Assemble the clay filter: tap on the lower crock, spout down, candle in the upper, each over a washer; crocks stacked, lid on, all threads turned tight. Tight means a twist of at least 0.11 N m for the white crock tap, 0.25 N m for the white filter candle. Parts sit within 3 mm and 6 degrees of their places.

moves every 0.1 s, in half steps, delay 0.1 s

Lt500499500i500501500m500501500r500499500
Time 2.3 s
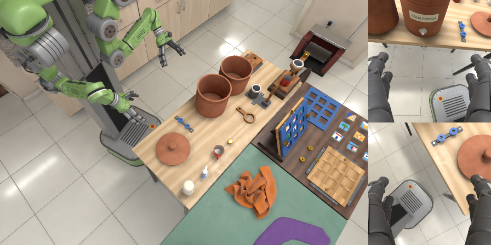C562 R440734389548585521533505406126t518426647i518574647m482574647r482426647e344703408 L484733476548567444431490428126t518574647i518426647m482426647r482574647e406706452

R505500496496492500500t500506500i500494500m500494500r500506500 L509498505505506496500t500494500i500506500m500506500r500494500
R510504489488480499500t500512500i500489500m500489500r500511500 L525494510511518486500t500488500i500512500m500512500r500488500
R518508478476460496500t500511500i500489500m500489500r500511500 L550490521520534473500t500489500i500511500m500511500r500489500
R529510469464438495500t500509499i500490499m500490499r500510499 L576486531532550461500t500491500i500511500m500511500r500489500
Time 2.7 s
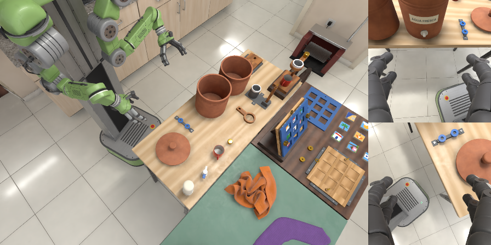C562 R442735387546587520548495412110t518437647i518563647m482563647r482437647e349705407 L489732478548567443421504438109t518563647i518437647m482437647r482563647e410709459

R537512461458424495500t500506500i500489500m500489500r500511500 L594484536540562453500t500494500i500511500m500511500r500489500
R540514457456418496500t500505500i500489500m500489500r500511500 L602482534544566448500t500495500i500511500m500511500r500489500
R539514455456414496500t500505500i500488500m500488500r500512500 L602480529548568447500t500495500i500511500m500511500r500489500
R539512455458412495500t500507500i500489500m500489500r500511500 L601480521550568446500t500493500i500511500m500511500r500489500
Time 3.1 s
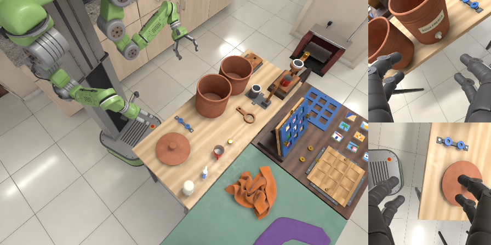C562 R450738377537591517588471462089t518445647i518550647m482550647r482450647e364710399 L511728485544568442413549491089t518555647i518450647m482450647r482550647e427714478

R536512454461412496500t500508500i500489500m500489500r500511500 L597480514551566448500t500492500i500511500m500511500r500489500
R536514454462412498500t500508500i500488500m500488500r500512500 L596480506554566450500t500491500i500511500m500511500r500488500
R536514454464410499500t500509500i500488500m500488500r500512500e567516464 L593480501557566456500t500491500i500512500m500512500r500488500e543496517
R537514456467408500500t500509500i500488500m500488500r500512500e539510480 L590482493557564458500t500491500i500512500m500512500r500488500e583488521
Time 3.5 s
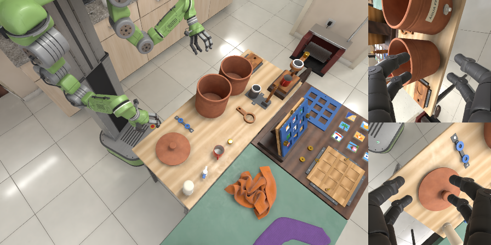C562 R459741367529595513588469534065t518455647i518536647m482536647r482464647e379714392 L533725487542574448447567553064t518544647i518464647m482464647r482536647e445712488

R536512454470408501500t500509500i500488500m500488500r500512500 L588482490560566463500t500492500i500511500m500511500r500489500
R535512457470408503500t500511500i500489500m500489500r500511500 L584480485560566468500t500489500i500506500m500506500r500494500
R537512456472408502500t500512500i500494500m500494500r500506500 L580482482560564472500t500488500i500504500m500504500r500496500
R534514455476408505500t500512500i500496500m500496500r500504500 L576482482561564476500t500499499i500504499m500504499r500496499
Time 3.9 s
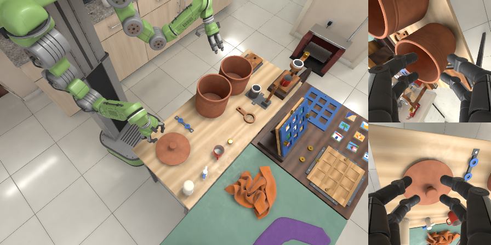C562 R467745357519598509543484589038t518469647i518523647m482523647r482477647e392713385 L553722485539585463500540592041t518531647i518474647m482474647r482526647e464707489

R534512455478406506500t500501499i500497499m500497499r500503499 L572482479561566480500t500495498i500510497m500510497r500490497
R534512455480406505500t500505498i500490497m500490497r500510497 L572482479561566485500t500496500i500500499m500500499r500501500
R534512455483404506500t500504500i500499500m500499500r500501500 L570482480561566489500t500494499i500505499m500505499r500495499
R535512457486404507500t500503501i500502501m500502501r500498501 L567482482559564494500t500490497i500512496m500512496r500488496
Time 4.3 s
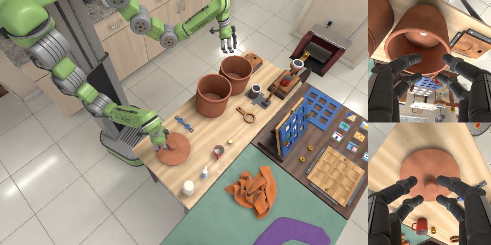C562 R475748347509599505473498596025t518476646i518517645m482517645r482483645e405711378 L569718481535592485551495586031t518526646i518479645m482479645r482522646e480699483

R535512457487406506500t500503501 L555486485547552498500t500499501i500496502m500496502r500503501
R534512460490410507500 L535490490532536498500t500502502i500492502m500492502r500508502
R524510467492426506500 L515494495520520500500
R514504478495448503500 L502496499508508498500
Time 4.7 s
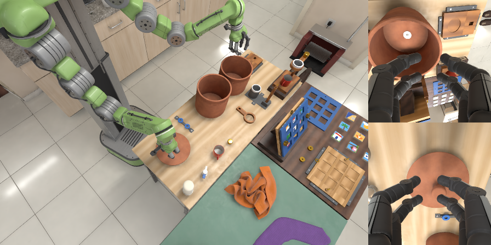C562 R483751338501600502420500560026t518479647i518520647m482520647r482479647e415707372 L579716478533594500573474563032t518525647i518476646m482476646r482523646e489692478

R506500489496470502500
hold
R498500501
hold
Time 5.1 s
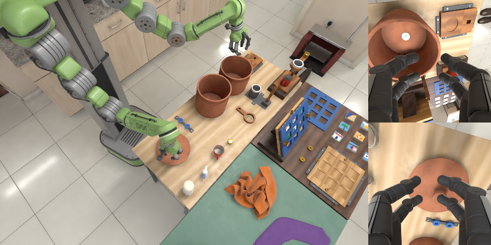C562 R484751337500600500413500548026t518479647i518521647m482521647r482479647e417707372 L579716479534594500574473562034t518525647i518475646m482475646r482525646e488692478

hold
R497498499
hold
L494496501
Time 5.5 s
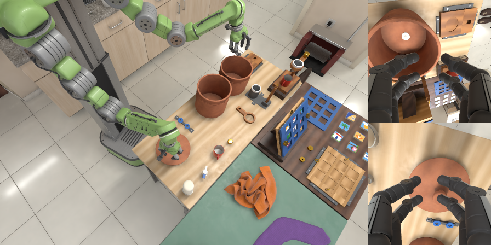C562 R484751337500600500413500549026t518479647i518521647m482521647r482479647e417707372 L579716478534594500574473562034t518525647i518475646m482475646r482525646e488692478

hold
L496496500
hold
hold
B500500499
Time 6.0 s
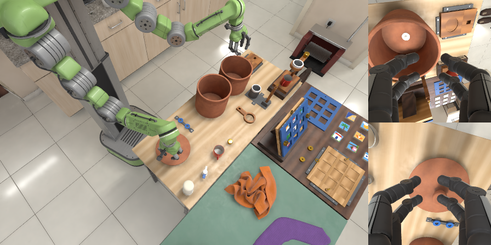C562 R484751337500600500413500549026t518479647i518521647m482521647r482479647e417707372 L579716479534594500574473562034t518525647i518475646m482475646r482525646e488692478

B501500494
B502501485
B503501475
B504501465
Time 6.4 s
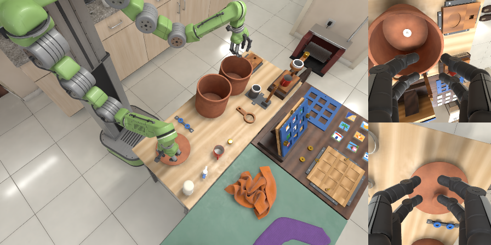C562 R480751333500600500415500552026t518479647i518521647m482521647r482479647e415707370 L581716470534594498576473559034t518525647i518475646m482475646r482525646e490692474

B506501457
B507502448
B507502441
B508502435
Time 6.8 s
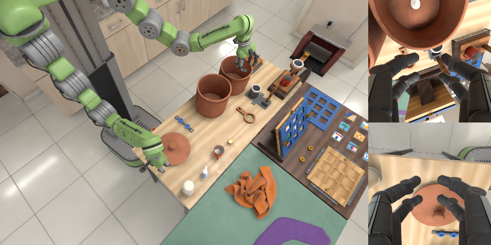C562 R465751318500600500424500565026t518479647i518521647m482521647r482479647e406707366 L585716439533594493585473546034t518525647i518475646m482475646r482525646e497692456

B509502430
B510502425
B510502423
B510503422
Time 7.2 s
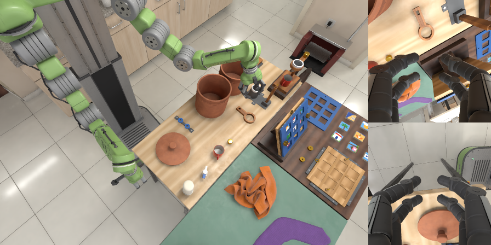C562 R438751303500600500441500580026t518479647i518521647m482521647r482479647e392707362 L583716393531594486593473526034t518525647i518475646m482475646r482525646e500692430

B510503421
B510502422
B509502425
B509502428
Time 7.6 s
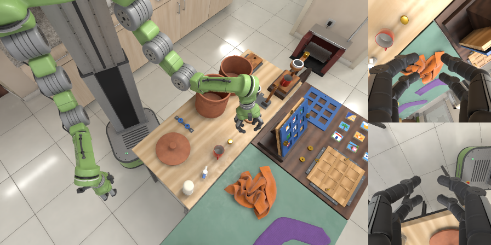C562 R407751293500600500461500592026t518479647i518521647m482521647r482479647e376707361 L569716346527594479596473503034t518525647i518475646m482475646r482525646e498692401

B509502433
B508502439
B507502446
B506501454
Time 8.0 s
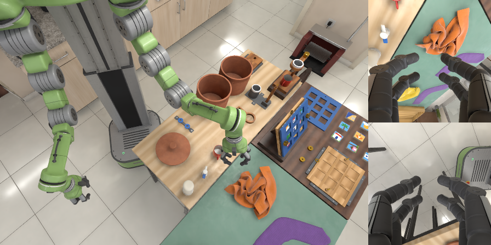C562 R381751290500600500480500598026t518479647i518521647m482521647r482479647e364707364 L550716311522594474595473485034t518525647i518475646m482475646r482525646e491692380

B504501463
B503501472
B502501482
B501500492
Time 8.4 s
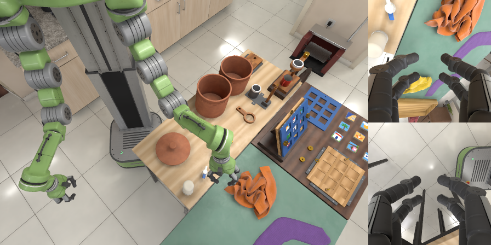C562 R369751291500600500489500599026t518479647i518521647m482521647r482479647e358707366 L539716297520594472593473476034t518525647i518475646m482475646r482525646e486692370

hold
hold
hold
hold
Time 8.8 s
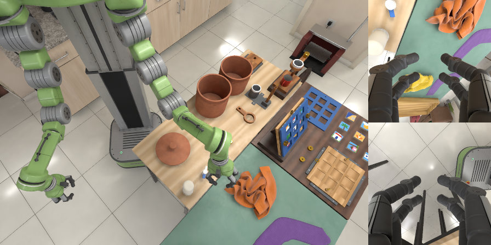C562 R369751291500600500489500599026t518479647i518521647m482521647r482479647e358707366 L539716297520594472593473476034t518525647i518475646m482475646r482525646e486692370

L493510507502500500500
L490524512506500503500
L482546519509500508500
L477564526512500510500
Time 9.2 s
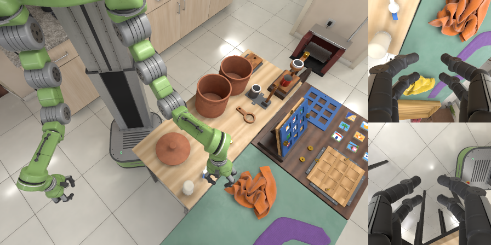C562 R369751291500600500489500599026t518479647i518521647m482521647r482479647e358707366 L537722299517596476594477475034t518525647i518475646m482475646r482525646e485694371

L474576532516500511500
L473580534516500511500
L471582533516502511500
L471584533516502511500
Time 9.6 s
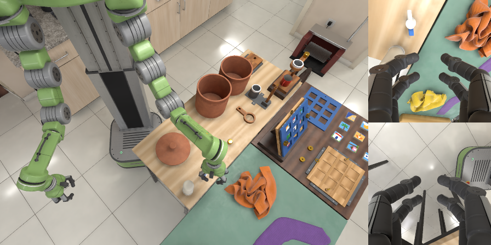C562 R369751291500600500489500599026t518479647i518521647m482521647r482479647e358707366 L531740306508599488595489473034t518525647i518475646m482475646r482525646e483698374

L472578531516500511500
L475570528514500511500
L480552521511500506500
L488532512506500503500
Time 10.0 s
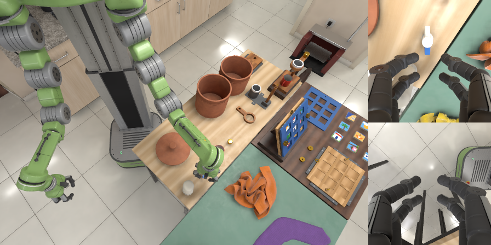C562 R369751291500600500489500599026t518479647i518521647m482521647r482479647e358707366 L526756312501600499596499472034t518525647i518475646m482475646r482525646e481700376

L493514507
hold
L499496504500500500500
hold
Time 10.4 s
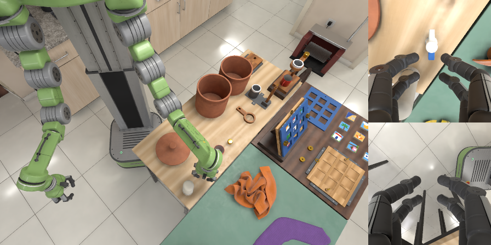C562 R369751291500600500489500599026t518479647i518521647m482521647r482479647e358707366 L525758312500600500596500471034t518525647i518475646m482475646r482525646e481701376

hold
R498498500 L501502508
R498498498 L505510517500498500500t500497500i500502500m500502500r500498500
R499498496 L508522524t500495500i500504500m500504500r500495500
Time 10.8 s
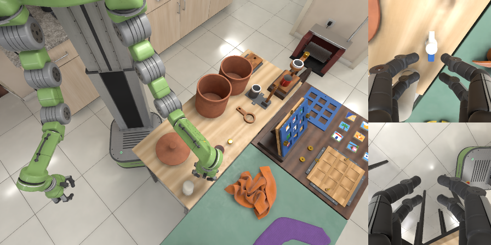C562 R369751290500600500489500599026t518479647i518521647m482521647r482479647e358706365 L526759314500600500596500472033t518524647i518475646m482475646r482524646e481701377

R499496492 L509534528500498500500i500504500m500504500
R500496490 L506538521t500497499i500504499m500504499r500496499
R502496490 L504536511t500492497i500511497m500511497r500489497
R499498492 L499526504t500495500i500504500m500504500r500496500
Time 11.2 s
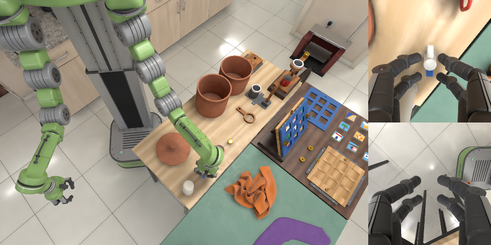C562 R369751288500600500489500599026t518479647i518521647m482521647r482479647e358705363 L528767318500600500596500473020t518518646i518482645m482482645r482517645e481703380

R499498492 L498516502i500502501m500502501r500498501
R500496490 Lt500498502i500501502m500501502r500499502
R500496490 L497500504t500496501i500503501m500503501r500497501
R499496492 Lt500495500i500504500m500504500r500495500
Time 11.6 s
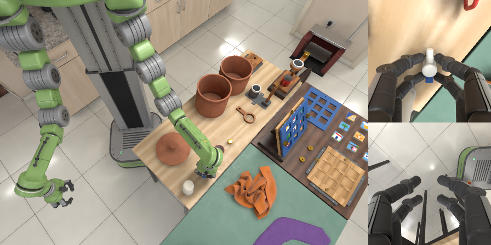C562 R369751286500600500489500599026t518479647i518521647m482521647r482479647e359704361 L528770318500600500596500473013t518514647i518485647m482485647r482515647e481703380

R499496492 Lt500494500i500505500m500505500r500494500
R500498490 Lt500496498i500506498m500506498r500494498
R500498490 Lt500490495i500515493m500515493r500485493
R500496490 Lt500484492i500524488m500524488r500477488
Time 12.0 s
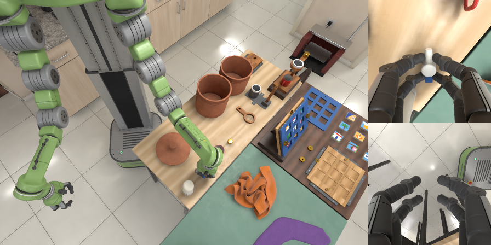C562 R370750283500600500489500599026t518479647i518521647m482521647r482479647e359702358 L528770318500600500596500473008t518511647i518487647m482487647r482512647e481703380

R499496492 L498496502t500483491i500524487m500525487r500476487
R499496496 L498488502500498500500i500524488m500524488
R498498498 L495478503500496500500
L481460503498488500500
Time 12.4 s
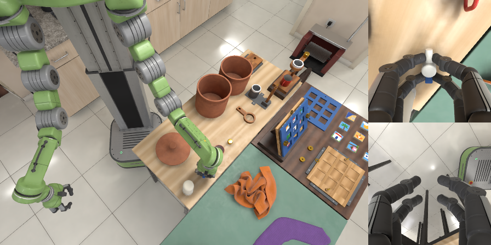C562 R370750281500600500489500599026t518479647i518521647m482521647r482479647e359701357 L528768318500600500597500474006t518510646i518487646m482487646r482511646e481704380

L463442503494476501500
L440432505491466502500
L424430504489458502500
L412432502489456504500
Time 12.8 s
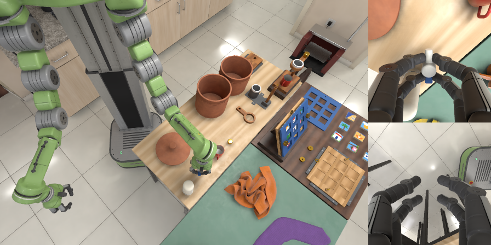C562 R370750281500600500489500599026t518479647i518521647m482521647r482479647e359701357 L516754318500600493600500498006t518510646i518487646m482487646r482511646e473708385

L409436499489456506500
L407438495489454506500
L408440493490454508500e467504512
L408440491490456508500e471502505
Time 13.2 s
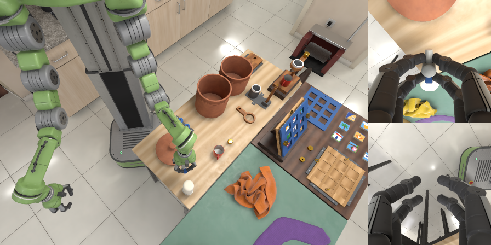C562 R370750281500600500489500599026t518479647i518521647m482521647r482479647e359701356 L496740317501599484595504532006t518510646i518487646m482487646r482511646e464710390

Re500500498 L409440487488456510500e471492505
Re500502498 L407440485488456512500e470476507
Re501502496 L407438485490456512500e472466507
Re501502496 L407438485490458512500e472460507
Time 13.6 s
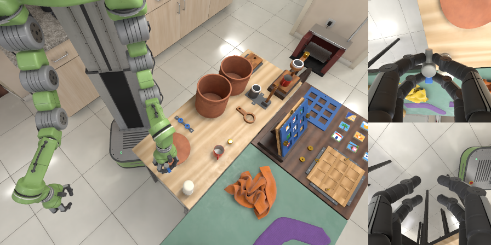C562 R370750281500600500489500599026t518479647i518521647m482521647r482479647e359702356 L476727314501597476578514561006t518510646i518487646m482487646r482511646e458706392

Re501500494 L409442485490458512500e473462505
L411444486489458514500
L417446487489462514500
L437460490492472511500
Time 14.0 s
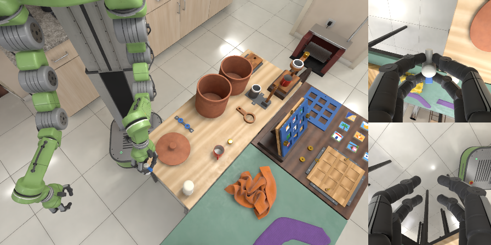C562 R370750281500600500489500599026t518479647i518521647m482521647r482479647e359702356 L457715310501595469554526580006t518510646i518487646m482487646r482511646e452699393

L460474495495482507500
L480488498497492506500
hold
hold
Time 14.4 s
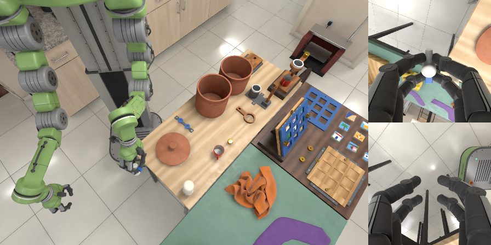C562 R370750281500600500489500599026t518479647i518521647m482521647r482479647e359702356 L451712309500594466546530583006t518510646i518487646m482487646r482511646e450698393

hold
hold
hold
R499496504 L502498502
hold
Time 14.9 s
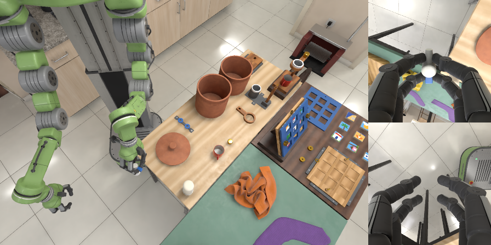C562 R370750281500600500489500599026t518479647i518521647m482521647r482479647e359702356 L451712309500594466546530583006t518510646i518487646m482487646r482511646e450698393

R499498504
hold
Lt500485492
hold
B497504505
B491510514
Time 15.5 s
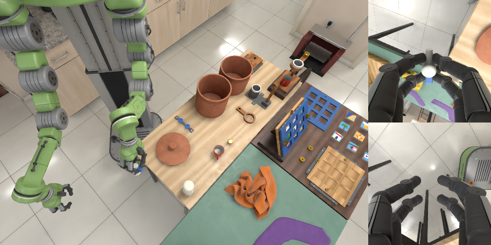C562 R370750281500600500488500599026t518479647i518521647m482521647r482479647e360702357 L452712309500594466546530584006t518510646i518488646m482487646r482511646e451698394

B483517524
B476524533
B470530541
B465535549
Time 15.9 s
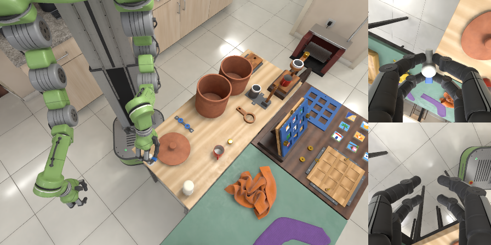C562 R394750290500600500479500598026t518479647i518521647m482521647r482479647e376702365 L472712326504594467538530588006t518510646i518488646m482487646r482511646e463698410

B461539555
B457543560
B454545564
B452546567
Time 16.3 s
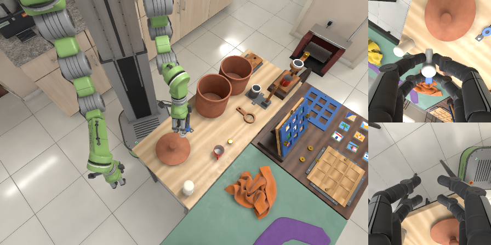C562 R436750313500600500461500592026t518479647i518521647m482521647r482479647e405702383 L507712362509594468521530593006t518510646i518488646m482487646r482511646e482698444

B452546567
B452546567
B454545565
B456543561
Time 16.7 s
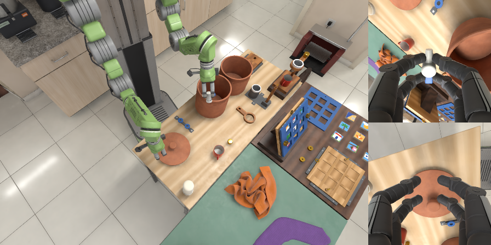C562 R477750348500600500443500582026t518479647i518521647m482521647r482479647e432702409 L536712411516594470502530595006t518510646i518488646m482487646r482511646e495698484

B460539556
B465535550
B470530543
B476525534
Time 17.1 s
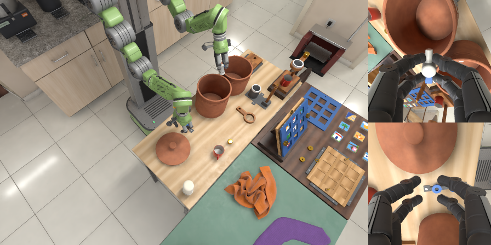C562 R502749380500600500431500573026t518479647i518521647m482521647r482479647e448702433 L551712451520594473487530594006t518510646i518488646m482487646r482511646e499697517

B482518525
B489511516
hold
hold
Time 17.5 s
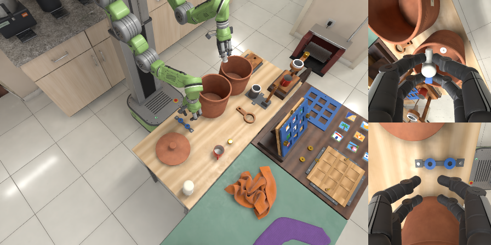C562 R510749391500600500427500569026t518479647i518521647m482521647r482479647e453702441 L555711465522594474482530594006t518510646i518488646m482487646r482511646e500697528

hold
hold
hold
hold
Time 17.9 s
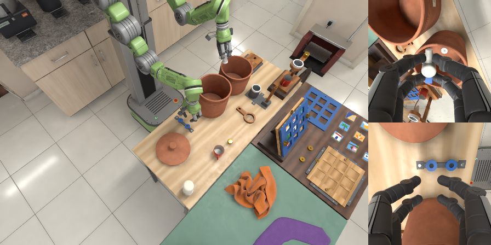C562 R509750390500600500427500569026t518479647i518521647m482521647r482479647e453702441 L554712463522594474482530594006t518510646i518488646m482487646r482511646e499698527

Lt500485493m500525487
hold
hold
L499500498
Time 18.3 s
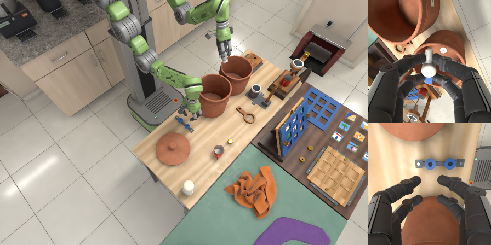C562 R509750391500600500427500569026t518479647i518521647m482521647r482479647e453702441 L554712464522594474482530594006t518510646i518488646m482487646r482511646e500698528

R497500500
R496508501
R494518499
R492534499
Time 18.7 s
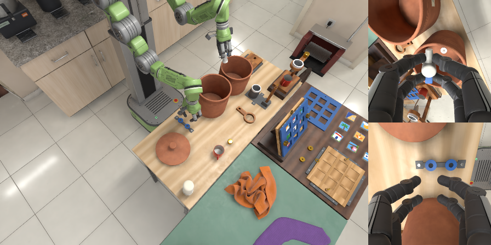C562 R509752390500600500427500569026t518479647i518521647m482521647r482479647e452702441 L554712464522594474482530594006t518510646i518488646m482487646r482511646e499698528

R491548495
R488560492
R487562490
R488560495
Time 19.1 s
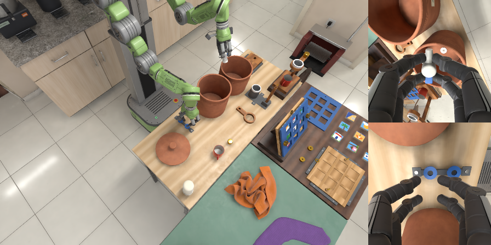C562 R507765388500600501427499569026t518479647i518521647m482521647r482479647e451703441 L554712464522594474482530594006t518510646i518488646m482487646r482511646e499698528

R489556496
R493546498
R496536498t500503500i500497500m500497500r500503500
R497522500t500505500i500495500m500495500r500505500
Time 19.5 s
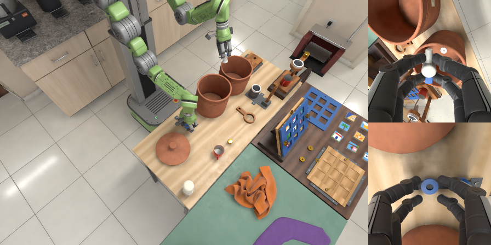C562 R505776387500600500427499569024t518480647i518520647m482520647r482480647e451703440 L554712464522594474482530594006t518510646i518488646m482487646r482511646e499698528

R497510503t500505500i500495500m500495500r500505500 L498498501
Rt500505500i500495500m500495500r500505500
R500500503t500503499i500495499m500495499r500504499
Rt500504499i500494498m500494498r500506498
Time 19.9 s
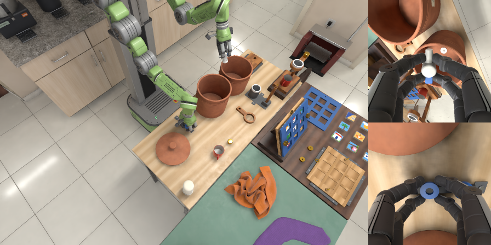C562 R505777387500600500427500569012t518486646i518514647m482514647r482486647e451703441 L554712464522594474482530594006t518510646i518488646m482487646r482511646e499697528

R498498501t500501499i500498499m500498499r500502499
Rt500503499i500497499m500496499r500504499
Ri500497499m500496499
hold
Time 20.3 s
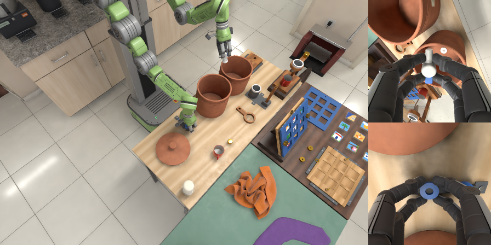C562 R505777387500600500427500569007t519488646i518511645m482512646r482489646e451703441 L554712464522594474482530594006t518510646i518488646m482487646r482511646e499698528

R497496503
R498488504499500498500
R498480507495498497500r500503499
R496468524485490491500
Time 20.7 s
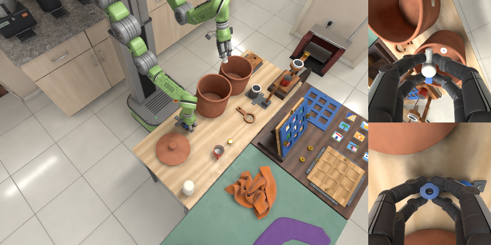C562 R505775387501600498427502568007t519488646i518511645m482511646r482489646e449705442 L554712464522594474482530594006t518510646i518488646m482487646r482511646e499697528

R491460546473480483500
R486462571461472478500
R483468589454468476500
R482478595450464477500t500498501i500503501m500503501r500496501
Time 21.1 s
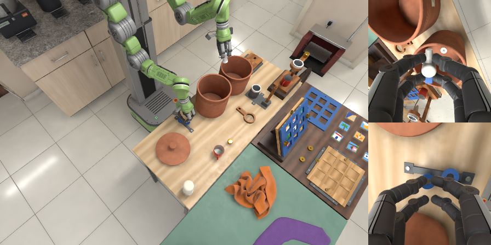C562 R503767401519595474418530549004t519489645i518509645m482509645r482491645e430717464 L554712464522594474482530594006t518510646i518488646m482487646r482511646e499697528

R483488596447462479500i500504502r500496502
R487494594445462483500
R491500593443460485500
R496506589441458489500
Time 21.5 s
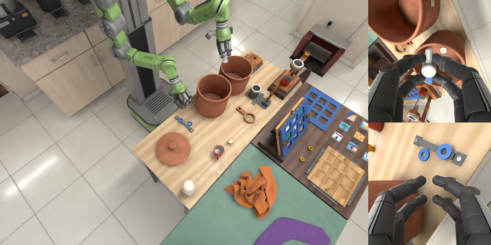C562 R501765420541574447415552508010t519487646i518513647m482512646r482487647e403719480 L554712464522594474482530594006t518510646i518488646m482487646r482511646e500697527

R500512588438460494500
R504518587435462497500
R510524585432462499500
R516526580432466502500
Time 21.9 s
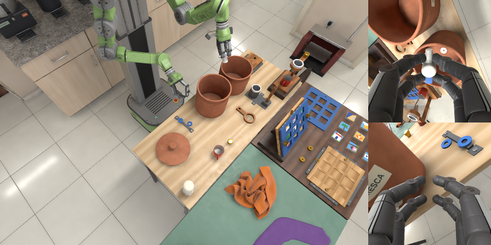C562 R502768438559544432421545459010t519487646i518513647m482512646r482487647e392717474 L554712464522594474482530594006t518510646i518488646m482487646r482511646e500697527

R520528574431472505500
R528530565430478506500
R532526554434482505500
R528518534450488505500
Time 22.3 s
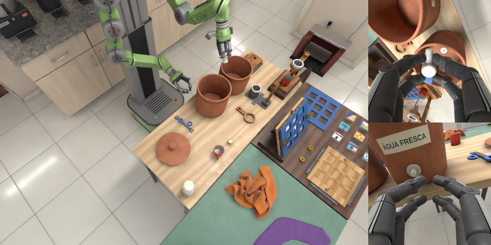C562 R509773452571509430429512430010t519487646i518513647m482512646r482487647e408720473 L554712464522594474482530594006t518510646i518488646m482487646r482511646e500697527

R518512516468494505500
R509506505484498503500
hold
hold
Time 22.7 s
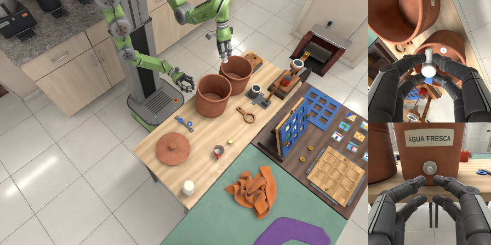C562 R512774454572500431431500428010t519487646i518513647m482512646r482487647e416720477 L554712464522594474482530594006t518510646i518488646m482487646r482511646e500697527

hold
hold
hold
Rt500497502i500503501m500504502r500497501
Rt500484505i500517504m500518505r500483504
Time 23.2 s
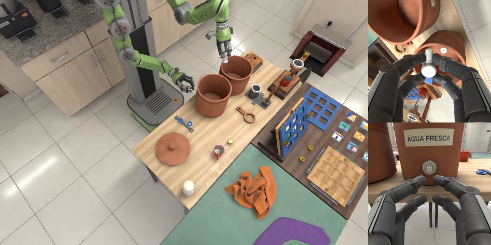C562 R512774454572500431431500428011t519486647i518513647m482513647r482487647e416720476 L554712464522594474482530594006t518510646i518488646m482487646r482511646e500697527

Rt500463506i500529505m500535505r500465505
Rt500454501i500544502m500547501r500452500
Rt500464497i500538498m500541496r500457496 Lt500486494
Rt500478495i500525496m500526495r500475495
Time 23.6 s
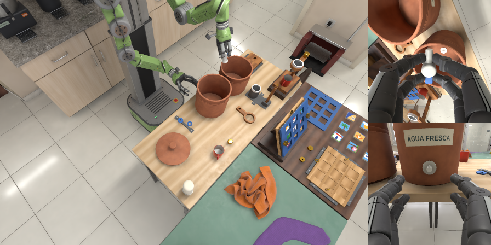C562 R511774454572500431431500428101t519439651i518556651m482560651r482440650e416720476 L554712464522594474482530594006t518510646i518488646m482487646r482511646e500697527

Rt500487496i500518495m500514496r500486496
Rr500494498
hold
hold
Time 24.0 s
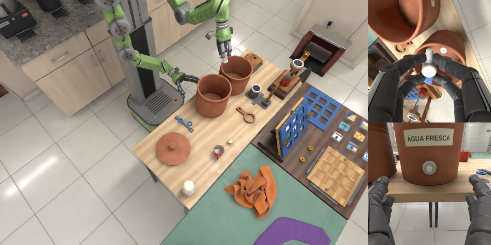C562 R512774454572500431431500428126t519426647i518573647m482573647r482427647e416720476 L554712464522594474482530594006t518510647i518488646m482487646r482511646e500697527

R493496498507500496500t500510500i500495500m500495500r500506500
R488492492518500493500t500513500i500489500m500489500r500511500
R480488485531502490500i500489500m500489500r500511500
R473484480541504487500t500507499i500489499m500490499r500511499
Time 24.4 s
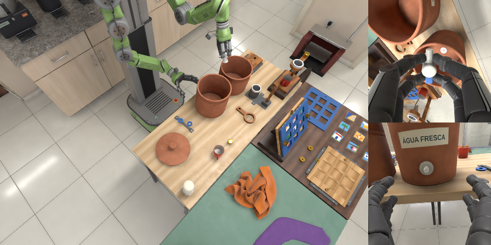C562 R509773452572506431431512429109t519438647i518563647m482563647r482437647e409720474 L554712464522594474482530594006t518510647i518488646m482487646r482511646e500697527

R468480477547504485500t500505499i500489499m500490499r500511499
R467480475549506483500t500505500i500489500m500490500r500511500
R470480473549508483500t500506500i500488500m500488500r500513499
R470480470548510486500t500507500i500487495m500488497r500513495
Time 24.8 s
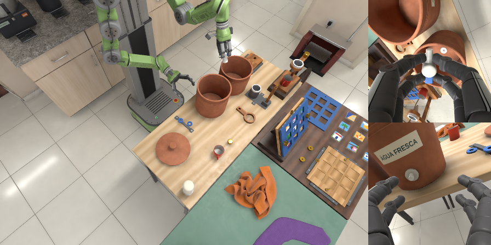C562 R503770447571523433431545443088t519445647i518550647m482550647r482451646e394717470 L554712464522594474482530594006t518510647i518488646m482487646r482511646e500697527

R472482469547512487500t500508500i500488491m500489493r500513490
R475482466547514487500t500508500i500488485m500488487r500513486
R477484462546514490500t500508496i500489489m500488487r500511489
R480484460546516493500t500509492i500496493m500491491r500503494
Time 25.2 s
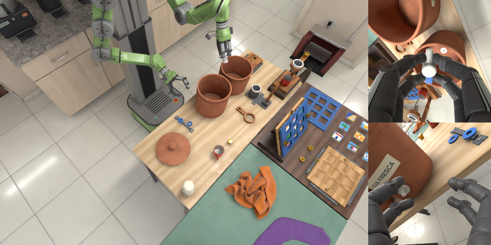C562 R497767439567542438432567471060t519456646i518532633m482533634r482469632e383714474 L554712464522594474482530594006t518510647i518488646m482487646r482511646e500697527

R483484457543518496500t500509489i500496498m500497496r500502498
R489486455543518498500t500512488m500498499r500501500
R492488452543520501500t500509495m500497499r500503499
R501488450541520503500t500498504i500496499m500495499r500505499
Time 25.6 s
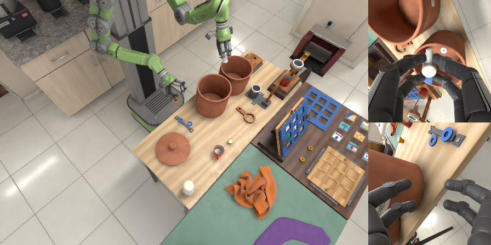C562 R494764429559560446431573505043t519470632i518528631m482528630r482471630e384714485 L554712464522594474482530594006t518510647i518488646m482487646r482511646e500697527

R506492451541518505500t500496502i500499500m500499500r500501500
R511494450539518509500t500501496m500501501
R516494450537518514500t500505494r500498501
R520496452535518515500t500505496i500501500
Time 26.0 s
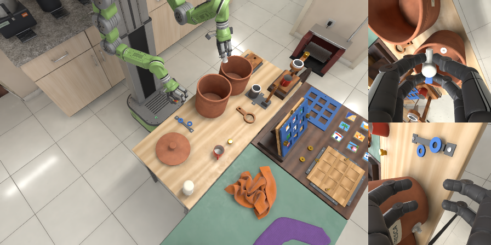C562 R496763417549577459430562534042t519469632i518527630m482527631r482473630e401718484 L554712464522594474482530594006t518510647i518488646m482487646r482511646e500697527

R525498451534516519500t500499500i500498499m500498499r500502499
R526500453531514521500t500501500i500501500m500501500r500499500
R530500455530514524500m500501500r500499500
R531502456529512526500
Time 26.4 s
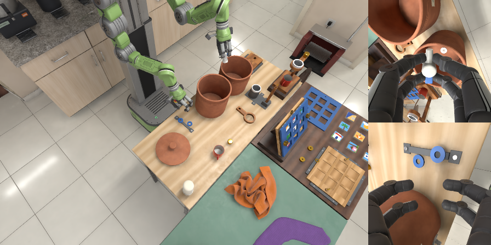C562 R502764407532591475427541556040t519471631i518527630m482528631r482472630e422719470 L554712464522594474482530594006t518510647i518488646m482487646r482511646e500698527

R534504456527510527500
R534510459526510528500
R533516465523508528500
R528520474519506526500
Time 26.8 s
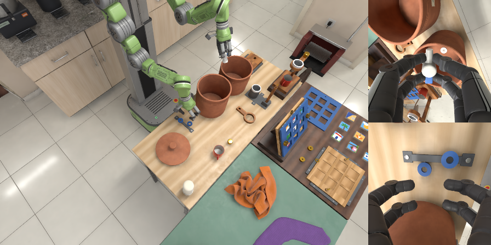C562 R509767398511599492426513566041t519472631i518528630m482528631r482472630e443711452 L554712464522594474482530594006t518510647i518488646m482487646r482511646e500698528

R517518483514506520500
R509514492510504512500
R502506499
hold
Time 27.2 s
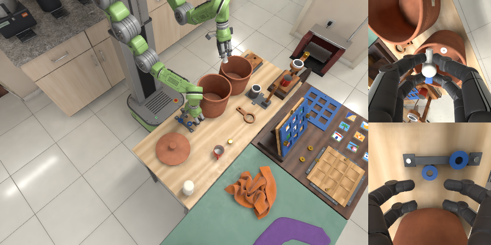C562 R512770396500600501428500569041t519472631i518528630m482528631r482472630e452704445 L554712464522594474482530594006t518510647i518488646m482487646r482511646e499698528

hold
hold
R500508500500504500500t500499500i500501500m500502500r500499500
R500518500498508501500
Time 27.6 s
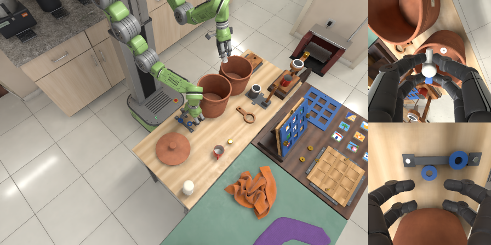C562 R512771396500600500428500570041t519472631i518528630m482528631r482472630e452704445 L554712464522594474482530594006t518510647i518488646m482487646r482511646e499697528

R500528500498514501500m500501500
R500536500500518500500
R500534500499514498500i500501500
R498528501499508498500
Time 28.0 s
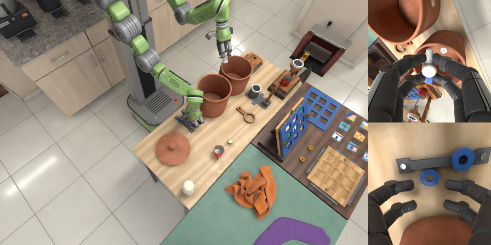C562 R512778396499600500436499577042t519471631i518529630m482529631r482471630e453703444 L554712464522594474482530594006t518510647i518488646m482487646r482511646e500698528

R498520501
R498514501
R498508501
R498504501
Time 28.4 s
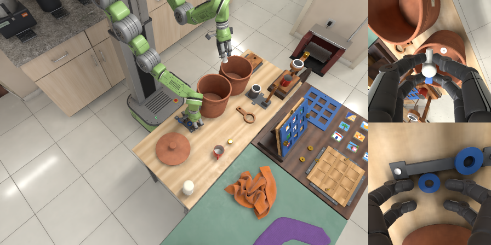C562 R513782395500600500438500578043t519471631i518530630m482529630r482471630e454703443 L554712464522594474482530594006t518510647i518488646m482487646r482511646e499697528

hold
Ri500500501r500499501
hold
Rt500505500i500495501m500495501r500505501
Ri500490500m500490500
Rt500504500i500493500m500495500r500505500
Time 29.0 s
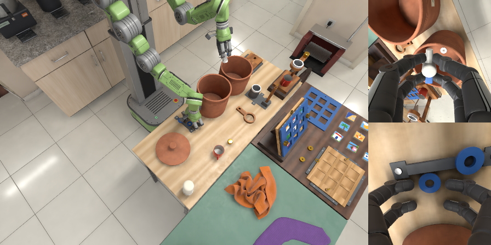C562 R513782395500600500438500578038t519473631i518528630m482527630r482473631e454703443 L554712464522594474482530594006t518510647i518488646m482487646r482511646e500698528

Rt500502500i500495500m500495500r500505500
Rt500502500i500497500m500497500r500505500
Rt500502500
Rt500503500
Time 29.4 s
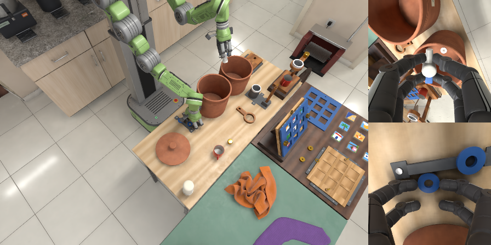C562 R513782395500600500438501578028t519477630i518521630m482521630r482479630e454703443 L554712464522594474482530594006t518510647i518488646m482487646r482511646e500698528

Rt500499500
Rt500501499i500496499m500497499r500503499
Rt500502499i500495498m500496498r500504498
Rt500504499i500494498m500495498r500505498
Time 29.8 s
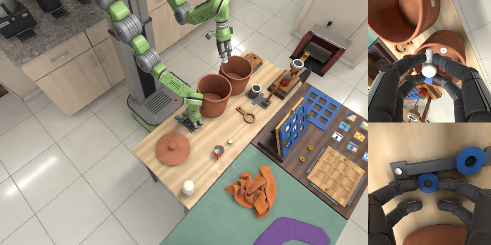C562 R513782395500600500438500578026t519478630i518519629m482518629r482482629e454703443 L554712464522594474482530594006t518510647i518488646m482487646r482511646e500698528

Ri500495499m500496499r500504499
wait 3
Rt500502500i500496499m500501501r500499501
Ri500497500m500502501r500498501
Rt500501500i500498500m500503501r500497501
Rm500502501
Ri500499500m500502501r500498501
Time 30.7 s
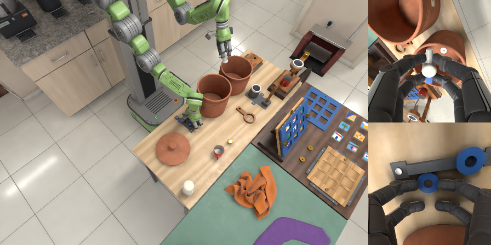C562 R513782395500600499438500578025t519478630i518519630m482517629r482483629e454703443 L554712464522594474482530594006t518510647i518488646m482487646r482511646e500697528

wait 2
R495500504
R495496504
R497490503
R498482501m500501501
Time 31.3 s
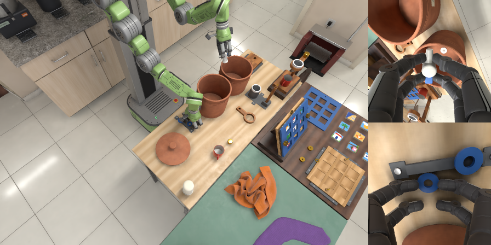C562 R512781396500600500437500578025t519478630i518519630m482517630r482482630e454703444 L554712464522594474482530594006t518510647i518488646m482487646r482511646e500698528

R498476501r500499500
R498476501t500502501i500501501m500502501r500498501
R498478501
R498484501i500501500
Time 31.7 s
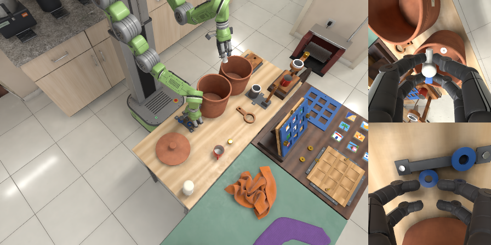C562 R512776395500600500437500578023t519480631i518519631m482519631r482481631e453704444 L554712464522594474482530594006t518510647i518488646m482487646r482511646e499697528

R498490501
hold
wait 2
R498500501t500495500i500505500m500505500r500495500
R498504501t500494500i500506500m500506500r500494500
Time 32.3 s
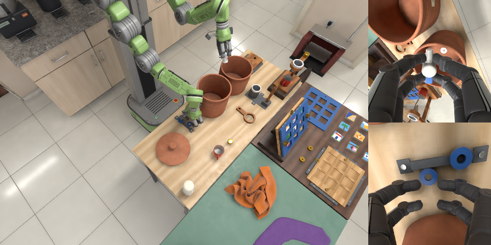C562 R512776395500600500437500578025t519480631i518520630m482520631r482480631e453704444 L554712464522594474482530594006t518510647i518488646m482487646r482511646e499697528

R500510500500502500500
R500514500 Lt500485493i500522489
R498516501
R498516501
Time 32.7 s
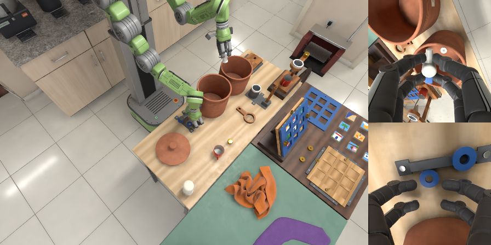C562 R512779395500600500438500579035t519475631i518525630m482525631r482475631e454703444 L554712464522594474482530594006t518510647i518488646m482487646r482511646e499698528

R500514500
R498512501
R497508503
R497506503
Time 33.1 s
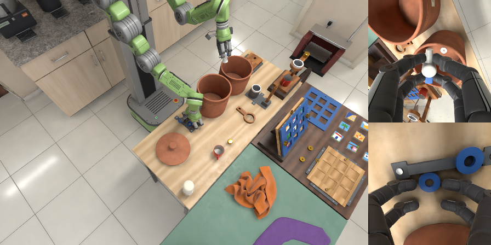C562 R513782395500600500438500579035t519475631i518525630m482525631r482475631e454703443 L554712464522594474482530594006t518510647i518488646m482487646r482511646e499697528

hold
hold
hold
Rt500504500i500498500m500497500r500503500
Rt500507500i500495500m500495500r500505500
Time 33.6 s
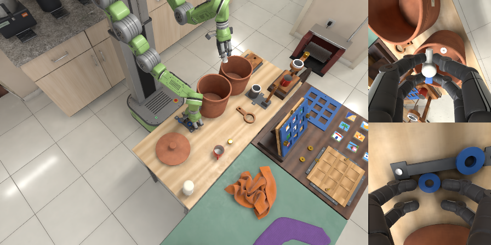C562 R513782395500600500438500579033t519476631i518525630m482525630r482475630e454703443 L554712464522594474482530594006t518510647i518488646m482487646r482511646e500698528

hold
Rt500503500i500495500m500495500r500505500
R497502503t500497500i500501500m500495500r500505500
Ri500501500m500495500r500505500
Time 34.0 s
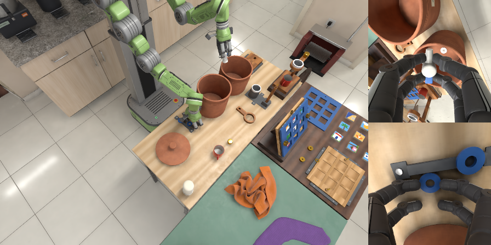C562 R513782395500600500438500579026t519480631i518522630m482518630r482482630e454703443 L554712464522594474482530594006t518510647i518488646m482487646r482511646e500697528

Rm500495500r500505500
Rm500496500r500505500
Rm500496500r500505500
Rm500496500r500505500
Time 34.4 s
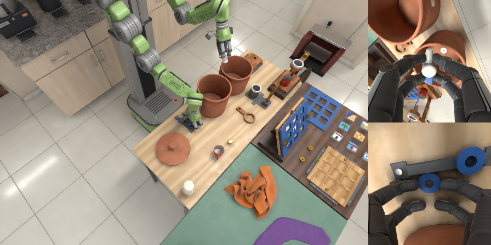C562 R513782395500600500438500579028t519478630i518522630m482513630r482488630e454703443 L554712464522594474482530594006t518510647i518488646m482487646r482511646e500698528

Rm500496501r500504501
Rm500496501r500504501
Rm500496500r500505500
Rm500495500r500505500
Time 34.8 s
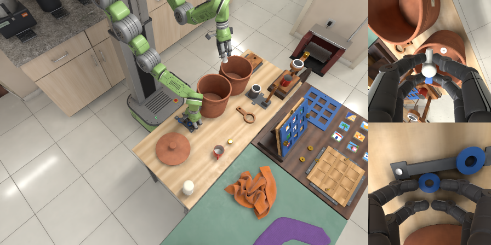C562 R513782395500600500438500579029t519478630i518522630m482509630r482493631e454703443 L554712464522594474482530594006t518510647i518488646m482487646r482511646e500697528

Rt500504500i500499500m500499500r500501500
Rt500506499i500495499m500497498r500503498
Rt500507498i500494498m500495497r500505497
Ri500494498
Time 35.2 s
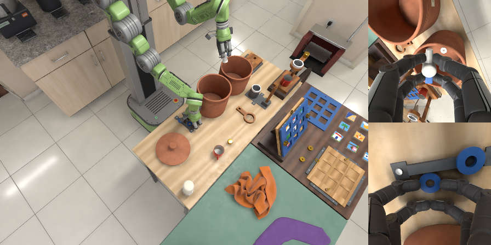C562 R513782395500600500438500579024t519482630i518522630m482507630r482495630e454703443 L554712464522594474482530594006t518510647i518488646m482487646r482511646e500698528

Ri500494498m500495498
Rt500504499
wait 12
R497500503
R497496503
R497490503
R497486503
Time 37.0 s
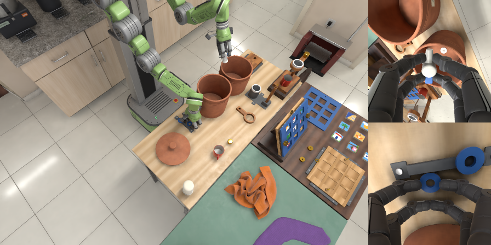C562 R513781395500600500438500579024t519482630i518521630m482507630r482495630e454703444 L554712464522594474482530594006t518510647i518488646m482487646r482511646e500698528

R498482501
R498480501
R498482501
R498486501
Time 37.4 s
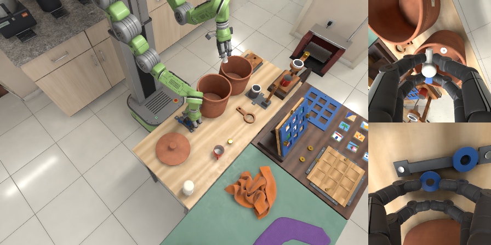C562 R512778395500600500438500579023t519482631i518521630m482507630r482495630e453703444 L554712464522594474482530594006t518510647i518488646m482487646r482511646e499697528

R498492501
hold
hold
hold
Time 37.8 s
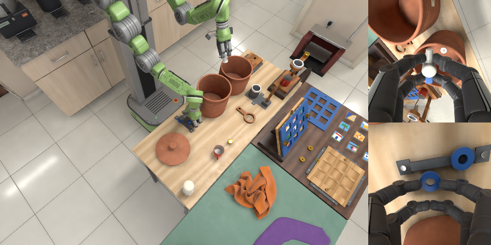C562 R513776395500600500438500579023t519482631i518521630m482507630r482495630e453703444 L554712464522594474482530594006t518510647i518488646m482487646r482511646e499697528

R496488508495494494500
R491478518487488487500
R481472534476480481500
R472468551467472473500
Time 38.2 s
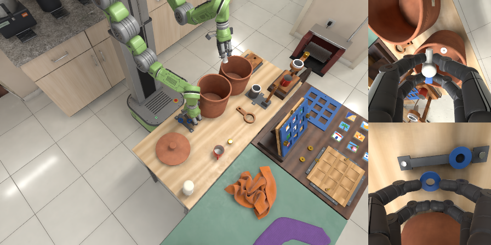C562 R511773398509599490432513572023t519482631i518521630m482507630r482495630e444711452 L554712464522594474482530594006t518510647i518488646m482487646r482511646e499697528

R470470564462466469500
R468476568457464470500
R469482572453464474500
R473488574449462479500
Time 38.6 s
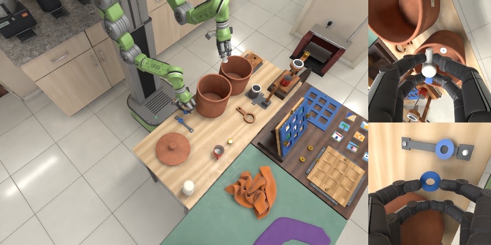C562 R505767412535587466423547543023t519482631i518521630m482507630r482495630e418719474 L554711464522594474482530594006t518510647i518488646m482487646r482511646e500697528

R479492575446462482500
R483498576445462486500
R488504577440462493500
R494508578435462497500
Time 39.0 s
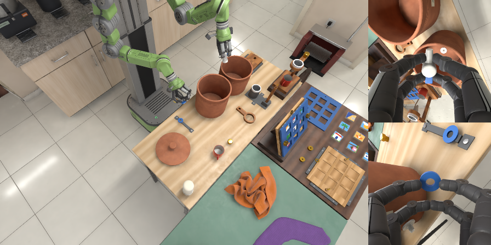C562 R502766428554565447422562497023t519482631i518521630m482507630r482495630e394717481 L554712464522594474482530594006t518510647i518488646m482487646r482511646e500697527

R502514578436464501500
R509520578434468505500
R516524573430472509500
R520526569428474513500
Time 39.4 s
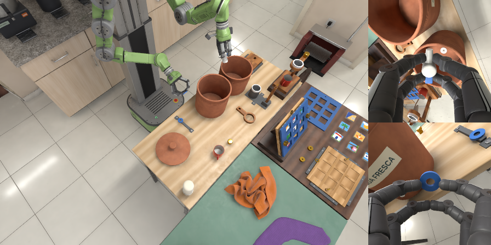C562 R504769444566537435426545450023t519482631i518521630m482507630r482495630e392717472 L554712464522594474482530594006t518510647i518488646m482487646r482511646e500697527

R527524561430480516500
R529522548435486515500
R525516531449490513500
R520510515468494511500
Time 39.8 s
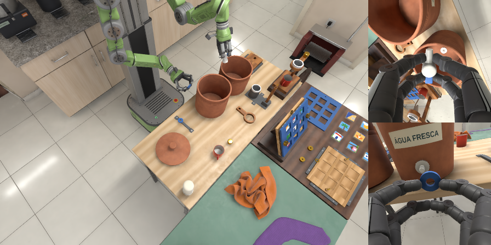C562 R510773454572512431430506429023t519482631i518521630m482507630r482495630e408720473 L554712464522594474482530594006t518510647i518488646m482487646r482511646e500697527

R509504505485498504500
hold
hold
hold
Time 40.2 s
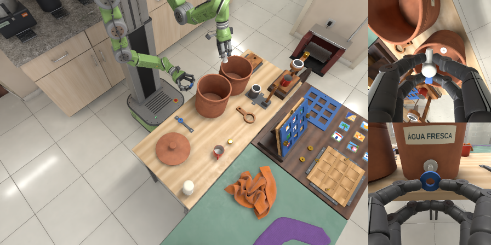C562 R512774455572509431431500428023t519482631i518521630m482507630r482495630e411720474 L554712464522594474482530594006t518510647i518488646m482487646r482511646e500697527

hold
hold
R500500500
R499502498
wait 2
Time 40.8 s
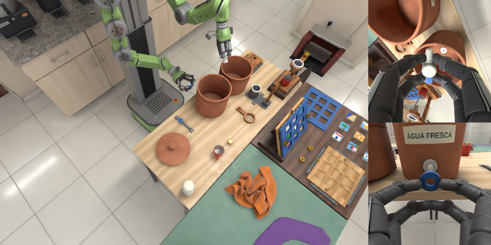C562 R512774454572509431431500428023t519482631i518521630m482507630r482495630e411720474 L554712464522594474482530594006t518510647i518488646m482487646r482511646e500697527

hold
R503498497
R509498492498498501500
R514498486
R519498479
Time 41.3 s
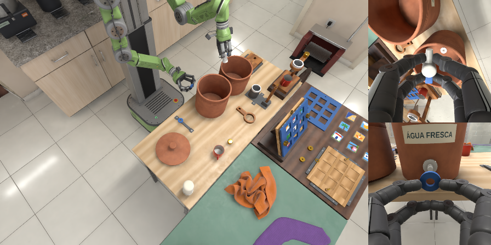C562 R513774453572509432431500427023t519482631i518521630m482507630r482495630e412720475 L554712464522594474482530594006t518510647i518488646m482487646r482511646e500697527

R522498477500498500500
R522498479
R516498484
R513498487
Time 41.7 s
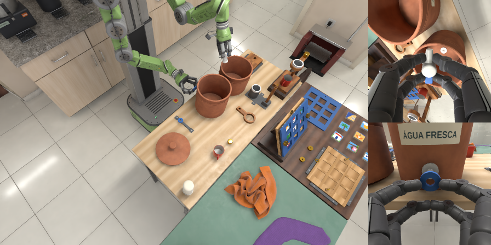C562 R518774448573509432432500427023t519482631i518521630m482507630r482495630e414720476 L554712464522594474482530594006t518510647i518488646m482487646r482511646e500697527

R510498490
R508498491
R508498491
R509498492
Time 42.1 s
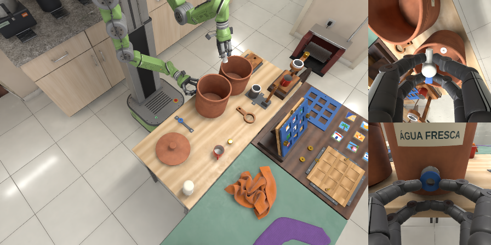C562 R521774446573509432432500427023t519482631i518521630m482507630r482495630e416720476 L554712464522594474482530594006t518510647i518488646m482487646r482511646e500697527

R509498492
R506500492
R505500493
R503498497
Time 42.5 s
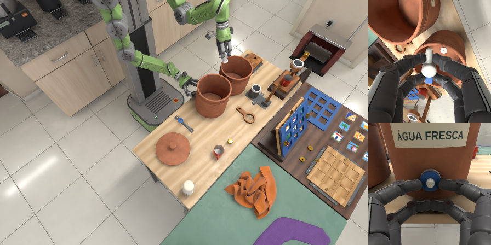C562 R523774444573509432432499427023t519482631i518521630m482507630r482495630e418720476 L554712464522594474482530594006t518510647i518488646m482487646r482511646e500697527

hold
R500498500
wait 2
Rt500502499i500497500m500498499r500502499
Rt500500499i500499500m500499500r500501500
Rt500499500i500501500m500501500r500499500
Rt500498500i500502500m500502500r500498500
Rt500497500i500503500m500502499r500498499
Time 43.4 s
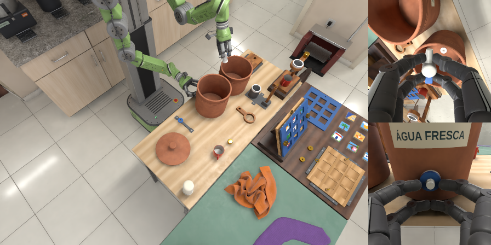C562 R523774443573509432432500427024t519481630i518521630m482508631r482493631e418720476 L554712464522594474482530594006t518510647i518488646m482487646r482511646e500697527

Rt500497500i500504500m500503500r500497500
Rt500493500i500509500m500514500r500486500
Rt500493501i500509502m500517501r500482501
Rt500497500i500505500m500513500r500486500
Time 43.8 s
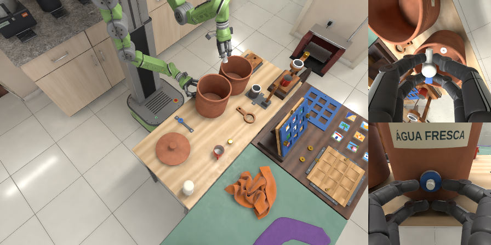C562 R523774443573509432432500427037t519475630i518528630m482516630r482485630e418720476 L554712464522594474482530594006t518510647i518488646m482487646r482511646e500697527

Ri500501500
Ri500497500r500497500
Ri500496500
Ri500496500
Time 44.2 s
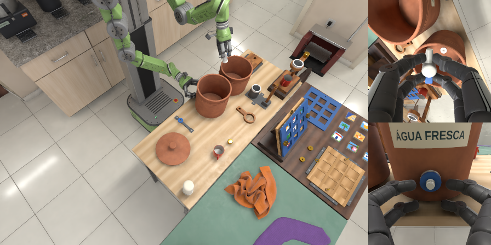C562 R523774443573509432432500427040t519474630i518530631m482525630r482474631e418720476 L554712464522594474482530594006t518510647i518488646m482487646r482511646e500697527

hold
Ri500498500
hold
hold
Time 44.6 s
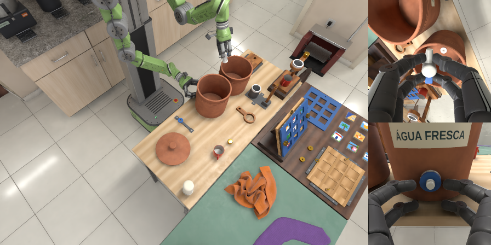C562 R523774443573509432432500427037t519474630i518526631m482526630r482474631e418720476 L554712464522594474482530594006t518510647i518488646m482487646r482511646e500697527

hold
hold
hold
hold
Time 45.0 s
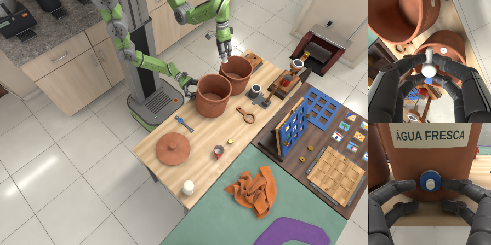C562 R523774443573509432432500427036t519474630i518526631m482526630r482474631e418720476 L554712464522594474482530594006t518510647i518488646m482487646r482511646e500697527

R497498503
R491498508
R483496514
R471494521507500496500
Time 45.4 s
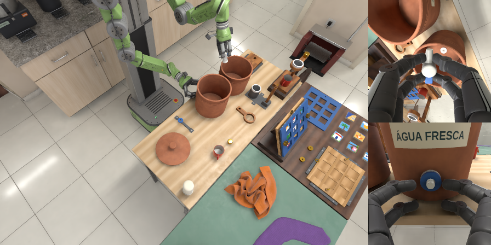C562 R522773444573509432432500427036t519474630i518526631m482526630r482474631e416720476 L554712464522594474482530594006t518510647i518488646m482487646r482511646e500697527

R455490524522502492500
R443486516541508490500
R434482502561512486500
R438480484571518486500
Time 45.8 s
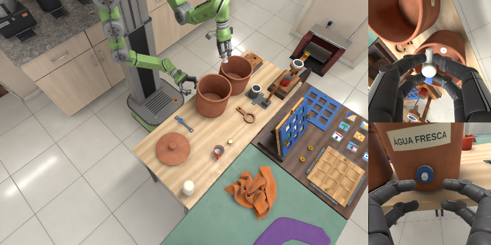C562 R512771448571521433430521432036t519474630i518526631m482526630r482474631e400719472 L554712464522594474482530594006t518510647i518488646m482487646r482511646e500697527

R445480462574524489500
R458478449573528494500
R470478444570530500500
R479480443565534503500
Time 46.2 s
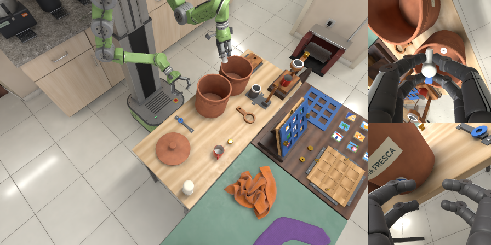C562 R501768439561553441423555468036t519474630i518526631m482526630r482474631e388715477 L554712464522594474482530594006t518510647i518488646m482487646r482511646e500697527

R481484443563536508500
R484486446561536514500
R488486448559536519500
R488488448556538524500
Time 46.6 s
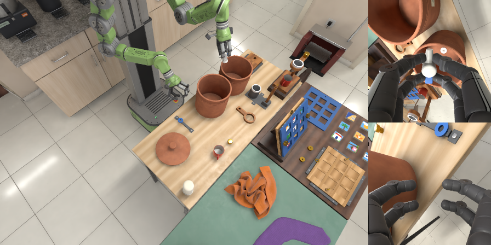C562 R496765427543580459417553516036t519474630i518526631m482526630r482474631e401718482 L554712464522594474482530594006t518510647i518488646m482487646r482511646e500697527

R487488449553540529500
R485488450549540532500
R486490452544538534500
R488490460535532530500
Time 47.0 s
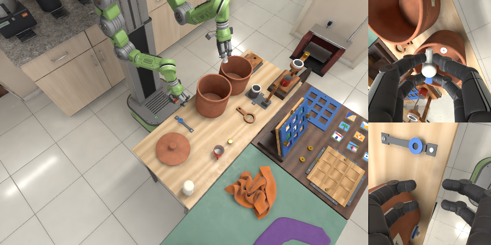C562 R493763416516598485420522556036t519474630i518526631m482526630r482474631e424717468 L554712464522594474482530594006t518510647i518488646m482487646r482511646e500698527

R490492472525522524500
R493496485513514515500
hold
R497498503
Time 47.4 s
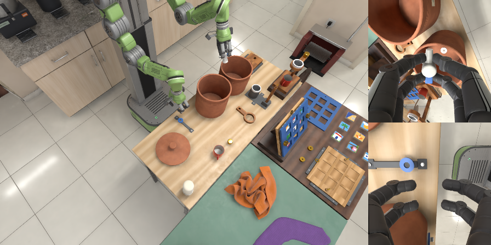C562 R491762411501600500428501569036t519474630i518526631m482526630r482474631e432714460 L554712464522594474482530594006t518510647i518488646m482487646r482511646e500698528

hold
hold
hold
hold
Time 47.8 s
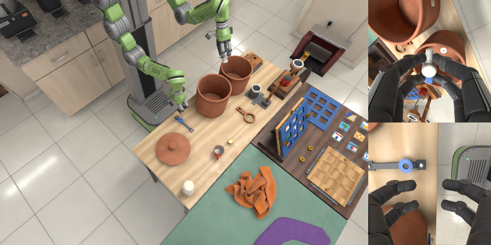C562 R491762411501600499428501569036t519474630i518526631m482526630r482474631e432714461 L554712464522594474482530594006t518510647i518488646m482487646r482511646e500697528

R500500503
R500500503
hold
hold
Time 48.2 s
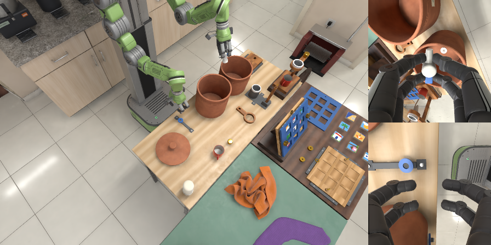C562 R491762411500600499428501569036t519474630i518526631m482526630r482474631e433714461 L554712464522594474482530594006t518510647i518488646m482487646r482511646e500697528

hold
hold
Rt500495506i500506506m500506506r500494506
Rt500483513i500520514m500521514r500480514
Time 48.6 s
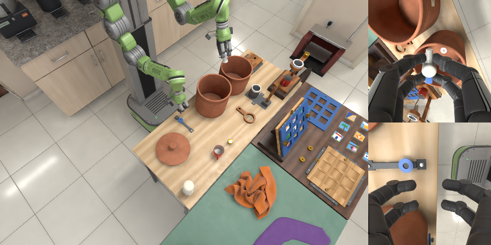C562 R491762411500600499428501569037t519474631i518526631m482526631r482474631e433714461 L554712464522594474482530594006t518510647i518488646m482487646r482511646e500697528

Rt500465516i500536516m500537516r500464516
Rt500464510i500539509m500539509r500461509
Rt500474503
Rt500486499i500512499m500511499r500488499
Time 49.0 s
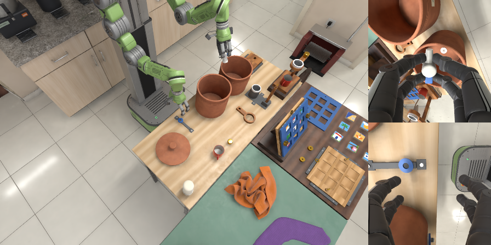C562 R491762411500600499428501569117t519435648i518568648m482568648r482432648e433714461 L554712464522594474482530594006t518510647i518488646m482487646r482511646e500697528

Ri500503499r500497499
Rm500501500
hold
Lt500484492m500524488r500476487
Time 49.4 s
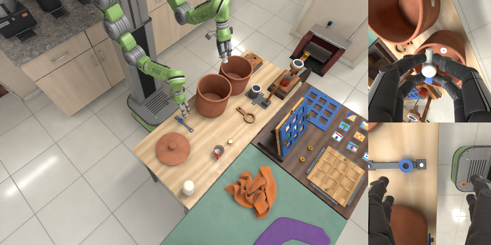C562 R491762411500600499428501569126t519426647i518573647m482574647r482427647e433714461 L554712464522594474482530594006t518510647i518488646m482487646r482511646e500697528

hold
hold
Rt500502500i500499500m500498500r500502500 L485508504496506493500
Rt500507500i500493500m500493500r500507500 L471522509493512485500
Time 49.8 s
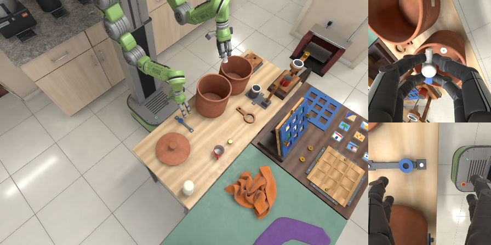C562 R491762411500600499428501569126t519426647i518574647m482574647r482427647e433714461 L554712464522594474483531594006t518510646i518488646m482487646r482511646e498699529

Rt500512500i500489500m500489500r500512500 L449542511490520475500
Rt500511500i500489500m500489500r500511500 L432556512487526462500
Rt500508499i500490499m500490499r500511499 L423564514485530453500
Rt500505499i500490499m500490499r500511499 L424568511485530450500
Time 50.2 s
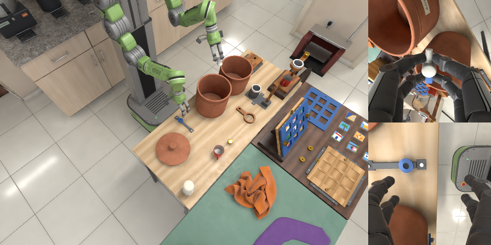C562 R491762411500600500428501569106t519439647i518561647m482561647r482440647e432714461 L543722465538584461506539592006t518510646i518488646m482487646r482511646e482713548

Rt500505500i500489500m500489500r500511500 L426572504487528446500
Rt500506500i500488500m500488500r500513500 L429576499489526442500
Rt500508500i500488500m500488500r500513500 L431578492489524439500
Rt500508500i500488500m500488500r500512500 L430582488489522439500
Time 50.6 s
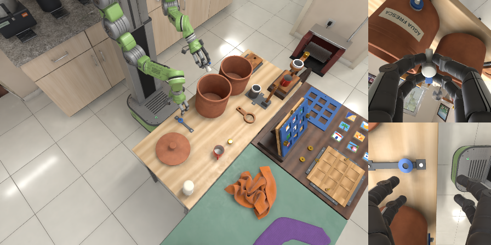C562 R491762411501600499428501569085t519446647i518547647m482547647r482455646e433714460 L527738466559560446541536584006t518510646i518488646m482487646r482511646e479713576

Rt500509500i500488500m500488500r500512500 L430584485489520439500
Rt500509500i500488500m500488500r500512500 L434582479489516436500
Rt500509500i500488500m500488500r500512500 L443574475490512438500
Rt500510500i500488500m500488500r500512500 L454564473490508444500
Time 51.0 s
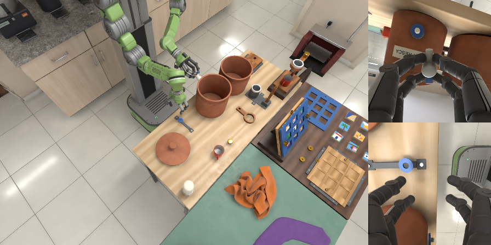C562 R491762411500600499428501569059t519458647i518533647m482533647r482469646e433714460 L514755462571524434564516575006t518510646i518488646m482487646r482511646e490716571

Rt500512500i500494500m500495500r500505500 L473544476493504457500
Rt500512500i500495500m500495500r500505500 L489526480496502473500
Rt500512500i500496500m500496500r500502500 L498512491497502487500
Rt500502499i500494499m500494499r500506499
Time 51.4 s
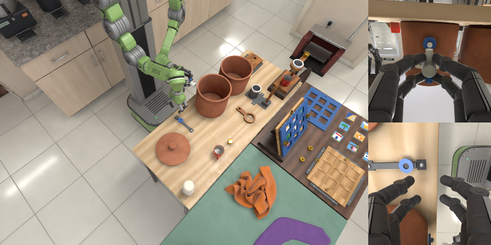C562 R491762411500600499428501569035t519472647i518524647m482524647r482478647e433714460 L509763456572500431569500572006t518510646i518488646m482487646r482511646e486719558

Rt500502499i500493498m500492498r500506498
Rt500501500i500499500m500499500r500501500
Rt500505499i500497499m500497499r500502499
Rt500504500r500501500
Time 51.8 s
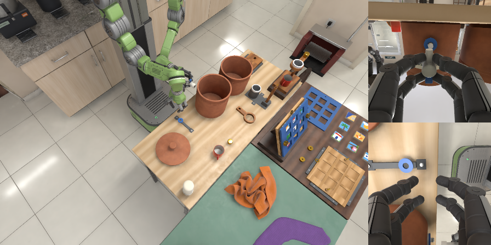C562 R491762411500600499428501569026t519476646i518518646m482518646r482482646e433714460 L509763456572500431569500572006t518510646i518488646m482487646r482511646e486719558

Rt500502501i500503501m500503501r500497501
R498498501t500501500i500499500m500499500r500501500
Rt500500501i500504501m500503501r500497501
hold
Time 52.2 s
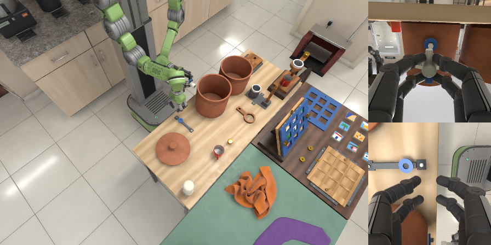C562 R491762411500600499428501569023t519480646i518518646m482518646r482482646e433714460 L509763456572500431569500572006t518510646i518488646m482487646r482511646e486719558

R498498501m500503501
hold
hold
hold
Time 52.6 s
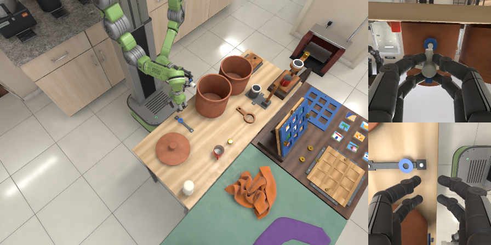C562 R491762411500600499428501569026t519479647i518521646m482521647r482480646e433714460 L509763456572500431569500572006t518510646i518488646m482487646r482511646e486719558

hold
hold
hold
hold
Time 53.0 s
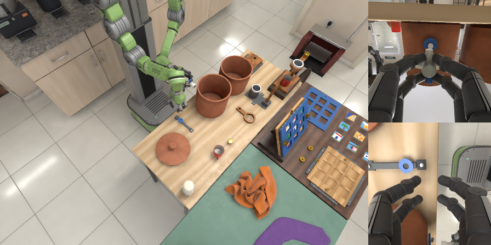C562 R491762411500600499428501569026t519479647i518521646m482521647r482480646e433714460 L509763456572500431569500572006t518510646i518488646m482487646r482511646e486719558

hold
hold
hold
hold
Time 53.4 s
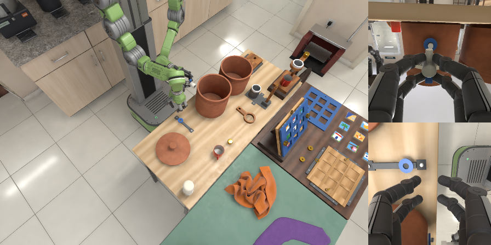C562 R491762411500600499428501569026t519479647i518521646m482521647r482480646e433714460 L509763456572500431569500572006t518510646i518488646m482487646r482511646e486719558

hold
hold
hold
hold
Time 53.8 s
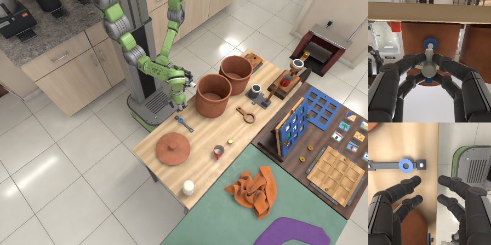C562 R491762411500600499428501569026t519479647i518521646m482521647r482480646e433714460 L509763456572500431569500572006t518510646i518488646m482487646r482511646e486719558

hold
hold
hold
hold
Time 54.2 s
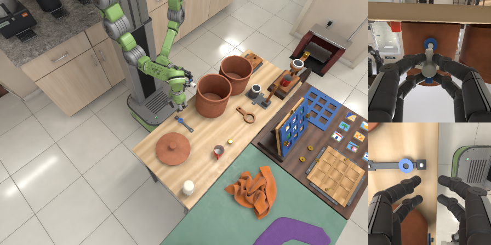C562 R491762411500600499428501569026t519479647i518521646m482521647r482480646e433714460 L509763456572500431569500572006t518510646i518488646m482487646r482511646e486719558

hold
hold
hold
hold
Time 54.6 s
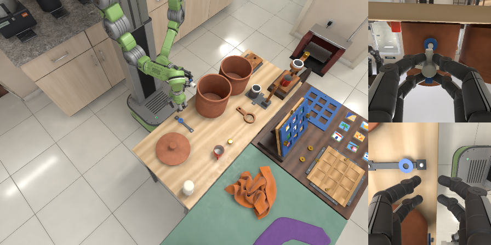C562 R491762411500600499428501569026t519479647i518521646m482521647r482480646e433714460 L509763456572500431569500572006t518510646i518488646m482487646r482511646e486719558

hold
hold
hold
hold
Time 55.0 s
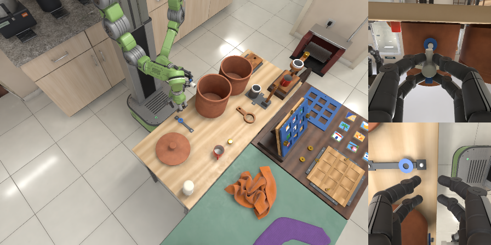C562 R491762411500600499428501569026t519479647i518521646m482521647r482480646e433714460 L509763456572500431569500572006t518510646i518488646m482487646r482511646e486719558

hold
hold
hold
hold
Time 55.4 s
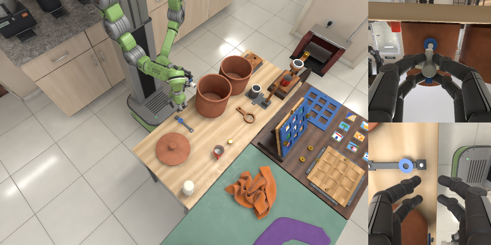C562 R491762411500600499428501569026t519479647i518521646m482521647r482480646e433714460 L509763456572500431569500572006t518510646i518488646m482487646r482511646e486719558

hold
hold
hold
hold
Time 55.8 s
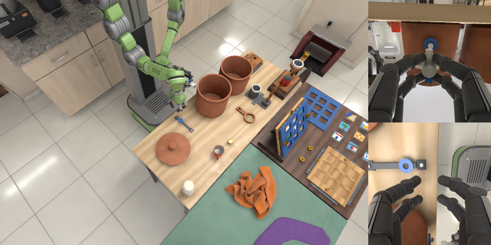C562 R491762411500600499428501569026t519479647i518521646m482521647r482480646e433714460 L509763456572500431569500572006t518510646i518488646m482487646r482511646e486719558

hold
hold
hold
hold
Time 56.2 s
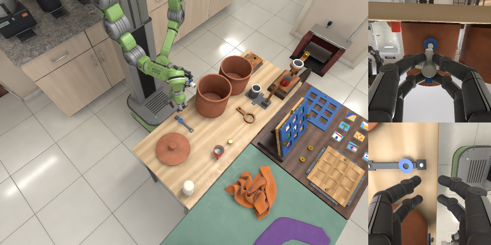C562 R491762411500600499428501569026t519479647i518521646m482521647r482480646e433714460 L509763456572500431569500572006t518510646i518488646m482487646r482511646e486719558

hold
hold
hold
hold
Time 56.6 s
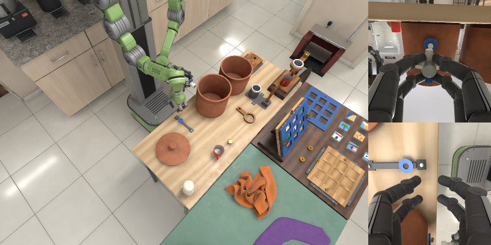C562 R491762411500600499428501569026t519479647i518521646m482521647r482480646e433714460 L509763456572500431569500572006t518510646i518488646m482487646r482511646e486719558

hold
hold
L503508497502500499500
L508518494
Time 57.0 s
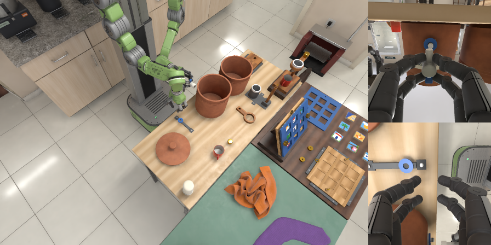C562 R491762411500600499428501569026t519479647i518521646m482521647r482480646e433714460 L509764456572500431569500572006t518510646i518488646m482487646r482511646e486719558

L511522491502500499500
L514522491
L514512489
L512504490
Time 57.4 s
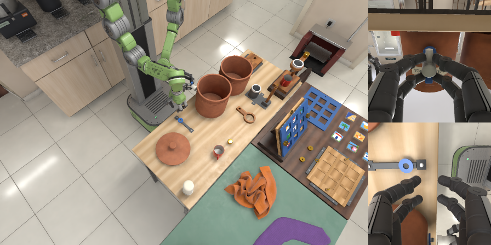C562 R491762411500600499428501569026t519479647i518521646m482521647r482480646e433714460 L512768454572500431569499572006t518510646i518488646m482487646r482511646e484720554

L509500492
L505498493
L502498496
hold
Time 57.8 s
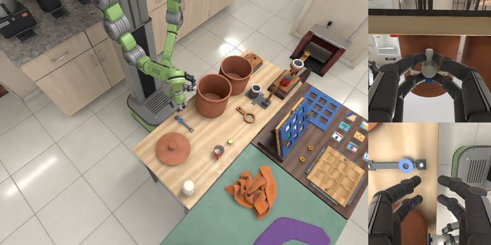C562 R491762411500600499428501569026t519479647i518521646m482521647r482480646e433714460 L514769452572500431569499572006t518510646i518488646m482487646r482511646e483720553

hold
hold
hold
L500500497500500500500
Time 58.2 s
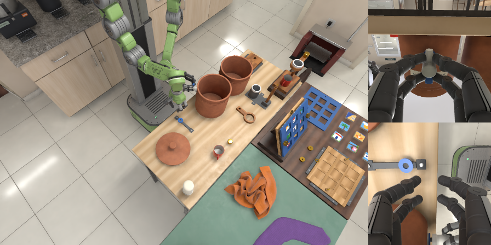C562 R491762411500600499428501569026t519479647i518521646m482521647r482480646e433714460 L514769452572500431569499572006t518510646i518488646m482487646r482511646e483720553

hold
hold
hold
hold
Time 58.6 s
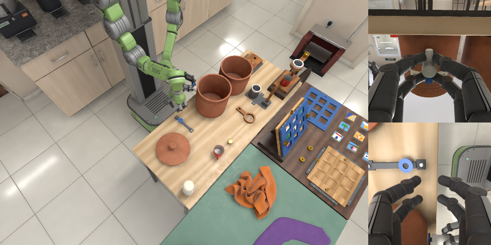C562 R491762411500600499428501569026t519479647i518521646m482521647r482480646e433714460 L514769452572500431569498572006t518510646i518488646m482487646r482511646e483720553

hold
hold
hold
hold
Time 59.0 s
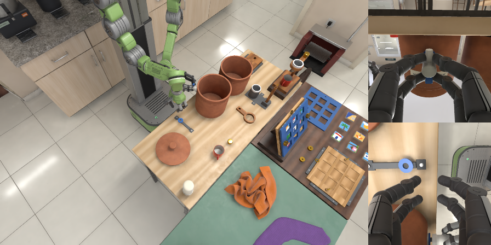C562 R491762411500600499428501569026t519479647i518521646m482521647r482480646e433714460 L514769452572500431569498572006t518510646i518488646m482487646r482511646e483720553

hold
hold
hold
hold
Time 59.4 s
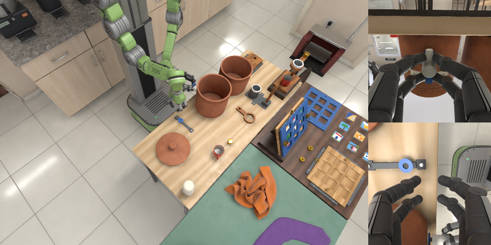C562 R491762411500600499428501569026t519479647i518521646m482521647r482480646e433714460 L514769452572500431569498572006t518510646i518488646m482487646r482511646e483720553

hold
hold
hold
hold
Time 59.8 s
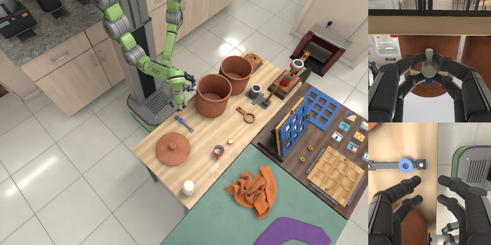C562 R491762411500600499428501569026t519479647i518521646m482521647r482480646e433714460 L514769452572500431569498572006t518510646i518488646m482487646r482511646e483720553

hold
hold
hold
hold
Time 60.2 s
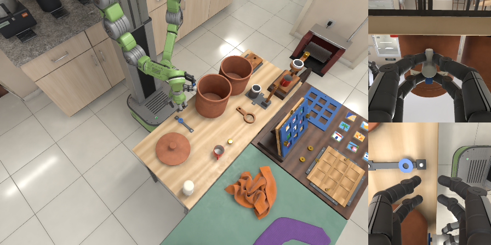C562 R491762411500600499428501569026t519479647i518521646m482521647r482480646e433714460 L514769452572500431569498572006t518510646i518488646m482487646r482511646e483720553

hold
hold
hold
L500498497533500468500
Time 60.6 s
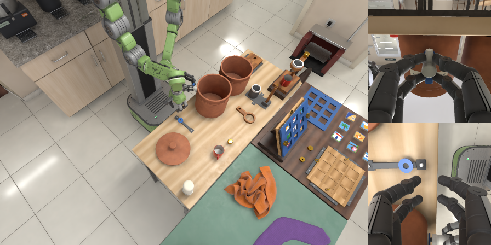C562 R491762411500600499428501569026t519479647i518521646m482521647r482480646e433714460 L514769452572500431569498572006t518510646i518488646m482487646r482511646e483720553

L500498497567500437500
L500500497578500425500
L500500497581500423500
L500500497581500423500
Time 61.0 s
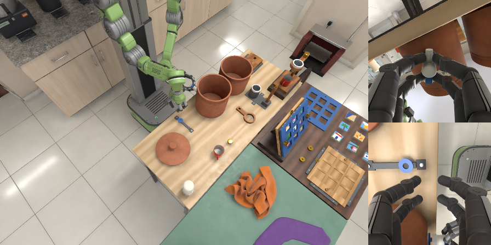C562 R491762411500600499428501569026t519479647i518521646m482521647r482480646e433714460 L514768452572500431554438557006t518510646i518488646m482488646r482512646e483720553

L500500497580500424500
L500500497580500424500
L500500497581500423500t500489495i500517493m500519491r500481491
L500502497581500423500t500496499i500506498m500507498r500493498
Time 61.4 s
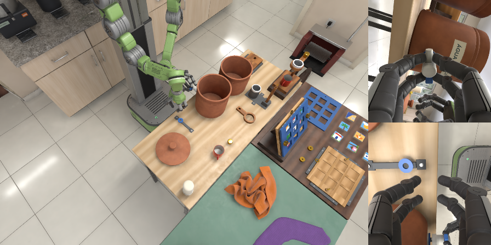C562 R491762411500600499428501569026t519479647i518521646m482521647r482480646e433714460 L514768452573500431505400505006t518510646i518488646m482488646r482512646e483720553

L502502499580502424500t500501500i500499500m500499500r500501500
L503500497580502424500t500501500i500499500
L503500497581500423500t500501500i500498500m500498500r500501500
L502500499580500424500t500502500i500498500m500498500r500501500
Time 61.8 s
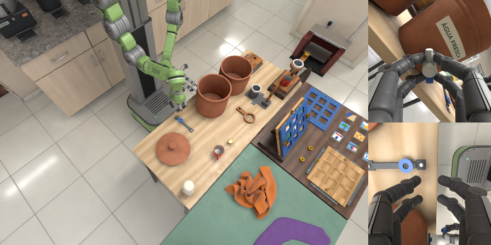C562 R491762411500600499428501569026t519479647i518521646m482521647r482480646e433714460 L514769452572500431452428450011t519512647i518486646m482486646r482514647e483720552

L500500500580500424500t500506500i500495500m500494500r500504500
L498500501580500424500i500495500m500496500r500505500
L497498505572500430500t500504500r500504499
L486498517535500466500i500498500r500503499
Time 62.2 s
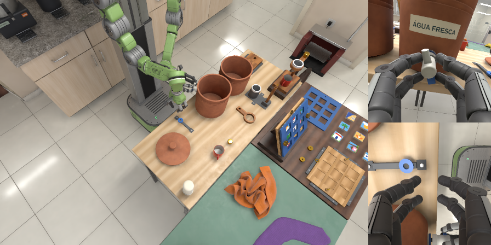C562 R491762411500600500428501569026t519479647i518521646m482521647r482480646e433714460 L514769451573500431431503427022t519518647i518480647m482482646r482519647e483719552

L476500525491500508500
L481500518455500542500i500501500
L492498506433500563500i500502500r500499500
L498498501426500571500r500498501
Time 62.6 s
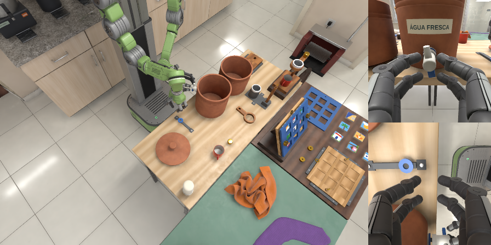C562 R491762411500600499428501569026t519479647i518521646m482521647r482480646e433714460 L510769455573500431432485428023t519519647i518479647m482481646r482521646e484719554

L500500500425500572500
L500500500422500572500
L498498501422500572500
L498498501425500572500
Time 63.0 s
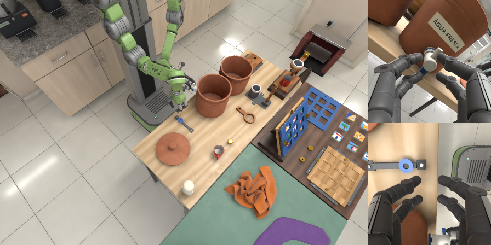C562 R491762411500600500428501569026t519479647i518521646m482521647r482480646e433714460 L511769455572500431460418458022t519519647i518481647m482481646r482519647e484719554

L498500501425500572500
L498500501423500574500
L498498501423500574500
L498498501425500572500
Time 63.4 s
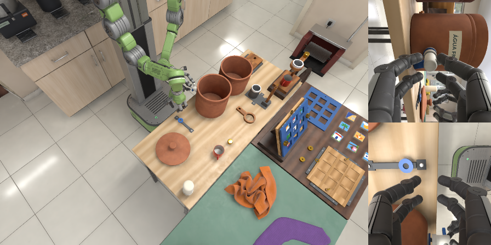C562 R491762411500600499428501569026t519479647i518521646m482521647r482480646e433714460 L510769455572500431513402513022t519519647i518481647m482481646r482519647e484719554

L498498501425500572500
L498500501423500574500
L500500503423498574500
L500500503425498572500
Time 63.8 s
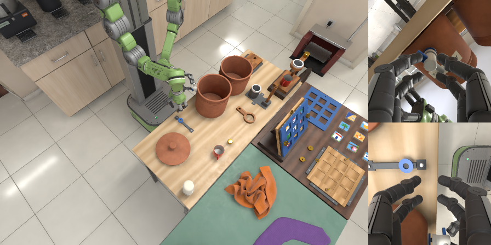C562 R491762411500600499428501569026t519479647i518521646m482521647r482480646e433714460 L510769455572500431558445560022t519519647i518481647m482481646r482519647e484720554

L502498499430500566500
L513498487456500541500
L522498479489500509500
L516500484530500470500
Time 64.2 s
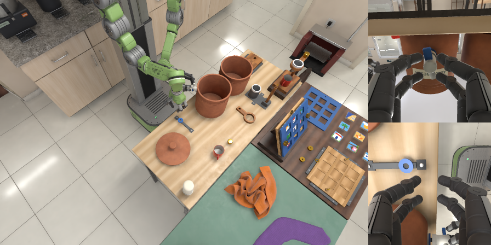C562 R491762411500600499428501569026t519479647i518521646m482521647r482480646e433714460 L512769453573500431569498573022t519519647i518481647m482481646r482519647e483720553

L505500496564500439500
L500498503577500426500
L500498503580500424500r500499499
L498498501580500424500
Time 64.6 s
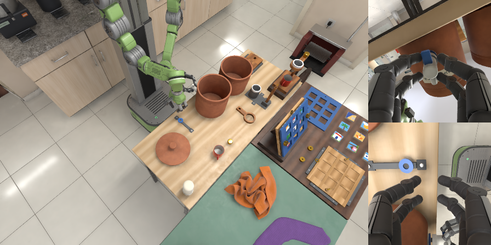C562 R491762411500600500428501569026t519479647i518521646m482521647r482480646e433714460 L514769452572500431554438557022t519519647i518480647m482481646r482520647e483720552

L498500501580500424500
L498500501580500424500
L498498501580500424500
L498498501580500424500r500498500
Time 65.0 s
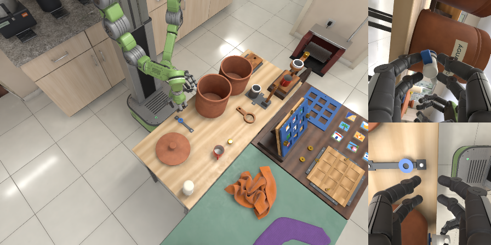C562 R491762411500600499428501569026t519479647i518521646m482521647r482480646e433714460 L514769451572500431505400505023t519519647i518480647m482481646r482520647e483719552

L498500501580500424500
L500500500580500424500
L500498500578500425500r500498499
L498498501580500424500i500502499r500498499
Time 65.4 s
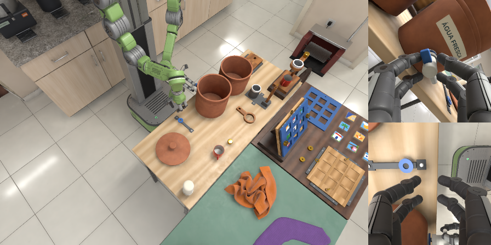C562 R491762411500600499428501569026t519479647i518521646m482521647r482480646e433714460 L514769451573500431452428449023t519519647i518480647m482481646r482519647e483719552

L498500501580500424500e500502503
L498498501578502425500r500499500
L500498503574502429500
L498498501546500455500r500500501
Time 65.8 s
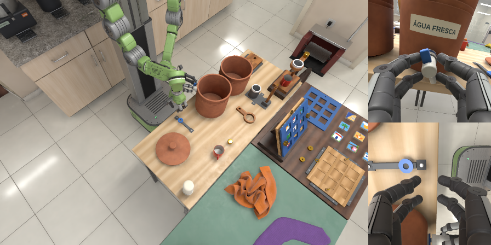C562 R491762411500600499428501569026t519479647i518521646m482521647r482480646e433714460 L514769451572500431431503428023t519519647i518480647m482481646r482518646e483719552

L498498501516500484500i500502500r500501500
hold
L498500501
Li500502500
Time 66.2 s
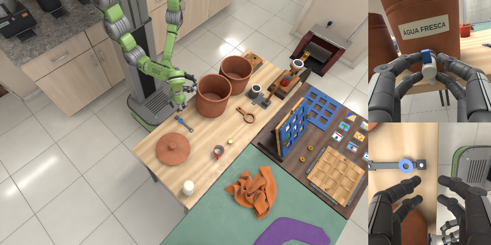C562 R491762411500600499428501569026t519479647i518521646m482521647r482480646e433714460 L514769451572500431433522429022t519519647i518481647m482481646r482519646e483719552

R500500500 L497500503498500501500
R501504494 L486498514488500510500
R503510485 L476498525475500523500i500503499
R507520471 L481500518453500544500i500502499
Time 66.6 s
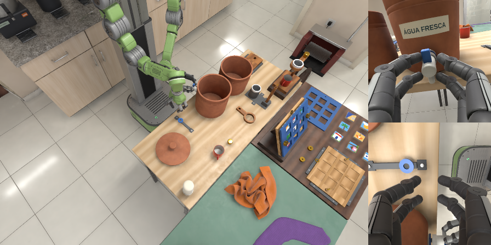C562 R491763410500600500428501569026t519479647i518521646m482521647r482480646e434714459 L512769453572500431432513428021t519519647i518482647m482481646r482519646e484719554

R512526461500500500500 L492500506433500563500i500499500
R513532456 L500500500426500571500
R513534456500500500500 L500498500425500572500
R509534467 L498498501423498574500
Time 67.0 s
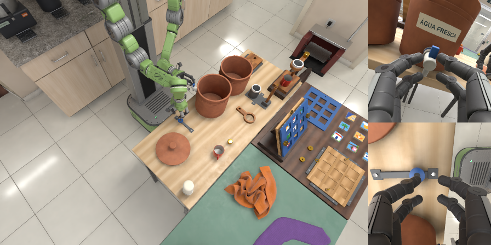C562 R494770401500600500428499569026t519479647i518521646m482521647r482480646e439712453 L511769455572500431441448438021t519519647i518482647m482481646r482519646e484719554

R505532481t500504499i500498500m500497500r500502500 L498500501423500574500
R502524493t500506499i500496500m500495500r500505500 L498498501423500571500
R500516500t500506500i500496500m500495500 L500498503423500571500
R500506503t500505500i500496500m500494500r500505500 L500498503423500574500
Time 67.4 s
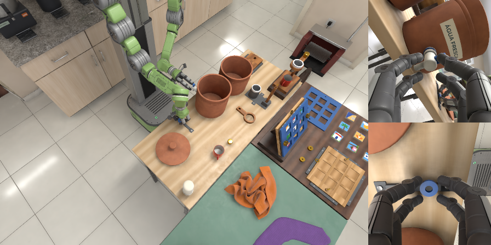C562 R495776397500600501428499569019t519484646i518519646m482518647r482482647e440711451 L511769454572500431485402484021t519519647i518482647m482481646r482519646e484720554

R500502503i500496500r500504500 L498498501423500574500
Rt500501500i500496500 L498500501423500574500
Rt500503499i500496499m500495498r500504499 L498500501425500572500
Rt500504499i500496499m500494498r500505499 L500500503425500572500
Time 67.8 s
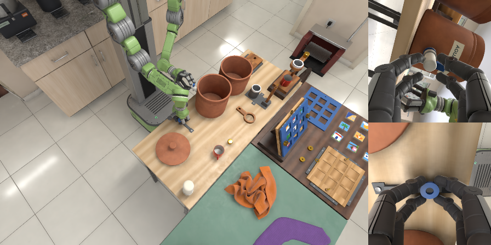C562 R495777397500600500428500569011t519487647i518514646m482514647r482487647e440711451 L511769455572500431538417540021t519519647i518482647m482481646r482519646e484720554

Rr500504498 L498498501425500572500
Ri500497499r500503499 L498498501423500574500
Rt500501499i500498499m500498499 L502498499429500568500
R498494501i500499500m500499500r500500501 L512500490456500541500
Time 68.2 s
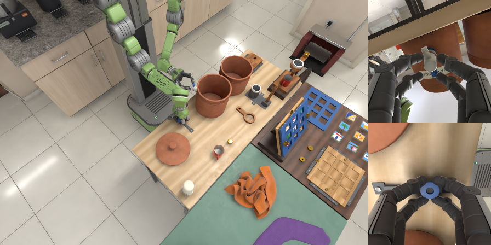C562 R495777397500600500428500569008t519489646i518513646m482510646r482490645e440711451 L511769455572500431568481571021t519519647i518482647m482481646r482519646e484720555

R498488501 L522500479489500509500
R498476501t499500500i500501500m500501500 L516498484531500469500
R500464500m500499500 L505498496564500439500
R498452501m500499500r500499500 L500500503577500426500
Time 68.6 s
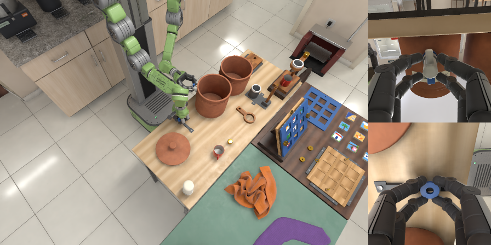C562 R495773397500600500428500569009t519488646i518513646m482511646r482489646e440711451 L514769451572500431567475570021t519519647i518482647m482481646r482520646e483720553

R500448503 L498500501580500424500r500499500
R500456503 L498498501580500424500r500498500
R500470500t500501500i500499500 L498498501578500425500
R498486501m500499499r500501499 L500498500578500425500
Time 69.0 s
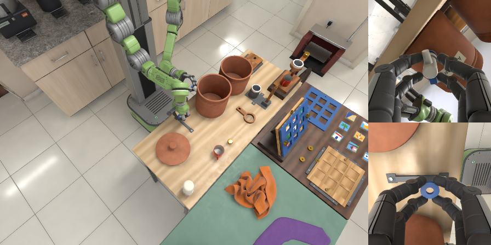C562 R495764397500600500428500569010t518488646i518514646m482511647r482489646e440710451 L514769452572500431532411533021t519519647i518481647m482481646r482520647e483720553

R498496501 L500500500580500424500r500498500
L498500501580500424500r500498500
Rr500499500 L498498501580500424500
L498500501580500424500r500497499
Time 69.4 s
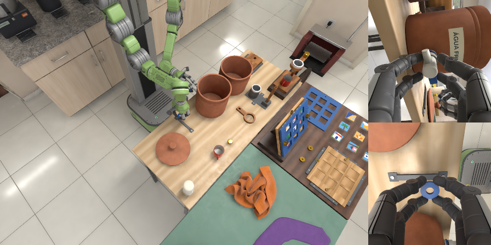C562 R495763397500600500428500569009t519488646i518513646m482511646r482489646e440710451 L514769451572500431476406475021t519519647i518481647m482481646r482520647e483719552

L498500501580500424500
Rr500501500 L500500503580500424500
L500500503580500424500
Rm500498500 L501498502580500424500
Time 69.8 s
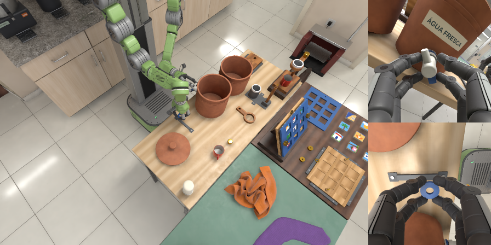C562 R495763397500600500428500569009t519488646i518513646m482511646r482489646e440710451 L514769451573500431436463432022t519519647i518481647m482481646r482519647e483719552

Rm500499500 L498498504571502432500
L486498514535502466500
Rr500499500 L475500523491500508500
L481498518455500542500r500499500
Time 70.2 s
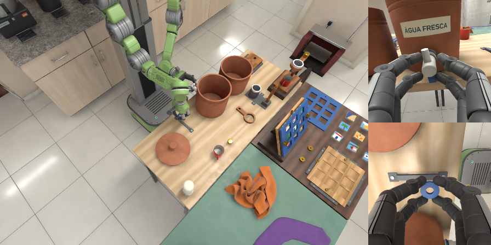C562 R495763397500600500428500569009t519488646i518513646m482511646r482489646e440710450 L512769453572500431432513428022t519519647i518481647m482481646r482518646e484719553

Ri500501500m500500499 L494498508433500563500r500501500
L500500503425500572500
L499498498423500574500
Rt500502499i500498499m500497499r500502499 L498500501425498572500
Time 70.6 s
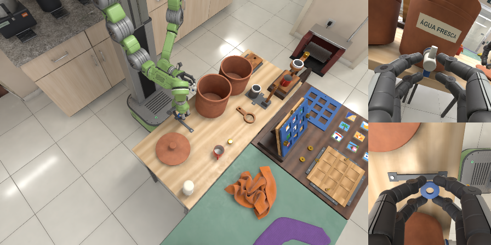C562 R495763397500600500428500569010t519488646i518514646m482512646r482488646e440710451 L511769455572500431438456435022t519519647i518481647m482481646r482518646e484719554

Ri500496499m500496499r500503499 L498498501425498572500
Rt500502499r500503499 L500498503422500572500
Rt500502499 L498498501422500572500
L498500501423500574500
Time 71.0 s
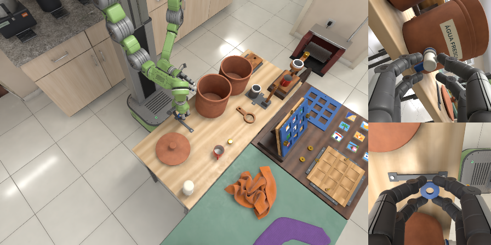C562 R495763397500600500428500569008t519489646i518512646m482511646r482489645e440710451 L511769455572500431485402485022t519519647i518481647m482481646r482519646e484719554

L500500500425500572500
L501500502425500572500
L500498503425500572500
L498498501423500574500
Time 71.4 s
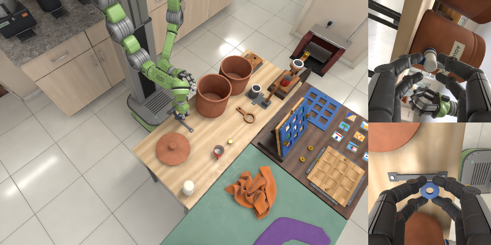C562 R495763397500600500428500569008t519489646i518512646m482510646r482489645e440710451 L511769455572500431539417540022t519519647i518481647m482481646r482519646e484720554

L498500501423500574500
L498500501423500571500
L502498499430500566500
L512498490456500541500
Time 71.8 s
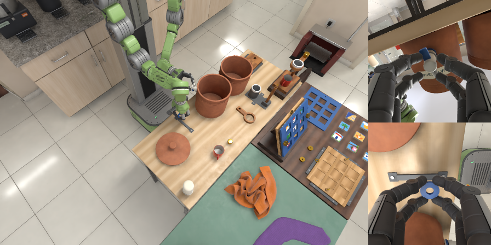C562 R495763397500600500428500569008t519489646i518512646m482510646r482489645e440710451 L511769454572500431568481571022t519519647i518481647m482481646r482519646e484720554

L523500481490500510500
L516500484533500471500
L503498495564500439500
L498498501577500426500
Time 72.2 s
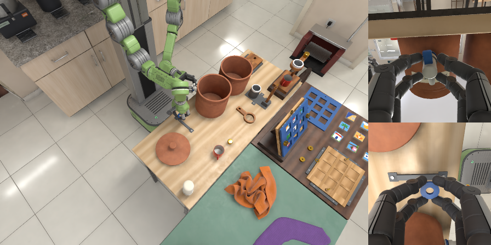C562 R495763397500600500428500569008t519489646i518512646m482510646r482489645e440710451 L514769451572500431567475570022t519519647i518481647m482481646r482519646e483720552

L498498501578500425500
L498498501580500424500
L498500501580500424500
L498500501580500424500r500499500
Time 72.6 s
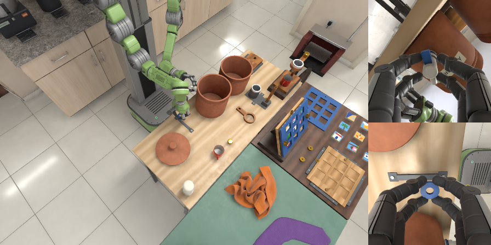C562 R495763397500600500428500569008t519489646i518512646m482510646r482489645e440710451 L514769451573500431532411534022t519519647i518481647m482481646r482520647e483720552

L498498501580500424500
L498498501578500425500
L498500501580502424500
L500500503580502424500
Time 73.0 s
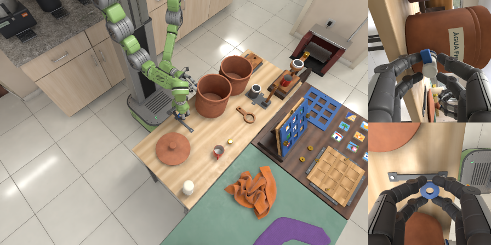C562 R495763397500600500428500569008t519489646i518512646m482510646r482489645e440710451 L514769451573500431477406475022t519519647i518480647m482481646r482520647e483719552

L500498503580500424500
L498498501578500425500r500498500e499502498
L498500501580500424500
L498498501580500424500r500499500
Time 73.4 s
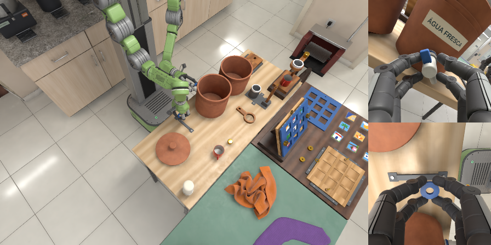C562 R495763397500600500428500569008t519489646i518512646m482510646r482489645e440710450 L514769451573501431436463433023t519519647i518480647m482481646r482519647e483719552

L498498501574502429500
L500498500544502456500i500502499
L500498500516500484500
hold
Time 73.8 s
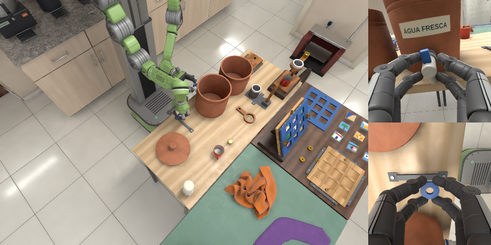C562 R495763397500600500428500569008t519489646i518512646m482510646r482489645e440710450 L514769451572500431433521429023t519519647i518480647m482481646r482519647e483719551

hold
L498500501i500502500
hold
hold
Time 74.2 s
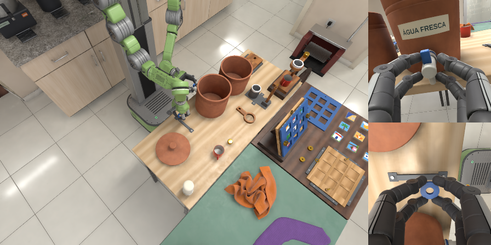C562 R495763397500600500428500569008t519489646i518512646m482510646r482489645e440710450 L514769451573500431433522429022t519519647i518480647m482481646r482519647e483719551

Li500503499
hold
hold
hold
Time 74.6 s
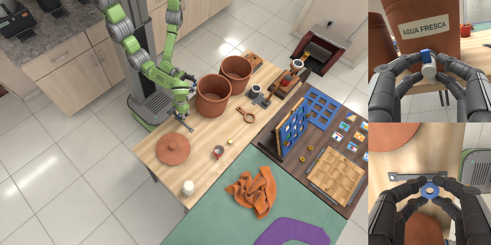C562 R495763397500600500428500569008t519489646i518512646m482510646r482489645e440710450 L514769451573500431433522429022t519519647i518481647m482481646r482519647e483719551

hold
hold
hold
hold
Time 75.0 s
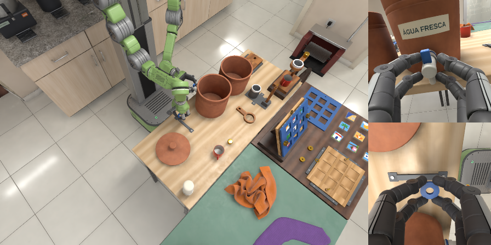C562 R495763397500600500428500569008t519489646i518512646m482510646r482489645e440710450 L514769451573500431433522429022t519519647i518481647m482481646r482519647e483719551

L486498514488500510500
L473498524473500524500
L481500521453500544500
L494500508434500562500i500499501
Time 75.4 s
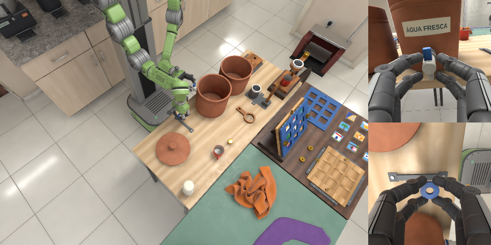C562 R495763397500600500428500569008t519489646i518512646m482510646r482489645e440710450 L512769454572500431431508428020t519519647i518482646m482481646r482519647e484719553

L498498501426500571500
L500498500423500574500
L501500502423498574500
L500500503425498572500
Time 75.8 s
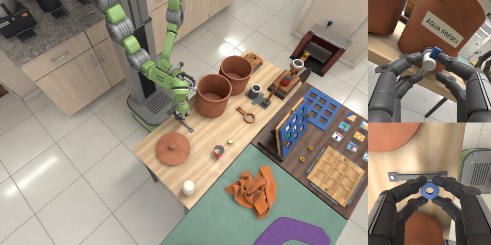C562 R495763397500600500428500569008t519489646i518512646m482510646r482489645e440710450 L511769454572500431450431447021t519519647i518481647m482481646r482519647e484719554

L498498501423500571500
L498498501422500572500
L500500503423500574500
L498498501425500572500
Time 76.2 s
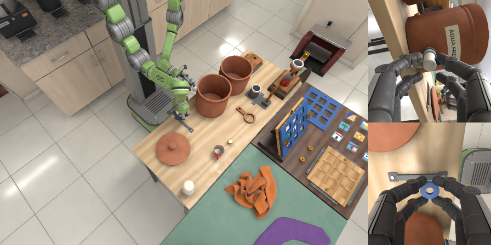C562 R495763397500600500428500569008t519489646i518512646m482510646r482489645e440710450 L511769454572500431492401492021t519519647i518481647m482481646r482519647e484720554

L498498501425500572500
L498500501423500574500
L500500500423500574500
L500498500425500572500
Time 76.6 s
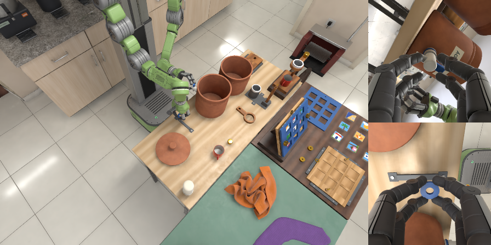C562 R495763397500600500428500569008t519489646i518512646m482510646r482489645e440710450 L511769454572500431549430551021t519519647i518481647m482481646r482519647e484720554

L498498501425500572500
L501500502428500567500
L512500490455500542500
L522498479490500510500
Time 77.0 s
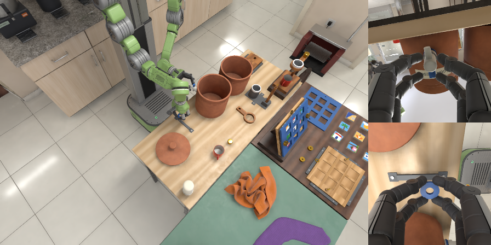C562 R495763397500600500428500569008t519489646i518512646m482510646r482489645e440710450 L512769454572500431569496572021t519519647i518481647m482481646r482519647e484720554

L517500486533500471500
L505500496564500439500
L498498501577500426500
L498498501579500422500
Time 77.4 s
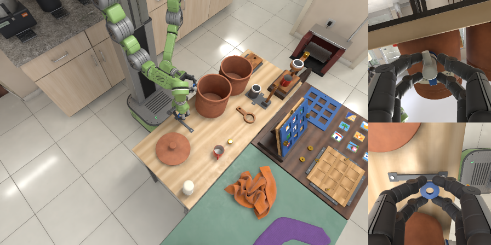C562 R495763397500600500428500569008t519489646i518512646m482510646r482489645e440710450 L515769451572501431562456565021t519519647i518481647m482481646r482519647e483720553

L498498501580500424500
L497498500580500424500r500499499
L497500500580500424500
L498500501580500424500
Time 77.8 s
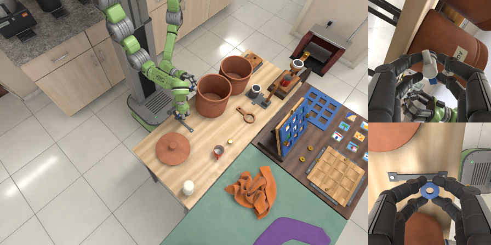C562 R495763397500600500428500569008t519489646i518512646m482510646r482489645e440710450 L514769451573500431519404520021t519519647i518481647m482481646r482520647e483720552

L498498501580500424500
L498498501580500424500
L500500503580500424500
L500500503578502425500
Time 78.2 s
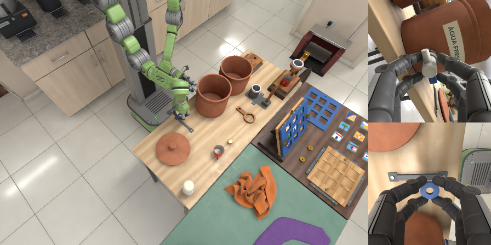C562 R495763397500600500428500569008t519489646i518512646m482510646r482489645e440710450 L514769451573500431463415461022t519519647i518481647m482481646r482520647e483719552

L500500500578502425500
L498500501580500424500r500498500e499500498
L500498503580500424500
L498498504572500430500i500500499
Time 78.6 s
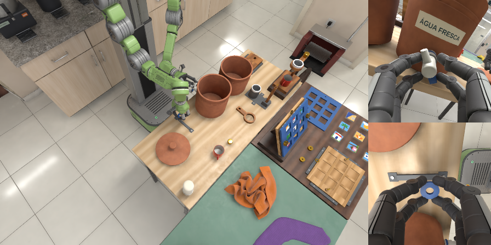C562 R495763397500600500428500569008t519489646i518512646m482510646r482489645e440710450 L514769451572500431432483429022t519519647i518481647m482481646r482520647e483719552

L486498514535500466500r500498499
L475498523491500508500
L481498518455500542500
L494500508431500564500r500500501
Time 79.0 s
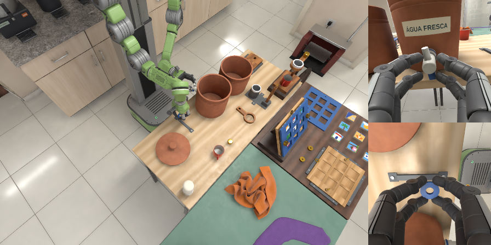C562 R495763397500600500428500569008t519489646i518512646m482510646r482489645e440710450 L511769454572500431431502428022t519519647i518481646m482481646r482518646e484719553

L500500503425500572500r500501501
L500498500423500574500
L500498500423500574500
L498498501423498574500
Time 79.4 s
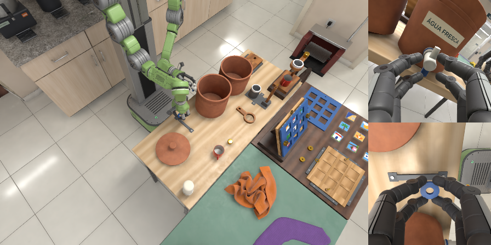C562 R495763397500600500428500569008t519489646i518512646m482510646r482489645e440710450 L511769454572500431450431448022t519519647i518481646m482481646r482519647e484719554

L498500501423498574500
L498500501422500572500
L500498503422500572500
L500500503423500574500
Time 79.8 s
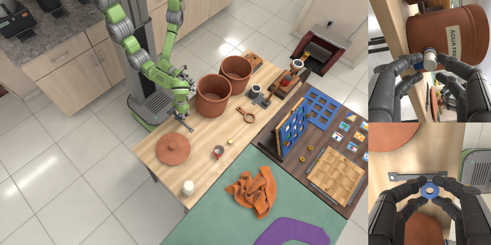C562 R495763397500600500428500569008t519489646i518512646m482510646r482489645e440710450 L511769454572500431500400500022t519519647i518481646m482481646r482519647e484720554

L500498500423500574500
L500498500423500574500
L498500501423500574500
L498500501423500574500
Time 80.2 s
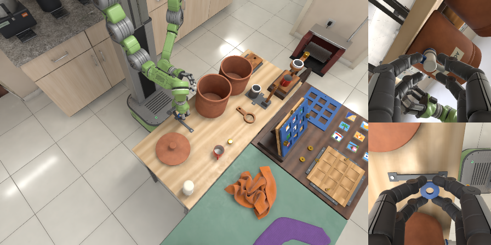C562 R495763397500600500428500569008t519489646i518512646m482510646r482489645e440710450 L511769454572500431550432553022t519519647i518481646m482481646r482519647e484720554

L498498501423500574500
L500498500427500568500
L509500492455500542500
L520500483t500497500i500502501m500502501r500497500
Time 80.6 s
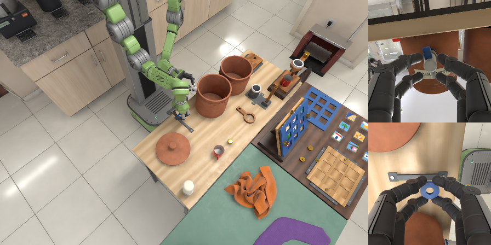C562 R495763397500600500428500569008t519489646i518512646m482510646r482489645e440710450 L512769454572500431569499572022t519519647i518481646m482481646r482519647e484720554

L517498486t500494500i500504501m500504501r500494500
L508498494i500505500m500505500
L500498497503500497500t500494500i500506500m500506500r500494500
L498498501511500491500t500495500i500501500m500506500r500499500
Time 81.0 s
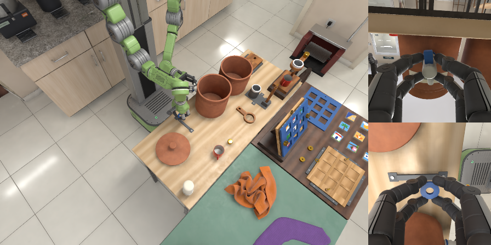C562 R495763397500600500428500569008t519489646i518512646m482510646r482489645e440710450 L515769451572500431569502572013t519513647i518484647m482485647r482514647e483720553

L498498501536500465500t500499499m500506499
L500498500563500438500t500500499m500506499
L500500500577500426500t500494498i500510497m500506498r500490497
L498500501580500424500t500487496i500519493m500513494r500480492
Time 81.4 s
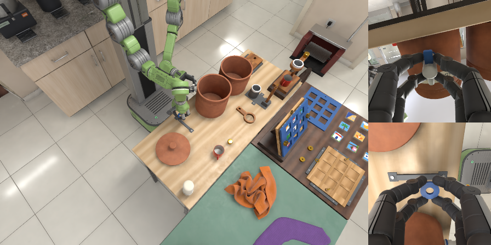C562 R495763397500600500428500569008t519489646i518512646m482510646r482489645e440710450 L515769451572500431562457565012t519512647i518484647m482490647r482516648e483720552

L498498501580500424500t500482491i500526487m500521488r500472486
L498498501580500424500t500481491i500526487m500523487r500472486
L498500501580500424500
L496500501580500424500
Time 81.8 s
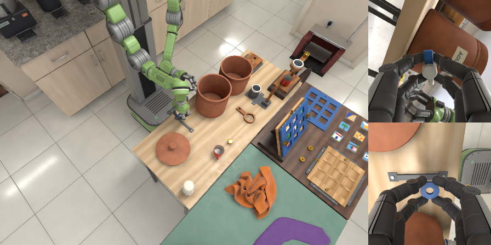C562 R495763397500600500428500569008t519489646i518512646m482510646r482489645e440710450 L515769451573500431519404520008t519510647i518486647m482491646r482513647e483720552

L496500501580502424500
L498500501580502424500
L498500501580500424500
L496500501578500425500
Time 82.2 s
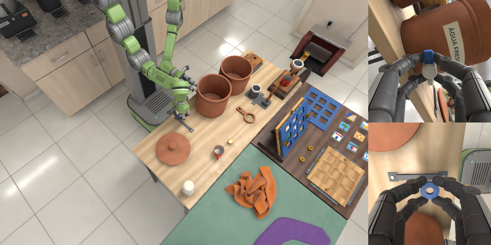C562 R495763397500600500428500569008t519489646i518512646m482510646r482489645e440710450 L515769451572500431470410468008t519510647i518486647m482491646r482513647e483719552

L497500503580500424500
L498500501580502424500
Re502498499 L498500501581502425500e501502504
L497500503575500431500
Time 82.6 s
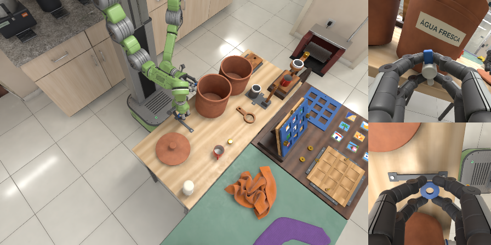C562 R495763397500600500428500569008t519489646i518512646m482510646r482489645e440710450 L515768451572500431432482429008t519510647i518486647m482491646r482513647e483719551

L497502503547500456500
hold
Lt499485493
L500500503502500499500
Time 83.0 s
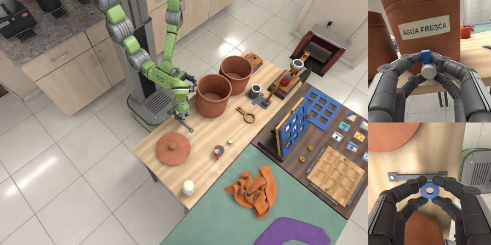C562 R495763397500600500428500569008t519489646i518512646m482510646r482490645e440710450 L515769451573500431433520429008t519508646i518483647m482491646r482513647e483719551

hold
Lt500489495i500522491m500517492r500479491
R498494501499500498500 L497500503500500503500t500496499i500508498m500506498r500492498
R498490501497500497500 L497500503495500507500t500501500i500499500m500499500r500501500
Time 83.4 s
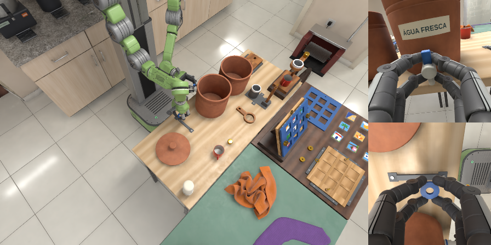C562 R495763397500600500428500569008t519489646i518512646m482510646r482489645e440710451 L515769451573500431433519429009t519508646i518483647m482491646r482514648e483719551

R497486503493500495500 L500500503489500512500i500499500m500499500
R494482502491500492500 L497500505486500514500t500501499i500498499m500499499r500502499
R491480502490500490500 L486500514488500510500t500501499i500497500m500499499r500502500
R488482502490500490500 L475500526492500509500i500498500r500502500
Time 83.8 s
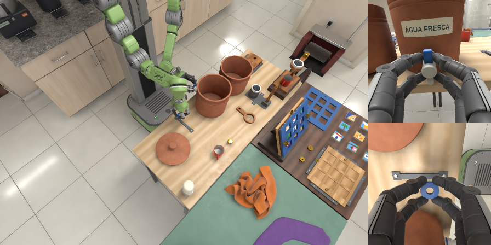C562 R495759397505600495428507569008t519489646i518512646m482510646r482490645e437712454 L514769451573500431431507428014t519512647i518482647m482487647r482515647e483719552

R488482502490502490500 L469496538495500512500t500508500i500494500m500493500r500506500
R488480502491502492500 L473492546495498522500t499514500i500489499m500487500r500511499
R488480502491500492500 L494488552493494542500t499517500i500485499m500483500r500515499
R490480500490500490500 L516480551491490562500t500517500i500483500m500482500r500517500
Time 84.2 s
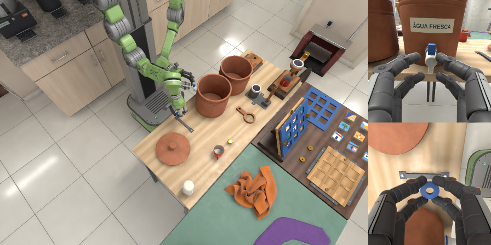C562 R492755397512598487429517568008t519489646i518512646m482510646r482490645e432714458 L509768460573508432432494427033t519522647i518473647m482479646r482523647e488717562

R490480500490500490500 L531476547489486571500t500514500i500487500m500485500r500513500
R490480500490500490500 L536472543490480573500i500493500r500508500
R489482499491500492500 L538472544492472572500i500499500m500495500
R489484499491500492500 L541472541490466570500i500502500
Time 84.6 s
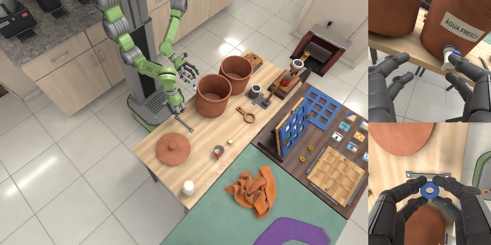C562 R491751396519596480431528567008t519489646i518512646m482510646r482490645e428716462 L516764471567542439456457421063t518538646i518459647m482463646r482538647e488709580

R489486499492500494500 L545472538491460567500
R490490500496500495500 L546472537494454565500i500501500
R496494501497500497500 L546474537496450561500
Re497498503 L549476537497446559500e447516448
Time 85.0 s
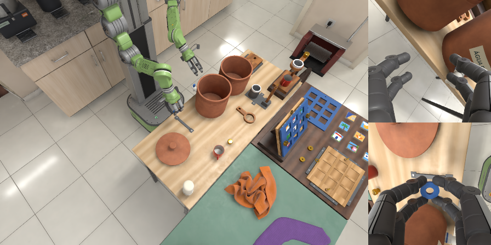C562 R489748396523594475432534565008t519489646i518512646m482510646r482490645e425716464 L525759480555571456509442419062t518539646i518461647m482461646r482539647e473704581

L552476538497440557500
R500500500 L555476538501434551500
L559478540504428549500
L561478540504424543500
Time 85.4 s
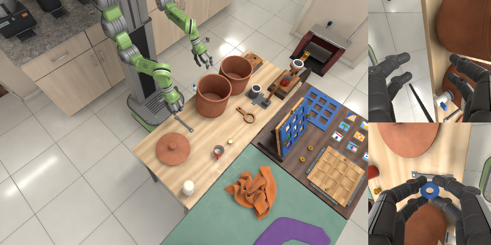C562 R489749396523594475432534565008t519489646i518512646m482510646r482490645e425716464 L537754488537589476565456439062t518539646i518461647m482461646r482539647e470707564

L563478542506420536500
L564478540508416532500
L567478541507412528500
L571478542508410522500
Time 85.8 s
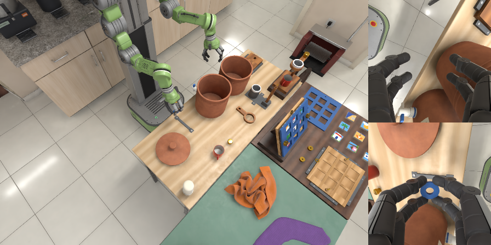C562 R489749396523594475432534565008t519489646i518512646m482510646r482490645e425716464 L551749497519598496598480490062t518539646i518461647m482461646r482539647e483703547

L574476543508408516500
L576476541509404511500
L579476539508402504500
L580476538506402501500
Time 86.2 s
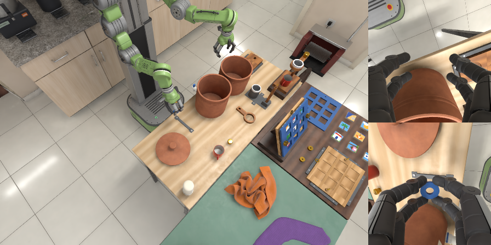C562 R489749396523594475432534565008t519489646i518512646m482510646r482490645e425716464 L567745507505599510582490556062t518539646i518461647m482461646r482539647e500694538

Re502498499 L582474536503400497500e579464479
L582474534502400493500
L582474531500402490500
L583472528498402488500
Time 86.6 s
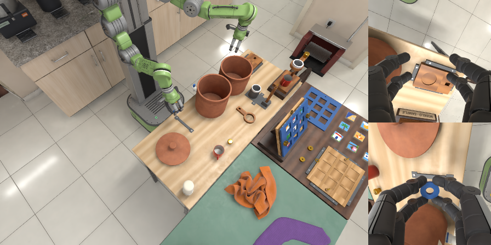C562 R489749396523594475432534565008t519489646i518512646m482510646r482490645e425716465 L585739515497599513520488597062t518539646i518461647m482461646r482539647e518685534

L584470524495402488500
L583470519493400488500
L582470518493402488500
L580470515491406489500
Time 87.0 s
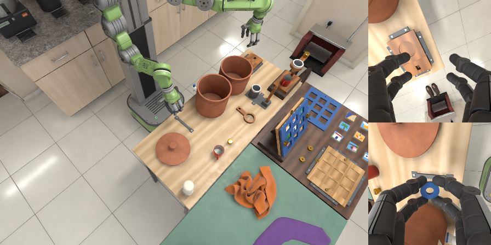C562 R489749396523594475432534565008t519489646i518512646m482510646r482490645e425716465 L604733520497600507447492584062t518539646i518461647m482461646r482539647e534674535

L562476509491426492500
L541482505492450494500
L520490502496474495500
hold
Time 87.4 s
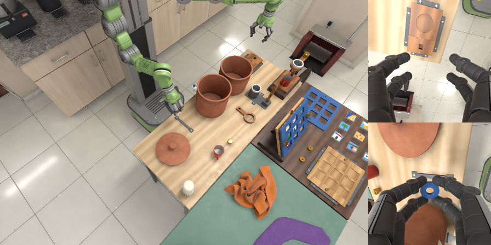C562 R489749396523594475432534565008t519489646i518512646m482510646r482490645e425716465 L617728522499600500413499549062t518539646i518461647m482461646r482539647e542668536

hold
L496498498500500497500
hold
L497500500500500500500
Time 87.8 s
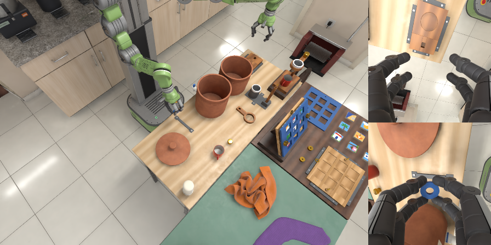C562 R489749396523594475432534565008t519489646i518512646m482510646r482490645e425716465 L617728521500600500412500548062t518539646i518461647m482461646r482539647e541668536

hold
hold
hold
hold
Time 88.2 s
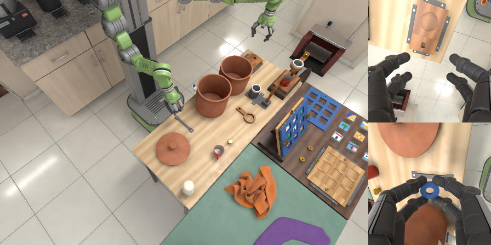C562 R489749396523594475432534565008t519489646i518512646m482510646r482490645e425716465 L618728521500600500412500548062t518539646i518461647m482461646r482539647e541668536

L496496501
L494496499
hold
hold
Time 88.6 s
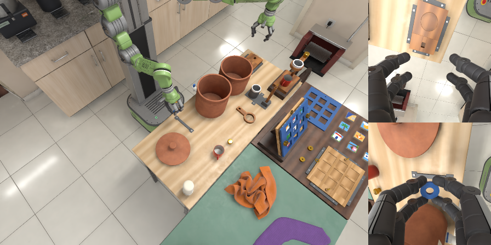C562 R489749396523594475432534565008t519489646i518512646m482510646r482490645e425716465 L617728521500600500412500548062t518539646i518461647m482461646r482539647e541668536

hold
hold
hold
hold
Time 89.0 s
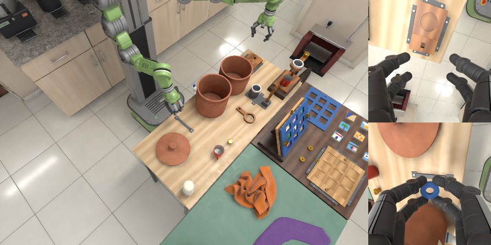C562 R489749396523594475432534565008t519489646i518512646m482510646r482490645e425716465 L617728521500600500412500548062t518539646i518461647m482461646r482539647e541668536

hold
B503495495
B507488488
B512481482
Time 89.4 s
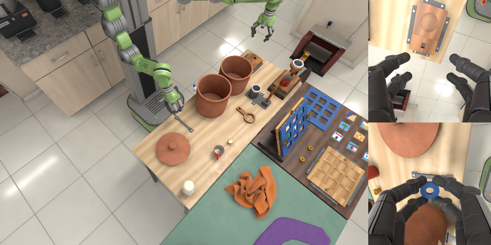C562 R488748395523594474433534566008t519489646i518512646m482510646r482490645e423716462 L617728519500600500413500549062t518539646i518461647m482461646r482539647e541668532

B516474475
B520467468
B523461462
B526456457
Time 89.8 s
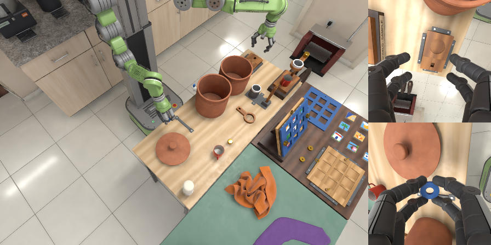C562 R473749376520594473438534571008t519489646i518512646m482510646r482490645e414716447 L612728488500600500417500556062t518539646i518461647m482461646r482539647e537668506

B528452453
B530448449
B531444446
B533441444
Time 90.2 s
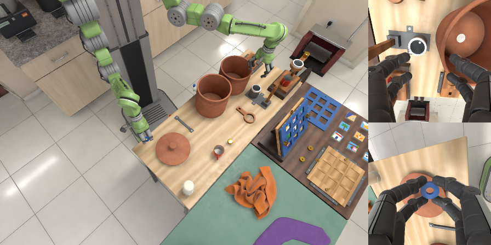C562 R444749347516594470450534580008t519489646i518512646m482510646r482490645e395716426 L599728438500600500426500568062t518539646i518461647m482461646r482539647e526668465

B534440442
B534439441
B534440442
B533442444
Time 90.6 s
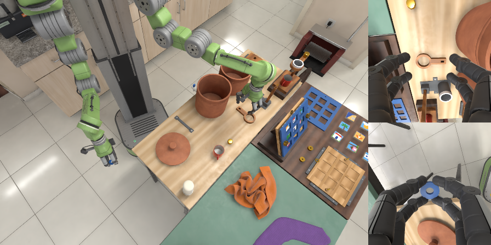C562 R403749318511594468465534587008t519489646i518512646m482510646r482490645e369716405 L571728380500600501440500580062t518539646i518461647m482461646r482539647e505668420

B532444446
B530447449
B528451452
B525456457
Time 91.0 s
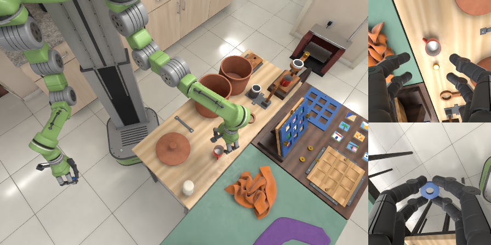C562 R362749299505594467480534592008t519489646i518512646m482510646r482490645e344716391 L538728332500600501453500589062t518539646i518461647m482461646r482539647e480668384

B523462462
B520468468
B516474474
B511481481
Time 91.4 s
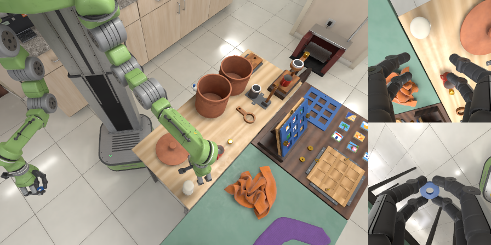C562 R332749290502594466490534594008t519489646i518512646m482510646r482490645e327716384 L511728303501600501464500593062t518539646i518461647m482461646r482539647e461668363

B507488488
B503495495
hold
hold
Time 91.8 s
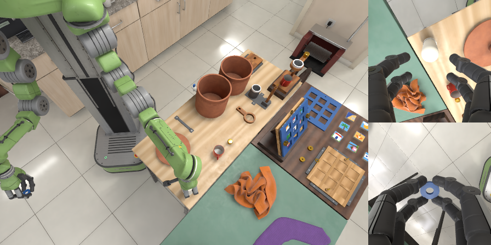C562 R324749288501594466493534594008t519489646i518512646m482510646r482490645e323716383 L503728296501600500467500594062t518539646i518461647m482461646r482539647e457668359

hold
hold
hold
hold
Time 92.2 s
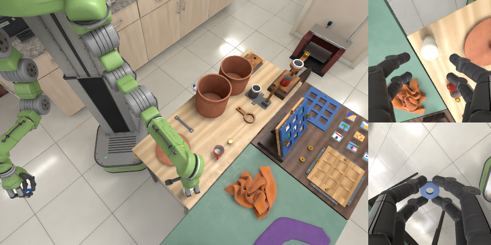C562 R325748289500594466493534594008t519489646i518512646m482510646r482490645e323716383 L505728297500600500466500594062t518539646i518461647m482461646r482539647e457668358

hold
hold
hold
hold
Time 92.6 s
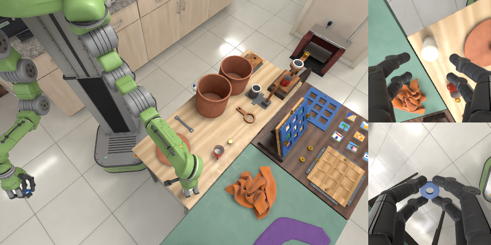C562 R325749289501594466493534594008t519489646i518512646m482510646r482490645e323716383 L504728297500600500467500594062t518539646i518461647m482461646r482539647e457668358

hold
hold
hold
hold
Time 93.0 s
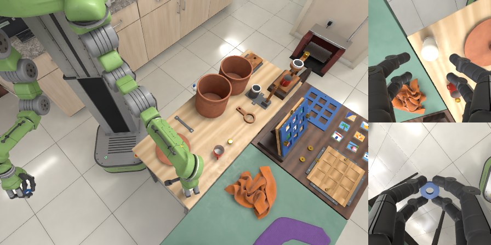C562 R325749289500594466493534594008t519489646i518512646m482510646r482490645e323716383 L504728297500600500466500594062t518539646i518461647m482461646r482539647e457668358

hold
hold
hold
hold
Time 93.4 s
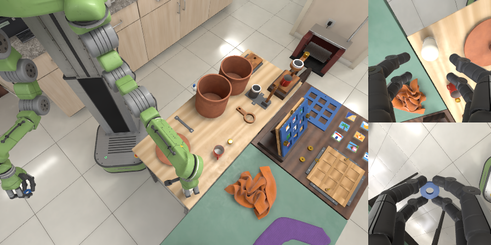C562 R325749289500594466493534594008t519489646i518512646m482510646r482490645e323716383 L504728297500600500466500594062t518539646i518461647m482461646r482539647e457668358

hold
hold
hold
hold
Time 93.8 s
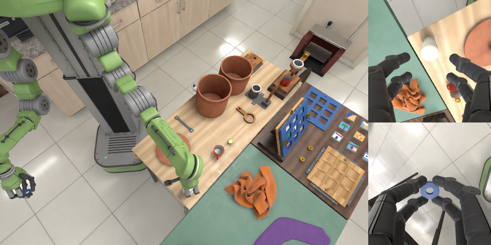C562 R325749289501594466493534594008t519489646i518512646m482510646r482490645e323716383 L504728297500600500466500594062t518539646i518461647m482461646r482539647e457668358

hold
hold
hold
hold
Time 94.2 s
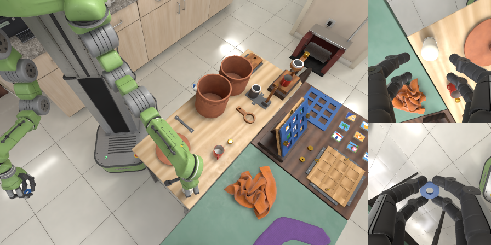C562 R325749289500594466493534594008t519489646i518512646m482510646r482490645e323716383 L504728297500600500466500594062t518539646i518461647m482461646r482539647e457668358

hold
hold
hold
hold
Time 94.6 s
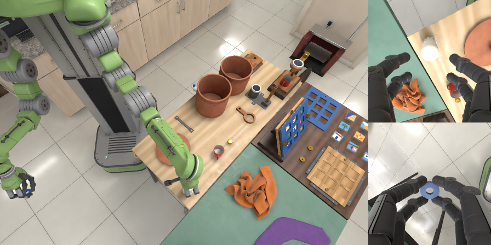C562 R325749289501594466493534594008t519489646i518512646m482510646r482490645e323716383 L504728297500600500466500594062t518539646i518461647m482461646r482539647e457668358

hold
hold
hold
R510494500502502500500 L500508502
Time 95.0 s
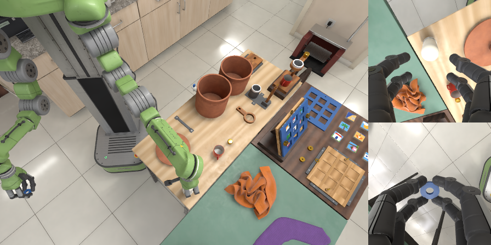C562 R325749289501594466493534594008t519489646i518512646m482510646r482490645e323716383 L504728297500600500466500594062t518539646i518461647m482461646r482539647e457668358

R527488498504504501500 L499520504e502518498
R547480497508504501500 L503536505e502532500
R563474496510506500500 L505550505e504538501
R574470493512508500500e512490476 L505558505e504532501
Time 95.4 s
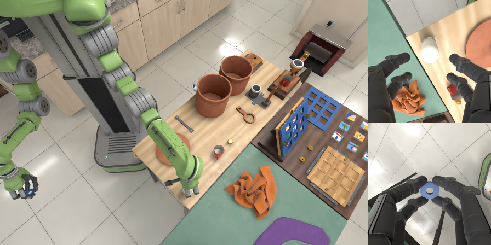C562 R333746288499595470495530595008t519489646i518512646m482510646r482490645e326714377 L505734297500600500466500594062t518539646i518461647m482461646r482539647e458674358

R578468494512510502500e531476446 L505560505t500497500i500503500m500503500r500497500
R578466492514508502500e535468443 L503558505i500504500m500504500r500496500
R576468492514508500500 L499554504t500492499i500512498m500512498r500488498
R576470494512510500500 L497550504t500499500i500502500m500502500r500498500
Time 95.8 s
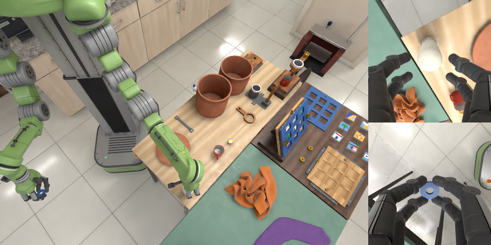C562 R350739286496598479501521598008t519489646i518512646m482510646r482490645e333707366 L506748298500600501466499594056t518536646i518464647m482464646r482536647e459679358

R576468495512510502500 L498542502498500500500t500493499i500509499m500509499r500491499
R578466496512508502500 L498532502t500499501i500501501m500501501r500499501
R576468494512508500500 L497522504t500496501i500504501m500504501r500496501
R576468494512510502500 L497510504t500496501i500504501m500504501r500496501
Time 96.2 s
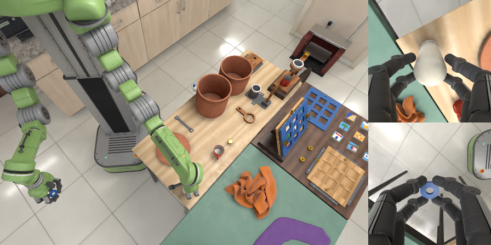C562 R368732285493599489508512599008t519489646i518512646m482510646r482490645e343697356 L506757298500600500466500594044t518531646i518471646m482471646r482529646e459681358

R576468494512510502500 L498502502t500495500i500505500r500495500
R574468495510508502500 Lt500494500i500506500m500505500r500494500
R567470496510508502500 Lt500499500i500501500m500506500r500499500
R551478498508506501500 Lt500495498i500508498m500507498r500492498
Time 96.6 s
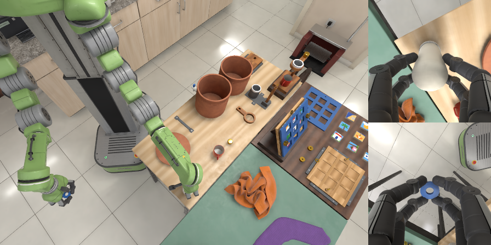C562 R385726283490599498515503599008t519489646i518512646m482510646r482490645e354684347 L506758298500600500467500594037t518527647i518474647m482475647r482526647e459682358

R533486499504504501500 Lt500488496i500517494m500516494r500482494
R514492500 Lt500481493i500526490m500524490r500474489
R500496502500500498500 L497494504m500524491r500474490
L495486503500498500500
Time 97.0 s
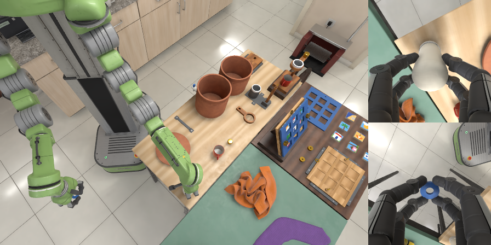C562 R391723283489599502517500598008t519489646i518512646m482510646r482490645e357680345 L506759298500600500466500594034t519525646i518476646m482477646r482524646e459682358

L492474501498494500500i500525491
L478458499496484499500
L462444494496470499500
L441436487496458499500
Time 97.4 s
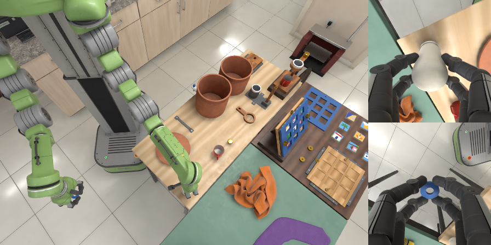C562 R391723283490599502517500599008t519489646i518512646m482510646r482490645e357680345 L503752297500600498458502591033t519525646i518476646m482477646r482524646e455681360

L424434482494450501500
L414436481491446503500
L414438481491444503500
L414438481491444505500
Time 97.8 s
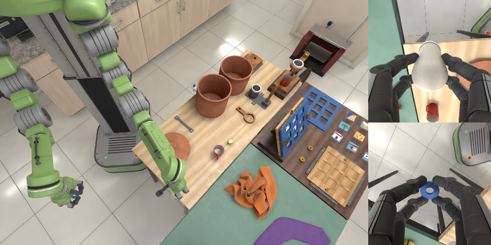C562 R391723283490599502517500599008t519489646i518512646m482510646r482490645e357680345 L487738293502600493427506568033t519525646i518476646m482477646r482524646e445677364

L414436481491444505500
L416436479493444505500e465478505
Re500502498 L414436479493444507500e467484501
L412438478491444509500e470494499
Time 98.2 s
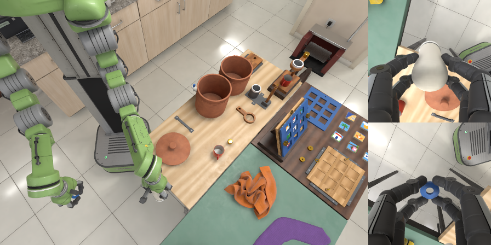C562 R391723283490599502517500599008t519489646i518512646m482510646r482490645e357680345 L469725288503599487405507531033t519525646i518476646m482477646r482524646e437673367

L412440480491446509500e470502495
Re501500496 L414444481491448509500e471504489
L418452481493452509500e474500488
L437462486495462507500
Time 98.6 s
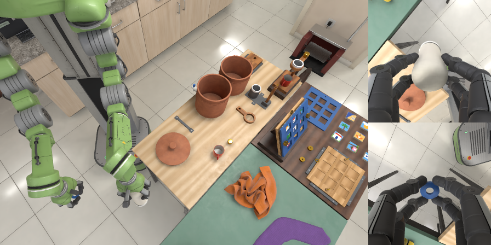C562 R391723283490599502517500599008t519489646i518512646m482510646r482490645e357680345 L451713283504598481400502491033t519525646i518476646m482477646r482524646e430674366

Re498480500 L459474492495476505500e487502490
L480488497498488502500
hold
hold
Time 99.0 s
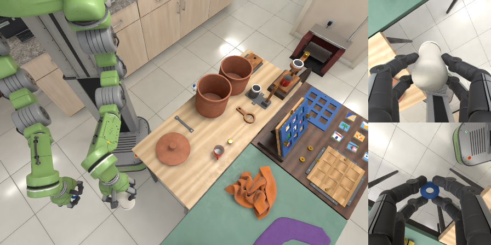C562 R391723283490599502517500599008t519489646i518512646m482510646r482490645e357678345 L443709280504598480403499475033t519525646i518476646m482477646r482524646e428674365

hold
hold
hold
R495496503
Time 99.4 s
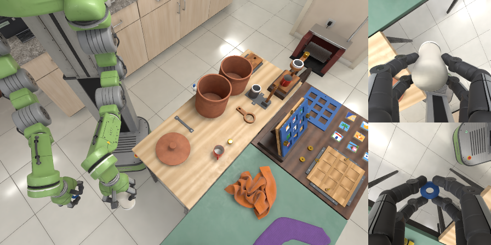C562 R391723283490599502517500599008t519489646i518512646m482510646r482490645e357678345 L443709280504598480403499475033t519525646i518476646m482477646r482524646e428674365

hold
R495498503
hold
hold
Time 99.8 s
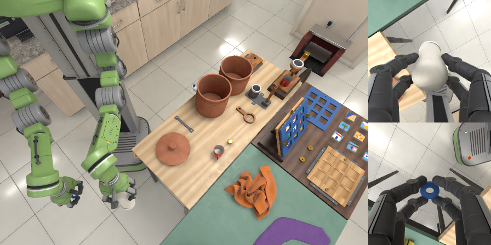C562 R391723283490599502517500599008t519489646i518512646m482510646r482490645e356678345 L443709280504598480403499475033t519525646i518476646m482477646r482524646e428674365

hold
hold
hold
hold
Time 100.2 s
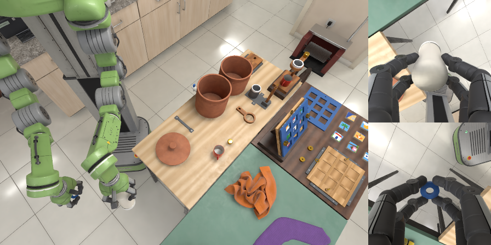C562 R391723283490599502517500599008t519489646i518512646m482510646r482490645e356678345 L443709280504598480403499475033t519525646i518476646m482477646r482524646e428674365

hold
hold
hold
hold
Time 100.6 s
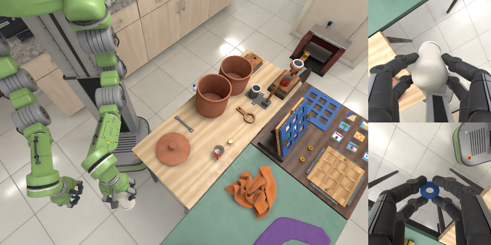C562 R391723283490599502517500599008t519489646i518512646m482510646r482490645e356678345 L443709280504598480403499475033t519525646i518476646m482477646r482524646e428674365

B499503502
B496508505
Li501525491m501524491r501475491 B492514509
B489519514
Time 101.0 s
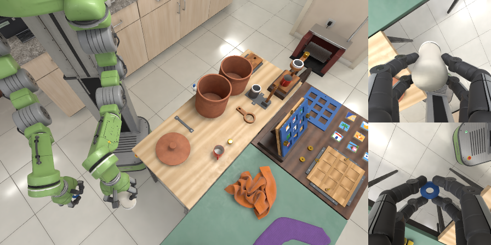C562 R393724284490599502516500599008t519489646i518512646m482510646r482490645e360678347 L446709282505598480403499474033t519525646i518476646m482477646r482524646e432674368

B486525518
B483530521
L503498505 B481535524
B478539527
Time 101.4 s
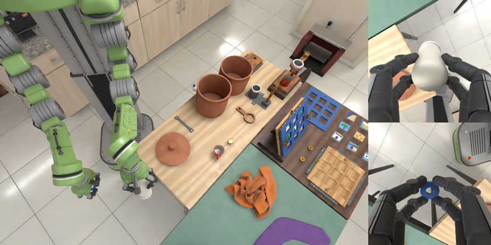C562 R410723292490599501511500599008t519489646i518512646m482510646r482490645e372678353 L462709293506598480405499470033t519525646i518476646m482477646r482524646e443674377

Li501525491m501524491r501475491 B475543530
Li501525491m501524491r501475491 B473547533
Li501525491m501524491r501475491 B471550535
Li501525491m501524491r501475491 B469553537
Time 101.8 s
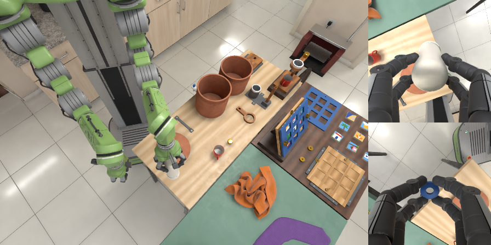C562 R443723311490599500501500600008t519489646i518512646m482510646r482490645e403678370 L495709317508598481408499460033t519525646i518476646m482477646r482524646e470674402

Li501525491m501524491r501475491 B468556539
Li501525491m501524491r501475491 B466558541
Li501525491m501524491r501475491 B465559542
Li501525491m501524491r501475491 B464560543
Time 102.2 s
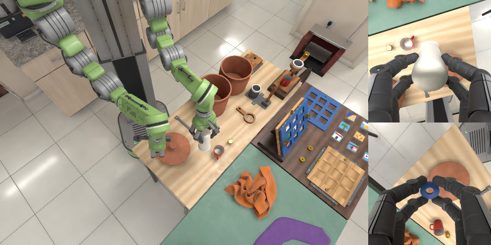C562 R480723339490599499489500599008t519489646i518512646m482510646r482490645e433678392 L531709351510598482414499449033t519525646i518476646m482477646r482524646e495674433

Li501525491m501524491r501475491 B464561543
Li501525491m501524491r501475491 B464562543
Li501525491m501524491r501475491 B465561543
Li501525491m501524491r501475491 B465560543
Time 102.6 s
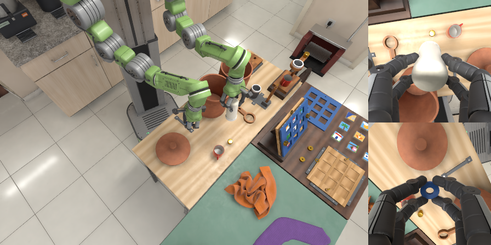C562 R515723373490599497476500597008t519489646i518512646m482510646r482490645e461678420 L564709392512598483422499438033t519525646i518476646m482477646r482524646e518674468

Lt499484495i501525491m501524491r501475491 B466558541
Li501525491m501524491r501475491 B467556540
Li501525491m501524491r501475491 B468554538
Li501525491m501524491r501475491 B470551536
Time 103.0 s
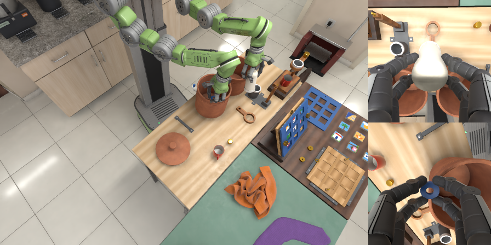C562 R544723410490599496463500593008t519489646i518512646m482510646r482490645e484678448 L590709435514598485430499429033t519525646i518476646m482477646r482524646e535674503

Li501525491m501524491r501475491 B473548534
Li501525491m501524491r501475491 B475545531
Li501525491m501524491r501475491 B477541528
Li501525491m501524491r501475491 B479536525
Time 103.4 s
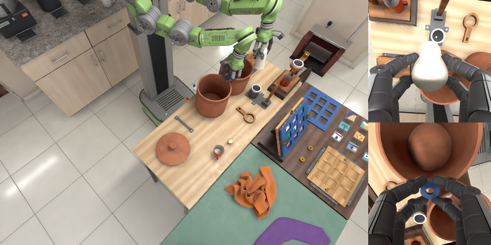C562 R564723441491599495454500589008t519489646i518512646m482510646r482490645e500678473 L607709471515598486438499422033t518525646i518476646m482477646r482524646e545674532

Li501525491m501524491r502475491 B482531522
Li502525491m502524491r502475491 B486526519
Li502525491m502524491r502475491 B489521515
Li502525491m502524491r502475491 B491516511
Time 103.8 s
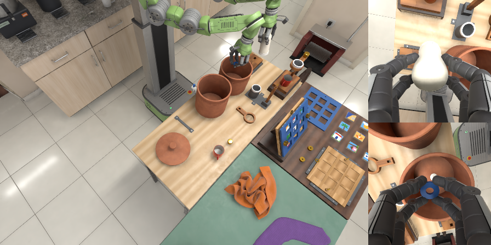C562 R574723463491599494448500586008t519489646i518512646m482510646r482490645e508678488 L616709495516598487443499418033t518525646i518476646m482477646r482524646e549674550

Li502525491m502524491r502475491 B494510507
Li502525491m502524491r502475491
Li502525491m502524491r502475491
Li502525491m502524491r502475491
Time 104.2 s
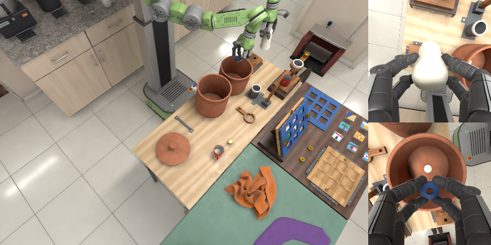C562 R577723469491599494447500585008t519489646i518512646m482510646r482490645e510678492 L618709502516598487444499417033t518525646i518476646m482477646r482524646e550674554

Li502525491m502524491r502475491
Li502525491m502524491r502475491
Li502525491m502524491r502475491
Li502525491m502524491r502475491
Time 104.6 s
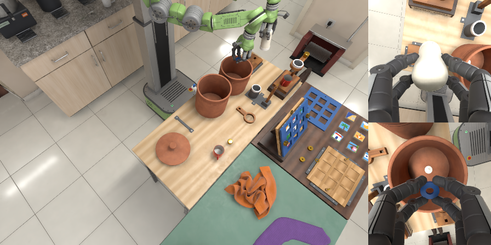C562 R577723468491599495447500585008t519489646i518512646m482510646r482490645e510678492 L618709501517598488444499417033t518525646i518476646m482477646r482524646e550674554

Li502525491m502524491r502475491
Li502525491m502524491r502475491
Li502525490m502524490r502475491
Li502525490m502524490r502475491
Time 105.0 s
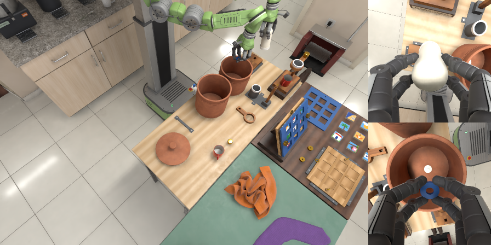C562 R577723468491599494447500585008t519489646i518512646m482510646r482490645e510678492 L618709501517598488444499417033t518525646i518476646m482477646r482524646e550674554

Li502525491m502524491r502475491
Li502525491m502524491r502475491
Li502525491m502524491r502475491
Li502525491m502524491r502475491
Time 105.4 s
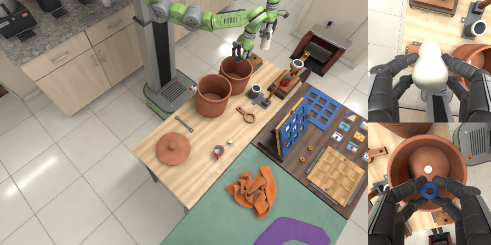C562 R577723468491599495447500585008t519489646i518512646m482510646r482490645e510678492 L618709501517598488444499417033t518525646i518476646m482477646r482524646e550674554

Li502525491m502524491r502475491
Li502525491m502524491r502475491
Li502525491m502524491r502475491
Li502525491m502524491r502475491
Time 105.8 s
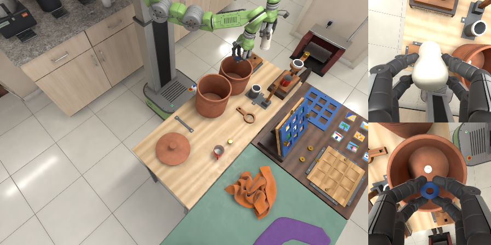C562 R577723468491599495447500585008t519489646i518512646m482510646r482490645e510678492 L618709501517598488444499417033t518525646i518476646m482477646r482524646e550674554

Li502525491m502524491r502475491
Li502525491m502524491r502475491
Li502525491m502524491r502475491
Li502525491m502524491r502475491
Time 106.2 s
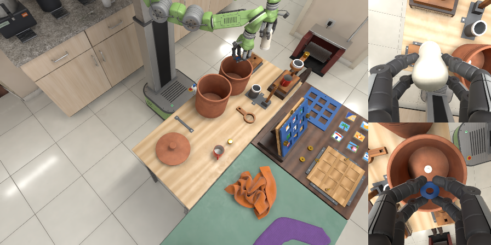C562 R577723468491599494447500585008t519489646i518512646m482510646r482490645e510678492 L618709501517598488444499417033t518525646i518476646m482477646r482524646e550674554

Li502525491m502524491r502475491
Li502525491m502524491r502475491
Li502525491m502524491r502475491
Li502525491m502524491r502475491
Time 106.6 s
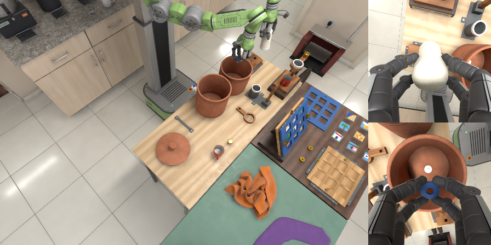C562 R577723468491599495447500585008t519489646i518512646m482510646r482490645e510678492 L618709501517598488444499417033t518525646i518476646m482477646r482524646e550674554

Li502525491m502524491r502475491
Li502525491m502524491r502475491
Li502525491m502524491r502475491
Li502525491m502524491r502475491
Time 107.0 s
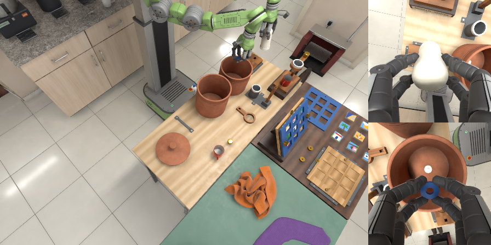C562 R577723468491599495447500585008t519489646i518512646m482510646r482490645e510678492 L618709501517598488444499417033t518525646i518476646m482477646r482524646e550674554

Li502525491m502524491r502475491
Li502525491m502524491r502475491
Li502525491m502524491r502475491
Li502525491m502524491r502475491
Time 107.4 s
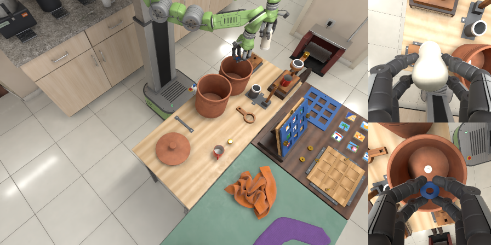C562 R577723468491599495447500585008t519489646i518512646m482510646r482490645e510678492 L618709501517598488444499417033t518525646i518476646m482477646r482524646e550674554

Li502525491m502524491r502475491
Li502525491m502524491r502475491
Li502525491m502524491r502475491
Li502525491m502524491r502475491
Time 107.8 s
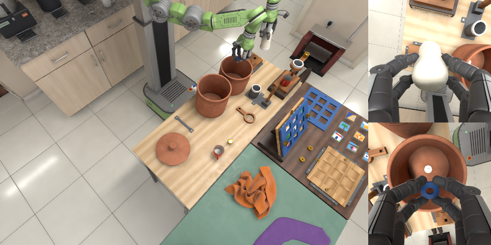C562 R577723468491599495447500585008t519489646i518512646m482510646r482490645e510678492 L618709501517598488444499417033t518525646i518476646m482477646r482524646e550674554

Li502525491m502524491r502475491
R497502500 Li502525491m502524491r502475491
R500512500 Li502525491m502524491r502475491
R504528499 Li502525491m502524491r502475491
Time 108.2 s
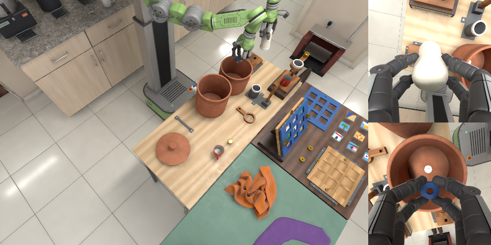C562 R577724468491599495447500585008t519489646i518512646m482510646r482490645e510679492 L618709501517598488444499417033t518525646i518476646m482477646r482524646e550674554

R507550499500502500500 Li502525491m502524491r502475491
R508566501 Li502525491m502524491r502475491
R507574502 Li502525491m502524491r502475491
R504578502 Li502525491m502524491r502475491
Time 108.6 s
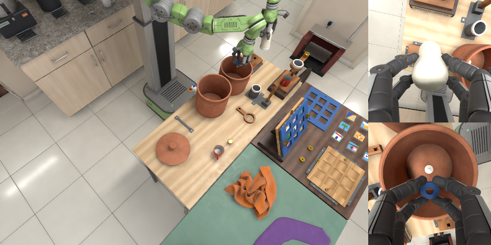C562 R579736468490599495448499585008t519489646i518512646m482510646r482490645e511684492 L618709501517598488444499417033t518525646i518476646m482477646r482524646e550674554

R503580503 Li502525491m502524491r502475491
R502578506 Li502525491m502524491r502475491
R501576504 Li502525491m502524491r502475491
R501568504 Li502525491m502524491r502475491
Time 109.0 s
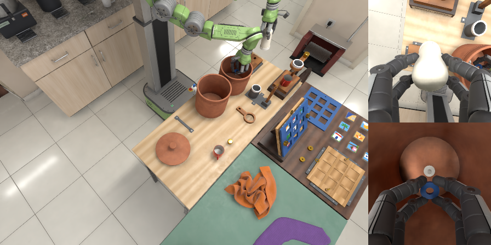C562 R581754469490599495448499585008t519489646i518512646m482510646r482490645e512687492 L618709501517598488444499417033t518525646i518476646m482477646r482524646e550674554

R500548503 Li502525491m502524491r502475491
R500528503 Li502525491m502524491r502475491
R498510501 Li502525491m502524491r502475491
Li502525491m502524491r502475491
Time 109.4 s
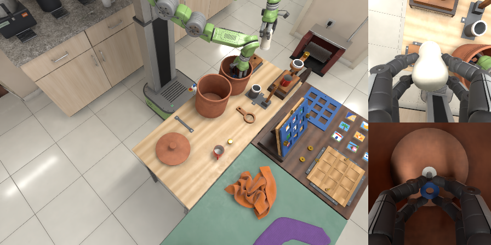C562 R582764469490599495448499585008t519489646i518512646m482510646r482490645e514687492 L618709501517598488444499417033t518525646i518476646m482477646r482524646e550674554

Li502525491m502524491r502475491
Li502525491m502524491r502475491
Li502525491m502524491r502475491
Li502525491m502524491r502475491
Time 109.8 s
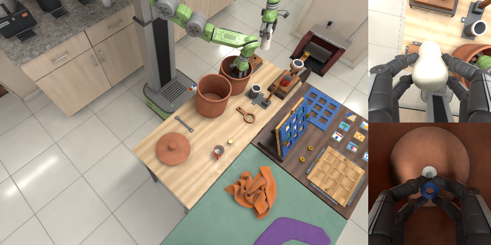C562 R582764469491599495448500585008t519489646i518512646m482510646r482490645e513687492 L618709501517598488444499417033t518525646i518476646m482477646r482524646e550674554

R494500499 Li502525491m502524491r502475491
R490504498 Li502525491m502524491r502475491
R486510493 Li502525491m502524491r502475491
R481518490 Li502525491m502524491r502475491
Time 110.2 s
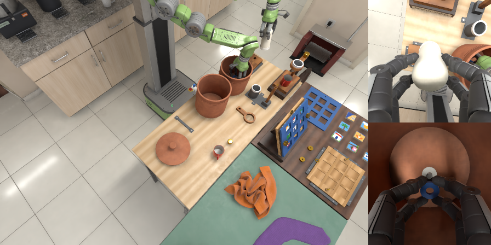C562 R581765469491599495448500585008t519489646i518512646m482510646r482490645e512688491 L618709501517598488444499417033t518525646i518476646m482477646r482524646e550674554

R481524490499502498500 Li502525491m502524491r502475491
R484524493 Li502525491m502524491r502475491
R489520496 Li502525491m502524491r502475491
R493518498 Li502525491m502524491r502475491
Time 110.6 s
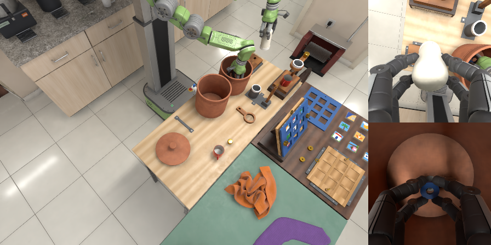C562 R578770467491599494449500586008t519489646i518512646m482510646r482490645e511691491 L618709501517598488444499417033t518525646i518476646m482477646r482524646e550674554

R497514500i500498499 Li502525491m502524491r502475491
R497508503t500498500i500501500m500501500r500498500 Li502525491m502524491r502475491
Rt500493501i500506501m500507501r500493501 Li502525491m502524491r502475491
R496502501t500491501i500508501m500511502r500490501 Li502525491m502524491r502475491
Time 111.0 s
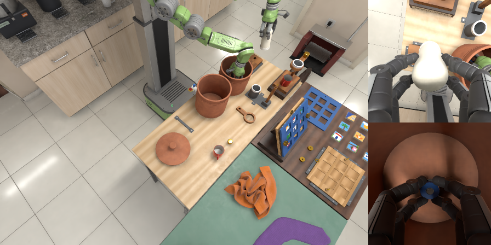C562 R578773466491599494449500586010t519487646i518513646m482510645r482488645e511690491 L618709501517598488444499417033t518525646i518476646m482477646r482524646e550674554

Rt499492501i500508501m500511502r500491501 Li502525491m502524491r502475491
R497496500t500496500i500504500 Li502525491m502524491r502475491
R496492501m500506501 Li502525491m502524491r502475491
R496478501r500499500 Li502525491m502524491r502475491
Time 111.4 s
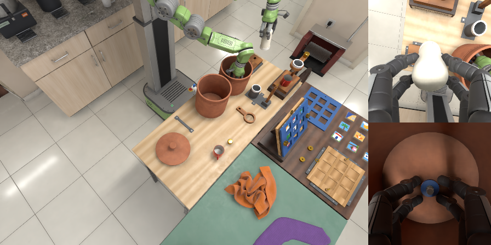C562 R578773466491599494449500586026t519479647i518521647m482520647r482479646e511690491 L618709501517598488444499417033t518525646i518476646m482477646r482524646e550674554

R496460501t500505500i500496500m500496500r500504500 Li502525491m502524491r502475491
R496438501m500494500r500505500 Li502525491m502524491r502475491
R496418501t500506500i500495500m500494500r500505500 Li502525491m502524491r502475491
R496404501t500506500i500495500m500494500r500505500 Li502525491m502524491r502475491
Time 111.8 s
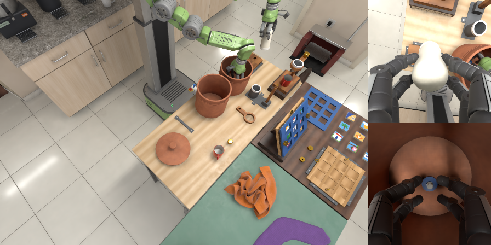C562 R578762466492599494448501586019t519483647i518518646m482518647r482482647e508691492 L618709501517598488444499417033t518525646i518476646m482477646r482524646e550674554

R496396501t500506500i500495500m500494500r500505500 L494496499i502525491m502524491r502475491
R493392501502504499500t500506500i500495500m500494500r500505500 L489494496i502525491m502524491r502475491
R483400501501510492500t500506500i500495500m500494500r500505500 L476492486501500502500i502525491m502524491r502475491
R458418503502524477500t500505500i500495500m500494499r500505500e449522503 L453486471503502503500i502525491m502524491r502475491
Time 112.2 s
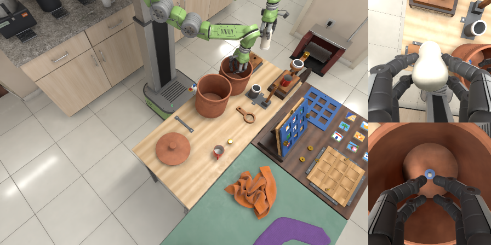C562 R577740467494600494450502587005t519491647i518512647m482512647r482488647e506687492 L617708501516598488444499417033t518525646i518476646m482477646r482524646e549673554

R433440506505538468500t500504500i500495500m500494499r500505500e410546510 L436482457503504503500i502525491m502524491r502475491e492492491
R411466505508544460500i500495500m500495500r500505500 L424486448504504505500i502525491m502524491r502475491
R406488505510546453500t500502499i500498499m500498499r500502499 L420490444507502505500i502525491m502524491r502475491e482488471
R413512504513544450500t500505497i500494497m500494497r500506497e423544517 L421494441505502506500i502525491m502524491r502475491e483490467
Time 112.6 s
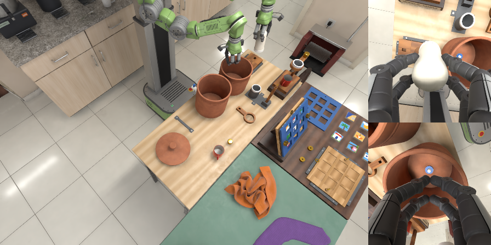C562 R563729468520598496478509597000t519494647i518508647m482506647r482492647e480701496 L603706491513599490442499418033t518525646i518476646m482477646r482524646e544671549

R430526503516538453500t500505498i500494497m500494497e365558541 L421498441506504508500i502525491m502524491r502475491e485484469
R453534502512528461500e419528528 L422502445506504511500i502525491m502524491r502475491e482480468
R474534503508518475500r500505498 L419506452506504511500i502525491m502524491r502475491
R490530503 L420514459506504511500i502525491m502524491r502475491
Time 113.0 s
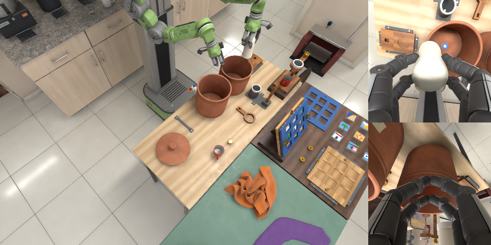C562 R551734468547588497504501600000t519495647i518508647m482506646r482493646e458711504 L585706478507600495441500420033t518525646i518476646m482477646r482524646e540667542

R496524501 L428528469508502509500i502525491m502524491r502475491
R498516501m500495498 L449550482505502506500i502525491m502524491r502475491
R497514503i500495498 L470572491502502506500i502525491m502524491r502475491
Rm500496498 L487586497i502525491m502524491r502475491
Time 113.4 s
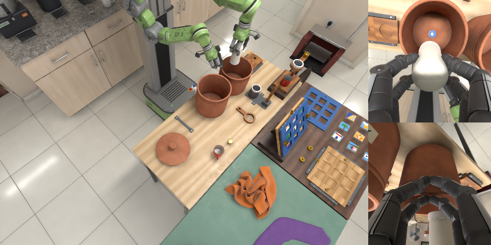C562 R551737468551586496506500600000t519495647i518508647m482505646r482493646e456712505 L571715472501600500439501421033t518525646i518476646m482477646r482524646e537670540

Rt500503498r500504498 L498590501i502525491m502524491r502475491
Rr500504499 L501590502i502525491m502524491r502475491
Rm500496499 L501582502i502525491m502524491r502475491
L500560503i502525491m502524491r502475491
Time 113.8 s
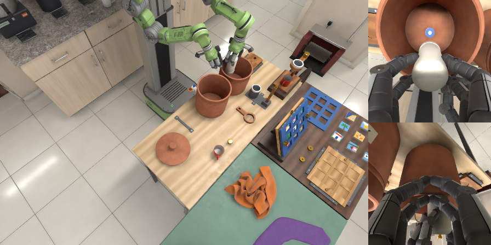C562 R551738468551586496507501600000t519495646i518508647m482506645r482493645e455712505 L570735472500600501439500421033t518525646i518476646m482477646r482524646e537680541

L500538503i502525491m502524491r502475491
Ri500496498r500503499 L500516500i502525491m502524491r502475491
Rm500497499 Li502525491m502524491r502475491
Li502525491m502524491r502475491
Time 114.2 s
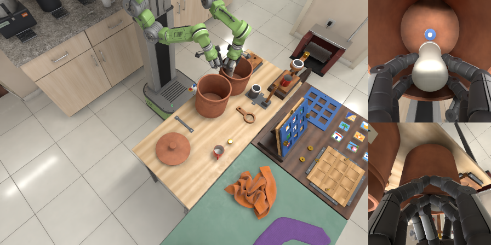C562 R551737468551586496507500600000t519495646i518508646m482506646r482493646e455712505 L570743472500600500439500421033t518525646i518476646m482477646r482524646e536682541

Li502525491m502524491r502475491
Rr500503499 Li502525491m502524491r502475491
Li502525491m502524491r502475491
Rt500502498 L501498502i502525491m502524491r502475491
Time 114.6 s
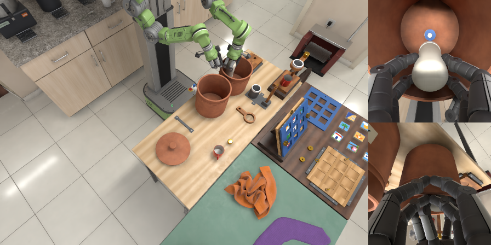C562 R551738468551586496507500600000t519495646i518508646m482506645r482493645e455712505 L570743472500600500439500421033t518525646i518476646m482477646r482524646e536682541

Li502525491m502524491r502475491
Rr500502499 L501498502i502525491m502524491r502475491
Rt500503499m500498499 Li502525491m502524491r502475491
Li502525491m502524491r502475491
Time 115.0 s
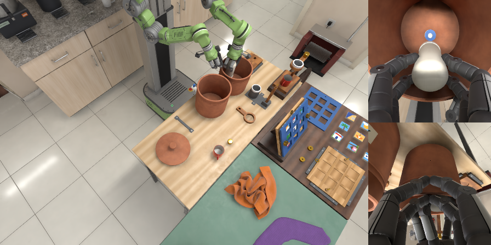C562 R551738468551586496506500600000t519494646i518507646m482505645r482493645e455712505 L571743472500600500439500421033t518525646i518476646m482477646r482524646e537682541

Li502525491m502524491r502475491
Li502525491m502524491r502475491
Li502525491m502524491r502475491
Li502525491m502524491r502475491
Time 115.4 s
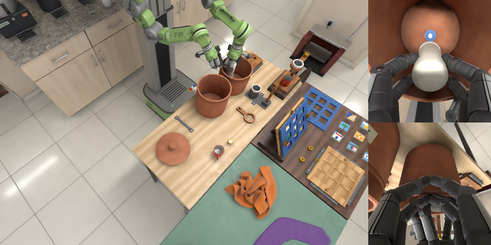C562 R551738468551586496506500600000t519495646i518507646m482506645r482493645e455712505 L571743472500600500439500421033t518525646i518476646m482477646r482524646e536682541

Li502525491m502524491r502475491
Li502525491m502524491r502475491
Ri500497499 Li502525491m502524491r502475491
Li502525491m502524491r502475491
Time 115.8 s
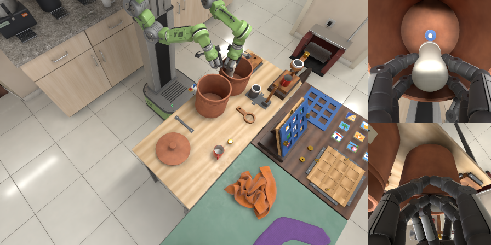C562 R551738468551586496506500600000t519495646i518507646m482506645r482493645e455712505 L571743472500600500439500421033t518525646i518476646m482477646r482524646e536682541

Li502525491m502524491r502475491
Rt500502499 Li502525491m502524491r502475491
Li502525491m502524491r502475491
Rr500502500 Li502525491m502524491r502475491
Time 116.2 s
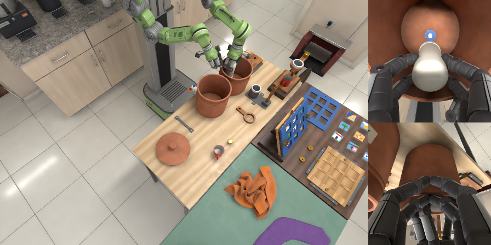C562 R551738468551586496506500600000t519495646i518508646m482506645r482493645e455712505 L571743472500600500439500421033t518525646i518476646m482477646r482524646e536682541

Li502525491m502524491r502475491
Li502525491m502524491r502475491
Li502525491m502524491r502475491
Rm500499500 Li502525491m502524491r502475491
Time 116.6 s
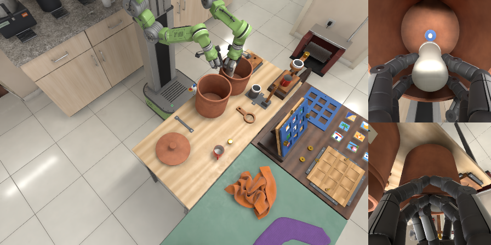C562 R551738468551586496506500600000t519494646i518508646m482506645r482493645e455712505 L571743472500600500439500421033t518525646i518476646m482477646r482524646e536682541

Li502525491m502524491r502475491
Rr500501500 Li502525491m502524491r502475491
L505502496i502524491m502523491r502476491
L512506490t499484495i502523491m502522491r502477491
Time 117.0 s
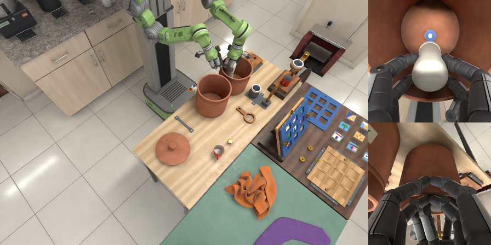C562 R551738468551586496507500600000t519494646i518508646m482506645r482493645e456712505 L571743472500600500439500421033t518525646i518476646m482477646r482524646e537682541

L522510482t499485495i502523491m502522492r502477492
L529512476i502523491m502521492r502478492
L526516478i502522492m502521492r502478492
L515518487499500498500i502522492m502521492r502478492
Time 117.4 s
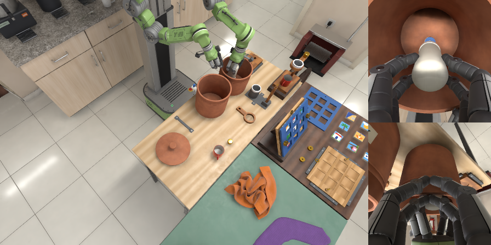C562 R551738468551586496507500600000t519494646i518508646m482506645r482493645e455712505 L576746467500600500439500421034t518525646i518476646m482477646r482524646e541681535

L505518496i502522492m502521492r502478492
Rt500503499 L501518502i502522492m502521492r502478492
L498516501i502522492m502521492r502478492
L498512501i502522492m502521492r502478492
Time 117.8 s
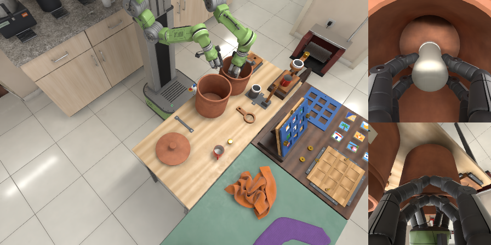C562 R551738468551586496506500600000t519495646i518508646m482506645r482493645e455712505 L578750466500600500439500421034t518525646i518476646m482477646r482524646e541683534

L498506501i502522492m502521492r502478492
Li502522492m502521492r502478492
Li502522492m502521492r502478492
Lt500486496i502522493m502521493r502478493
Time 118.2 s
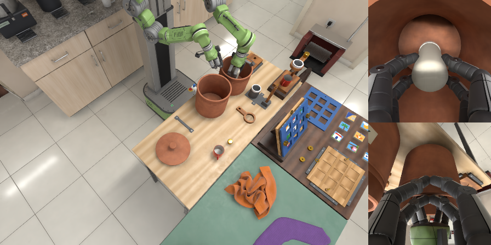C562 R551738468551586496507501600000t519495646i518508646m482506645r482493645e456712505 L578751466500600500439500421034t518525646i518476646m482477646r482524646e541683534

Li502522493m502521493r502478493
Li502522492m502521492r502478492
Li502522492m502521493r502478493
Li502522492m502521493r502478493
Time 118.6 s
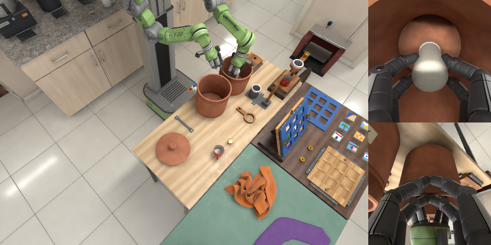C562 R551738468551586496507501600000t519495646i518508646m482506645r482493645e456712505 L578751467500600500439500421034t518525646i518476646m482477646r482524646e541683534

Li502522492m502521492r502478492
Li502522492m502521492r502478492
Li502522492m502521492r502478492
Li502522492m502521492r502478492
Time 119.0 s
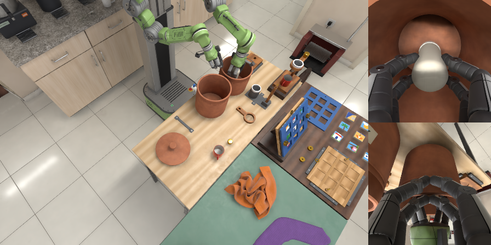C562 R551738468551586496507501600000t519495646i518508646m482506645r482493645e456712505 L578751466500600500439500421034t518525646i518476646m482477646r482524646e541683534

Li502522492m502521492r502478492
Rt500502499 Li502522492m502521492r502478492
Li502522492m502521493r502478493
Li502522492m502521493r502478493
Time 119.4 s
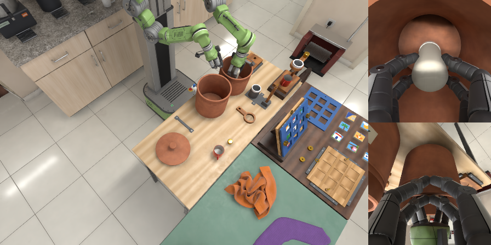C562 R551738468551586496507501600000t519495646i518508646m482506645r482493645e456712505 L578751466500600500439500421034t518525646i518476646m482477646r482524646e541683534

Li502522492m502521492r502478492
Li502522492m502521492r502478492
Li502522492m502521492r502478492
Li502522492m502521492r502478492
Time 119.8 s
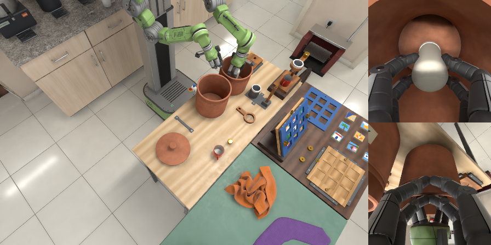C562 R551738468551586496507501600000t519495646i518508646m482506645r482493645e456712505 L578751466500600500439500421034t518525646i518476646m482477646r482524646e541683534

Li502522492m502521492r502478492
L500502500500504500500t499486496i502521493m502520493r502479493
L500504500500540500500t499487496i502520493m502519493r502480493
L500504500500580500500i502519494m502518494r503481494
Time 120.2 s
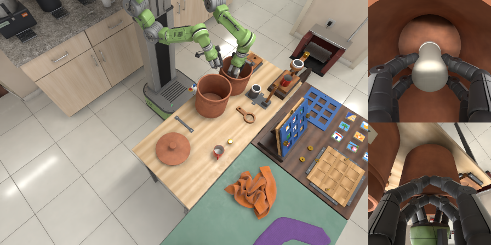C562 R551738468551586496506501600000t519495646i518508646m482506645r482493645e456712505 L578751466500600500434500424034t518525646i518476646m482477646r482524646e541683534

L500504500500600500500t499488497i502519494m502518494r503482494
L500504500500606500500i502518494m502517494r503482494
L500504500500606500500i502518494m502517494r502482494
L500504500502604499500t500488497i502517495m502516495r502482495
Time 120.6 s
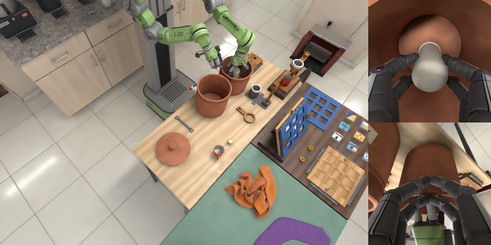C562 R551738468551586496507501600000t519495646i518508646m482506645r482493645e456712505 L578751466500600499401500489034t518526646i518476646m482477646r482524646e541686535

L498504501502606499500i502517495m502516495r502483495
L498504501500606500500i502517495m502516495r502483495
L498504501500606500500t499489497i502517495m502516495r502483495
L498504501502606499500i502517495m502516495r502483495
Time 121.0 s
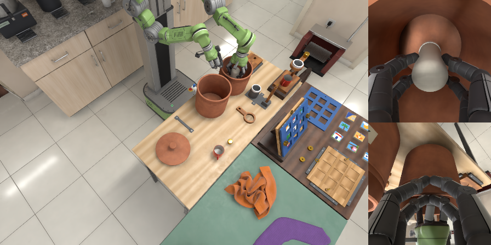C562 R551738468551586496506500600000t519495646i518508646m482506645r482493645e456712505 L578751466500600499422501563034t518525646i518476646m482477646r482524646e541688535

L497504500502606499500i502517494m502516495r502483495
L498504501500606500500i502517495m502516495r502483495
L498504501500606500500i502517495m502516495r502483495
L498504501502606499500i502517495m502516495r502483495
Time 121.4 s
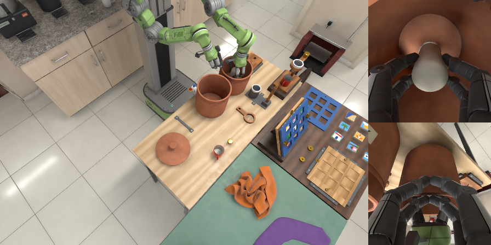C562 R551738468551586496506500600000t519495646i518508646m482506645r482493645e456712505 L578751466500600499491501600034t518526646i518476646m482477646r482524646e541690535

L498504501502606499500i502517495m502516495r502483495
L498504501500604500500i502517495m502516495r502483495
L498504501500606500500i502517495m502516495r502483495
Rt500503499 L500504503500606500500i502517495m502516495r502483495
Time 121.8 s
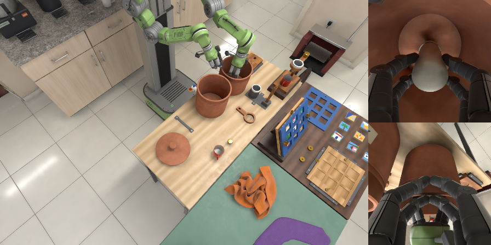C562 R551738468551586496506500600000t519495646i518508646m482506645r482493645e456712505 L578751466500600500565500576034t518526646i518476646m482477646r482524646e541692534

L500504503502606499500i502517495m502516495r502483495
Rr500501500 L500504503502606499500i502517495m502516495r502483495
L500504503500604500500i502517494m502516495r502483495
L500504503500606500500i502517494m502516495r502483495
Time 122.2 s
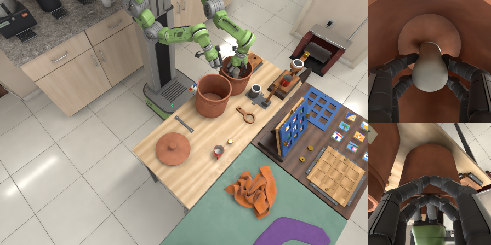C562 R551738468551586496506500600000t519495646i518508646m482506645r482493645e456712505 L578751466500600500600500507034t518525646i518475646m482477646r482524646e541694534

L500504503500606500500i502517495m502516495r502483495
L500504503500606500500i502517495m502516495r502483495
L500504503502606499500i502517495m502516495r502483495
L500504503502606499500t500491498i502514496m502513496r502487496
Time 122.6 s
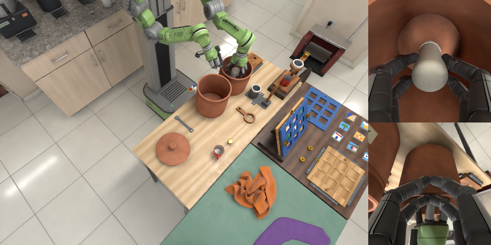C562 R551738468551586496506500600000t519495646i518508646m482506645r482493645e456712505 L578751466500600500575500434034t518525646i518475646m482476646r482524646e541696534

L501504502500606500500t500497499i501505499m501505499r501495499
L501504502500600500500t500501500i500499500m500499500r500501500
L500504503500566500500
L500504503500522500500t500502500i500499500m500499500r500502500
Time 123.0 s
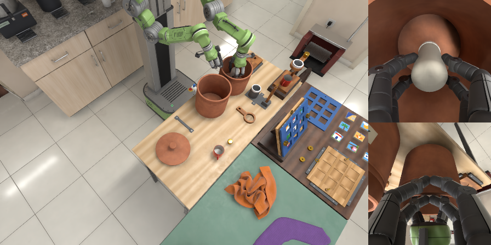C562 R551738468551586496507500600000t519495646i518508646m482506645r482493645e456712505 L577751466500600500511500401037t518526646i518473646m482475646r482525646e541697534

L501502502500464500500t500503500i500499500m500498500r500502500
L501500502500418500500t500506500i500496500m500494500r500506500
L498498501500400500500t500504500i500495500m500494500r500507500
L498498501500396500500r500505500
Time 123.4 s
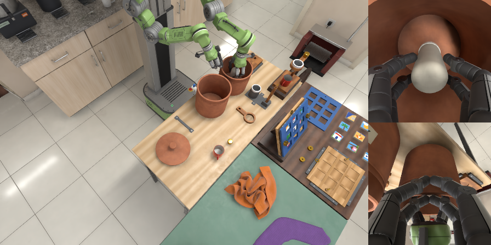C562 R551738468551586496506500600000t519495646i518508646m482506645r482493645e455712505 L578752466500600500545500411044t518531646i518471646m482470646r482529647e541696534

Rt500502499 L498498501500396500500i500498500m500498500r500501500
L498498501500396500500
L498500501500396500500
L500498500500394500500
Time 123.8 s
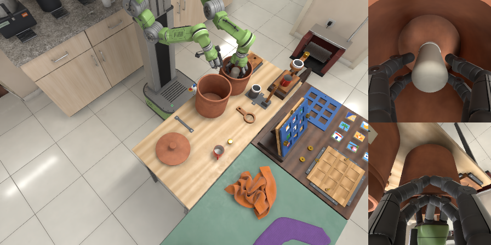C562 R551738468551586496506500600000t519495646i518508646m482506645r482493645e455712505 L578752466500600500595500470048t518532646i518468646m482468646r482532647e541693534

L500498500498394501500
L498500501498396501500
L500500503500396500500
L500498500500394500500
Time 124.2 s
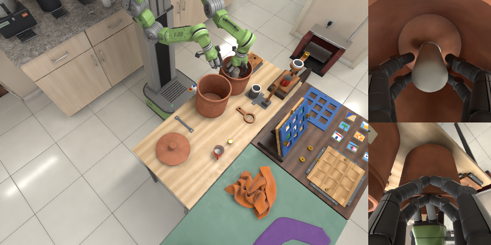C562 R551738468551586496506500600000t519495646i518508646m482506645r482493645e455712505 L578752466500600500588500547048t518532646i518468646m482468646r482532647e541691535

L498500501500396500500
L498500501500396500500
L500500503500394500500
L500498500500396500500
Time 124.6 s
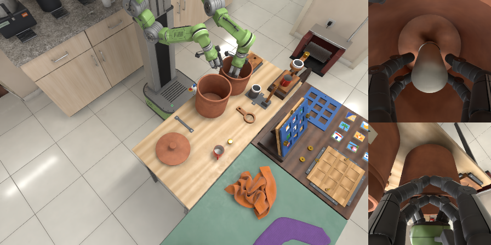C562 R551738468551586496506500600000t519495646i518508646m482506645r482493645e455712505 L578752466500600500527500596048t518532646i518468646m482468646r482532647e541688535

L500498500500396500500
L500498500500394500500
L498500501500396500500
L498500501499396498500
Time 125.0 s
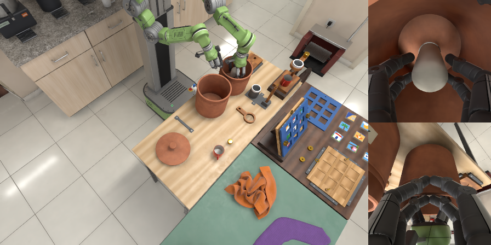C562 R551738468551586496506500600000t519495646i518508646m482506645r482493645e455712505 L578752466500600501450500586048t518532646i518468646m482468646r482532647e542684534

L498500501499394498500
L498498501498396501500t500498500i500502500m500502500r500498500
L498498501498396501500t500495500i500505500m500505500r500495500
L501500502500400500500
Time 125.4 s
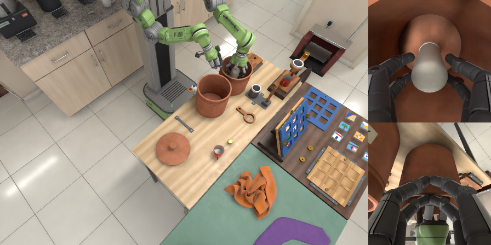C562 R551738468551586496506500600000t519495646i518508646m482506645r482493645e455712505 L578751466500600500403500524046t518531646i518469646m482468646r482531647e542681534

L500500503500436500500t500495500i500505500m500505500r500495500
L500498500500480500500t500495500i500505500m500505500r500495500
L498500501500536500500t500500501i500505500m500505500r500495500
L498500501500582500500t500499500i500502500m500501500r500498500
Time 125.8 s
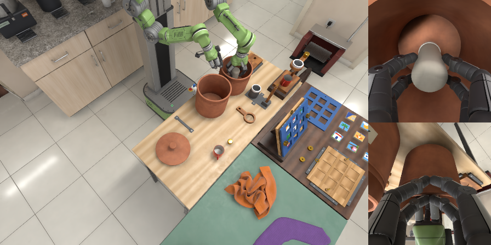C562 R551738468551586496506500600000t519495646i518508646m482506645r482493645e455712505 L578751466500600500400500490036t518526647i518474647m482474647r482526647e542680534

L498500501500602500500t500494498i500508498m500507498r500491498
L500500500500606500500t500489496i500514495m500514496r500485495
L498500501500606500500t500488496i500517494m500517495r500482494
L500500500500604500500
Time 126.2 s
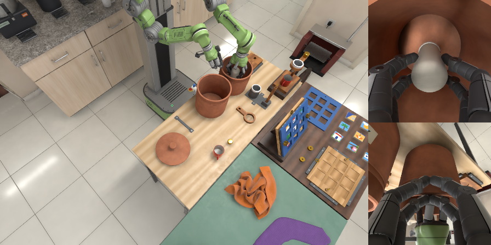C562 R551738468551586496506500600000t519495646i518508646m482506645r482493645e455712505 L578752466500600500421500562034t519524646i518475646m482475646r482525646e541682534

L500500500500604500500r500484495
L498498501500606500500m500515495
L498498501500606500500
L500500500500604500500
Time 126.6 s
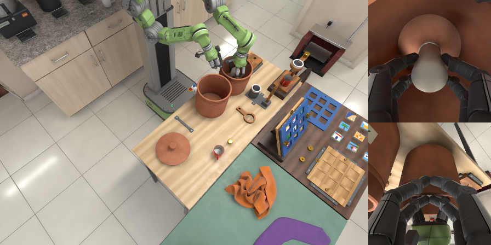C562 R551738468551586496506500600000t519495646i518508646m482506645r482493645e455712505 L578752466500600500490500599033t519524646i518475646m482475646r482524646e541685534

L498498501500604500500
L498498501500604500500
L500500500500606500500
L498498501500606500500
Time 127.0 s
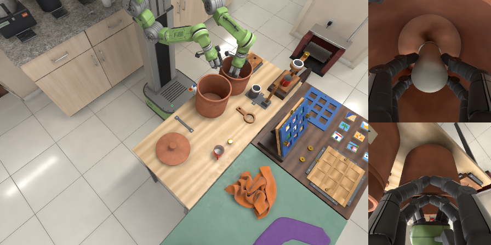C562 R551738468551586496506500600000t519495646i518508646m482506645r482493645e455712505 L578752466500600500564500577033t519524646i518475646m482476646r482524646e541688534

L498498501500604500500
L498498501500606500500
L498498501500606500500
L498498501500604500500
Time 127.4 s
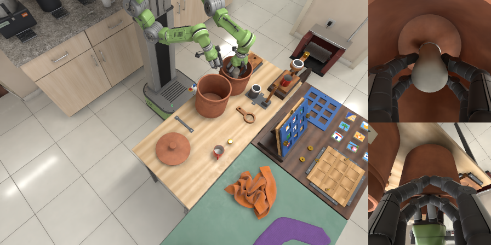C562 R551738468551586496506500600000t519495646i518508646m482506645r482493645e455712505 L578752466500600500600500507033t519524646i518475646m482476646r482525646e541690534

L498498501500604500500
L498498501500606500500
L498498501500606500500
L498498501500604500500t500491498i500513497m500512497r500487496
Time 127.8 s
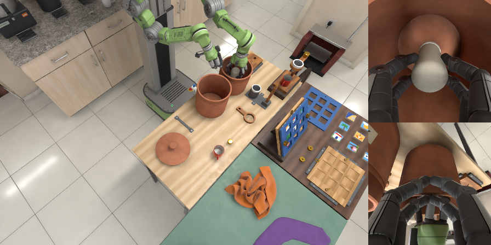C562 R551738468551586496506500600000t519495646i518508646m482506645r482493645e455712505 L578752466500600500575500433033t519524646i518475646m482476646r482525646e541692534

L498498501500604500500t500497499i500505499m500505499r500495499
L498500501500600500500t500501500i500499500m500499500r500501500
L500500500500566500500t500501500m500499500r500501500
Lt500502500i500499500m500498500r500501500
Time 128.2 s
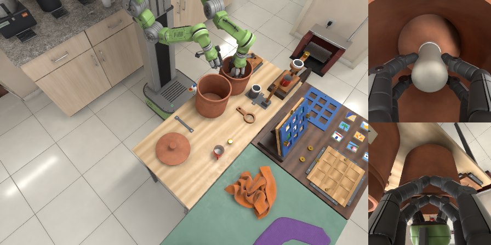C562 R551738468551586496506500600000t519495646i518508646m482506645r482493645e455712505 L578752466500600500510500401036t519526646i518474646m482474646r482526647e541694534

Rm500499500 Lt500502500i500498500m500498500r500502500
L500500503t500505500i500496500m500495500r500506500
Li500495500m500495500r500505500
Lt499503500
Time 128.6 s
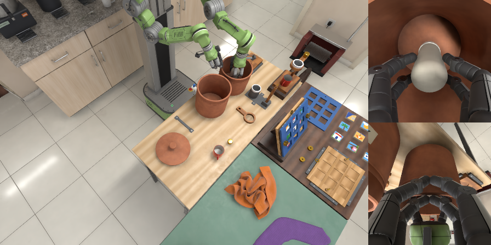C562 R551738468551586496506500600000t519495646i518508646m482506645r482493645e455712505 L578752466500600500506500400043t519530646i518471646m482470646r482530647e541694534

Li500498500
hold
Lt500501500
hold
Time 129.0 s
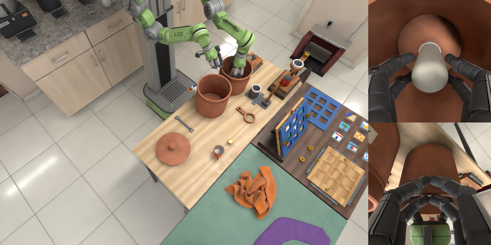C562 R551738468551586496506500600000t519495646i518508646m482506645r482493645e455712505 L578752466500600500506500400047t518531646i518468646m482468646r482532647e541694534

hold
hold
L500498500500494500500
L500498500500456500500
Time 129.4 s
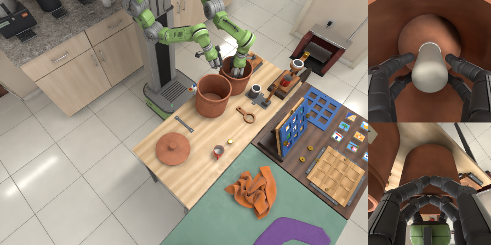C562 R551738468551586496506500600000t519495646i518508646m482506645r482493645e455712505 L578752466500600500506500400048t518532646i518468646m482468646r482532647e542694534

L498498501499416498500
L498500501500400500500
L498500501500396500500
L500500503500394500500
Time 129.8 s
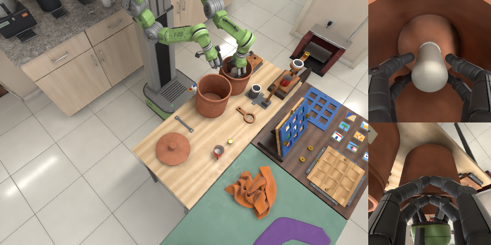C562 R551738468551586496506500600000t519495646i518508646m482506645r482493645e455712505 L578752466500600500563500422048t518532646i518468646m482468646r482532647e541692534

L498500501500394500500
Rt500503499 L500498500500396500500
L500498500500396500500
L500500500499394498500
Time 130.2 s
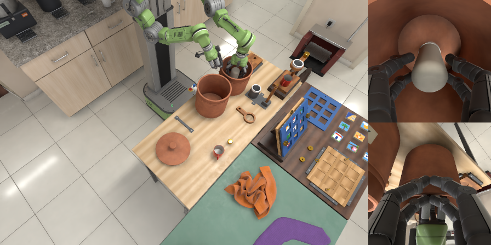C562 R551738468551586496506500600000t519495646i518508646m482506645r482493645e455712505 L578752466500600500600500491048t518532646i518468646m482468646r482532647e541689534

L498500501499396498500
L498500501498396501500
L498498501498396501500
L498498501500396500500
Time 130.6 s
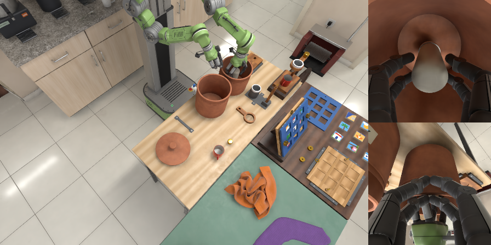C562 R551738468551586496506500600000t519495646i518508646m482506645r482493645e455712505 L578752466500600500582500558048t518532646i518468646m482468646r482532647e541687535

L498498501500396500500e502492499
L500500500500394500500
L501500502500394500500
L500498503498396501500
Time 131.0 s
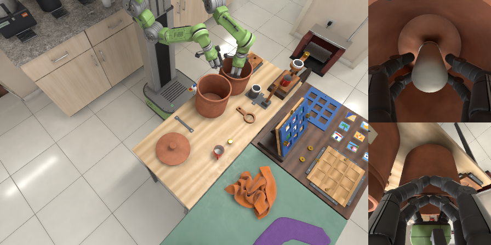C562 R551738468551586496506500600000t519495646i518508646m482506645r482493645e455712505 L578752466500600500505500600048t518532646i518468646m482468646r482532647e541684534

L498498501498396501500
L498500501500396500500
L500500500500396500500
Re502498499 L500500500500394500500e500502500
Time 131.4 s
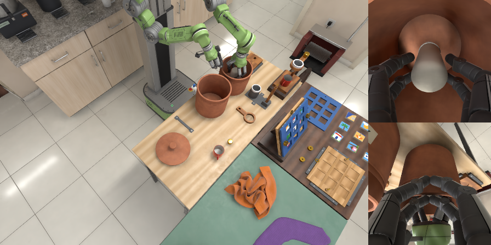C562 R551738468551586496506500600000t519495646i518508646m482506645r482493645e455712505 L578752466500600500440500580048t518532646i518468646m482468646r482532647e542681534

L498498501500394500500t500498500i500503500m500502500r500497500
L498498501500396500500t500495500i500505500m500505500r500495500e500498500
L498500501499404498500r500495500e500506500
L500500500499440498500t500495500i500505500m500505500r500495500
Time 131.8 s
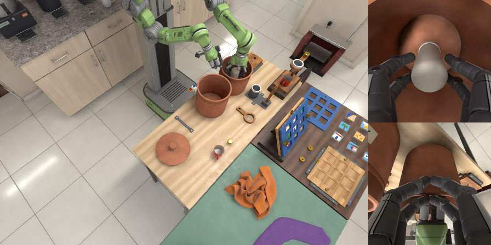C562 R551738468551586496506500600000t519495646i518508646m482506645r482493645e456712505 L578752466500600500400500504042t518529646i518471646m482471646r482529647e541681534

L500498503500486500500t500496500i500505500m500505500r500495500
L500498503500540500500t500496500i500505500m500505500r500499500
Rt500502499 L500500500500584500500t500498499i500503499m500503499r500496499
L498500501500602500500t500494498i500510497m500509498r500489497
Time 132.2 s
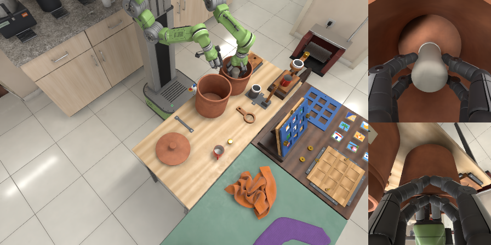C562 R551738468551586496506500600000t519495646i518508646m482506645r482493645e456712505 L578752466500600500400500508036t519526647i518474647m482474647r482527647e541682534

L498500501500606500500t500489497i500516495m500515496r500482495
L498498501500606500500t500489497i500517495m500516495r500482494
L500498500500606500500
L500498500500606500500
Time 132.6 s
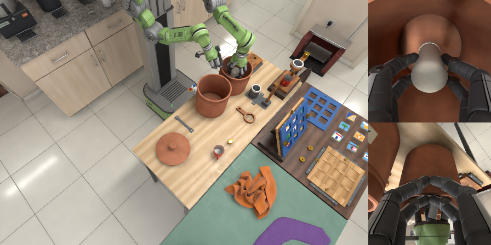C562 R551738468551586496506500600000t519495646i518508646m482506645r482493645e456712505 L578752466500600500437500577033t519524646i518475646m482475646r482524646e541685535

L498498501500604500500
L500498500502604499500
L500498500502604499500
L498498501500606500500
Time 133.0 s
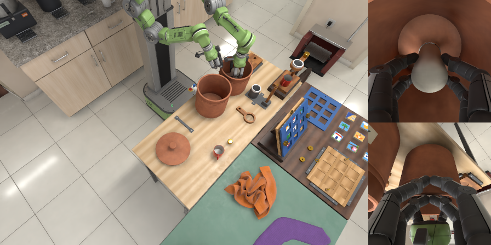C562 R551738468551586496506500600000t519495646i518508646m482506645r482493645e456712505 L578752466500600500511500599033t519524646i518475646m482475646r482524646e541687534

L498498501500606500500
L498498501500604500500
L500498500500604500500
L498498501500606500500
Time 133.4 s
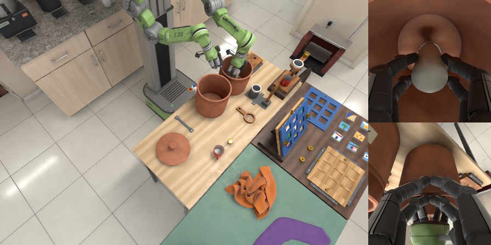C562 R551738468551586496506500600000t519495646i518508646m482506645r482493645e455712505 L578752466500600500579500561033t519524646i518475646m482475646r482525646e541690534

L498498501500606500500
L498498501500606500500
L498498501499604498500
L498498501499604498500
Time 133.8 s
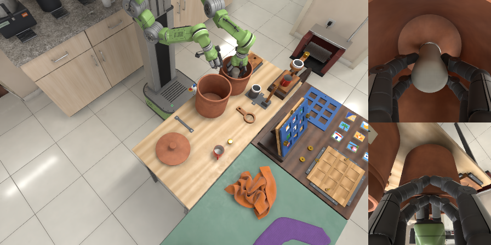C562 R551738468551586496506500600000t519495646i518508646m482506645r482493645e455712505 L578752466500600500599500485033t519524646i518475646m482475646r482525646e541692535

L498498501500604500500
L500498500500606500500
L498498501500606500500t499492498i500512497m500511497r500487497
L498498501500606500500t500498499i500504499m500504499r500496499
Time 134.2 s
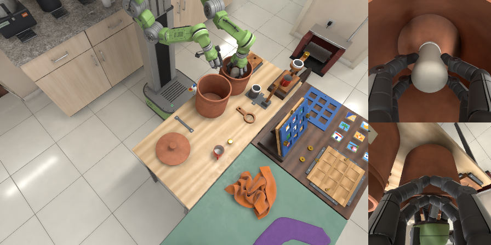C562 R551738468551586496506500600000t519495646i518508646m482506645r482493645e455712505 L578752466500600500558500419033t519524646i518475646m482475646r482524646e541694534

L498498501499598498500t500501500i500499500m500499500r500501500
L498498501499560498500t500501500i500499500m500499500r500501500
L498498501500512500500t500502500i500499500m500498500r500501500
L500500500500458500500t500502500i500498500m500498500r500502500
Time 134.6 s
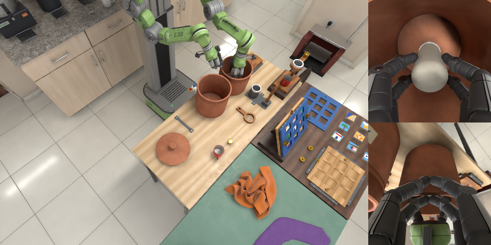C562 R551738468551586496506500600000t519495646i518508646m482506645r482493645e456712505 L578752466500600500506500400037t519526646i518473647m482474646r482527647e541695534

L501500502500416500500t500505500i500495500m500495500r500505500
L500500503500398500500i500494500m500495500r500506500
L498500501500394500500i500496500r500504500
L498500501500394500500i500499500m500499500r500501500
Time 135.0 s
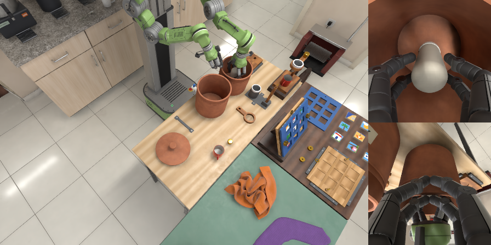C562 R551738468551586496506500600000t519495646i518508646m482506645r482493645e456712505 L578752466500600500563500422047t519531646i518468647m482469647r482532647e541693534

L498498501500396500500t499501500
L498498501500396500500
L500498500498396501500
L500500500498394501500
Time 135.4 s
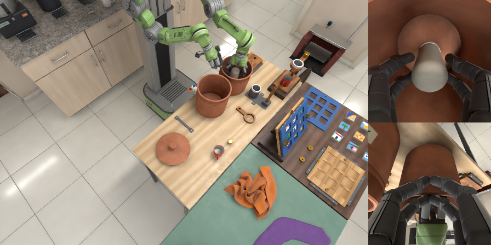C562 R551738468551586496506500600000t519495646i518508646m482506645r482493645e456712505 L578752466500600500600500491048t518532646i518468647m482468647r482532647e541690535

L500500503500394500500
L500500503500396500500
L498498501500396500500
L498498501500396500500
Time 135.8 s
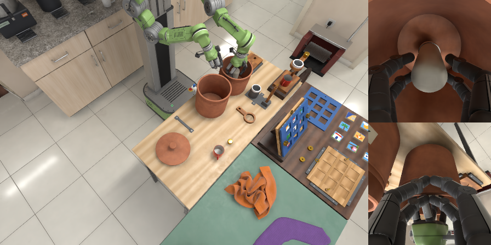C562 R551738468551586496506500600000t519495646i518508646m482506645r482493645e456712505 L578752466500600500575500566048t518532646i518468647m482468647r482532647e541687535

L500500500500396500500
L500500500500394500500
L500498500498394501500
Rm500499500 L498498501500396500500
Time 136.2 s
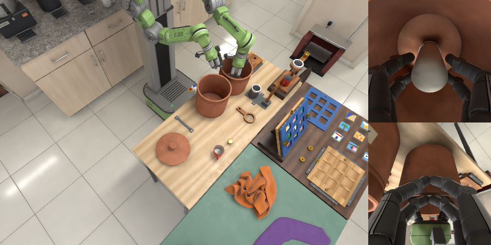C562 R551738468551586496506500600000t519495646i518508646m482506645r482493645e456712505 L578752466500600500505500600048t518532646i518468647m482468647r482532647e541684534

L500500503500396500500
L498498501499396498500
L498498501500396500500
L498500501500396500500
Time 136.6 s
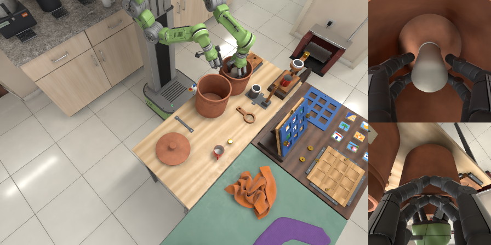C562 R551738468551586496506500600000t519495646i518508646m482506645r482493645e456712505 L578752466501600500432500574048t518532646i518468647m482468647r482532647e542680534

L500500500499394498500t500498500i500503500m500503500r500497500
L500498500497396500500t500495500i500505500m500505500r500494500
L500498503498402501500i500505500m500505500
L500498503500440500500t500495500i500505500m500505500r500494500
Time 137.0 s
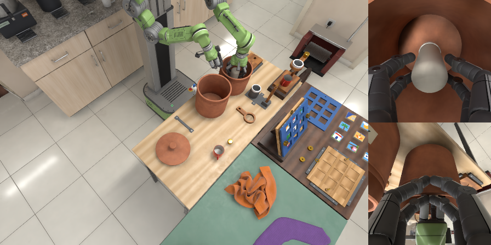C562 R551738468551586496506500600000t519495646i518508646m482506645r482493645e456712505 L578752466500600499400500503042t518529646i518471647m482471647r482528647e542677534

L500498500500480500500t500495500i500505500m500505500r500494500
Lt501500500i500499500m500505500r500499500
Lt500498499i500505499m500504499r500495498
Lt500493498i500511497m500510497r500488496
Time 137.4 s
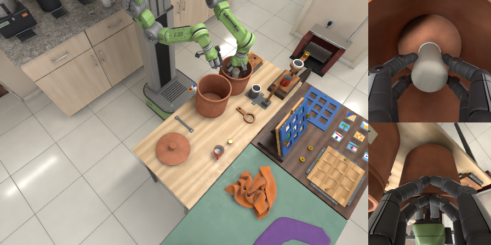C562 R551738468551586496507500600000t519495646i518508646m482506645r482493645e456712505 L578752466500600500401500485038t519527647i518473647m482474647r482526647e542676534

Lt500489497i500516495m500514495r500483495
Lt500492498i500512497m500511497r500487496
hold
Lt500492498i500512497m500512497r500486496
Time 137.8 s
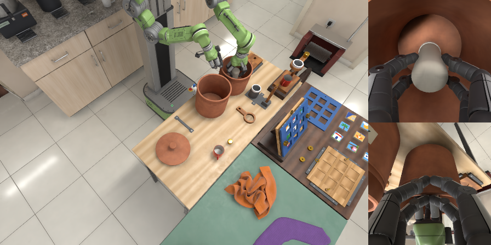C562 R551738468551586496507500600000t519495646i518508646m482506645r482493645e456712505 L578752466500600500401500486035t519525646i518475646m482475646r482525647e542676534

Lt500491497i500514496m500513496r500485495
Lt500490497i500516495m500515495r500483495
L500498500500506500500t500489497m500516495r500482494
Re502498499 L500498500500544500500e498530501
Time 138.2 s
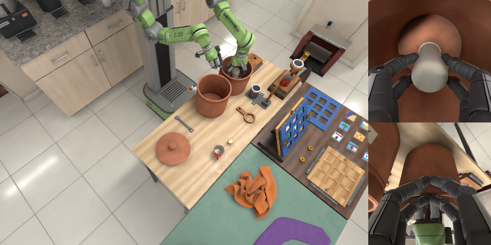C562 R551738468551586496507500600000t519495646i518508646m482506645r482493645e456712505 L578752466500600500401500486034t519525646i518475646m482476646r482525647e542676534

L500498500500584500500i500516495
L498498501500602500500
L498498501500606500500
L498498501500606500500
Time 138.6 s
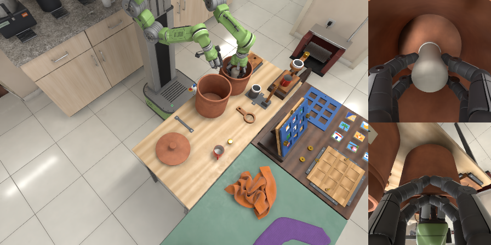C562 R551738468551586496507500600000t519495646i518508646m482506645r482493645e455712505 L578752466500600500411500546034t519525646i518475646m482476646r482524646e542682534

L498498501500606500500
L498498501502604499500
L498498501502604499500
L498498501500604500500
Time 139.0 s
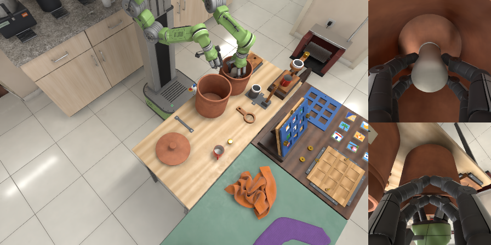C562 R551738468551586496506500600000t519495646i518508646m482506645r482493645e455712505 L578752466500600500472500596034t519525646i518475646m482476646r482524646e541685534

L498498501500606500500
L498498501500606500500
L498498501500606500500
L498498501500604500500
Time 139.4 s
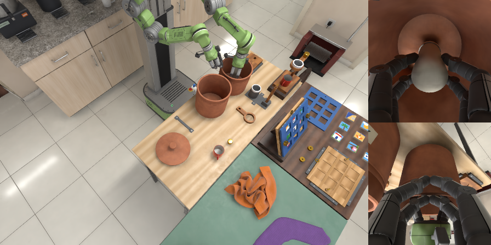C562 R551738468551586496506500600000t519495646i518508646m482506645r482493645e455712505 L578752466500600500550500587034t519525646i518475646m482476646r482524646e541688534

L498498501500604500500
L498498501500604500500
L500498503499604498500
L500498503499606498500
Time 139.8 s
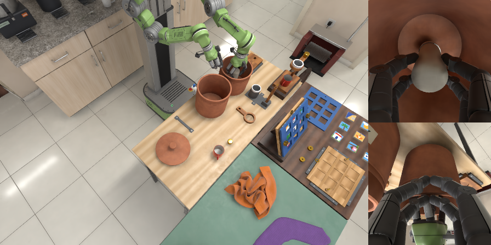C562 R551738468551586496506500600000t519495646i518508646m482506645r482493645e455712505 L578753466500600500597500525034t519525646i518475646m482476646r482524646e541690535

L500498503502606499500
L500498503502604499500
L500498503500604500500
Rm500499500 L500498503500606500500
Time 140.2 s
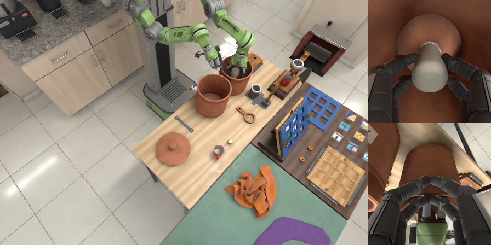C562 R551738468551586496506500600000t519495646i518508646m482506645r482493645e455712505 L578753466500600500586500448034t519525646i518475646m482476646r482524646e541693535

L501498502500606500500t499490497i501516495m501516495r501482495
L501498502500604500500i501517495m501516495r501482495
L500498503500596500500i501517495m501516495r501482495
L500498503500562500500i501517495m501515495r501482494
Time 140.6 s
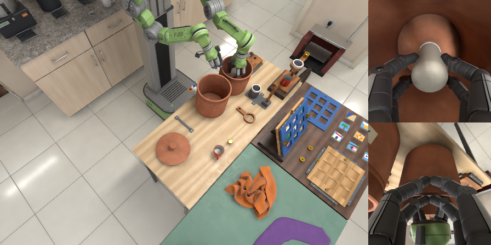C562 R551738468551586496506500600000t519495646i518508646m482506645r482493645e455712505 L578753466500600500524500403033t519524646i518475646m482477646r482525647e541695534

Rm500499500 Li501517495m501514495r501482494
Li502517495m502513496r502481494
L501498502i502517495m502513496r502481494
Li502517495m502513496r502481494
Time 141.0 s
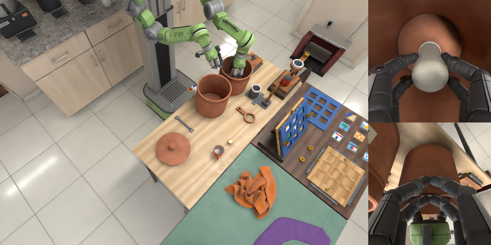C562 R551738468551586497506500600000t519495646i518508646m482507645r482493645e455712505 L577753466500600500508500400033t520524646i518475646m482478646r482525647e541695534

L501498502500506500500i502517495m502513496r502481494
Li502517495m502513496r502481494
Li502517495m502513496r502481494
Li502517495m502513496r502481494
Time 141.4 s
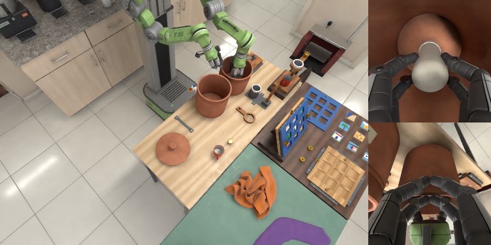C562 R551738468551586496506500600000t519495646i518508646m482507645r482493645e456712505 L578753466500600500507500400033t520524646i518475646m482478646r482525647e541695534

Li502517494m502513495r502481493
Li502517494m502513495r502481493
Li502517495m502513496r502481494
Li503517495m503513496r503482494
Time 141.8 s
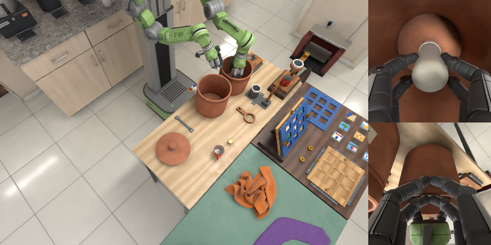C562 R551738468551586496506500600000t519495646i518508646m482507645r482493645e456712505 L578753466500600500507500400033t520524646i518475646m482478646r482525647e541695534

Li503517495m503513496r503482494
Li503517495m503513496r503482494
Li503517495m503513496r503482494
Rm500498500 Li503517495m503513496r503482494
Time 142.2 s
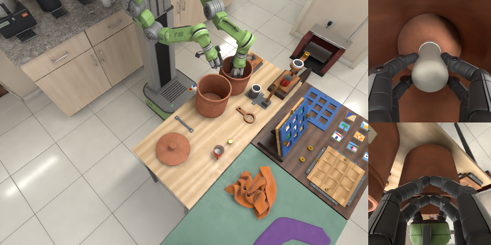C562 R551738468551586496506500600000t519495646i518508646m482507645r482493645e456712505 L578753466500600500507500400033t520524646i518475646m482477646r482525647e541695534

Li503517495m503513496r503482494
Li503517495m503513496r503482494
Li503517495m503513496r503482494
Li503517495m503513496r503482494
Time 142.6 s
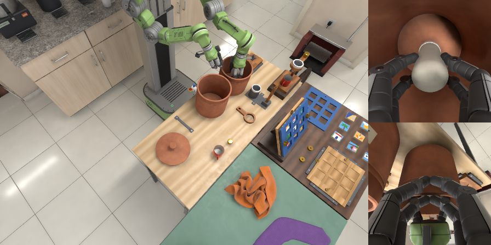C562 R551738468551586497506500600000t519495646i518508646m482506645r482493645e456712505 L578753466500600500507500400033t520524646i518475646m482477646r482525647e541695534

Li504517495m504513496r504481494
Li504517495m504513496r504481494
Li504517495m504513496r504482494
Li504517495m504513496r504482494
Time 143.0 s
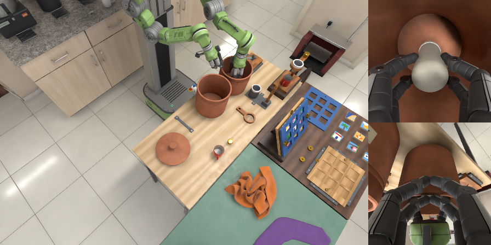C562 R551738468551586497506500600000t519495646i518508646m482506645r482493645e456712505 L578753466500600500507500400033t520524646i518475646m482477646r482525647e541695534

Li504517495m504513496r504482494
Rr500501500 Li504517495m504513496r504481494
Li504517495m504513496r504481494
Li504517495m504513496r504481494
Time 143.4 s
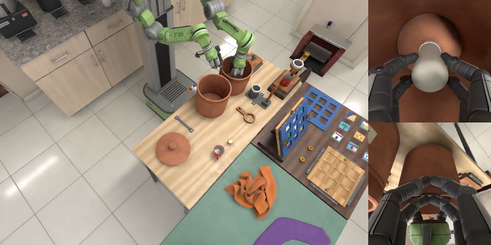C562 R551738468551586497506500600000t519495646i518508646m482507645r482493645e456712505 L578753466500600500507500400033t520524646i518475646m482477646r482525647e541695534

Li504517495m504513496r504482494
Li505517495m505513496r505482494
Li505517495m505513496r505481494
Li505517495m505513496r505481494
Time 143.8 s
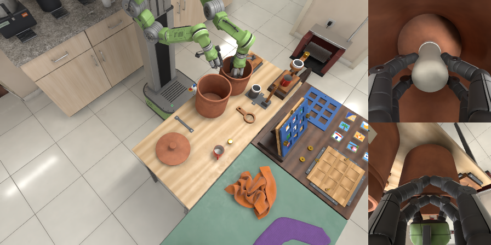C562 R551738468551586497506500600000t519495646i518508646m482507645r482493645e456712505 L578753466500600500507500400033t520524646i518475646m482477646r482525647e541695534

Li505517494m505513495r505481493
Li505517494m505513495r505481493
Li505517495m505513496r505482494
Li505517495m505513496r505482494
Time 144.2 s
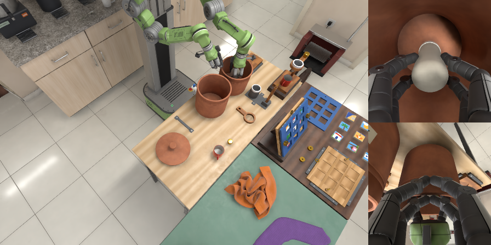C562 R551738468551586497506500600000t519495646i518508646m482507645r482493645e456712505 L578753466500600500507500400033t520524646i518475646m482477646r482525646e541695534

Li505517495m505513496r505482494
Li505517495m505513496r505482494
Li505517495m505513496r505482494
Li505517495m505513496r505482494
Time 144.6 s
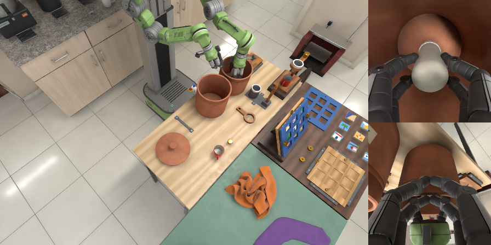C562 R551738468551586497506500600000t519495646i518508646m482507645r482493645e456712505 L578753466500600500507500400033t520524646i518475646m482477646r482525647e541695534

Rm500497500 Li505517495m505513496r505482494
Li505517495m505513496r505482494
Li505517495m505513496r505482494
Li505517495m505513496r505481494
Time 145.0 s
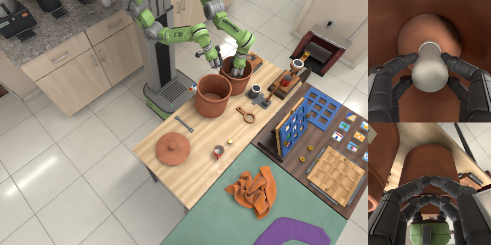C562 R551738468551586497506500600000t519495646i518508646m482506645r482493645e456712505 L578753466500600500507500400033t520524646i518475646m482477646r482525647e541695534

Li505517495m505513496r505481494
Li505517495m505513496r505482494
Li505517495m505513496r505482494
Li505517495m505513496r505481494
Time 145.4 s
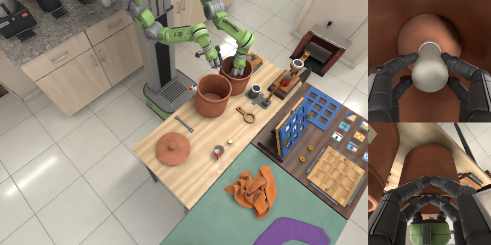C562 R551738468551586497506500600000t519495646i518508646m482506645r482493645e456712505 L578753466500600500507500400033t520524646i518475646m482477646r482525647e541695534

Li505517495m505513496r505481494
Li505517495m505513496r505481494
Li505517495m505513496r505482494
Li505517495m506513496r505481494
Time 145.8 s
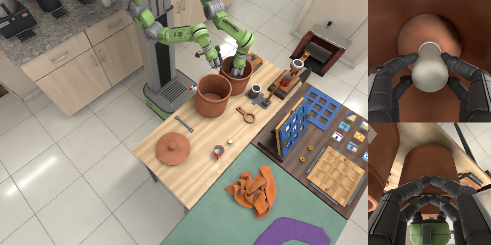C562 R551738468551586497506500600000t519495646i518508646m482506645r482493645e456712505 L578753466500600500507500400033t520524646i518475646m482477646r482525647e541695534

Li506517495m506513496r506481494
Li506517495m506513496r506481494
Ri500496498 Li506517495m506513496r506481494
Li506517495m506513496r506481494
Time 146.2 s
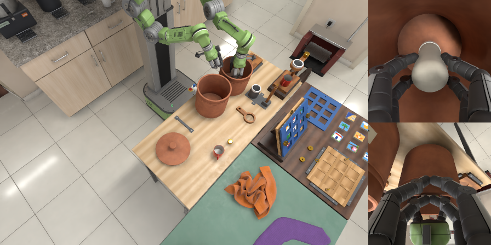C562 R551738468551586497506500600000t519495646i518508646m482506645r482493645e456712505 L578753466500600500507500400033t520524646i518475646m482477646r482525647e541695534

Lt498492498i503515496m503511497r503484495
Rr500502500 Lt499497499i502506498m502505498r502493498
L500498503500504500500t500501500i500499500m500499500r500501500
L500498503500502500500r500501500
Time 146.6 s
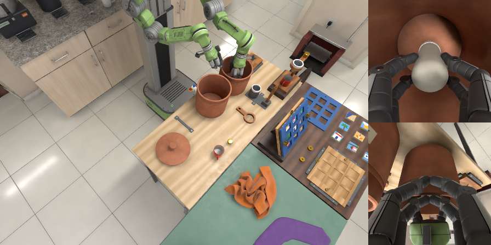C562 R551738468551586497506500600000t519495646i518507646m482506645r482493645e456712505 L578753466500600500507500400034t520524646i518474646m482477646r482525647e541695534

Lt500502500i500499500m500498500r500501500
L500496500500500500500t500502500i500498500m500498500r500501500
L500490500t499504500i500496500m500495500r500504500
R496510501 L498476501t499507500i500494500m500492500r500506500
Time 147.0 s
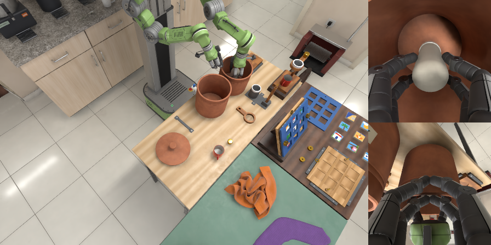C562 R551738468551586496506500600000t519495646i518507646m482506645r482493645e455712505 L578752466500600500508500400039t521527646i518472646m482474646r482528647e541695534

R496506501 L498462501t498499500i500501500m500499500r500498499
R494500502 L498444501500496500500t499496500i500505500m500504500r500494499
R493490501 L500428503500492500500t499490500i500510500m500509500r500495500
R496480501503506503500t500499499i500500499m500501499r500499499 L505428503497474500500t500496500i500504500m500504500r500496500
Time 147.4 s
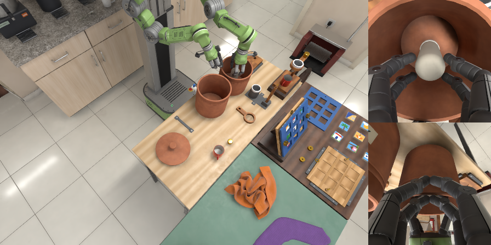C562 R550737468550586497506500600000t519495646i518507646m482506646r482493646e456711505 L578742466500600499510499400038t519527646i518473646m482472646r482527646e542690534

R498474501505514503500t500490500i500508501m500509501r500491501 L511436507494452499500t500496500i500505500m500504500r500496500
R502476499512532508500t500484500i500514501m500516501r500485501 L522456511491430502500m500503500r500495500
R505476496518550516500t500486500i500514501m500515501r500486501 L533474515487414503500t500497499i500504499m500504499r500496499
R509480492520562518500t500492500i500508500m500509500 L540488517485408504500t500500501i500501500m500500501r500500501
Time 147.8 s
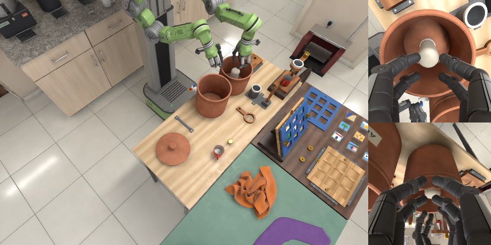C562 R550732467545589494524494597019t519482646i518517647m482517646r482483646e461707503 L581730467501600494549494413027t519522646i518479646m482478646r482522646e543686537

R513486487515570519500t500498500m500503500r500497500 L542492517482408507500t500498500i500503500m500502500r500497500
R516492484508574516500 L542496517481408508500t500494499i500509498m500509498r500491498
R517496486502576512500r500501500e551480492 L540500517478410511500t499500500i500499500m500501500r500499500
R515500487495572509500 L537504516476414512500t500502501
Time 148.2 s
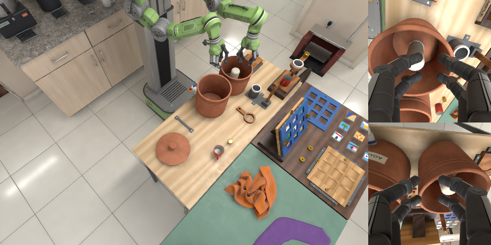C562 R553730464527595483571492570028t519478646i518522647m482522646r482477646e471701500 L591729470504598482594490468017t519518646i518484645m482483645r482517645e544687544

R514504489491566508500m500499500 L534508516475418513500t500503501
R511504491491552505500t500501500i500499500r500501500 L526508512478436511500
R508502494491534502500 L515508509485458507500r500501500
R503500497494518499500 L507504505493478504500m500499500
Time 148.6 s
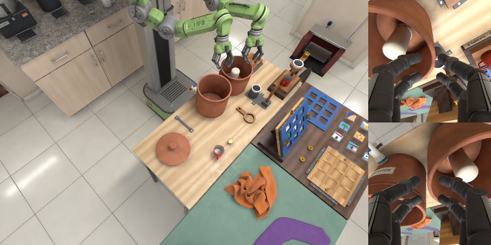C562 R556731461511594469595499533027t519478646i518522647m482522646r482478646e479698500 L598731473509595469597498522025t518521647i518479646m482480646r482520646e543690550

hold
hold
hold
hold
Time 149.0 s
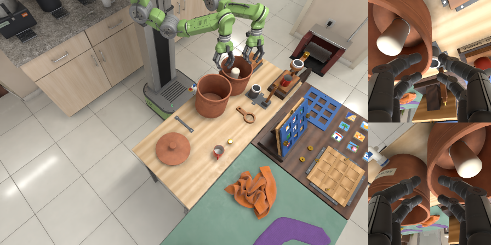C562 R556731461510594467596499528027t519479646i518521647m482521646r482479646e479698500 L599731473510594467596500528025t518521647i518479646m482479646r482521646e543691550

hold
R500500503
hold
hold
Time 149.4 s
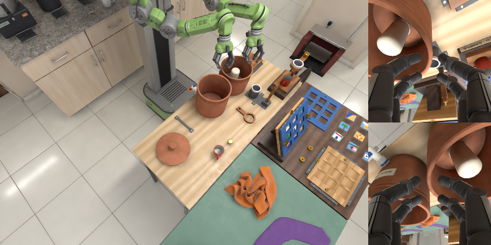C562 R556731461510594467596499528027t519479646i518521647m482521646r482479646e479698500 L599731473510594467596500528025t518521647i518479646m482479646r482521646e543691550

hold
hold
hold
hold
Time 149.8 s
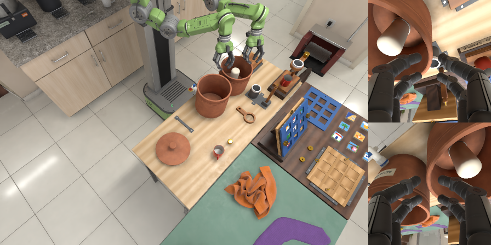C562 R556731461510594467596499528027t519479646i518521647m482521646r482479646e479698500 L599731473510594467596500528025t518521647i518479646m482479646r482521646e543691550

hold
hold
hold
hold
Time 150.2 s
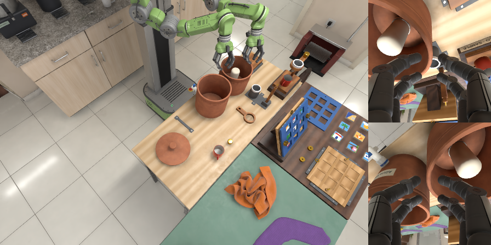C562 R556731461510594467596499528027t519479646i518521647m482521646r482479646e479698500 L599731473510594467596500528025t518521647i518479646m482479646r482521646e543691550

R499502498 L497504500
R499510498 L497510500
R499522498501500502500 L497522500
R499532498t500502500i500497500m500498500r500502500 L497534500t500497500i500501501m500502500r500498500
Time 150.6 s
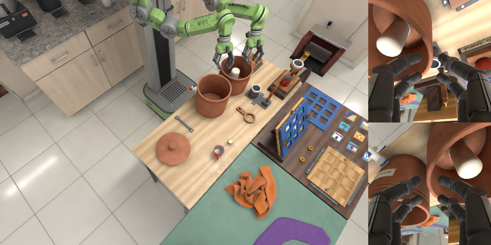C562 R556733461510594467596500528027t519479646i518521647m482521646r482479646e479699500 L599733473510594467596500528025t518521647i518479646m482479646r482521646e543692550

R499538498t500504500i500495500m500496500r500504500 L497540500t500494500i500504501m500505500r500495500
R497538500i500495500m500496500r500504500 L498536501
R497528500t500504500i500495500m500496500r500504500 L498526501t500494500i500506500m500505500r500495500
R498516501t500504500i500495500m500496500r500504500 L498516501t500494500i500506500m500505500r500495500
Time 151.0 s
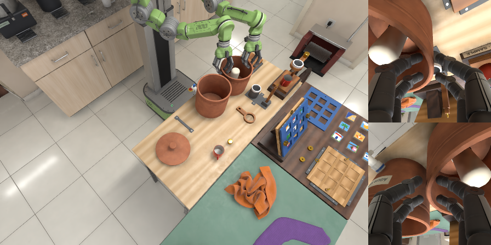C562 R556741460509594468596500528018t519483646i518517647m482518646r482482646e478701501 L599741473510594468596500528017t518515647i518483647m482483646r482516646e542695551

Rt500504500i500495500m500496500r500504500 Lt500494500i500506500m500505500r500495500
Rt500504500i500495500m500496500r500505500 Lt500499500i500506500m500505500r500495500
R497500500t500504500i500495500m500496500r500505500 L496500501i500506499m500505500r500495500
R497500500t500504500i500495500m500496500r500505500 Li500506499m500505500r500495500
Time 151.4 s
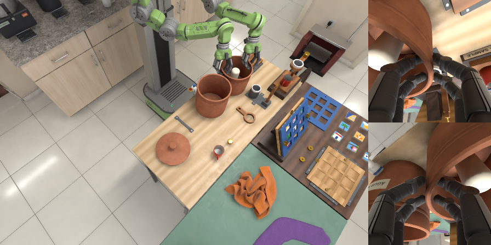C562 R556743460509594468596500528007t519488646i518511647m482513646r482487646e478702501 L599743473510594467596500528006t518511647i518490647m482489647r482511647e542695551

Rt500499500i500499500m500496500r500505500 Li500501500m500502500r500500499
Rm500496500r500499500 L498500501t500487494i500516492m500515492r500483491
Rm500498500 Lt500475487i500530481m500530481r500467480
Rt500512496i500482492m500485493r500518492 Lt500469480i500539470m500539471r500458470
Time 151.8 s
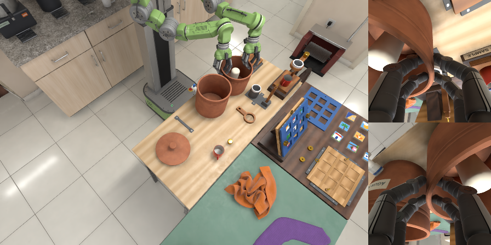C562 R556743460510594468596500528007t519488646i518510647m482510647r482488647e478702501 L599743473510594467596500528002t518510647i518493646m482492646r482510646e542695551

R496496501t500523489i500467480m500470482r500533481 L498494501t500470481i500539471
R496490501t500529482i500459469m500461471r500542470 L496488501r500461471
R498472501i500458469m500461471 L496470501r500461472
R497448503t499527483i500459469r500540471 L496448501
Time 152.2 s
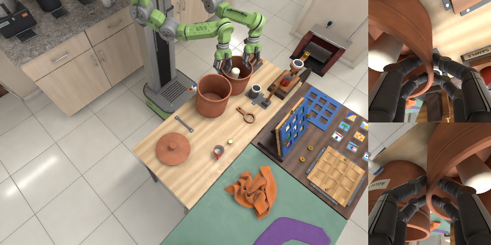C562 R556743460509594468596501528000t519492645i518508646m482508646r482491646e478701501 L599743473509594468596500528000t519509646i518493646m482492646r482509646e542695551

R498420504499500498500 L498418501
R497404505 L495398504
R497392505 L495390504
R498390504 L497392503
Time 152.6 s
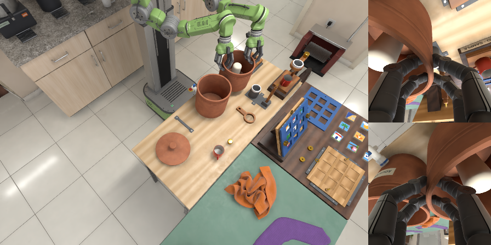C562 R556727460509594467596500528000t519492645i518508646m482508646r482491646e481694500 L599726473510594467596499528000t519509646i518493646m482492646r482509646e544687550

R498392501 L498394501
R498394501 L497394500
R500396503 L498396501
R501400504 L500398503
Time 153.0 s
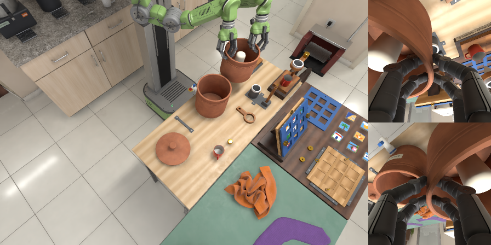C562 R556708460509594468596500528000t519491645i518508646m482508646r482491646e484685499 L599708473510594467596500528000t519509646i518493646m482492646r482509646e546679547

R513416510 L512414508
R529436513 L529436513
R551462518 L550462516
R566482521 L565482519
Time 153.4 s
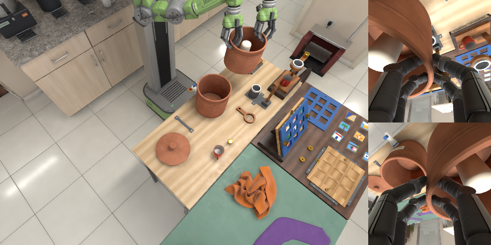C562 R561690461509594467596500528000t519491645i518508646m482508646r482491646e492670498 L604690474510594467596500528000t519509646i518493646m482492646r482509646e552667544

R572492521e558478499 L571492520
R565492519e552476501 L565492519
R545490517e540482501 L544490516
R524488514e527490498 L523488512
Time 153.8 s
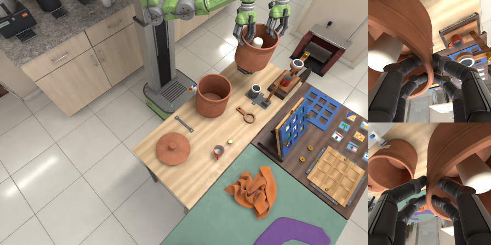C562 R577690465508594468596501528000t519492645i518508646m482508646r482491646e503665499 L620690477509594468596500528000t519509646i518493646m482492646r482509646e560664544

R505488506e514496499 L504488507
Re507498496
hold
R494494502
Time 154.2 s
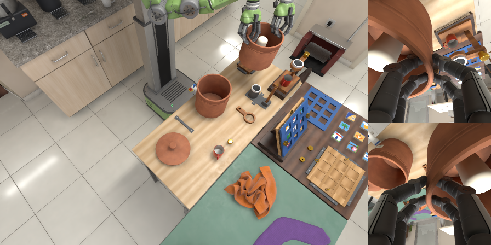C562 R580690466509594467596500528000t519491645i518508646m482508646r482491646e505665499 L622690478510594467596500528000t519509646i518493646m482492646r482509646e561664544

hold
hold
hold
hold
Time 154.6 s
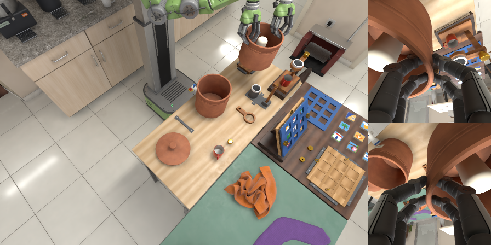C562 R580690466509594467596500528000t519492645i518508646m482508646r482491646e505665499 L623690478510594467596500528000t519509646i518493646m482492646r482509646e561664544

B499494500
B497484500
B495472500
B494462500
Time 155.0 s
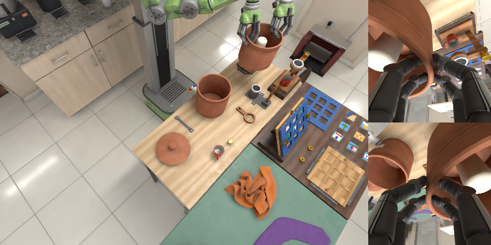C562 R578690464509594467596501528000t519492645i518508646m482508646r482491646e499665495 L620690477509594467596500528000t519509646i518493646m482492646r482509646e556664540

B493453500
B491446500
B490441499
B490439499
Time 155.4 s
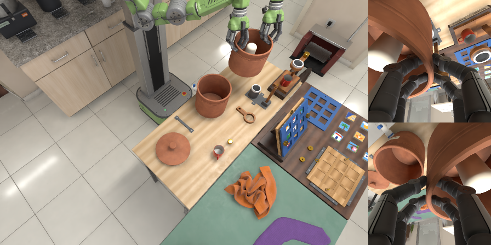C562 R558690449509594468596500528000t519491645i518508646m482508646r482491646e481665480 L601690462510594467596500528000t519509646i518493646m482492646r482509646e537664525

B490438500
B490439501
B491442500
B491447499
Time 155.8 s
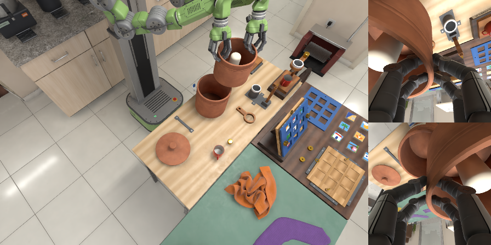C562 R537690433509594467596500528000t519491645i518508646m482508646r482491646e460665464 L579690445510594467596500528000t519509646i518493646m482492646r482509646e516664509

B492454500
B494463500
B496473500
L503494510498500501500 B497485500
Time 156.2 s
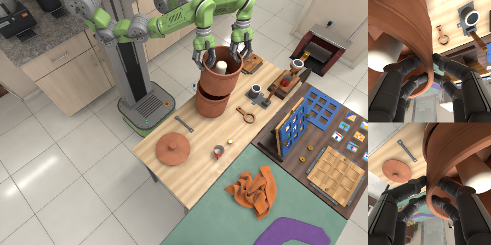C562 R520690420510594468596500528000t519491645i518508646m482508646r482491646e446665453 L563690432510594468596499528000t519509646i518493646m482492646r482509646e502664498

L505494512
Lt500472483
hold
hold
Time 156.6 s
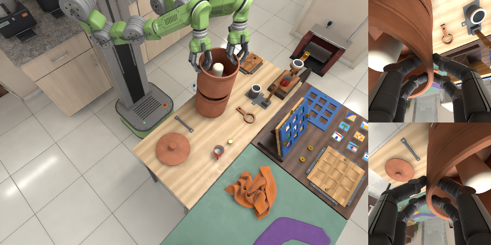C562 R520690420509594467596500528000t519492645i518508646m482508646r482491646e445665453 L563690433509594467596500528000t519509646i518493646m482492646r482509646e501664498

Rm500462472
hold
hold
hold
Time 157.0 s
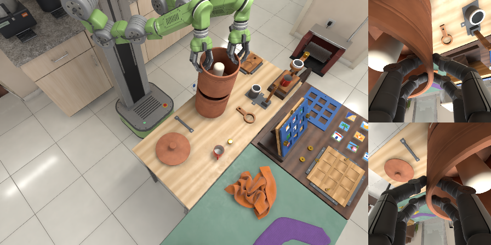C562 R519690419509594467596500528000t519491645i518508646m482508646r482491646e445665453 L562690432509594467596500528000t519509646i518493646m482492646r482509646e501664498

hold
R497492505
hold
hold
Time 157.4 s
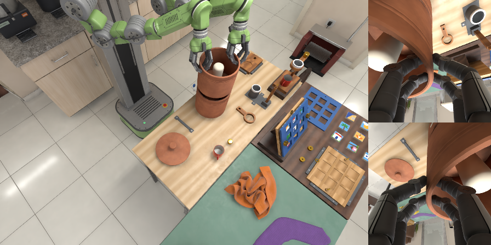C562 R520690420509594467596500528000t519492645i518508646m482508646r482491646e445665453 L562690432509594467596500528000t519509646i518493646m482492646r482509646e501664498

hold
hold
hold
hold
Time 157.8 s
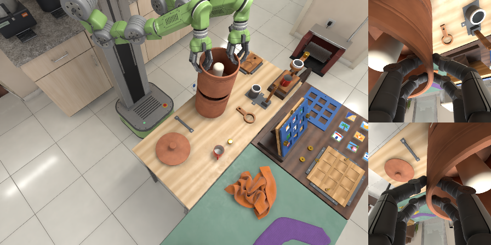C562 R519690419509594467596500528000t519492645i518508646m482508646r482491646e445665453 L562690432509594467596500528000t519509646i518493646m482492646r482509646e501664498

R495490504
hold
hold
hold
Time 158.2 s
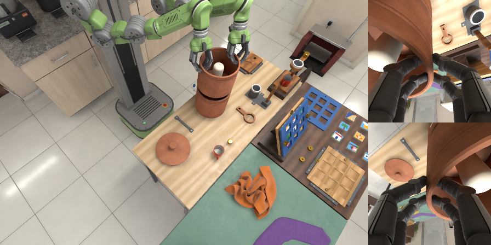C562 R520690420509594467596500528000t519492645i518508646m482508646r482492646e445665453 L562690432509594467596500528000t519509646i518493646m482492646r482509646e501664498

hold
hold
hold
hold
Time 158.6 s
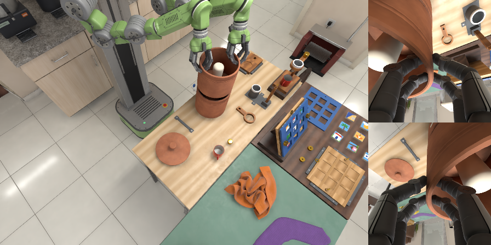C562 R519690419509594467596500528000t519492645i518508646m482508646r482492646e445665453 L562690432509594467596500528000t519509646i518493646m482492646r482509646e501664498

hold
hold
hold
hold
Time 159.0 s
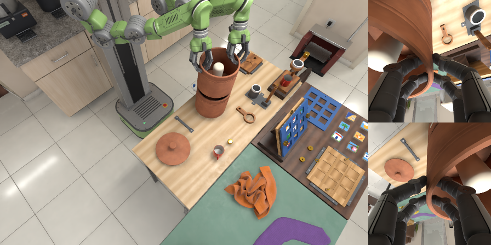C562 R520690419509594467596500528000t519492645i518508646m482508646r482492646e445665453 L562690432509594467596500528000t519509646i518493646m482492646r482509646e501664498

hold
hold
hold
hold
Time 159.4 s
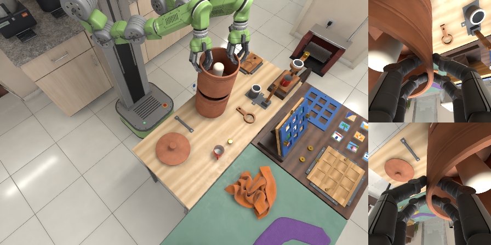C562 R520690419509594467596500528000t519492645i518508646m482508646r482492646e445665453 L562690432509594467596500528000t519509646i518493646m482492646r482509646e501664498

hold
hold
hold
hold
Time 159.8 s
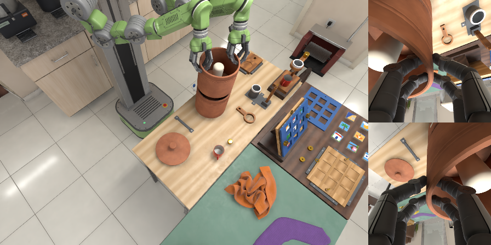C562 R520690419509594467596500528000t519492645i518508646m482508646r482492646e445665453 L562690432509594467596500528000t519509646i518493646m482492646r482509646e501664498

hold
hold
hold
hold
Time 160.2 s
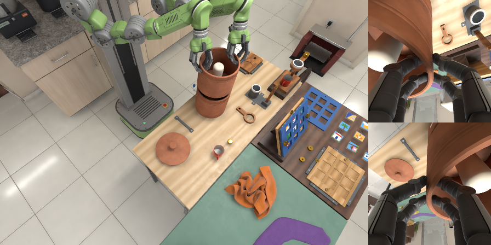C562 R520690419509594467596500528000t519492645i518508646m482508646r482492646e445665453 L562690432509594467596500528000t519509646i518493646m482492646r482509646e501664498

hold
Ri500459468m500462473
hold
hold
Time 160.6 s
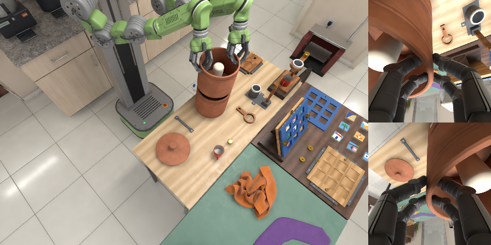C562 R520690419509594467596500528000t519492645i518508646m482508646r482492646e445665453 L562690432509594467596500528000t519509646i518493646m482492646r482509646e501664498

hold
hold
hold
hold
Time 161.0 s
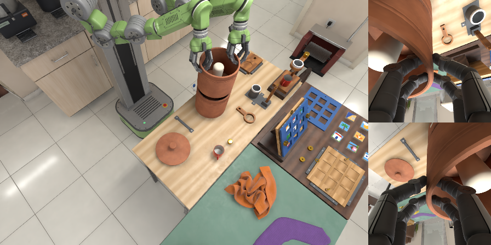C562 R520690419509594467596500528000t519492645i518508646m482508646r482492646e445665453 L562690432509594467596500528000t519509646i518493646m482492646r482509646e501664498

hold
hold
hold
hold
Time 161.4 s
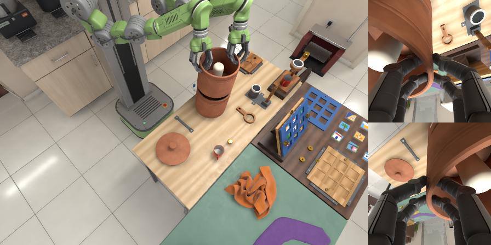C562 R520690419509594467596500528000t519492645i518508646m482508646r482492646e445665453 L562690432509594467596500528000t519509646i518493646m482492646r482509646e501664498

hold
hold
hold
hold
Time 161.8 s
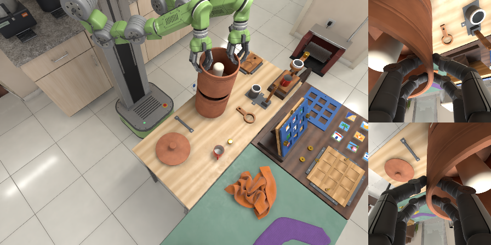C562 R520690419509594467596500528000t519492645i518508646m482508646r482492646e445665453 L562690432509594467596500528000t519509646i518493646m482492646r482509646e501664498

Lt499472483i501539471m501539471r501461472
hold
hold
hold
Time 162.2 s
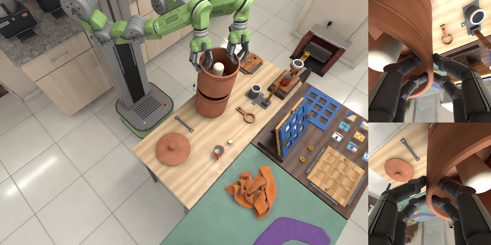C562 R520690419509594467596500528000t519492645i518508646m482508646r482492646e445665453 L562690432509594467596500528000t518509646i518493646m482492646r482509646e501664498

hold
hold
hold
hold
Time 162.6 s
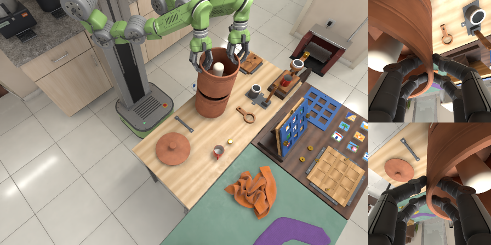C562 R520690419509594467596500528000t519492645i518508646m482508646r482492646e445665453 L562690432509594467596500528000t518509646i518493646m482492646r482509646e501664498

hold
hold
hold
hold
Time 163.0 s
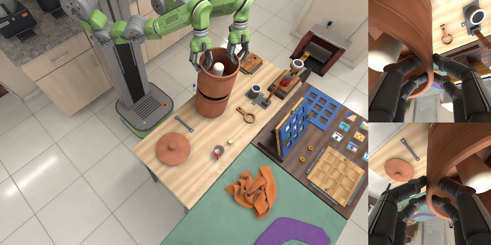C562 R520690419509594467596500528000t519492645i518508646m482508646r482492646e445665453 L562690432509594467596500528000t518509646i518493646m482492646r482509646e501664498

hold
R494506502 L494506502
R495522504 L495520504
R495524504 L495522504
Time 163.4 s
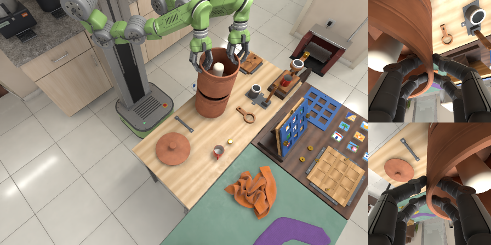C562 R520692419509594467596500528000t519492645i518508646m482508646r482491646e444667453 L562692432509594467596500528000t518509646i518493646m482492646r482509646e501666498

R496514501 L497512503
R494508502 L494508502
R493504504 L493504504
R493500504 L493500504
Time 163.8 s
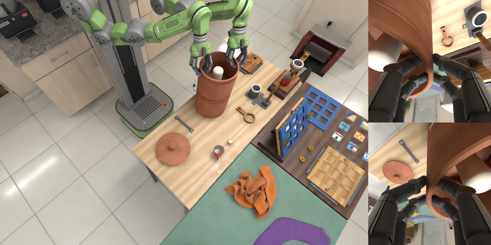C562 R520697420509594467596500528000t519492645i518508646m482508646r482491646e444670453 L563697432509594467596500528000t518509646i518493646m482492646r482509646e501669499

R494504502t500521488i500466478m500470482r500531481 L493502501t500478488i501531480m501531480r501469481
Rt500507496i500487494m500489495r500512495 Lt500492497i500512495m500512495r500488495
Rt500499500i500501500m500501500r500499500 L494500502t500501500i500499500m500499500r500501500
Rt500499500i500501500m500501500 Lt500501500i500499500
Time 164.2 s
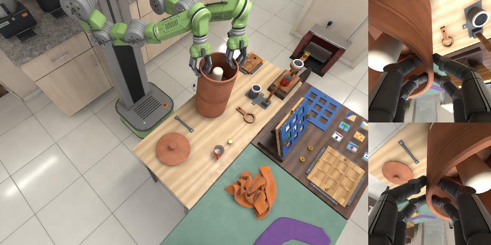C562 R520698420510594467596500528002t519490646i518509647m482509646r482490647e444670453 L562698432510594467596500528002t518510647i518492646m482492646r482510646e501669498

Rt500499500i500501500m500501500r500499500 Lt500501499i500499499m500499499r500501499
Rt500498500i500501500m500501500r500499500 Lt500501499i500498499m500498499r500501499
Rt500494500i500507500m500506500r500494500 Lt500505500i500493500m500494500r500505500
Rt500490500i500512499m500511500r500489499 Lt500511500i500487500m500489501r500510500
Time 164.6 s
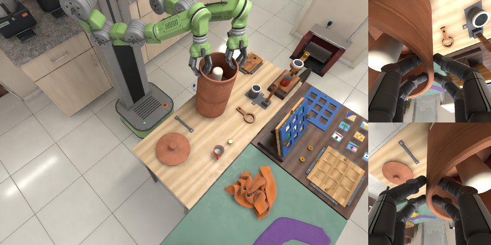C562 R520698420509594467596500528008t519488646i518511647m482511646r482488647e444670453 L562698432510594467596500528007t518513646i518490646m482489645r482512646e501669498

Rt500493501i500510500r500491500 Lt500508501i500490501m500491501
Ri500505500m500505500r500495500 Lr500505500
R494496499 L497496500i500499500
R494488499 L497488500r500500501
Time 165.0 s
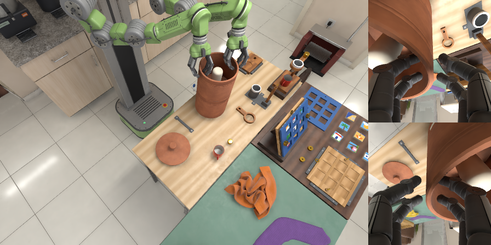C562 R520698420509594467596500528026t519479647i518521647m482521646r482479646e444670453 L562698433510594467596500528027t518522647i518479647m482479646r482521646e501669498

R497476500 L496476501
R497458500 L496456501
R493446495500506497500t500497500i500502500m500503500r500498500 L498442504
R483448480504524489500t500492500i500508500m500508500r500492500 L503442523502498496500
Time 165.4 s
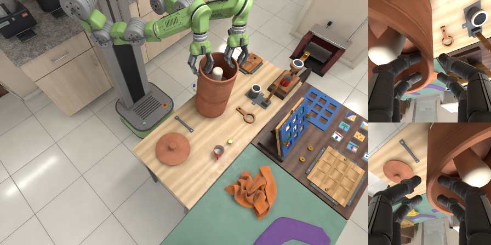C562 R519692419509594467596500527026t519479647i518521647m482521646r482479646e445665452 L562692433510594467596500528026t518522647i518479646m482479646r482521647e502664498

R470460460508544481500t500488500i500512500m500512500r500488500 L508452545504496492500
R458490439511566473500 L512474571505496488500
R451516421513582466500 L515496591509494485500
R450540417515588465500r500498500 L514514599510494484500
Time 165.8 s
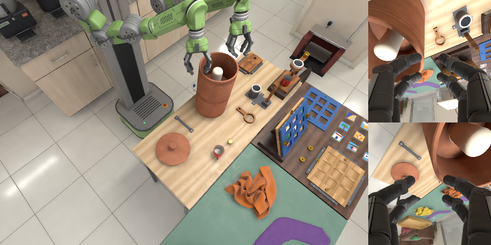C562 R513687409513594469598483487049t519468647i518532647m482532647r482468647e438664447 L565684445517594470595492530026t518522647i518479646m482479646r482521647e499664504

R452554420515588465500 L514524602510492484500
R457566426516586466500 L513532598509492482500
R461574431517582468500 L511534592509494482500
R465578433517578470500 L507530569508496488500
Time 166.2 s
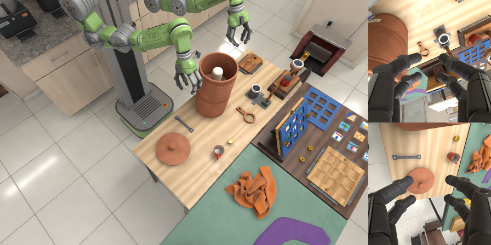C562 R504700392517594471561467428051t519467647i518533647m482533646r482467647e428672441 L569690467531592477591478535026t518522647i518479646m482479646r482521647e493675514

R468580436517576473500 L504520543506496492500
R468584439515574474500e478542482 L501510520e495508504
R468584439515570474500e488526492 L498504507e502510499
R469584437515566477500 L497500500502500499500
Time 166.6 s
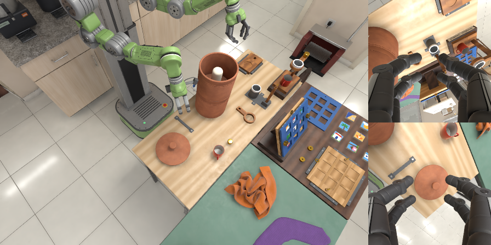C562 R498716379520594472511470405051t519467647i518533647m482533646r482467647e424678438 L571693475536591481589472536026t518522647i518479646m482479646r482521647e491679517

R469582437515564477500
R468582439515560480500
R468580439513558481500
R470580442512556483500
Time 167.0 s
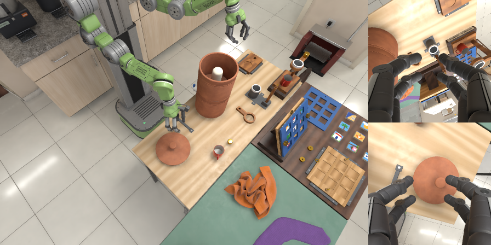C562 R491736363522594474455486412051t519467647i518533647m482533646r482467647e420683432 L570694475536591481589472536026t518522647i518479646m482479646r482521647e491680516

R472574448513550484500 L498498501
R479558462508538488500
R488538479505524493500
R495518494502510496500
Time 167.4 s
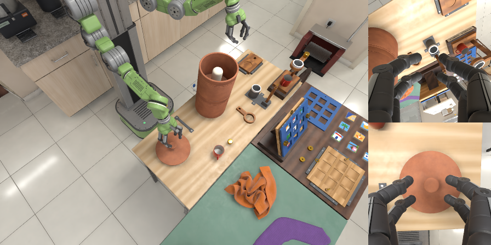C562 R486751353523594474427499432051t519467647i518533647m482533646r482467647e420686427 L571694475536591481589472535026t518522647i518479646m482479646r482521647e491680516

hold
R500498503
hold
R498498501500500500500
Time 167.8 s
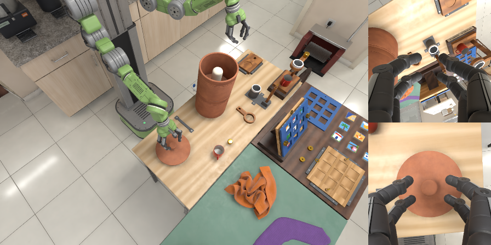C562 R485753352523594474425500434051t519467647i518533647m482533646r482467647e420687427 L570693475536591481589472536026t518522647i518479646m482479646r482521647e491680516

hold
hold
hold
L497498503
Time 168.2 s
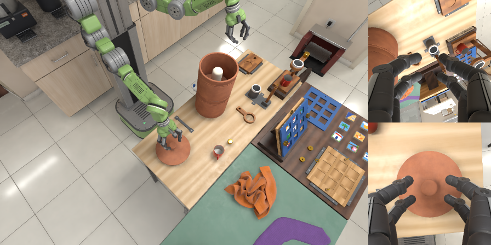C562 R485753352523594474425500434051t519467647i518533647m482533646r482467647e420687427 L571694475536591481589472536026t518522647i518479646m482479646r482521647e491680516

hold
hold
R503508497
R508518494
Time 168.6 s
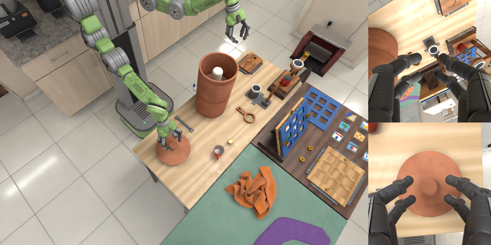C562 R485753352523594474425500434051t519467647i518533647m482533646r482467647e421687426 L570693475536591481589472536026t518522647i518479646m482479646r482521647e491680516

R509530492
R511540491t500503500i500497500m500497500r500503500
R506546495500500500500t500509500i500491500m500492500r500508500
R502542499t500513500i500488500m500488500r500512500
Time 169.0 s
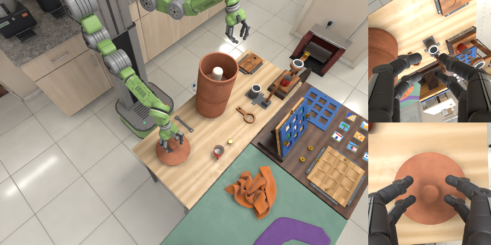C562 R488761350523594475425500434047t519469647i518532647m482532646r482468647e424688423 L571694475536591481589472536026t518522647i518479646m482479646r482521647e491680516

R498532501t500513500i500487500m500488500r500512500
R497520503t500505500m500499500r500505500
R497512503t500500498i500497498m500495498r500505498
R498504501t500508497i500489496m500486496r500513496
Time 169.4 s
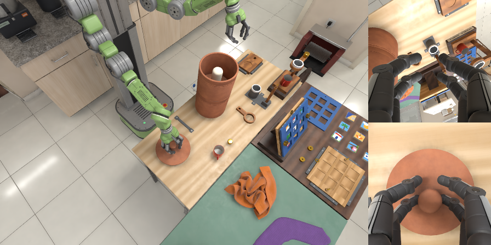C562 R488767350523594475425500434021t519481647i518519647m482523647r482478647e424689422 L570693475536591481589472536026t518522647i518479646m482479646r482521647e491680516

Rt500512496i500486494m500481494r500517494
Ri500488496m500483495r500516495
Ri500494498
hold
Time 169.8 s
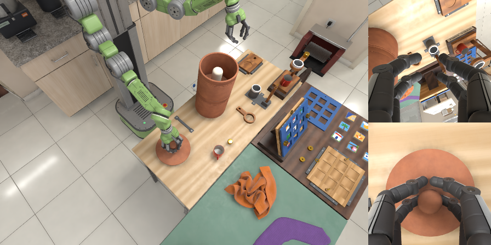C562 R488767350523594474425500434000t519492643i518506642m482520646r482480646e424689422 L570693475536591481589472536026t518522647i518479646m482479646r482521647e491680516

Ri500499500
hold
hold
R497500503
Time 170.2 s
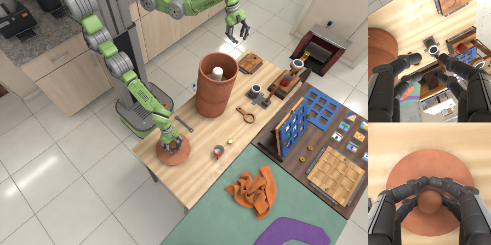C562 R488767350523594474425500434000t519492643i518506642m482520646r482480646e424689422 L570693475536591481589472536026t518522647i518479646m482479646r482521647e491680516

R497494503
R500482503
R502456506502496499500
R507426512502494499500
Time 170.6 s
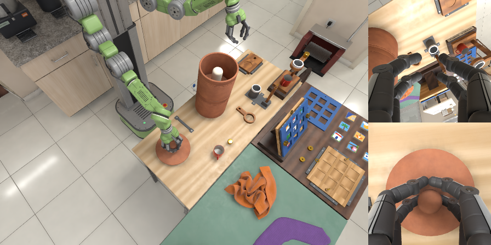C562 R488766350523594475425500434000t519492643i518506642m482520646r482480646e424688423 L571694474536591482589472535026t518522647i518479646m482479646r482521647e491680516

R512406521503490497500
R517396527505488496500
R519390529506486495500
R519392529506486495500
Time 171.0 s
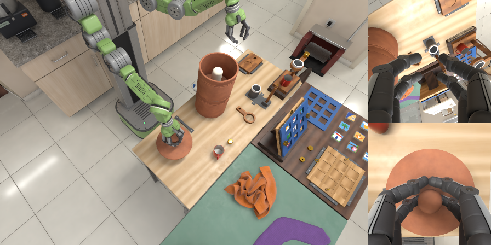C562 R491747355526594479431504428000t519492643i518506642m482520646r482480646e423682426 L570693475536591481589472536026t518522647i518479646m482479646r482521647e491680516

R519392529505486496500
R517392530503486497500
R518390532503488497500
R518390534505488496500
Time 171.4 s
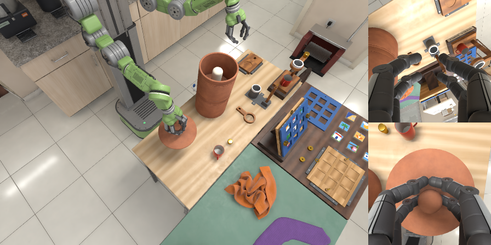C562 R496725361531594485439507421000t519492643i518506642m482520646r482481646e423673427 L571694475536591482589472535026t518522647i518479646m482479646r482521647e491680516

R519390536503486497500
R521394538502486499500
R525396539502488499500
R527400542502488499500
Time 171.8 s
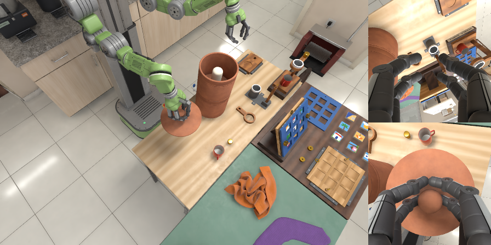C562 R501704369534594489447509416000t519492643i518506642m482520646r482481646e426663428 L570694475536591481589472536026t518522647i518479646m482479646r482521647e491680516

R532404551502486499500
R536410556499486498500
R542420564499488498500
R547432570498488501500
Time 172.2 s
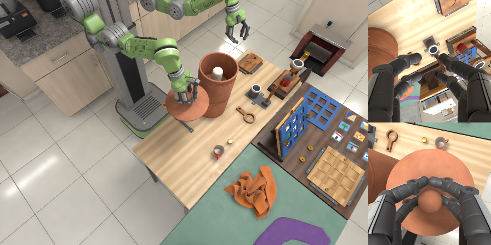C562 R509685380535593492455509411000t519492643i518506642m482520646r482481646e430652431 L571694475536591482589472536026t518522647i518479646m482479646r482521647e491680516

R554446575498488501500
R558458577497488500500
R560472580496488501500
R562484581496488501500
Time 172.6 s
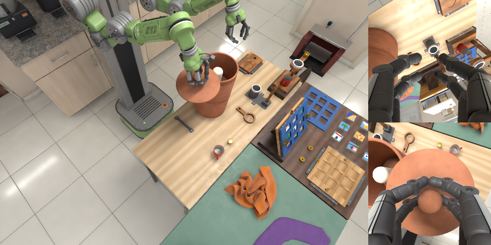C562 R521675396535593493463507407000t519492643i518506642m482520646r482481646e438646437 L571694475536591482589472536026t518522647i518479646m482479646r482521647e491680516

R565494582496488501500
R563500580496488501500
R559504578494490502500
R555506574494490502500
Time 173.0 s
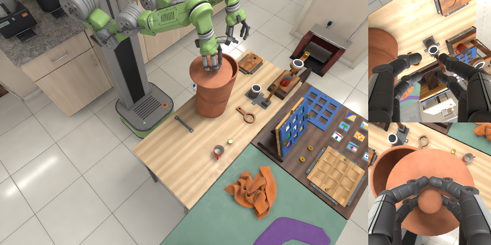C562 R535675412534594493471503404000t519492643i518506642m482520646r482481646e445644442 L571694475536591481589472536026t518522647i518479646m482479646r482521647e491680516

R542504554497492500500
R524502532500494500500
R507498515
hold
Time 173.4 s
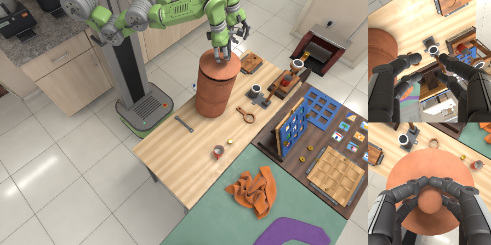C562 R546677425533594492477500403000t519492643i518506642m482520646r482481646e453642447 L571694475536591481589472536026t518522647i518479646m482479646r482521647e491680516

hold
hold
hold
R496496501
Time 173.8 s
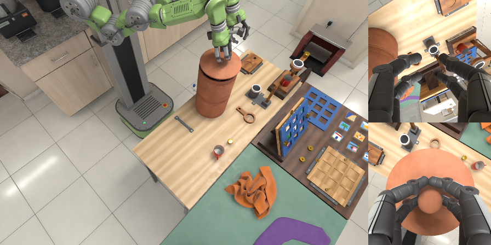C562 R545677425533594492477500403000t519492643i518506642m482520646r482481646e453642447 L571694475536591481589472535026t518522647i518479646m482479646r482521647e491680516

hold
hold
hold
hold
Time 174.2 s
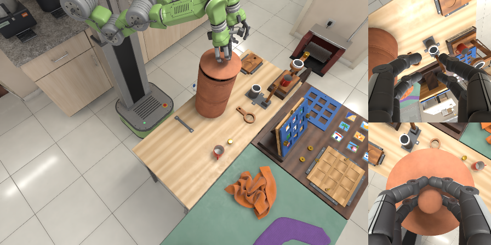C562 R546677425533594492477500403000t519492643i518506642m482520646r482481646e453642447 L571694475536591481589472536026t518522647i518479646m482479646r482521647e491680516

hold
hold
hold
hold
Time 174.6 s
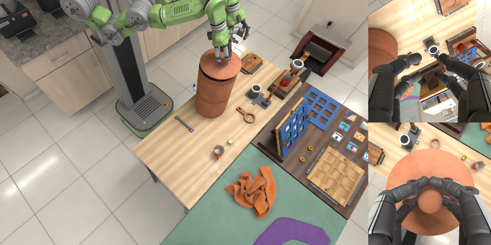C562 R546677425533594492477500403000t519492643i518506642m482520646r482481646e453642447 L571694475536591481589472536026t518522647i518479646m482479646r482521647e491680516

hold
R490502500e504512499 Le503498497
R488510502
R490514500
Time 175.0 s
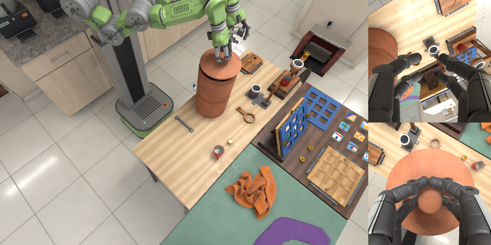C562 R545678425533594493477500403000t519492643i518506642m482520646r482481646e453645447 L571694475536591481589472536026t518522647i518479646m482479646r482521647e491680516

R494510499
R494512499
R496508501t499500500m500485495
R494506502t500494502i500506502m500491497r500508497
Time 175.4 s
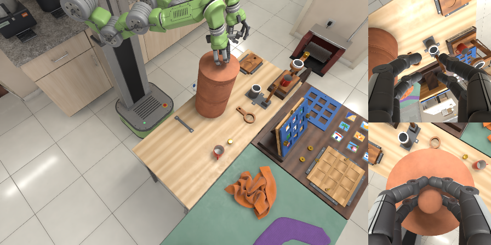C562 R545682425533594492477500403000t519492643i518506642m482520646r482481646e452647447 L571694475536591481589472536026t518522647i518479646m482479646r482521647e491680516

R493504501t500484503i500518504m500503500r500496500
Rt500478503i500525504m500512500r500488500
Rt500482502i500521503m500514501r500486501
Ri500512501m500513501
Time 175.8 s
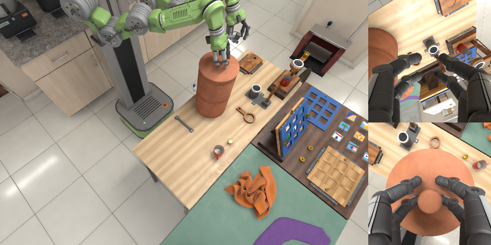C562 R544683425533594492477500403036t519473646i518525646m482526646r482474646e452648447 L571694475536591481589472536026t518522647i518479646m482479646r482521647e491680516

Rm500505500r500496500
R497500500m500501500
R496498501m500499500
R496490501m500499500
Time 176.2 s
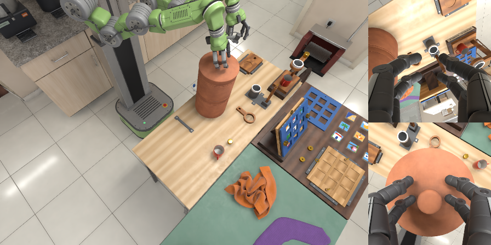C562 R545683425533594493477500403050t519467647i518533647m482534647r482467647e452648447 L571694475536591481589472536026t518522647i518479646m482479646r482521647e491680516

R496480501
R493466501
R486454499499500498500t500497500i500503500m500502500r500497500
R466452494498500494500t500492500i500508500m500508500r500492500
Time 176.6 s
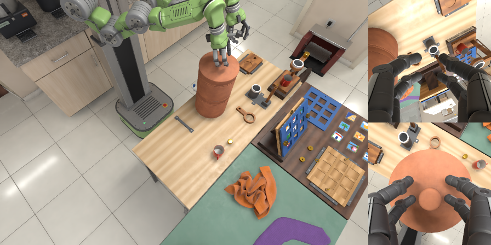C562 R544677425533594492477500403050t519467647i518533647m482534647r482467647e452644447 L571694475536591481589472536026t518522647i518479646m482479646r482521647e491680516

R441460489497502490500t500491500i500510500m500509500r500490500
R416478483497502487500i500507500r500493500
R400496479495502488500
R393508474492502491500
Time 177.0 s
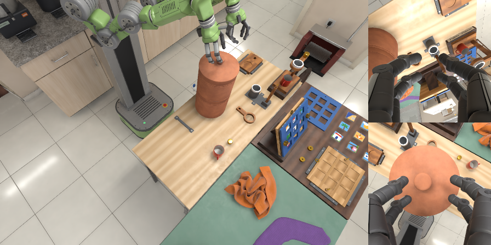C562 R531671422541591489476500403068t519458647i518542647m482542647r482458647e436651448 L571694475536591481589472535026t518522647i518479646m482479646r482521647e491679516

R395514473492502494500
R398520470492502496500
R409522471492504499500
R433520478493502501500
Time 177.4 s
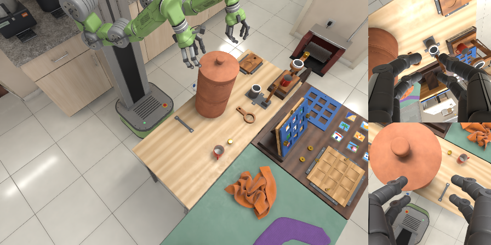C562 R509674416546587483474495404069t519457647i518542647m482542647r482458647e425671448 L570693475536591481589472536026t518522647i518479646m482479646r482521647e491679516

R455514486494502502500
R476506493
R492502499
hold
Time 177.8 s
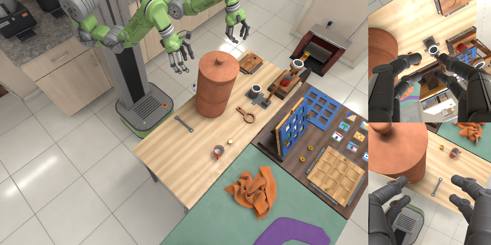C562 R501676413546586480473492404069t519457647i518542647m482542647r482458647e421675448 L570693475536591481589472536026t518522647i518479646m482479646r482521647e491679516

hold
hold
hold
R494498499
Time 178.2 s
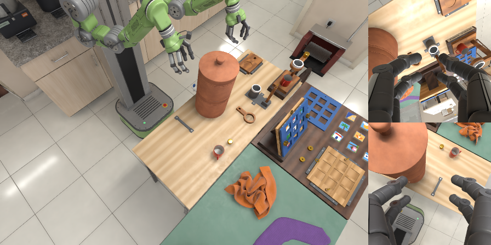C562 R501676413545587480473492404069t519457647i518542647m482542647r482458647e421675448 L571694475536591481589472536026t518522647i518479646m482479646r482521647e491680516

R494498499
hold
hold
hold
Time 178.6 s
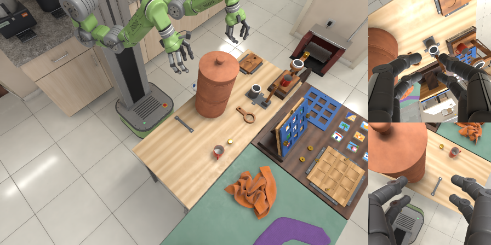C562 R501676413545587480473492404069t519457647i518542647m482542647r482458647e421675448 L571694475536591481589472536026t518522647i518479646m482479646r482521647e491680516

hold
hold
hold
hold
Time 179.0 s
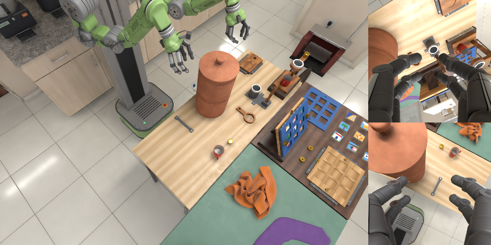C562 R501676413545587480473492404069t519457647i518542647m482542647r482458647e421675448 L571694475536591481589472536026t518522647i518479646m482479646r482521647e491680516

hold
hold
hold
hold
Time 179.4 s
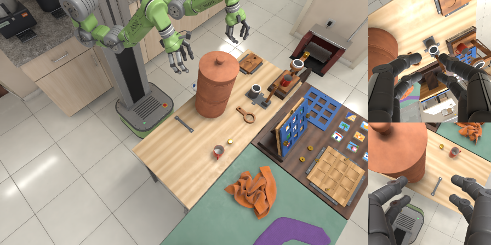C562 R501676413545587480473492404069t519457647i518542647m482542647r482458647e421675448 L571694475536591481589472536026t518522647i518479646m482479646r482521647e491680516

hold
hold
hold
hold
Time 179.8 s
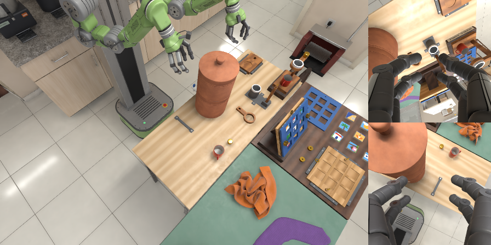C562 R501676413545587480473492404069t519457647i518542647m482542647r482458647e421675448 L571694475536591481589472536026t518522647i518479646m482479646r482521647e491680516

hold
hold
hold
hold
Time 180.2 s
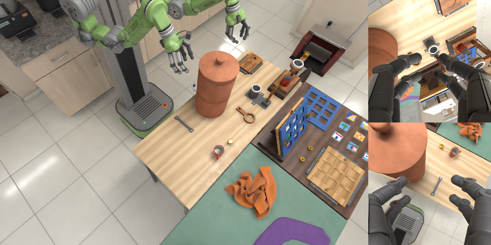C562 R501676413545587480473492404069t519457647i518542647m482542647r482458647e421675448 L571694475536591481589472536026t518522647i518479646m482479646r482521647e491680516

hold
hold
hold
hold
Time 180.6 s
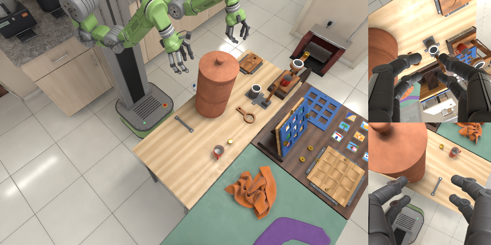C562 R501676413545587480473492404069t519457647i518542647m482542647r482458647e421675448 L571694475536591481589472536026t518522647i518479646m482479646r482521647e491680516

hold
hold
hold
hold
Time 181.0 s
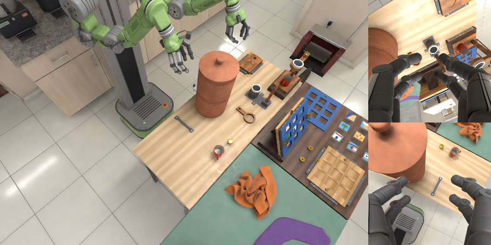C562 R501676413545587480473492404069t519457647i518542647m482542647r482458647e421675448 L571694475536591481589472536026t518522647i518479646m482479646r482521647e491680516

hold
hold
hold
hold
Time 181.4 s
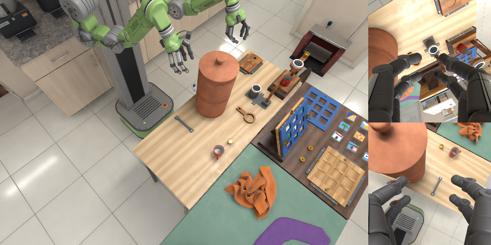C562 R501676413545587480473492404069t519457647i518542647m482542647r482458647e421675448 L571694475536591481589472536026t518522647i518479646m482479646r482521647e491680516

done
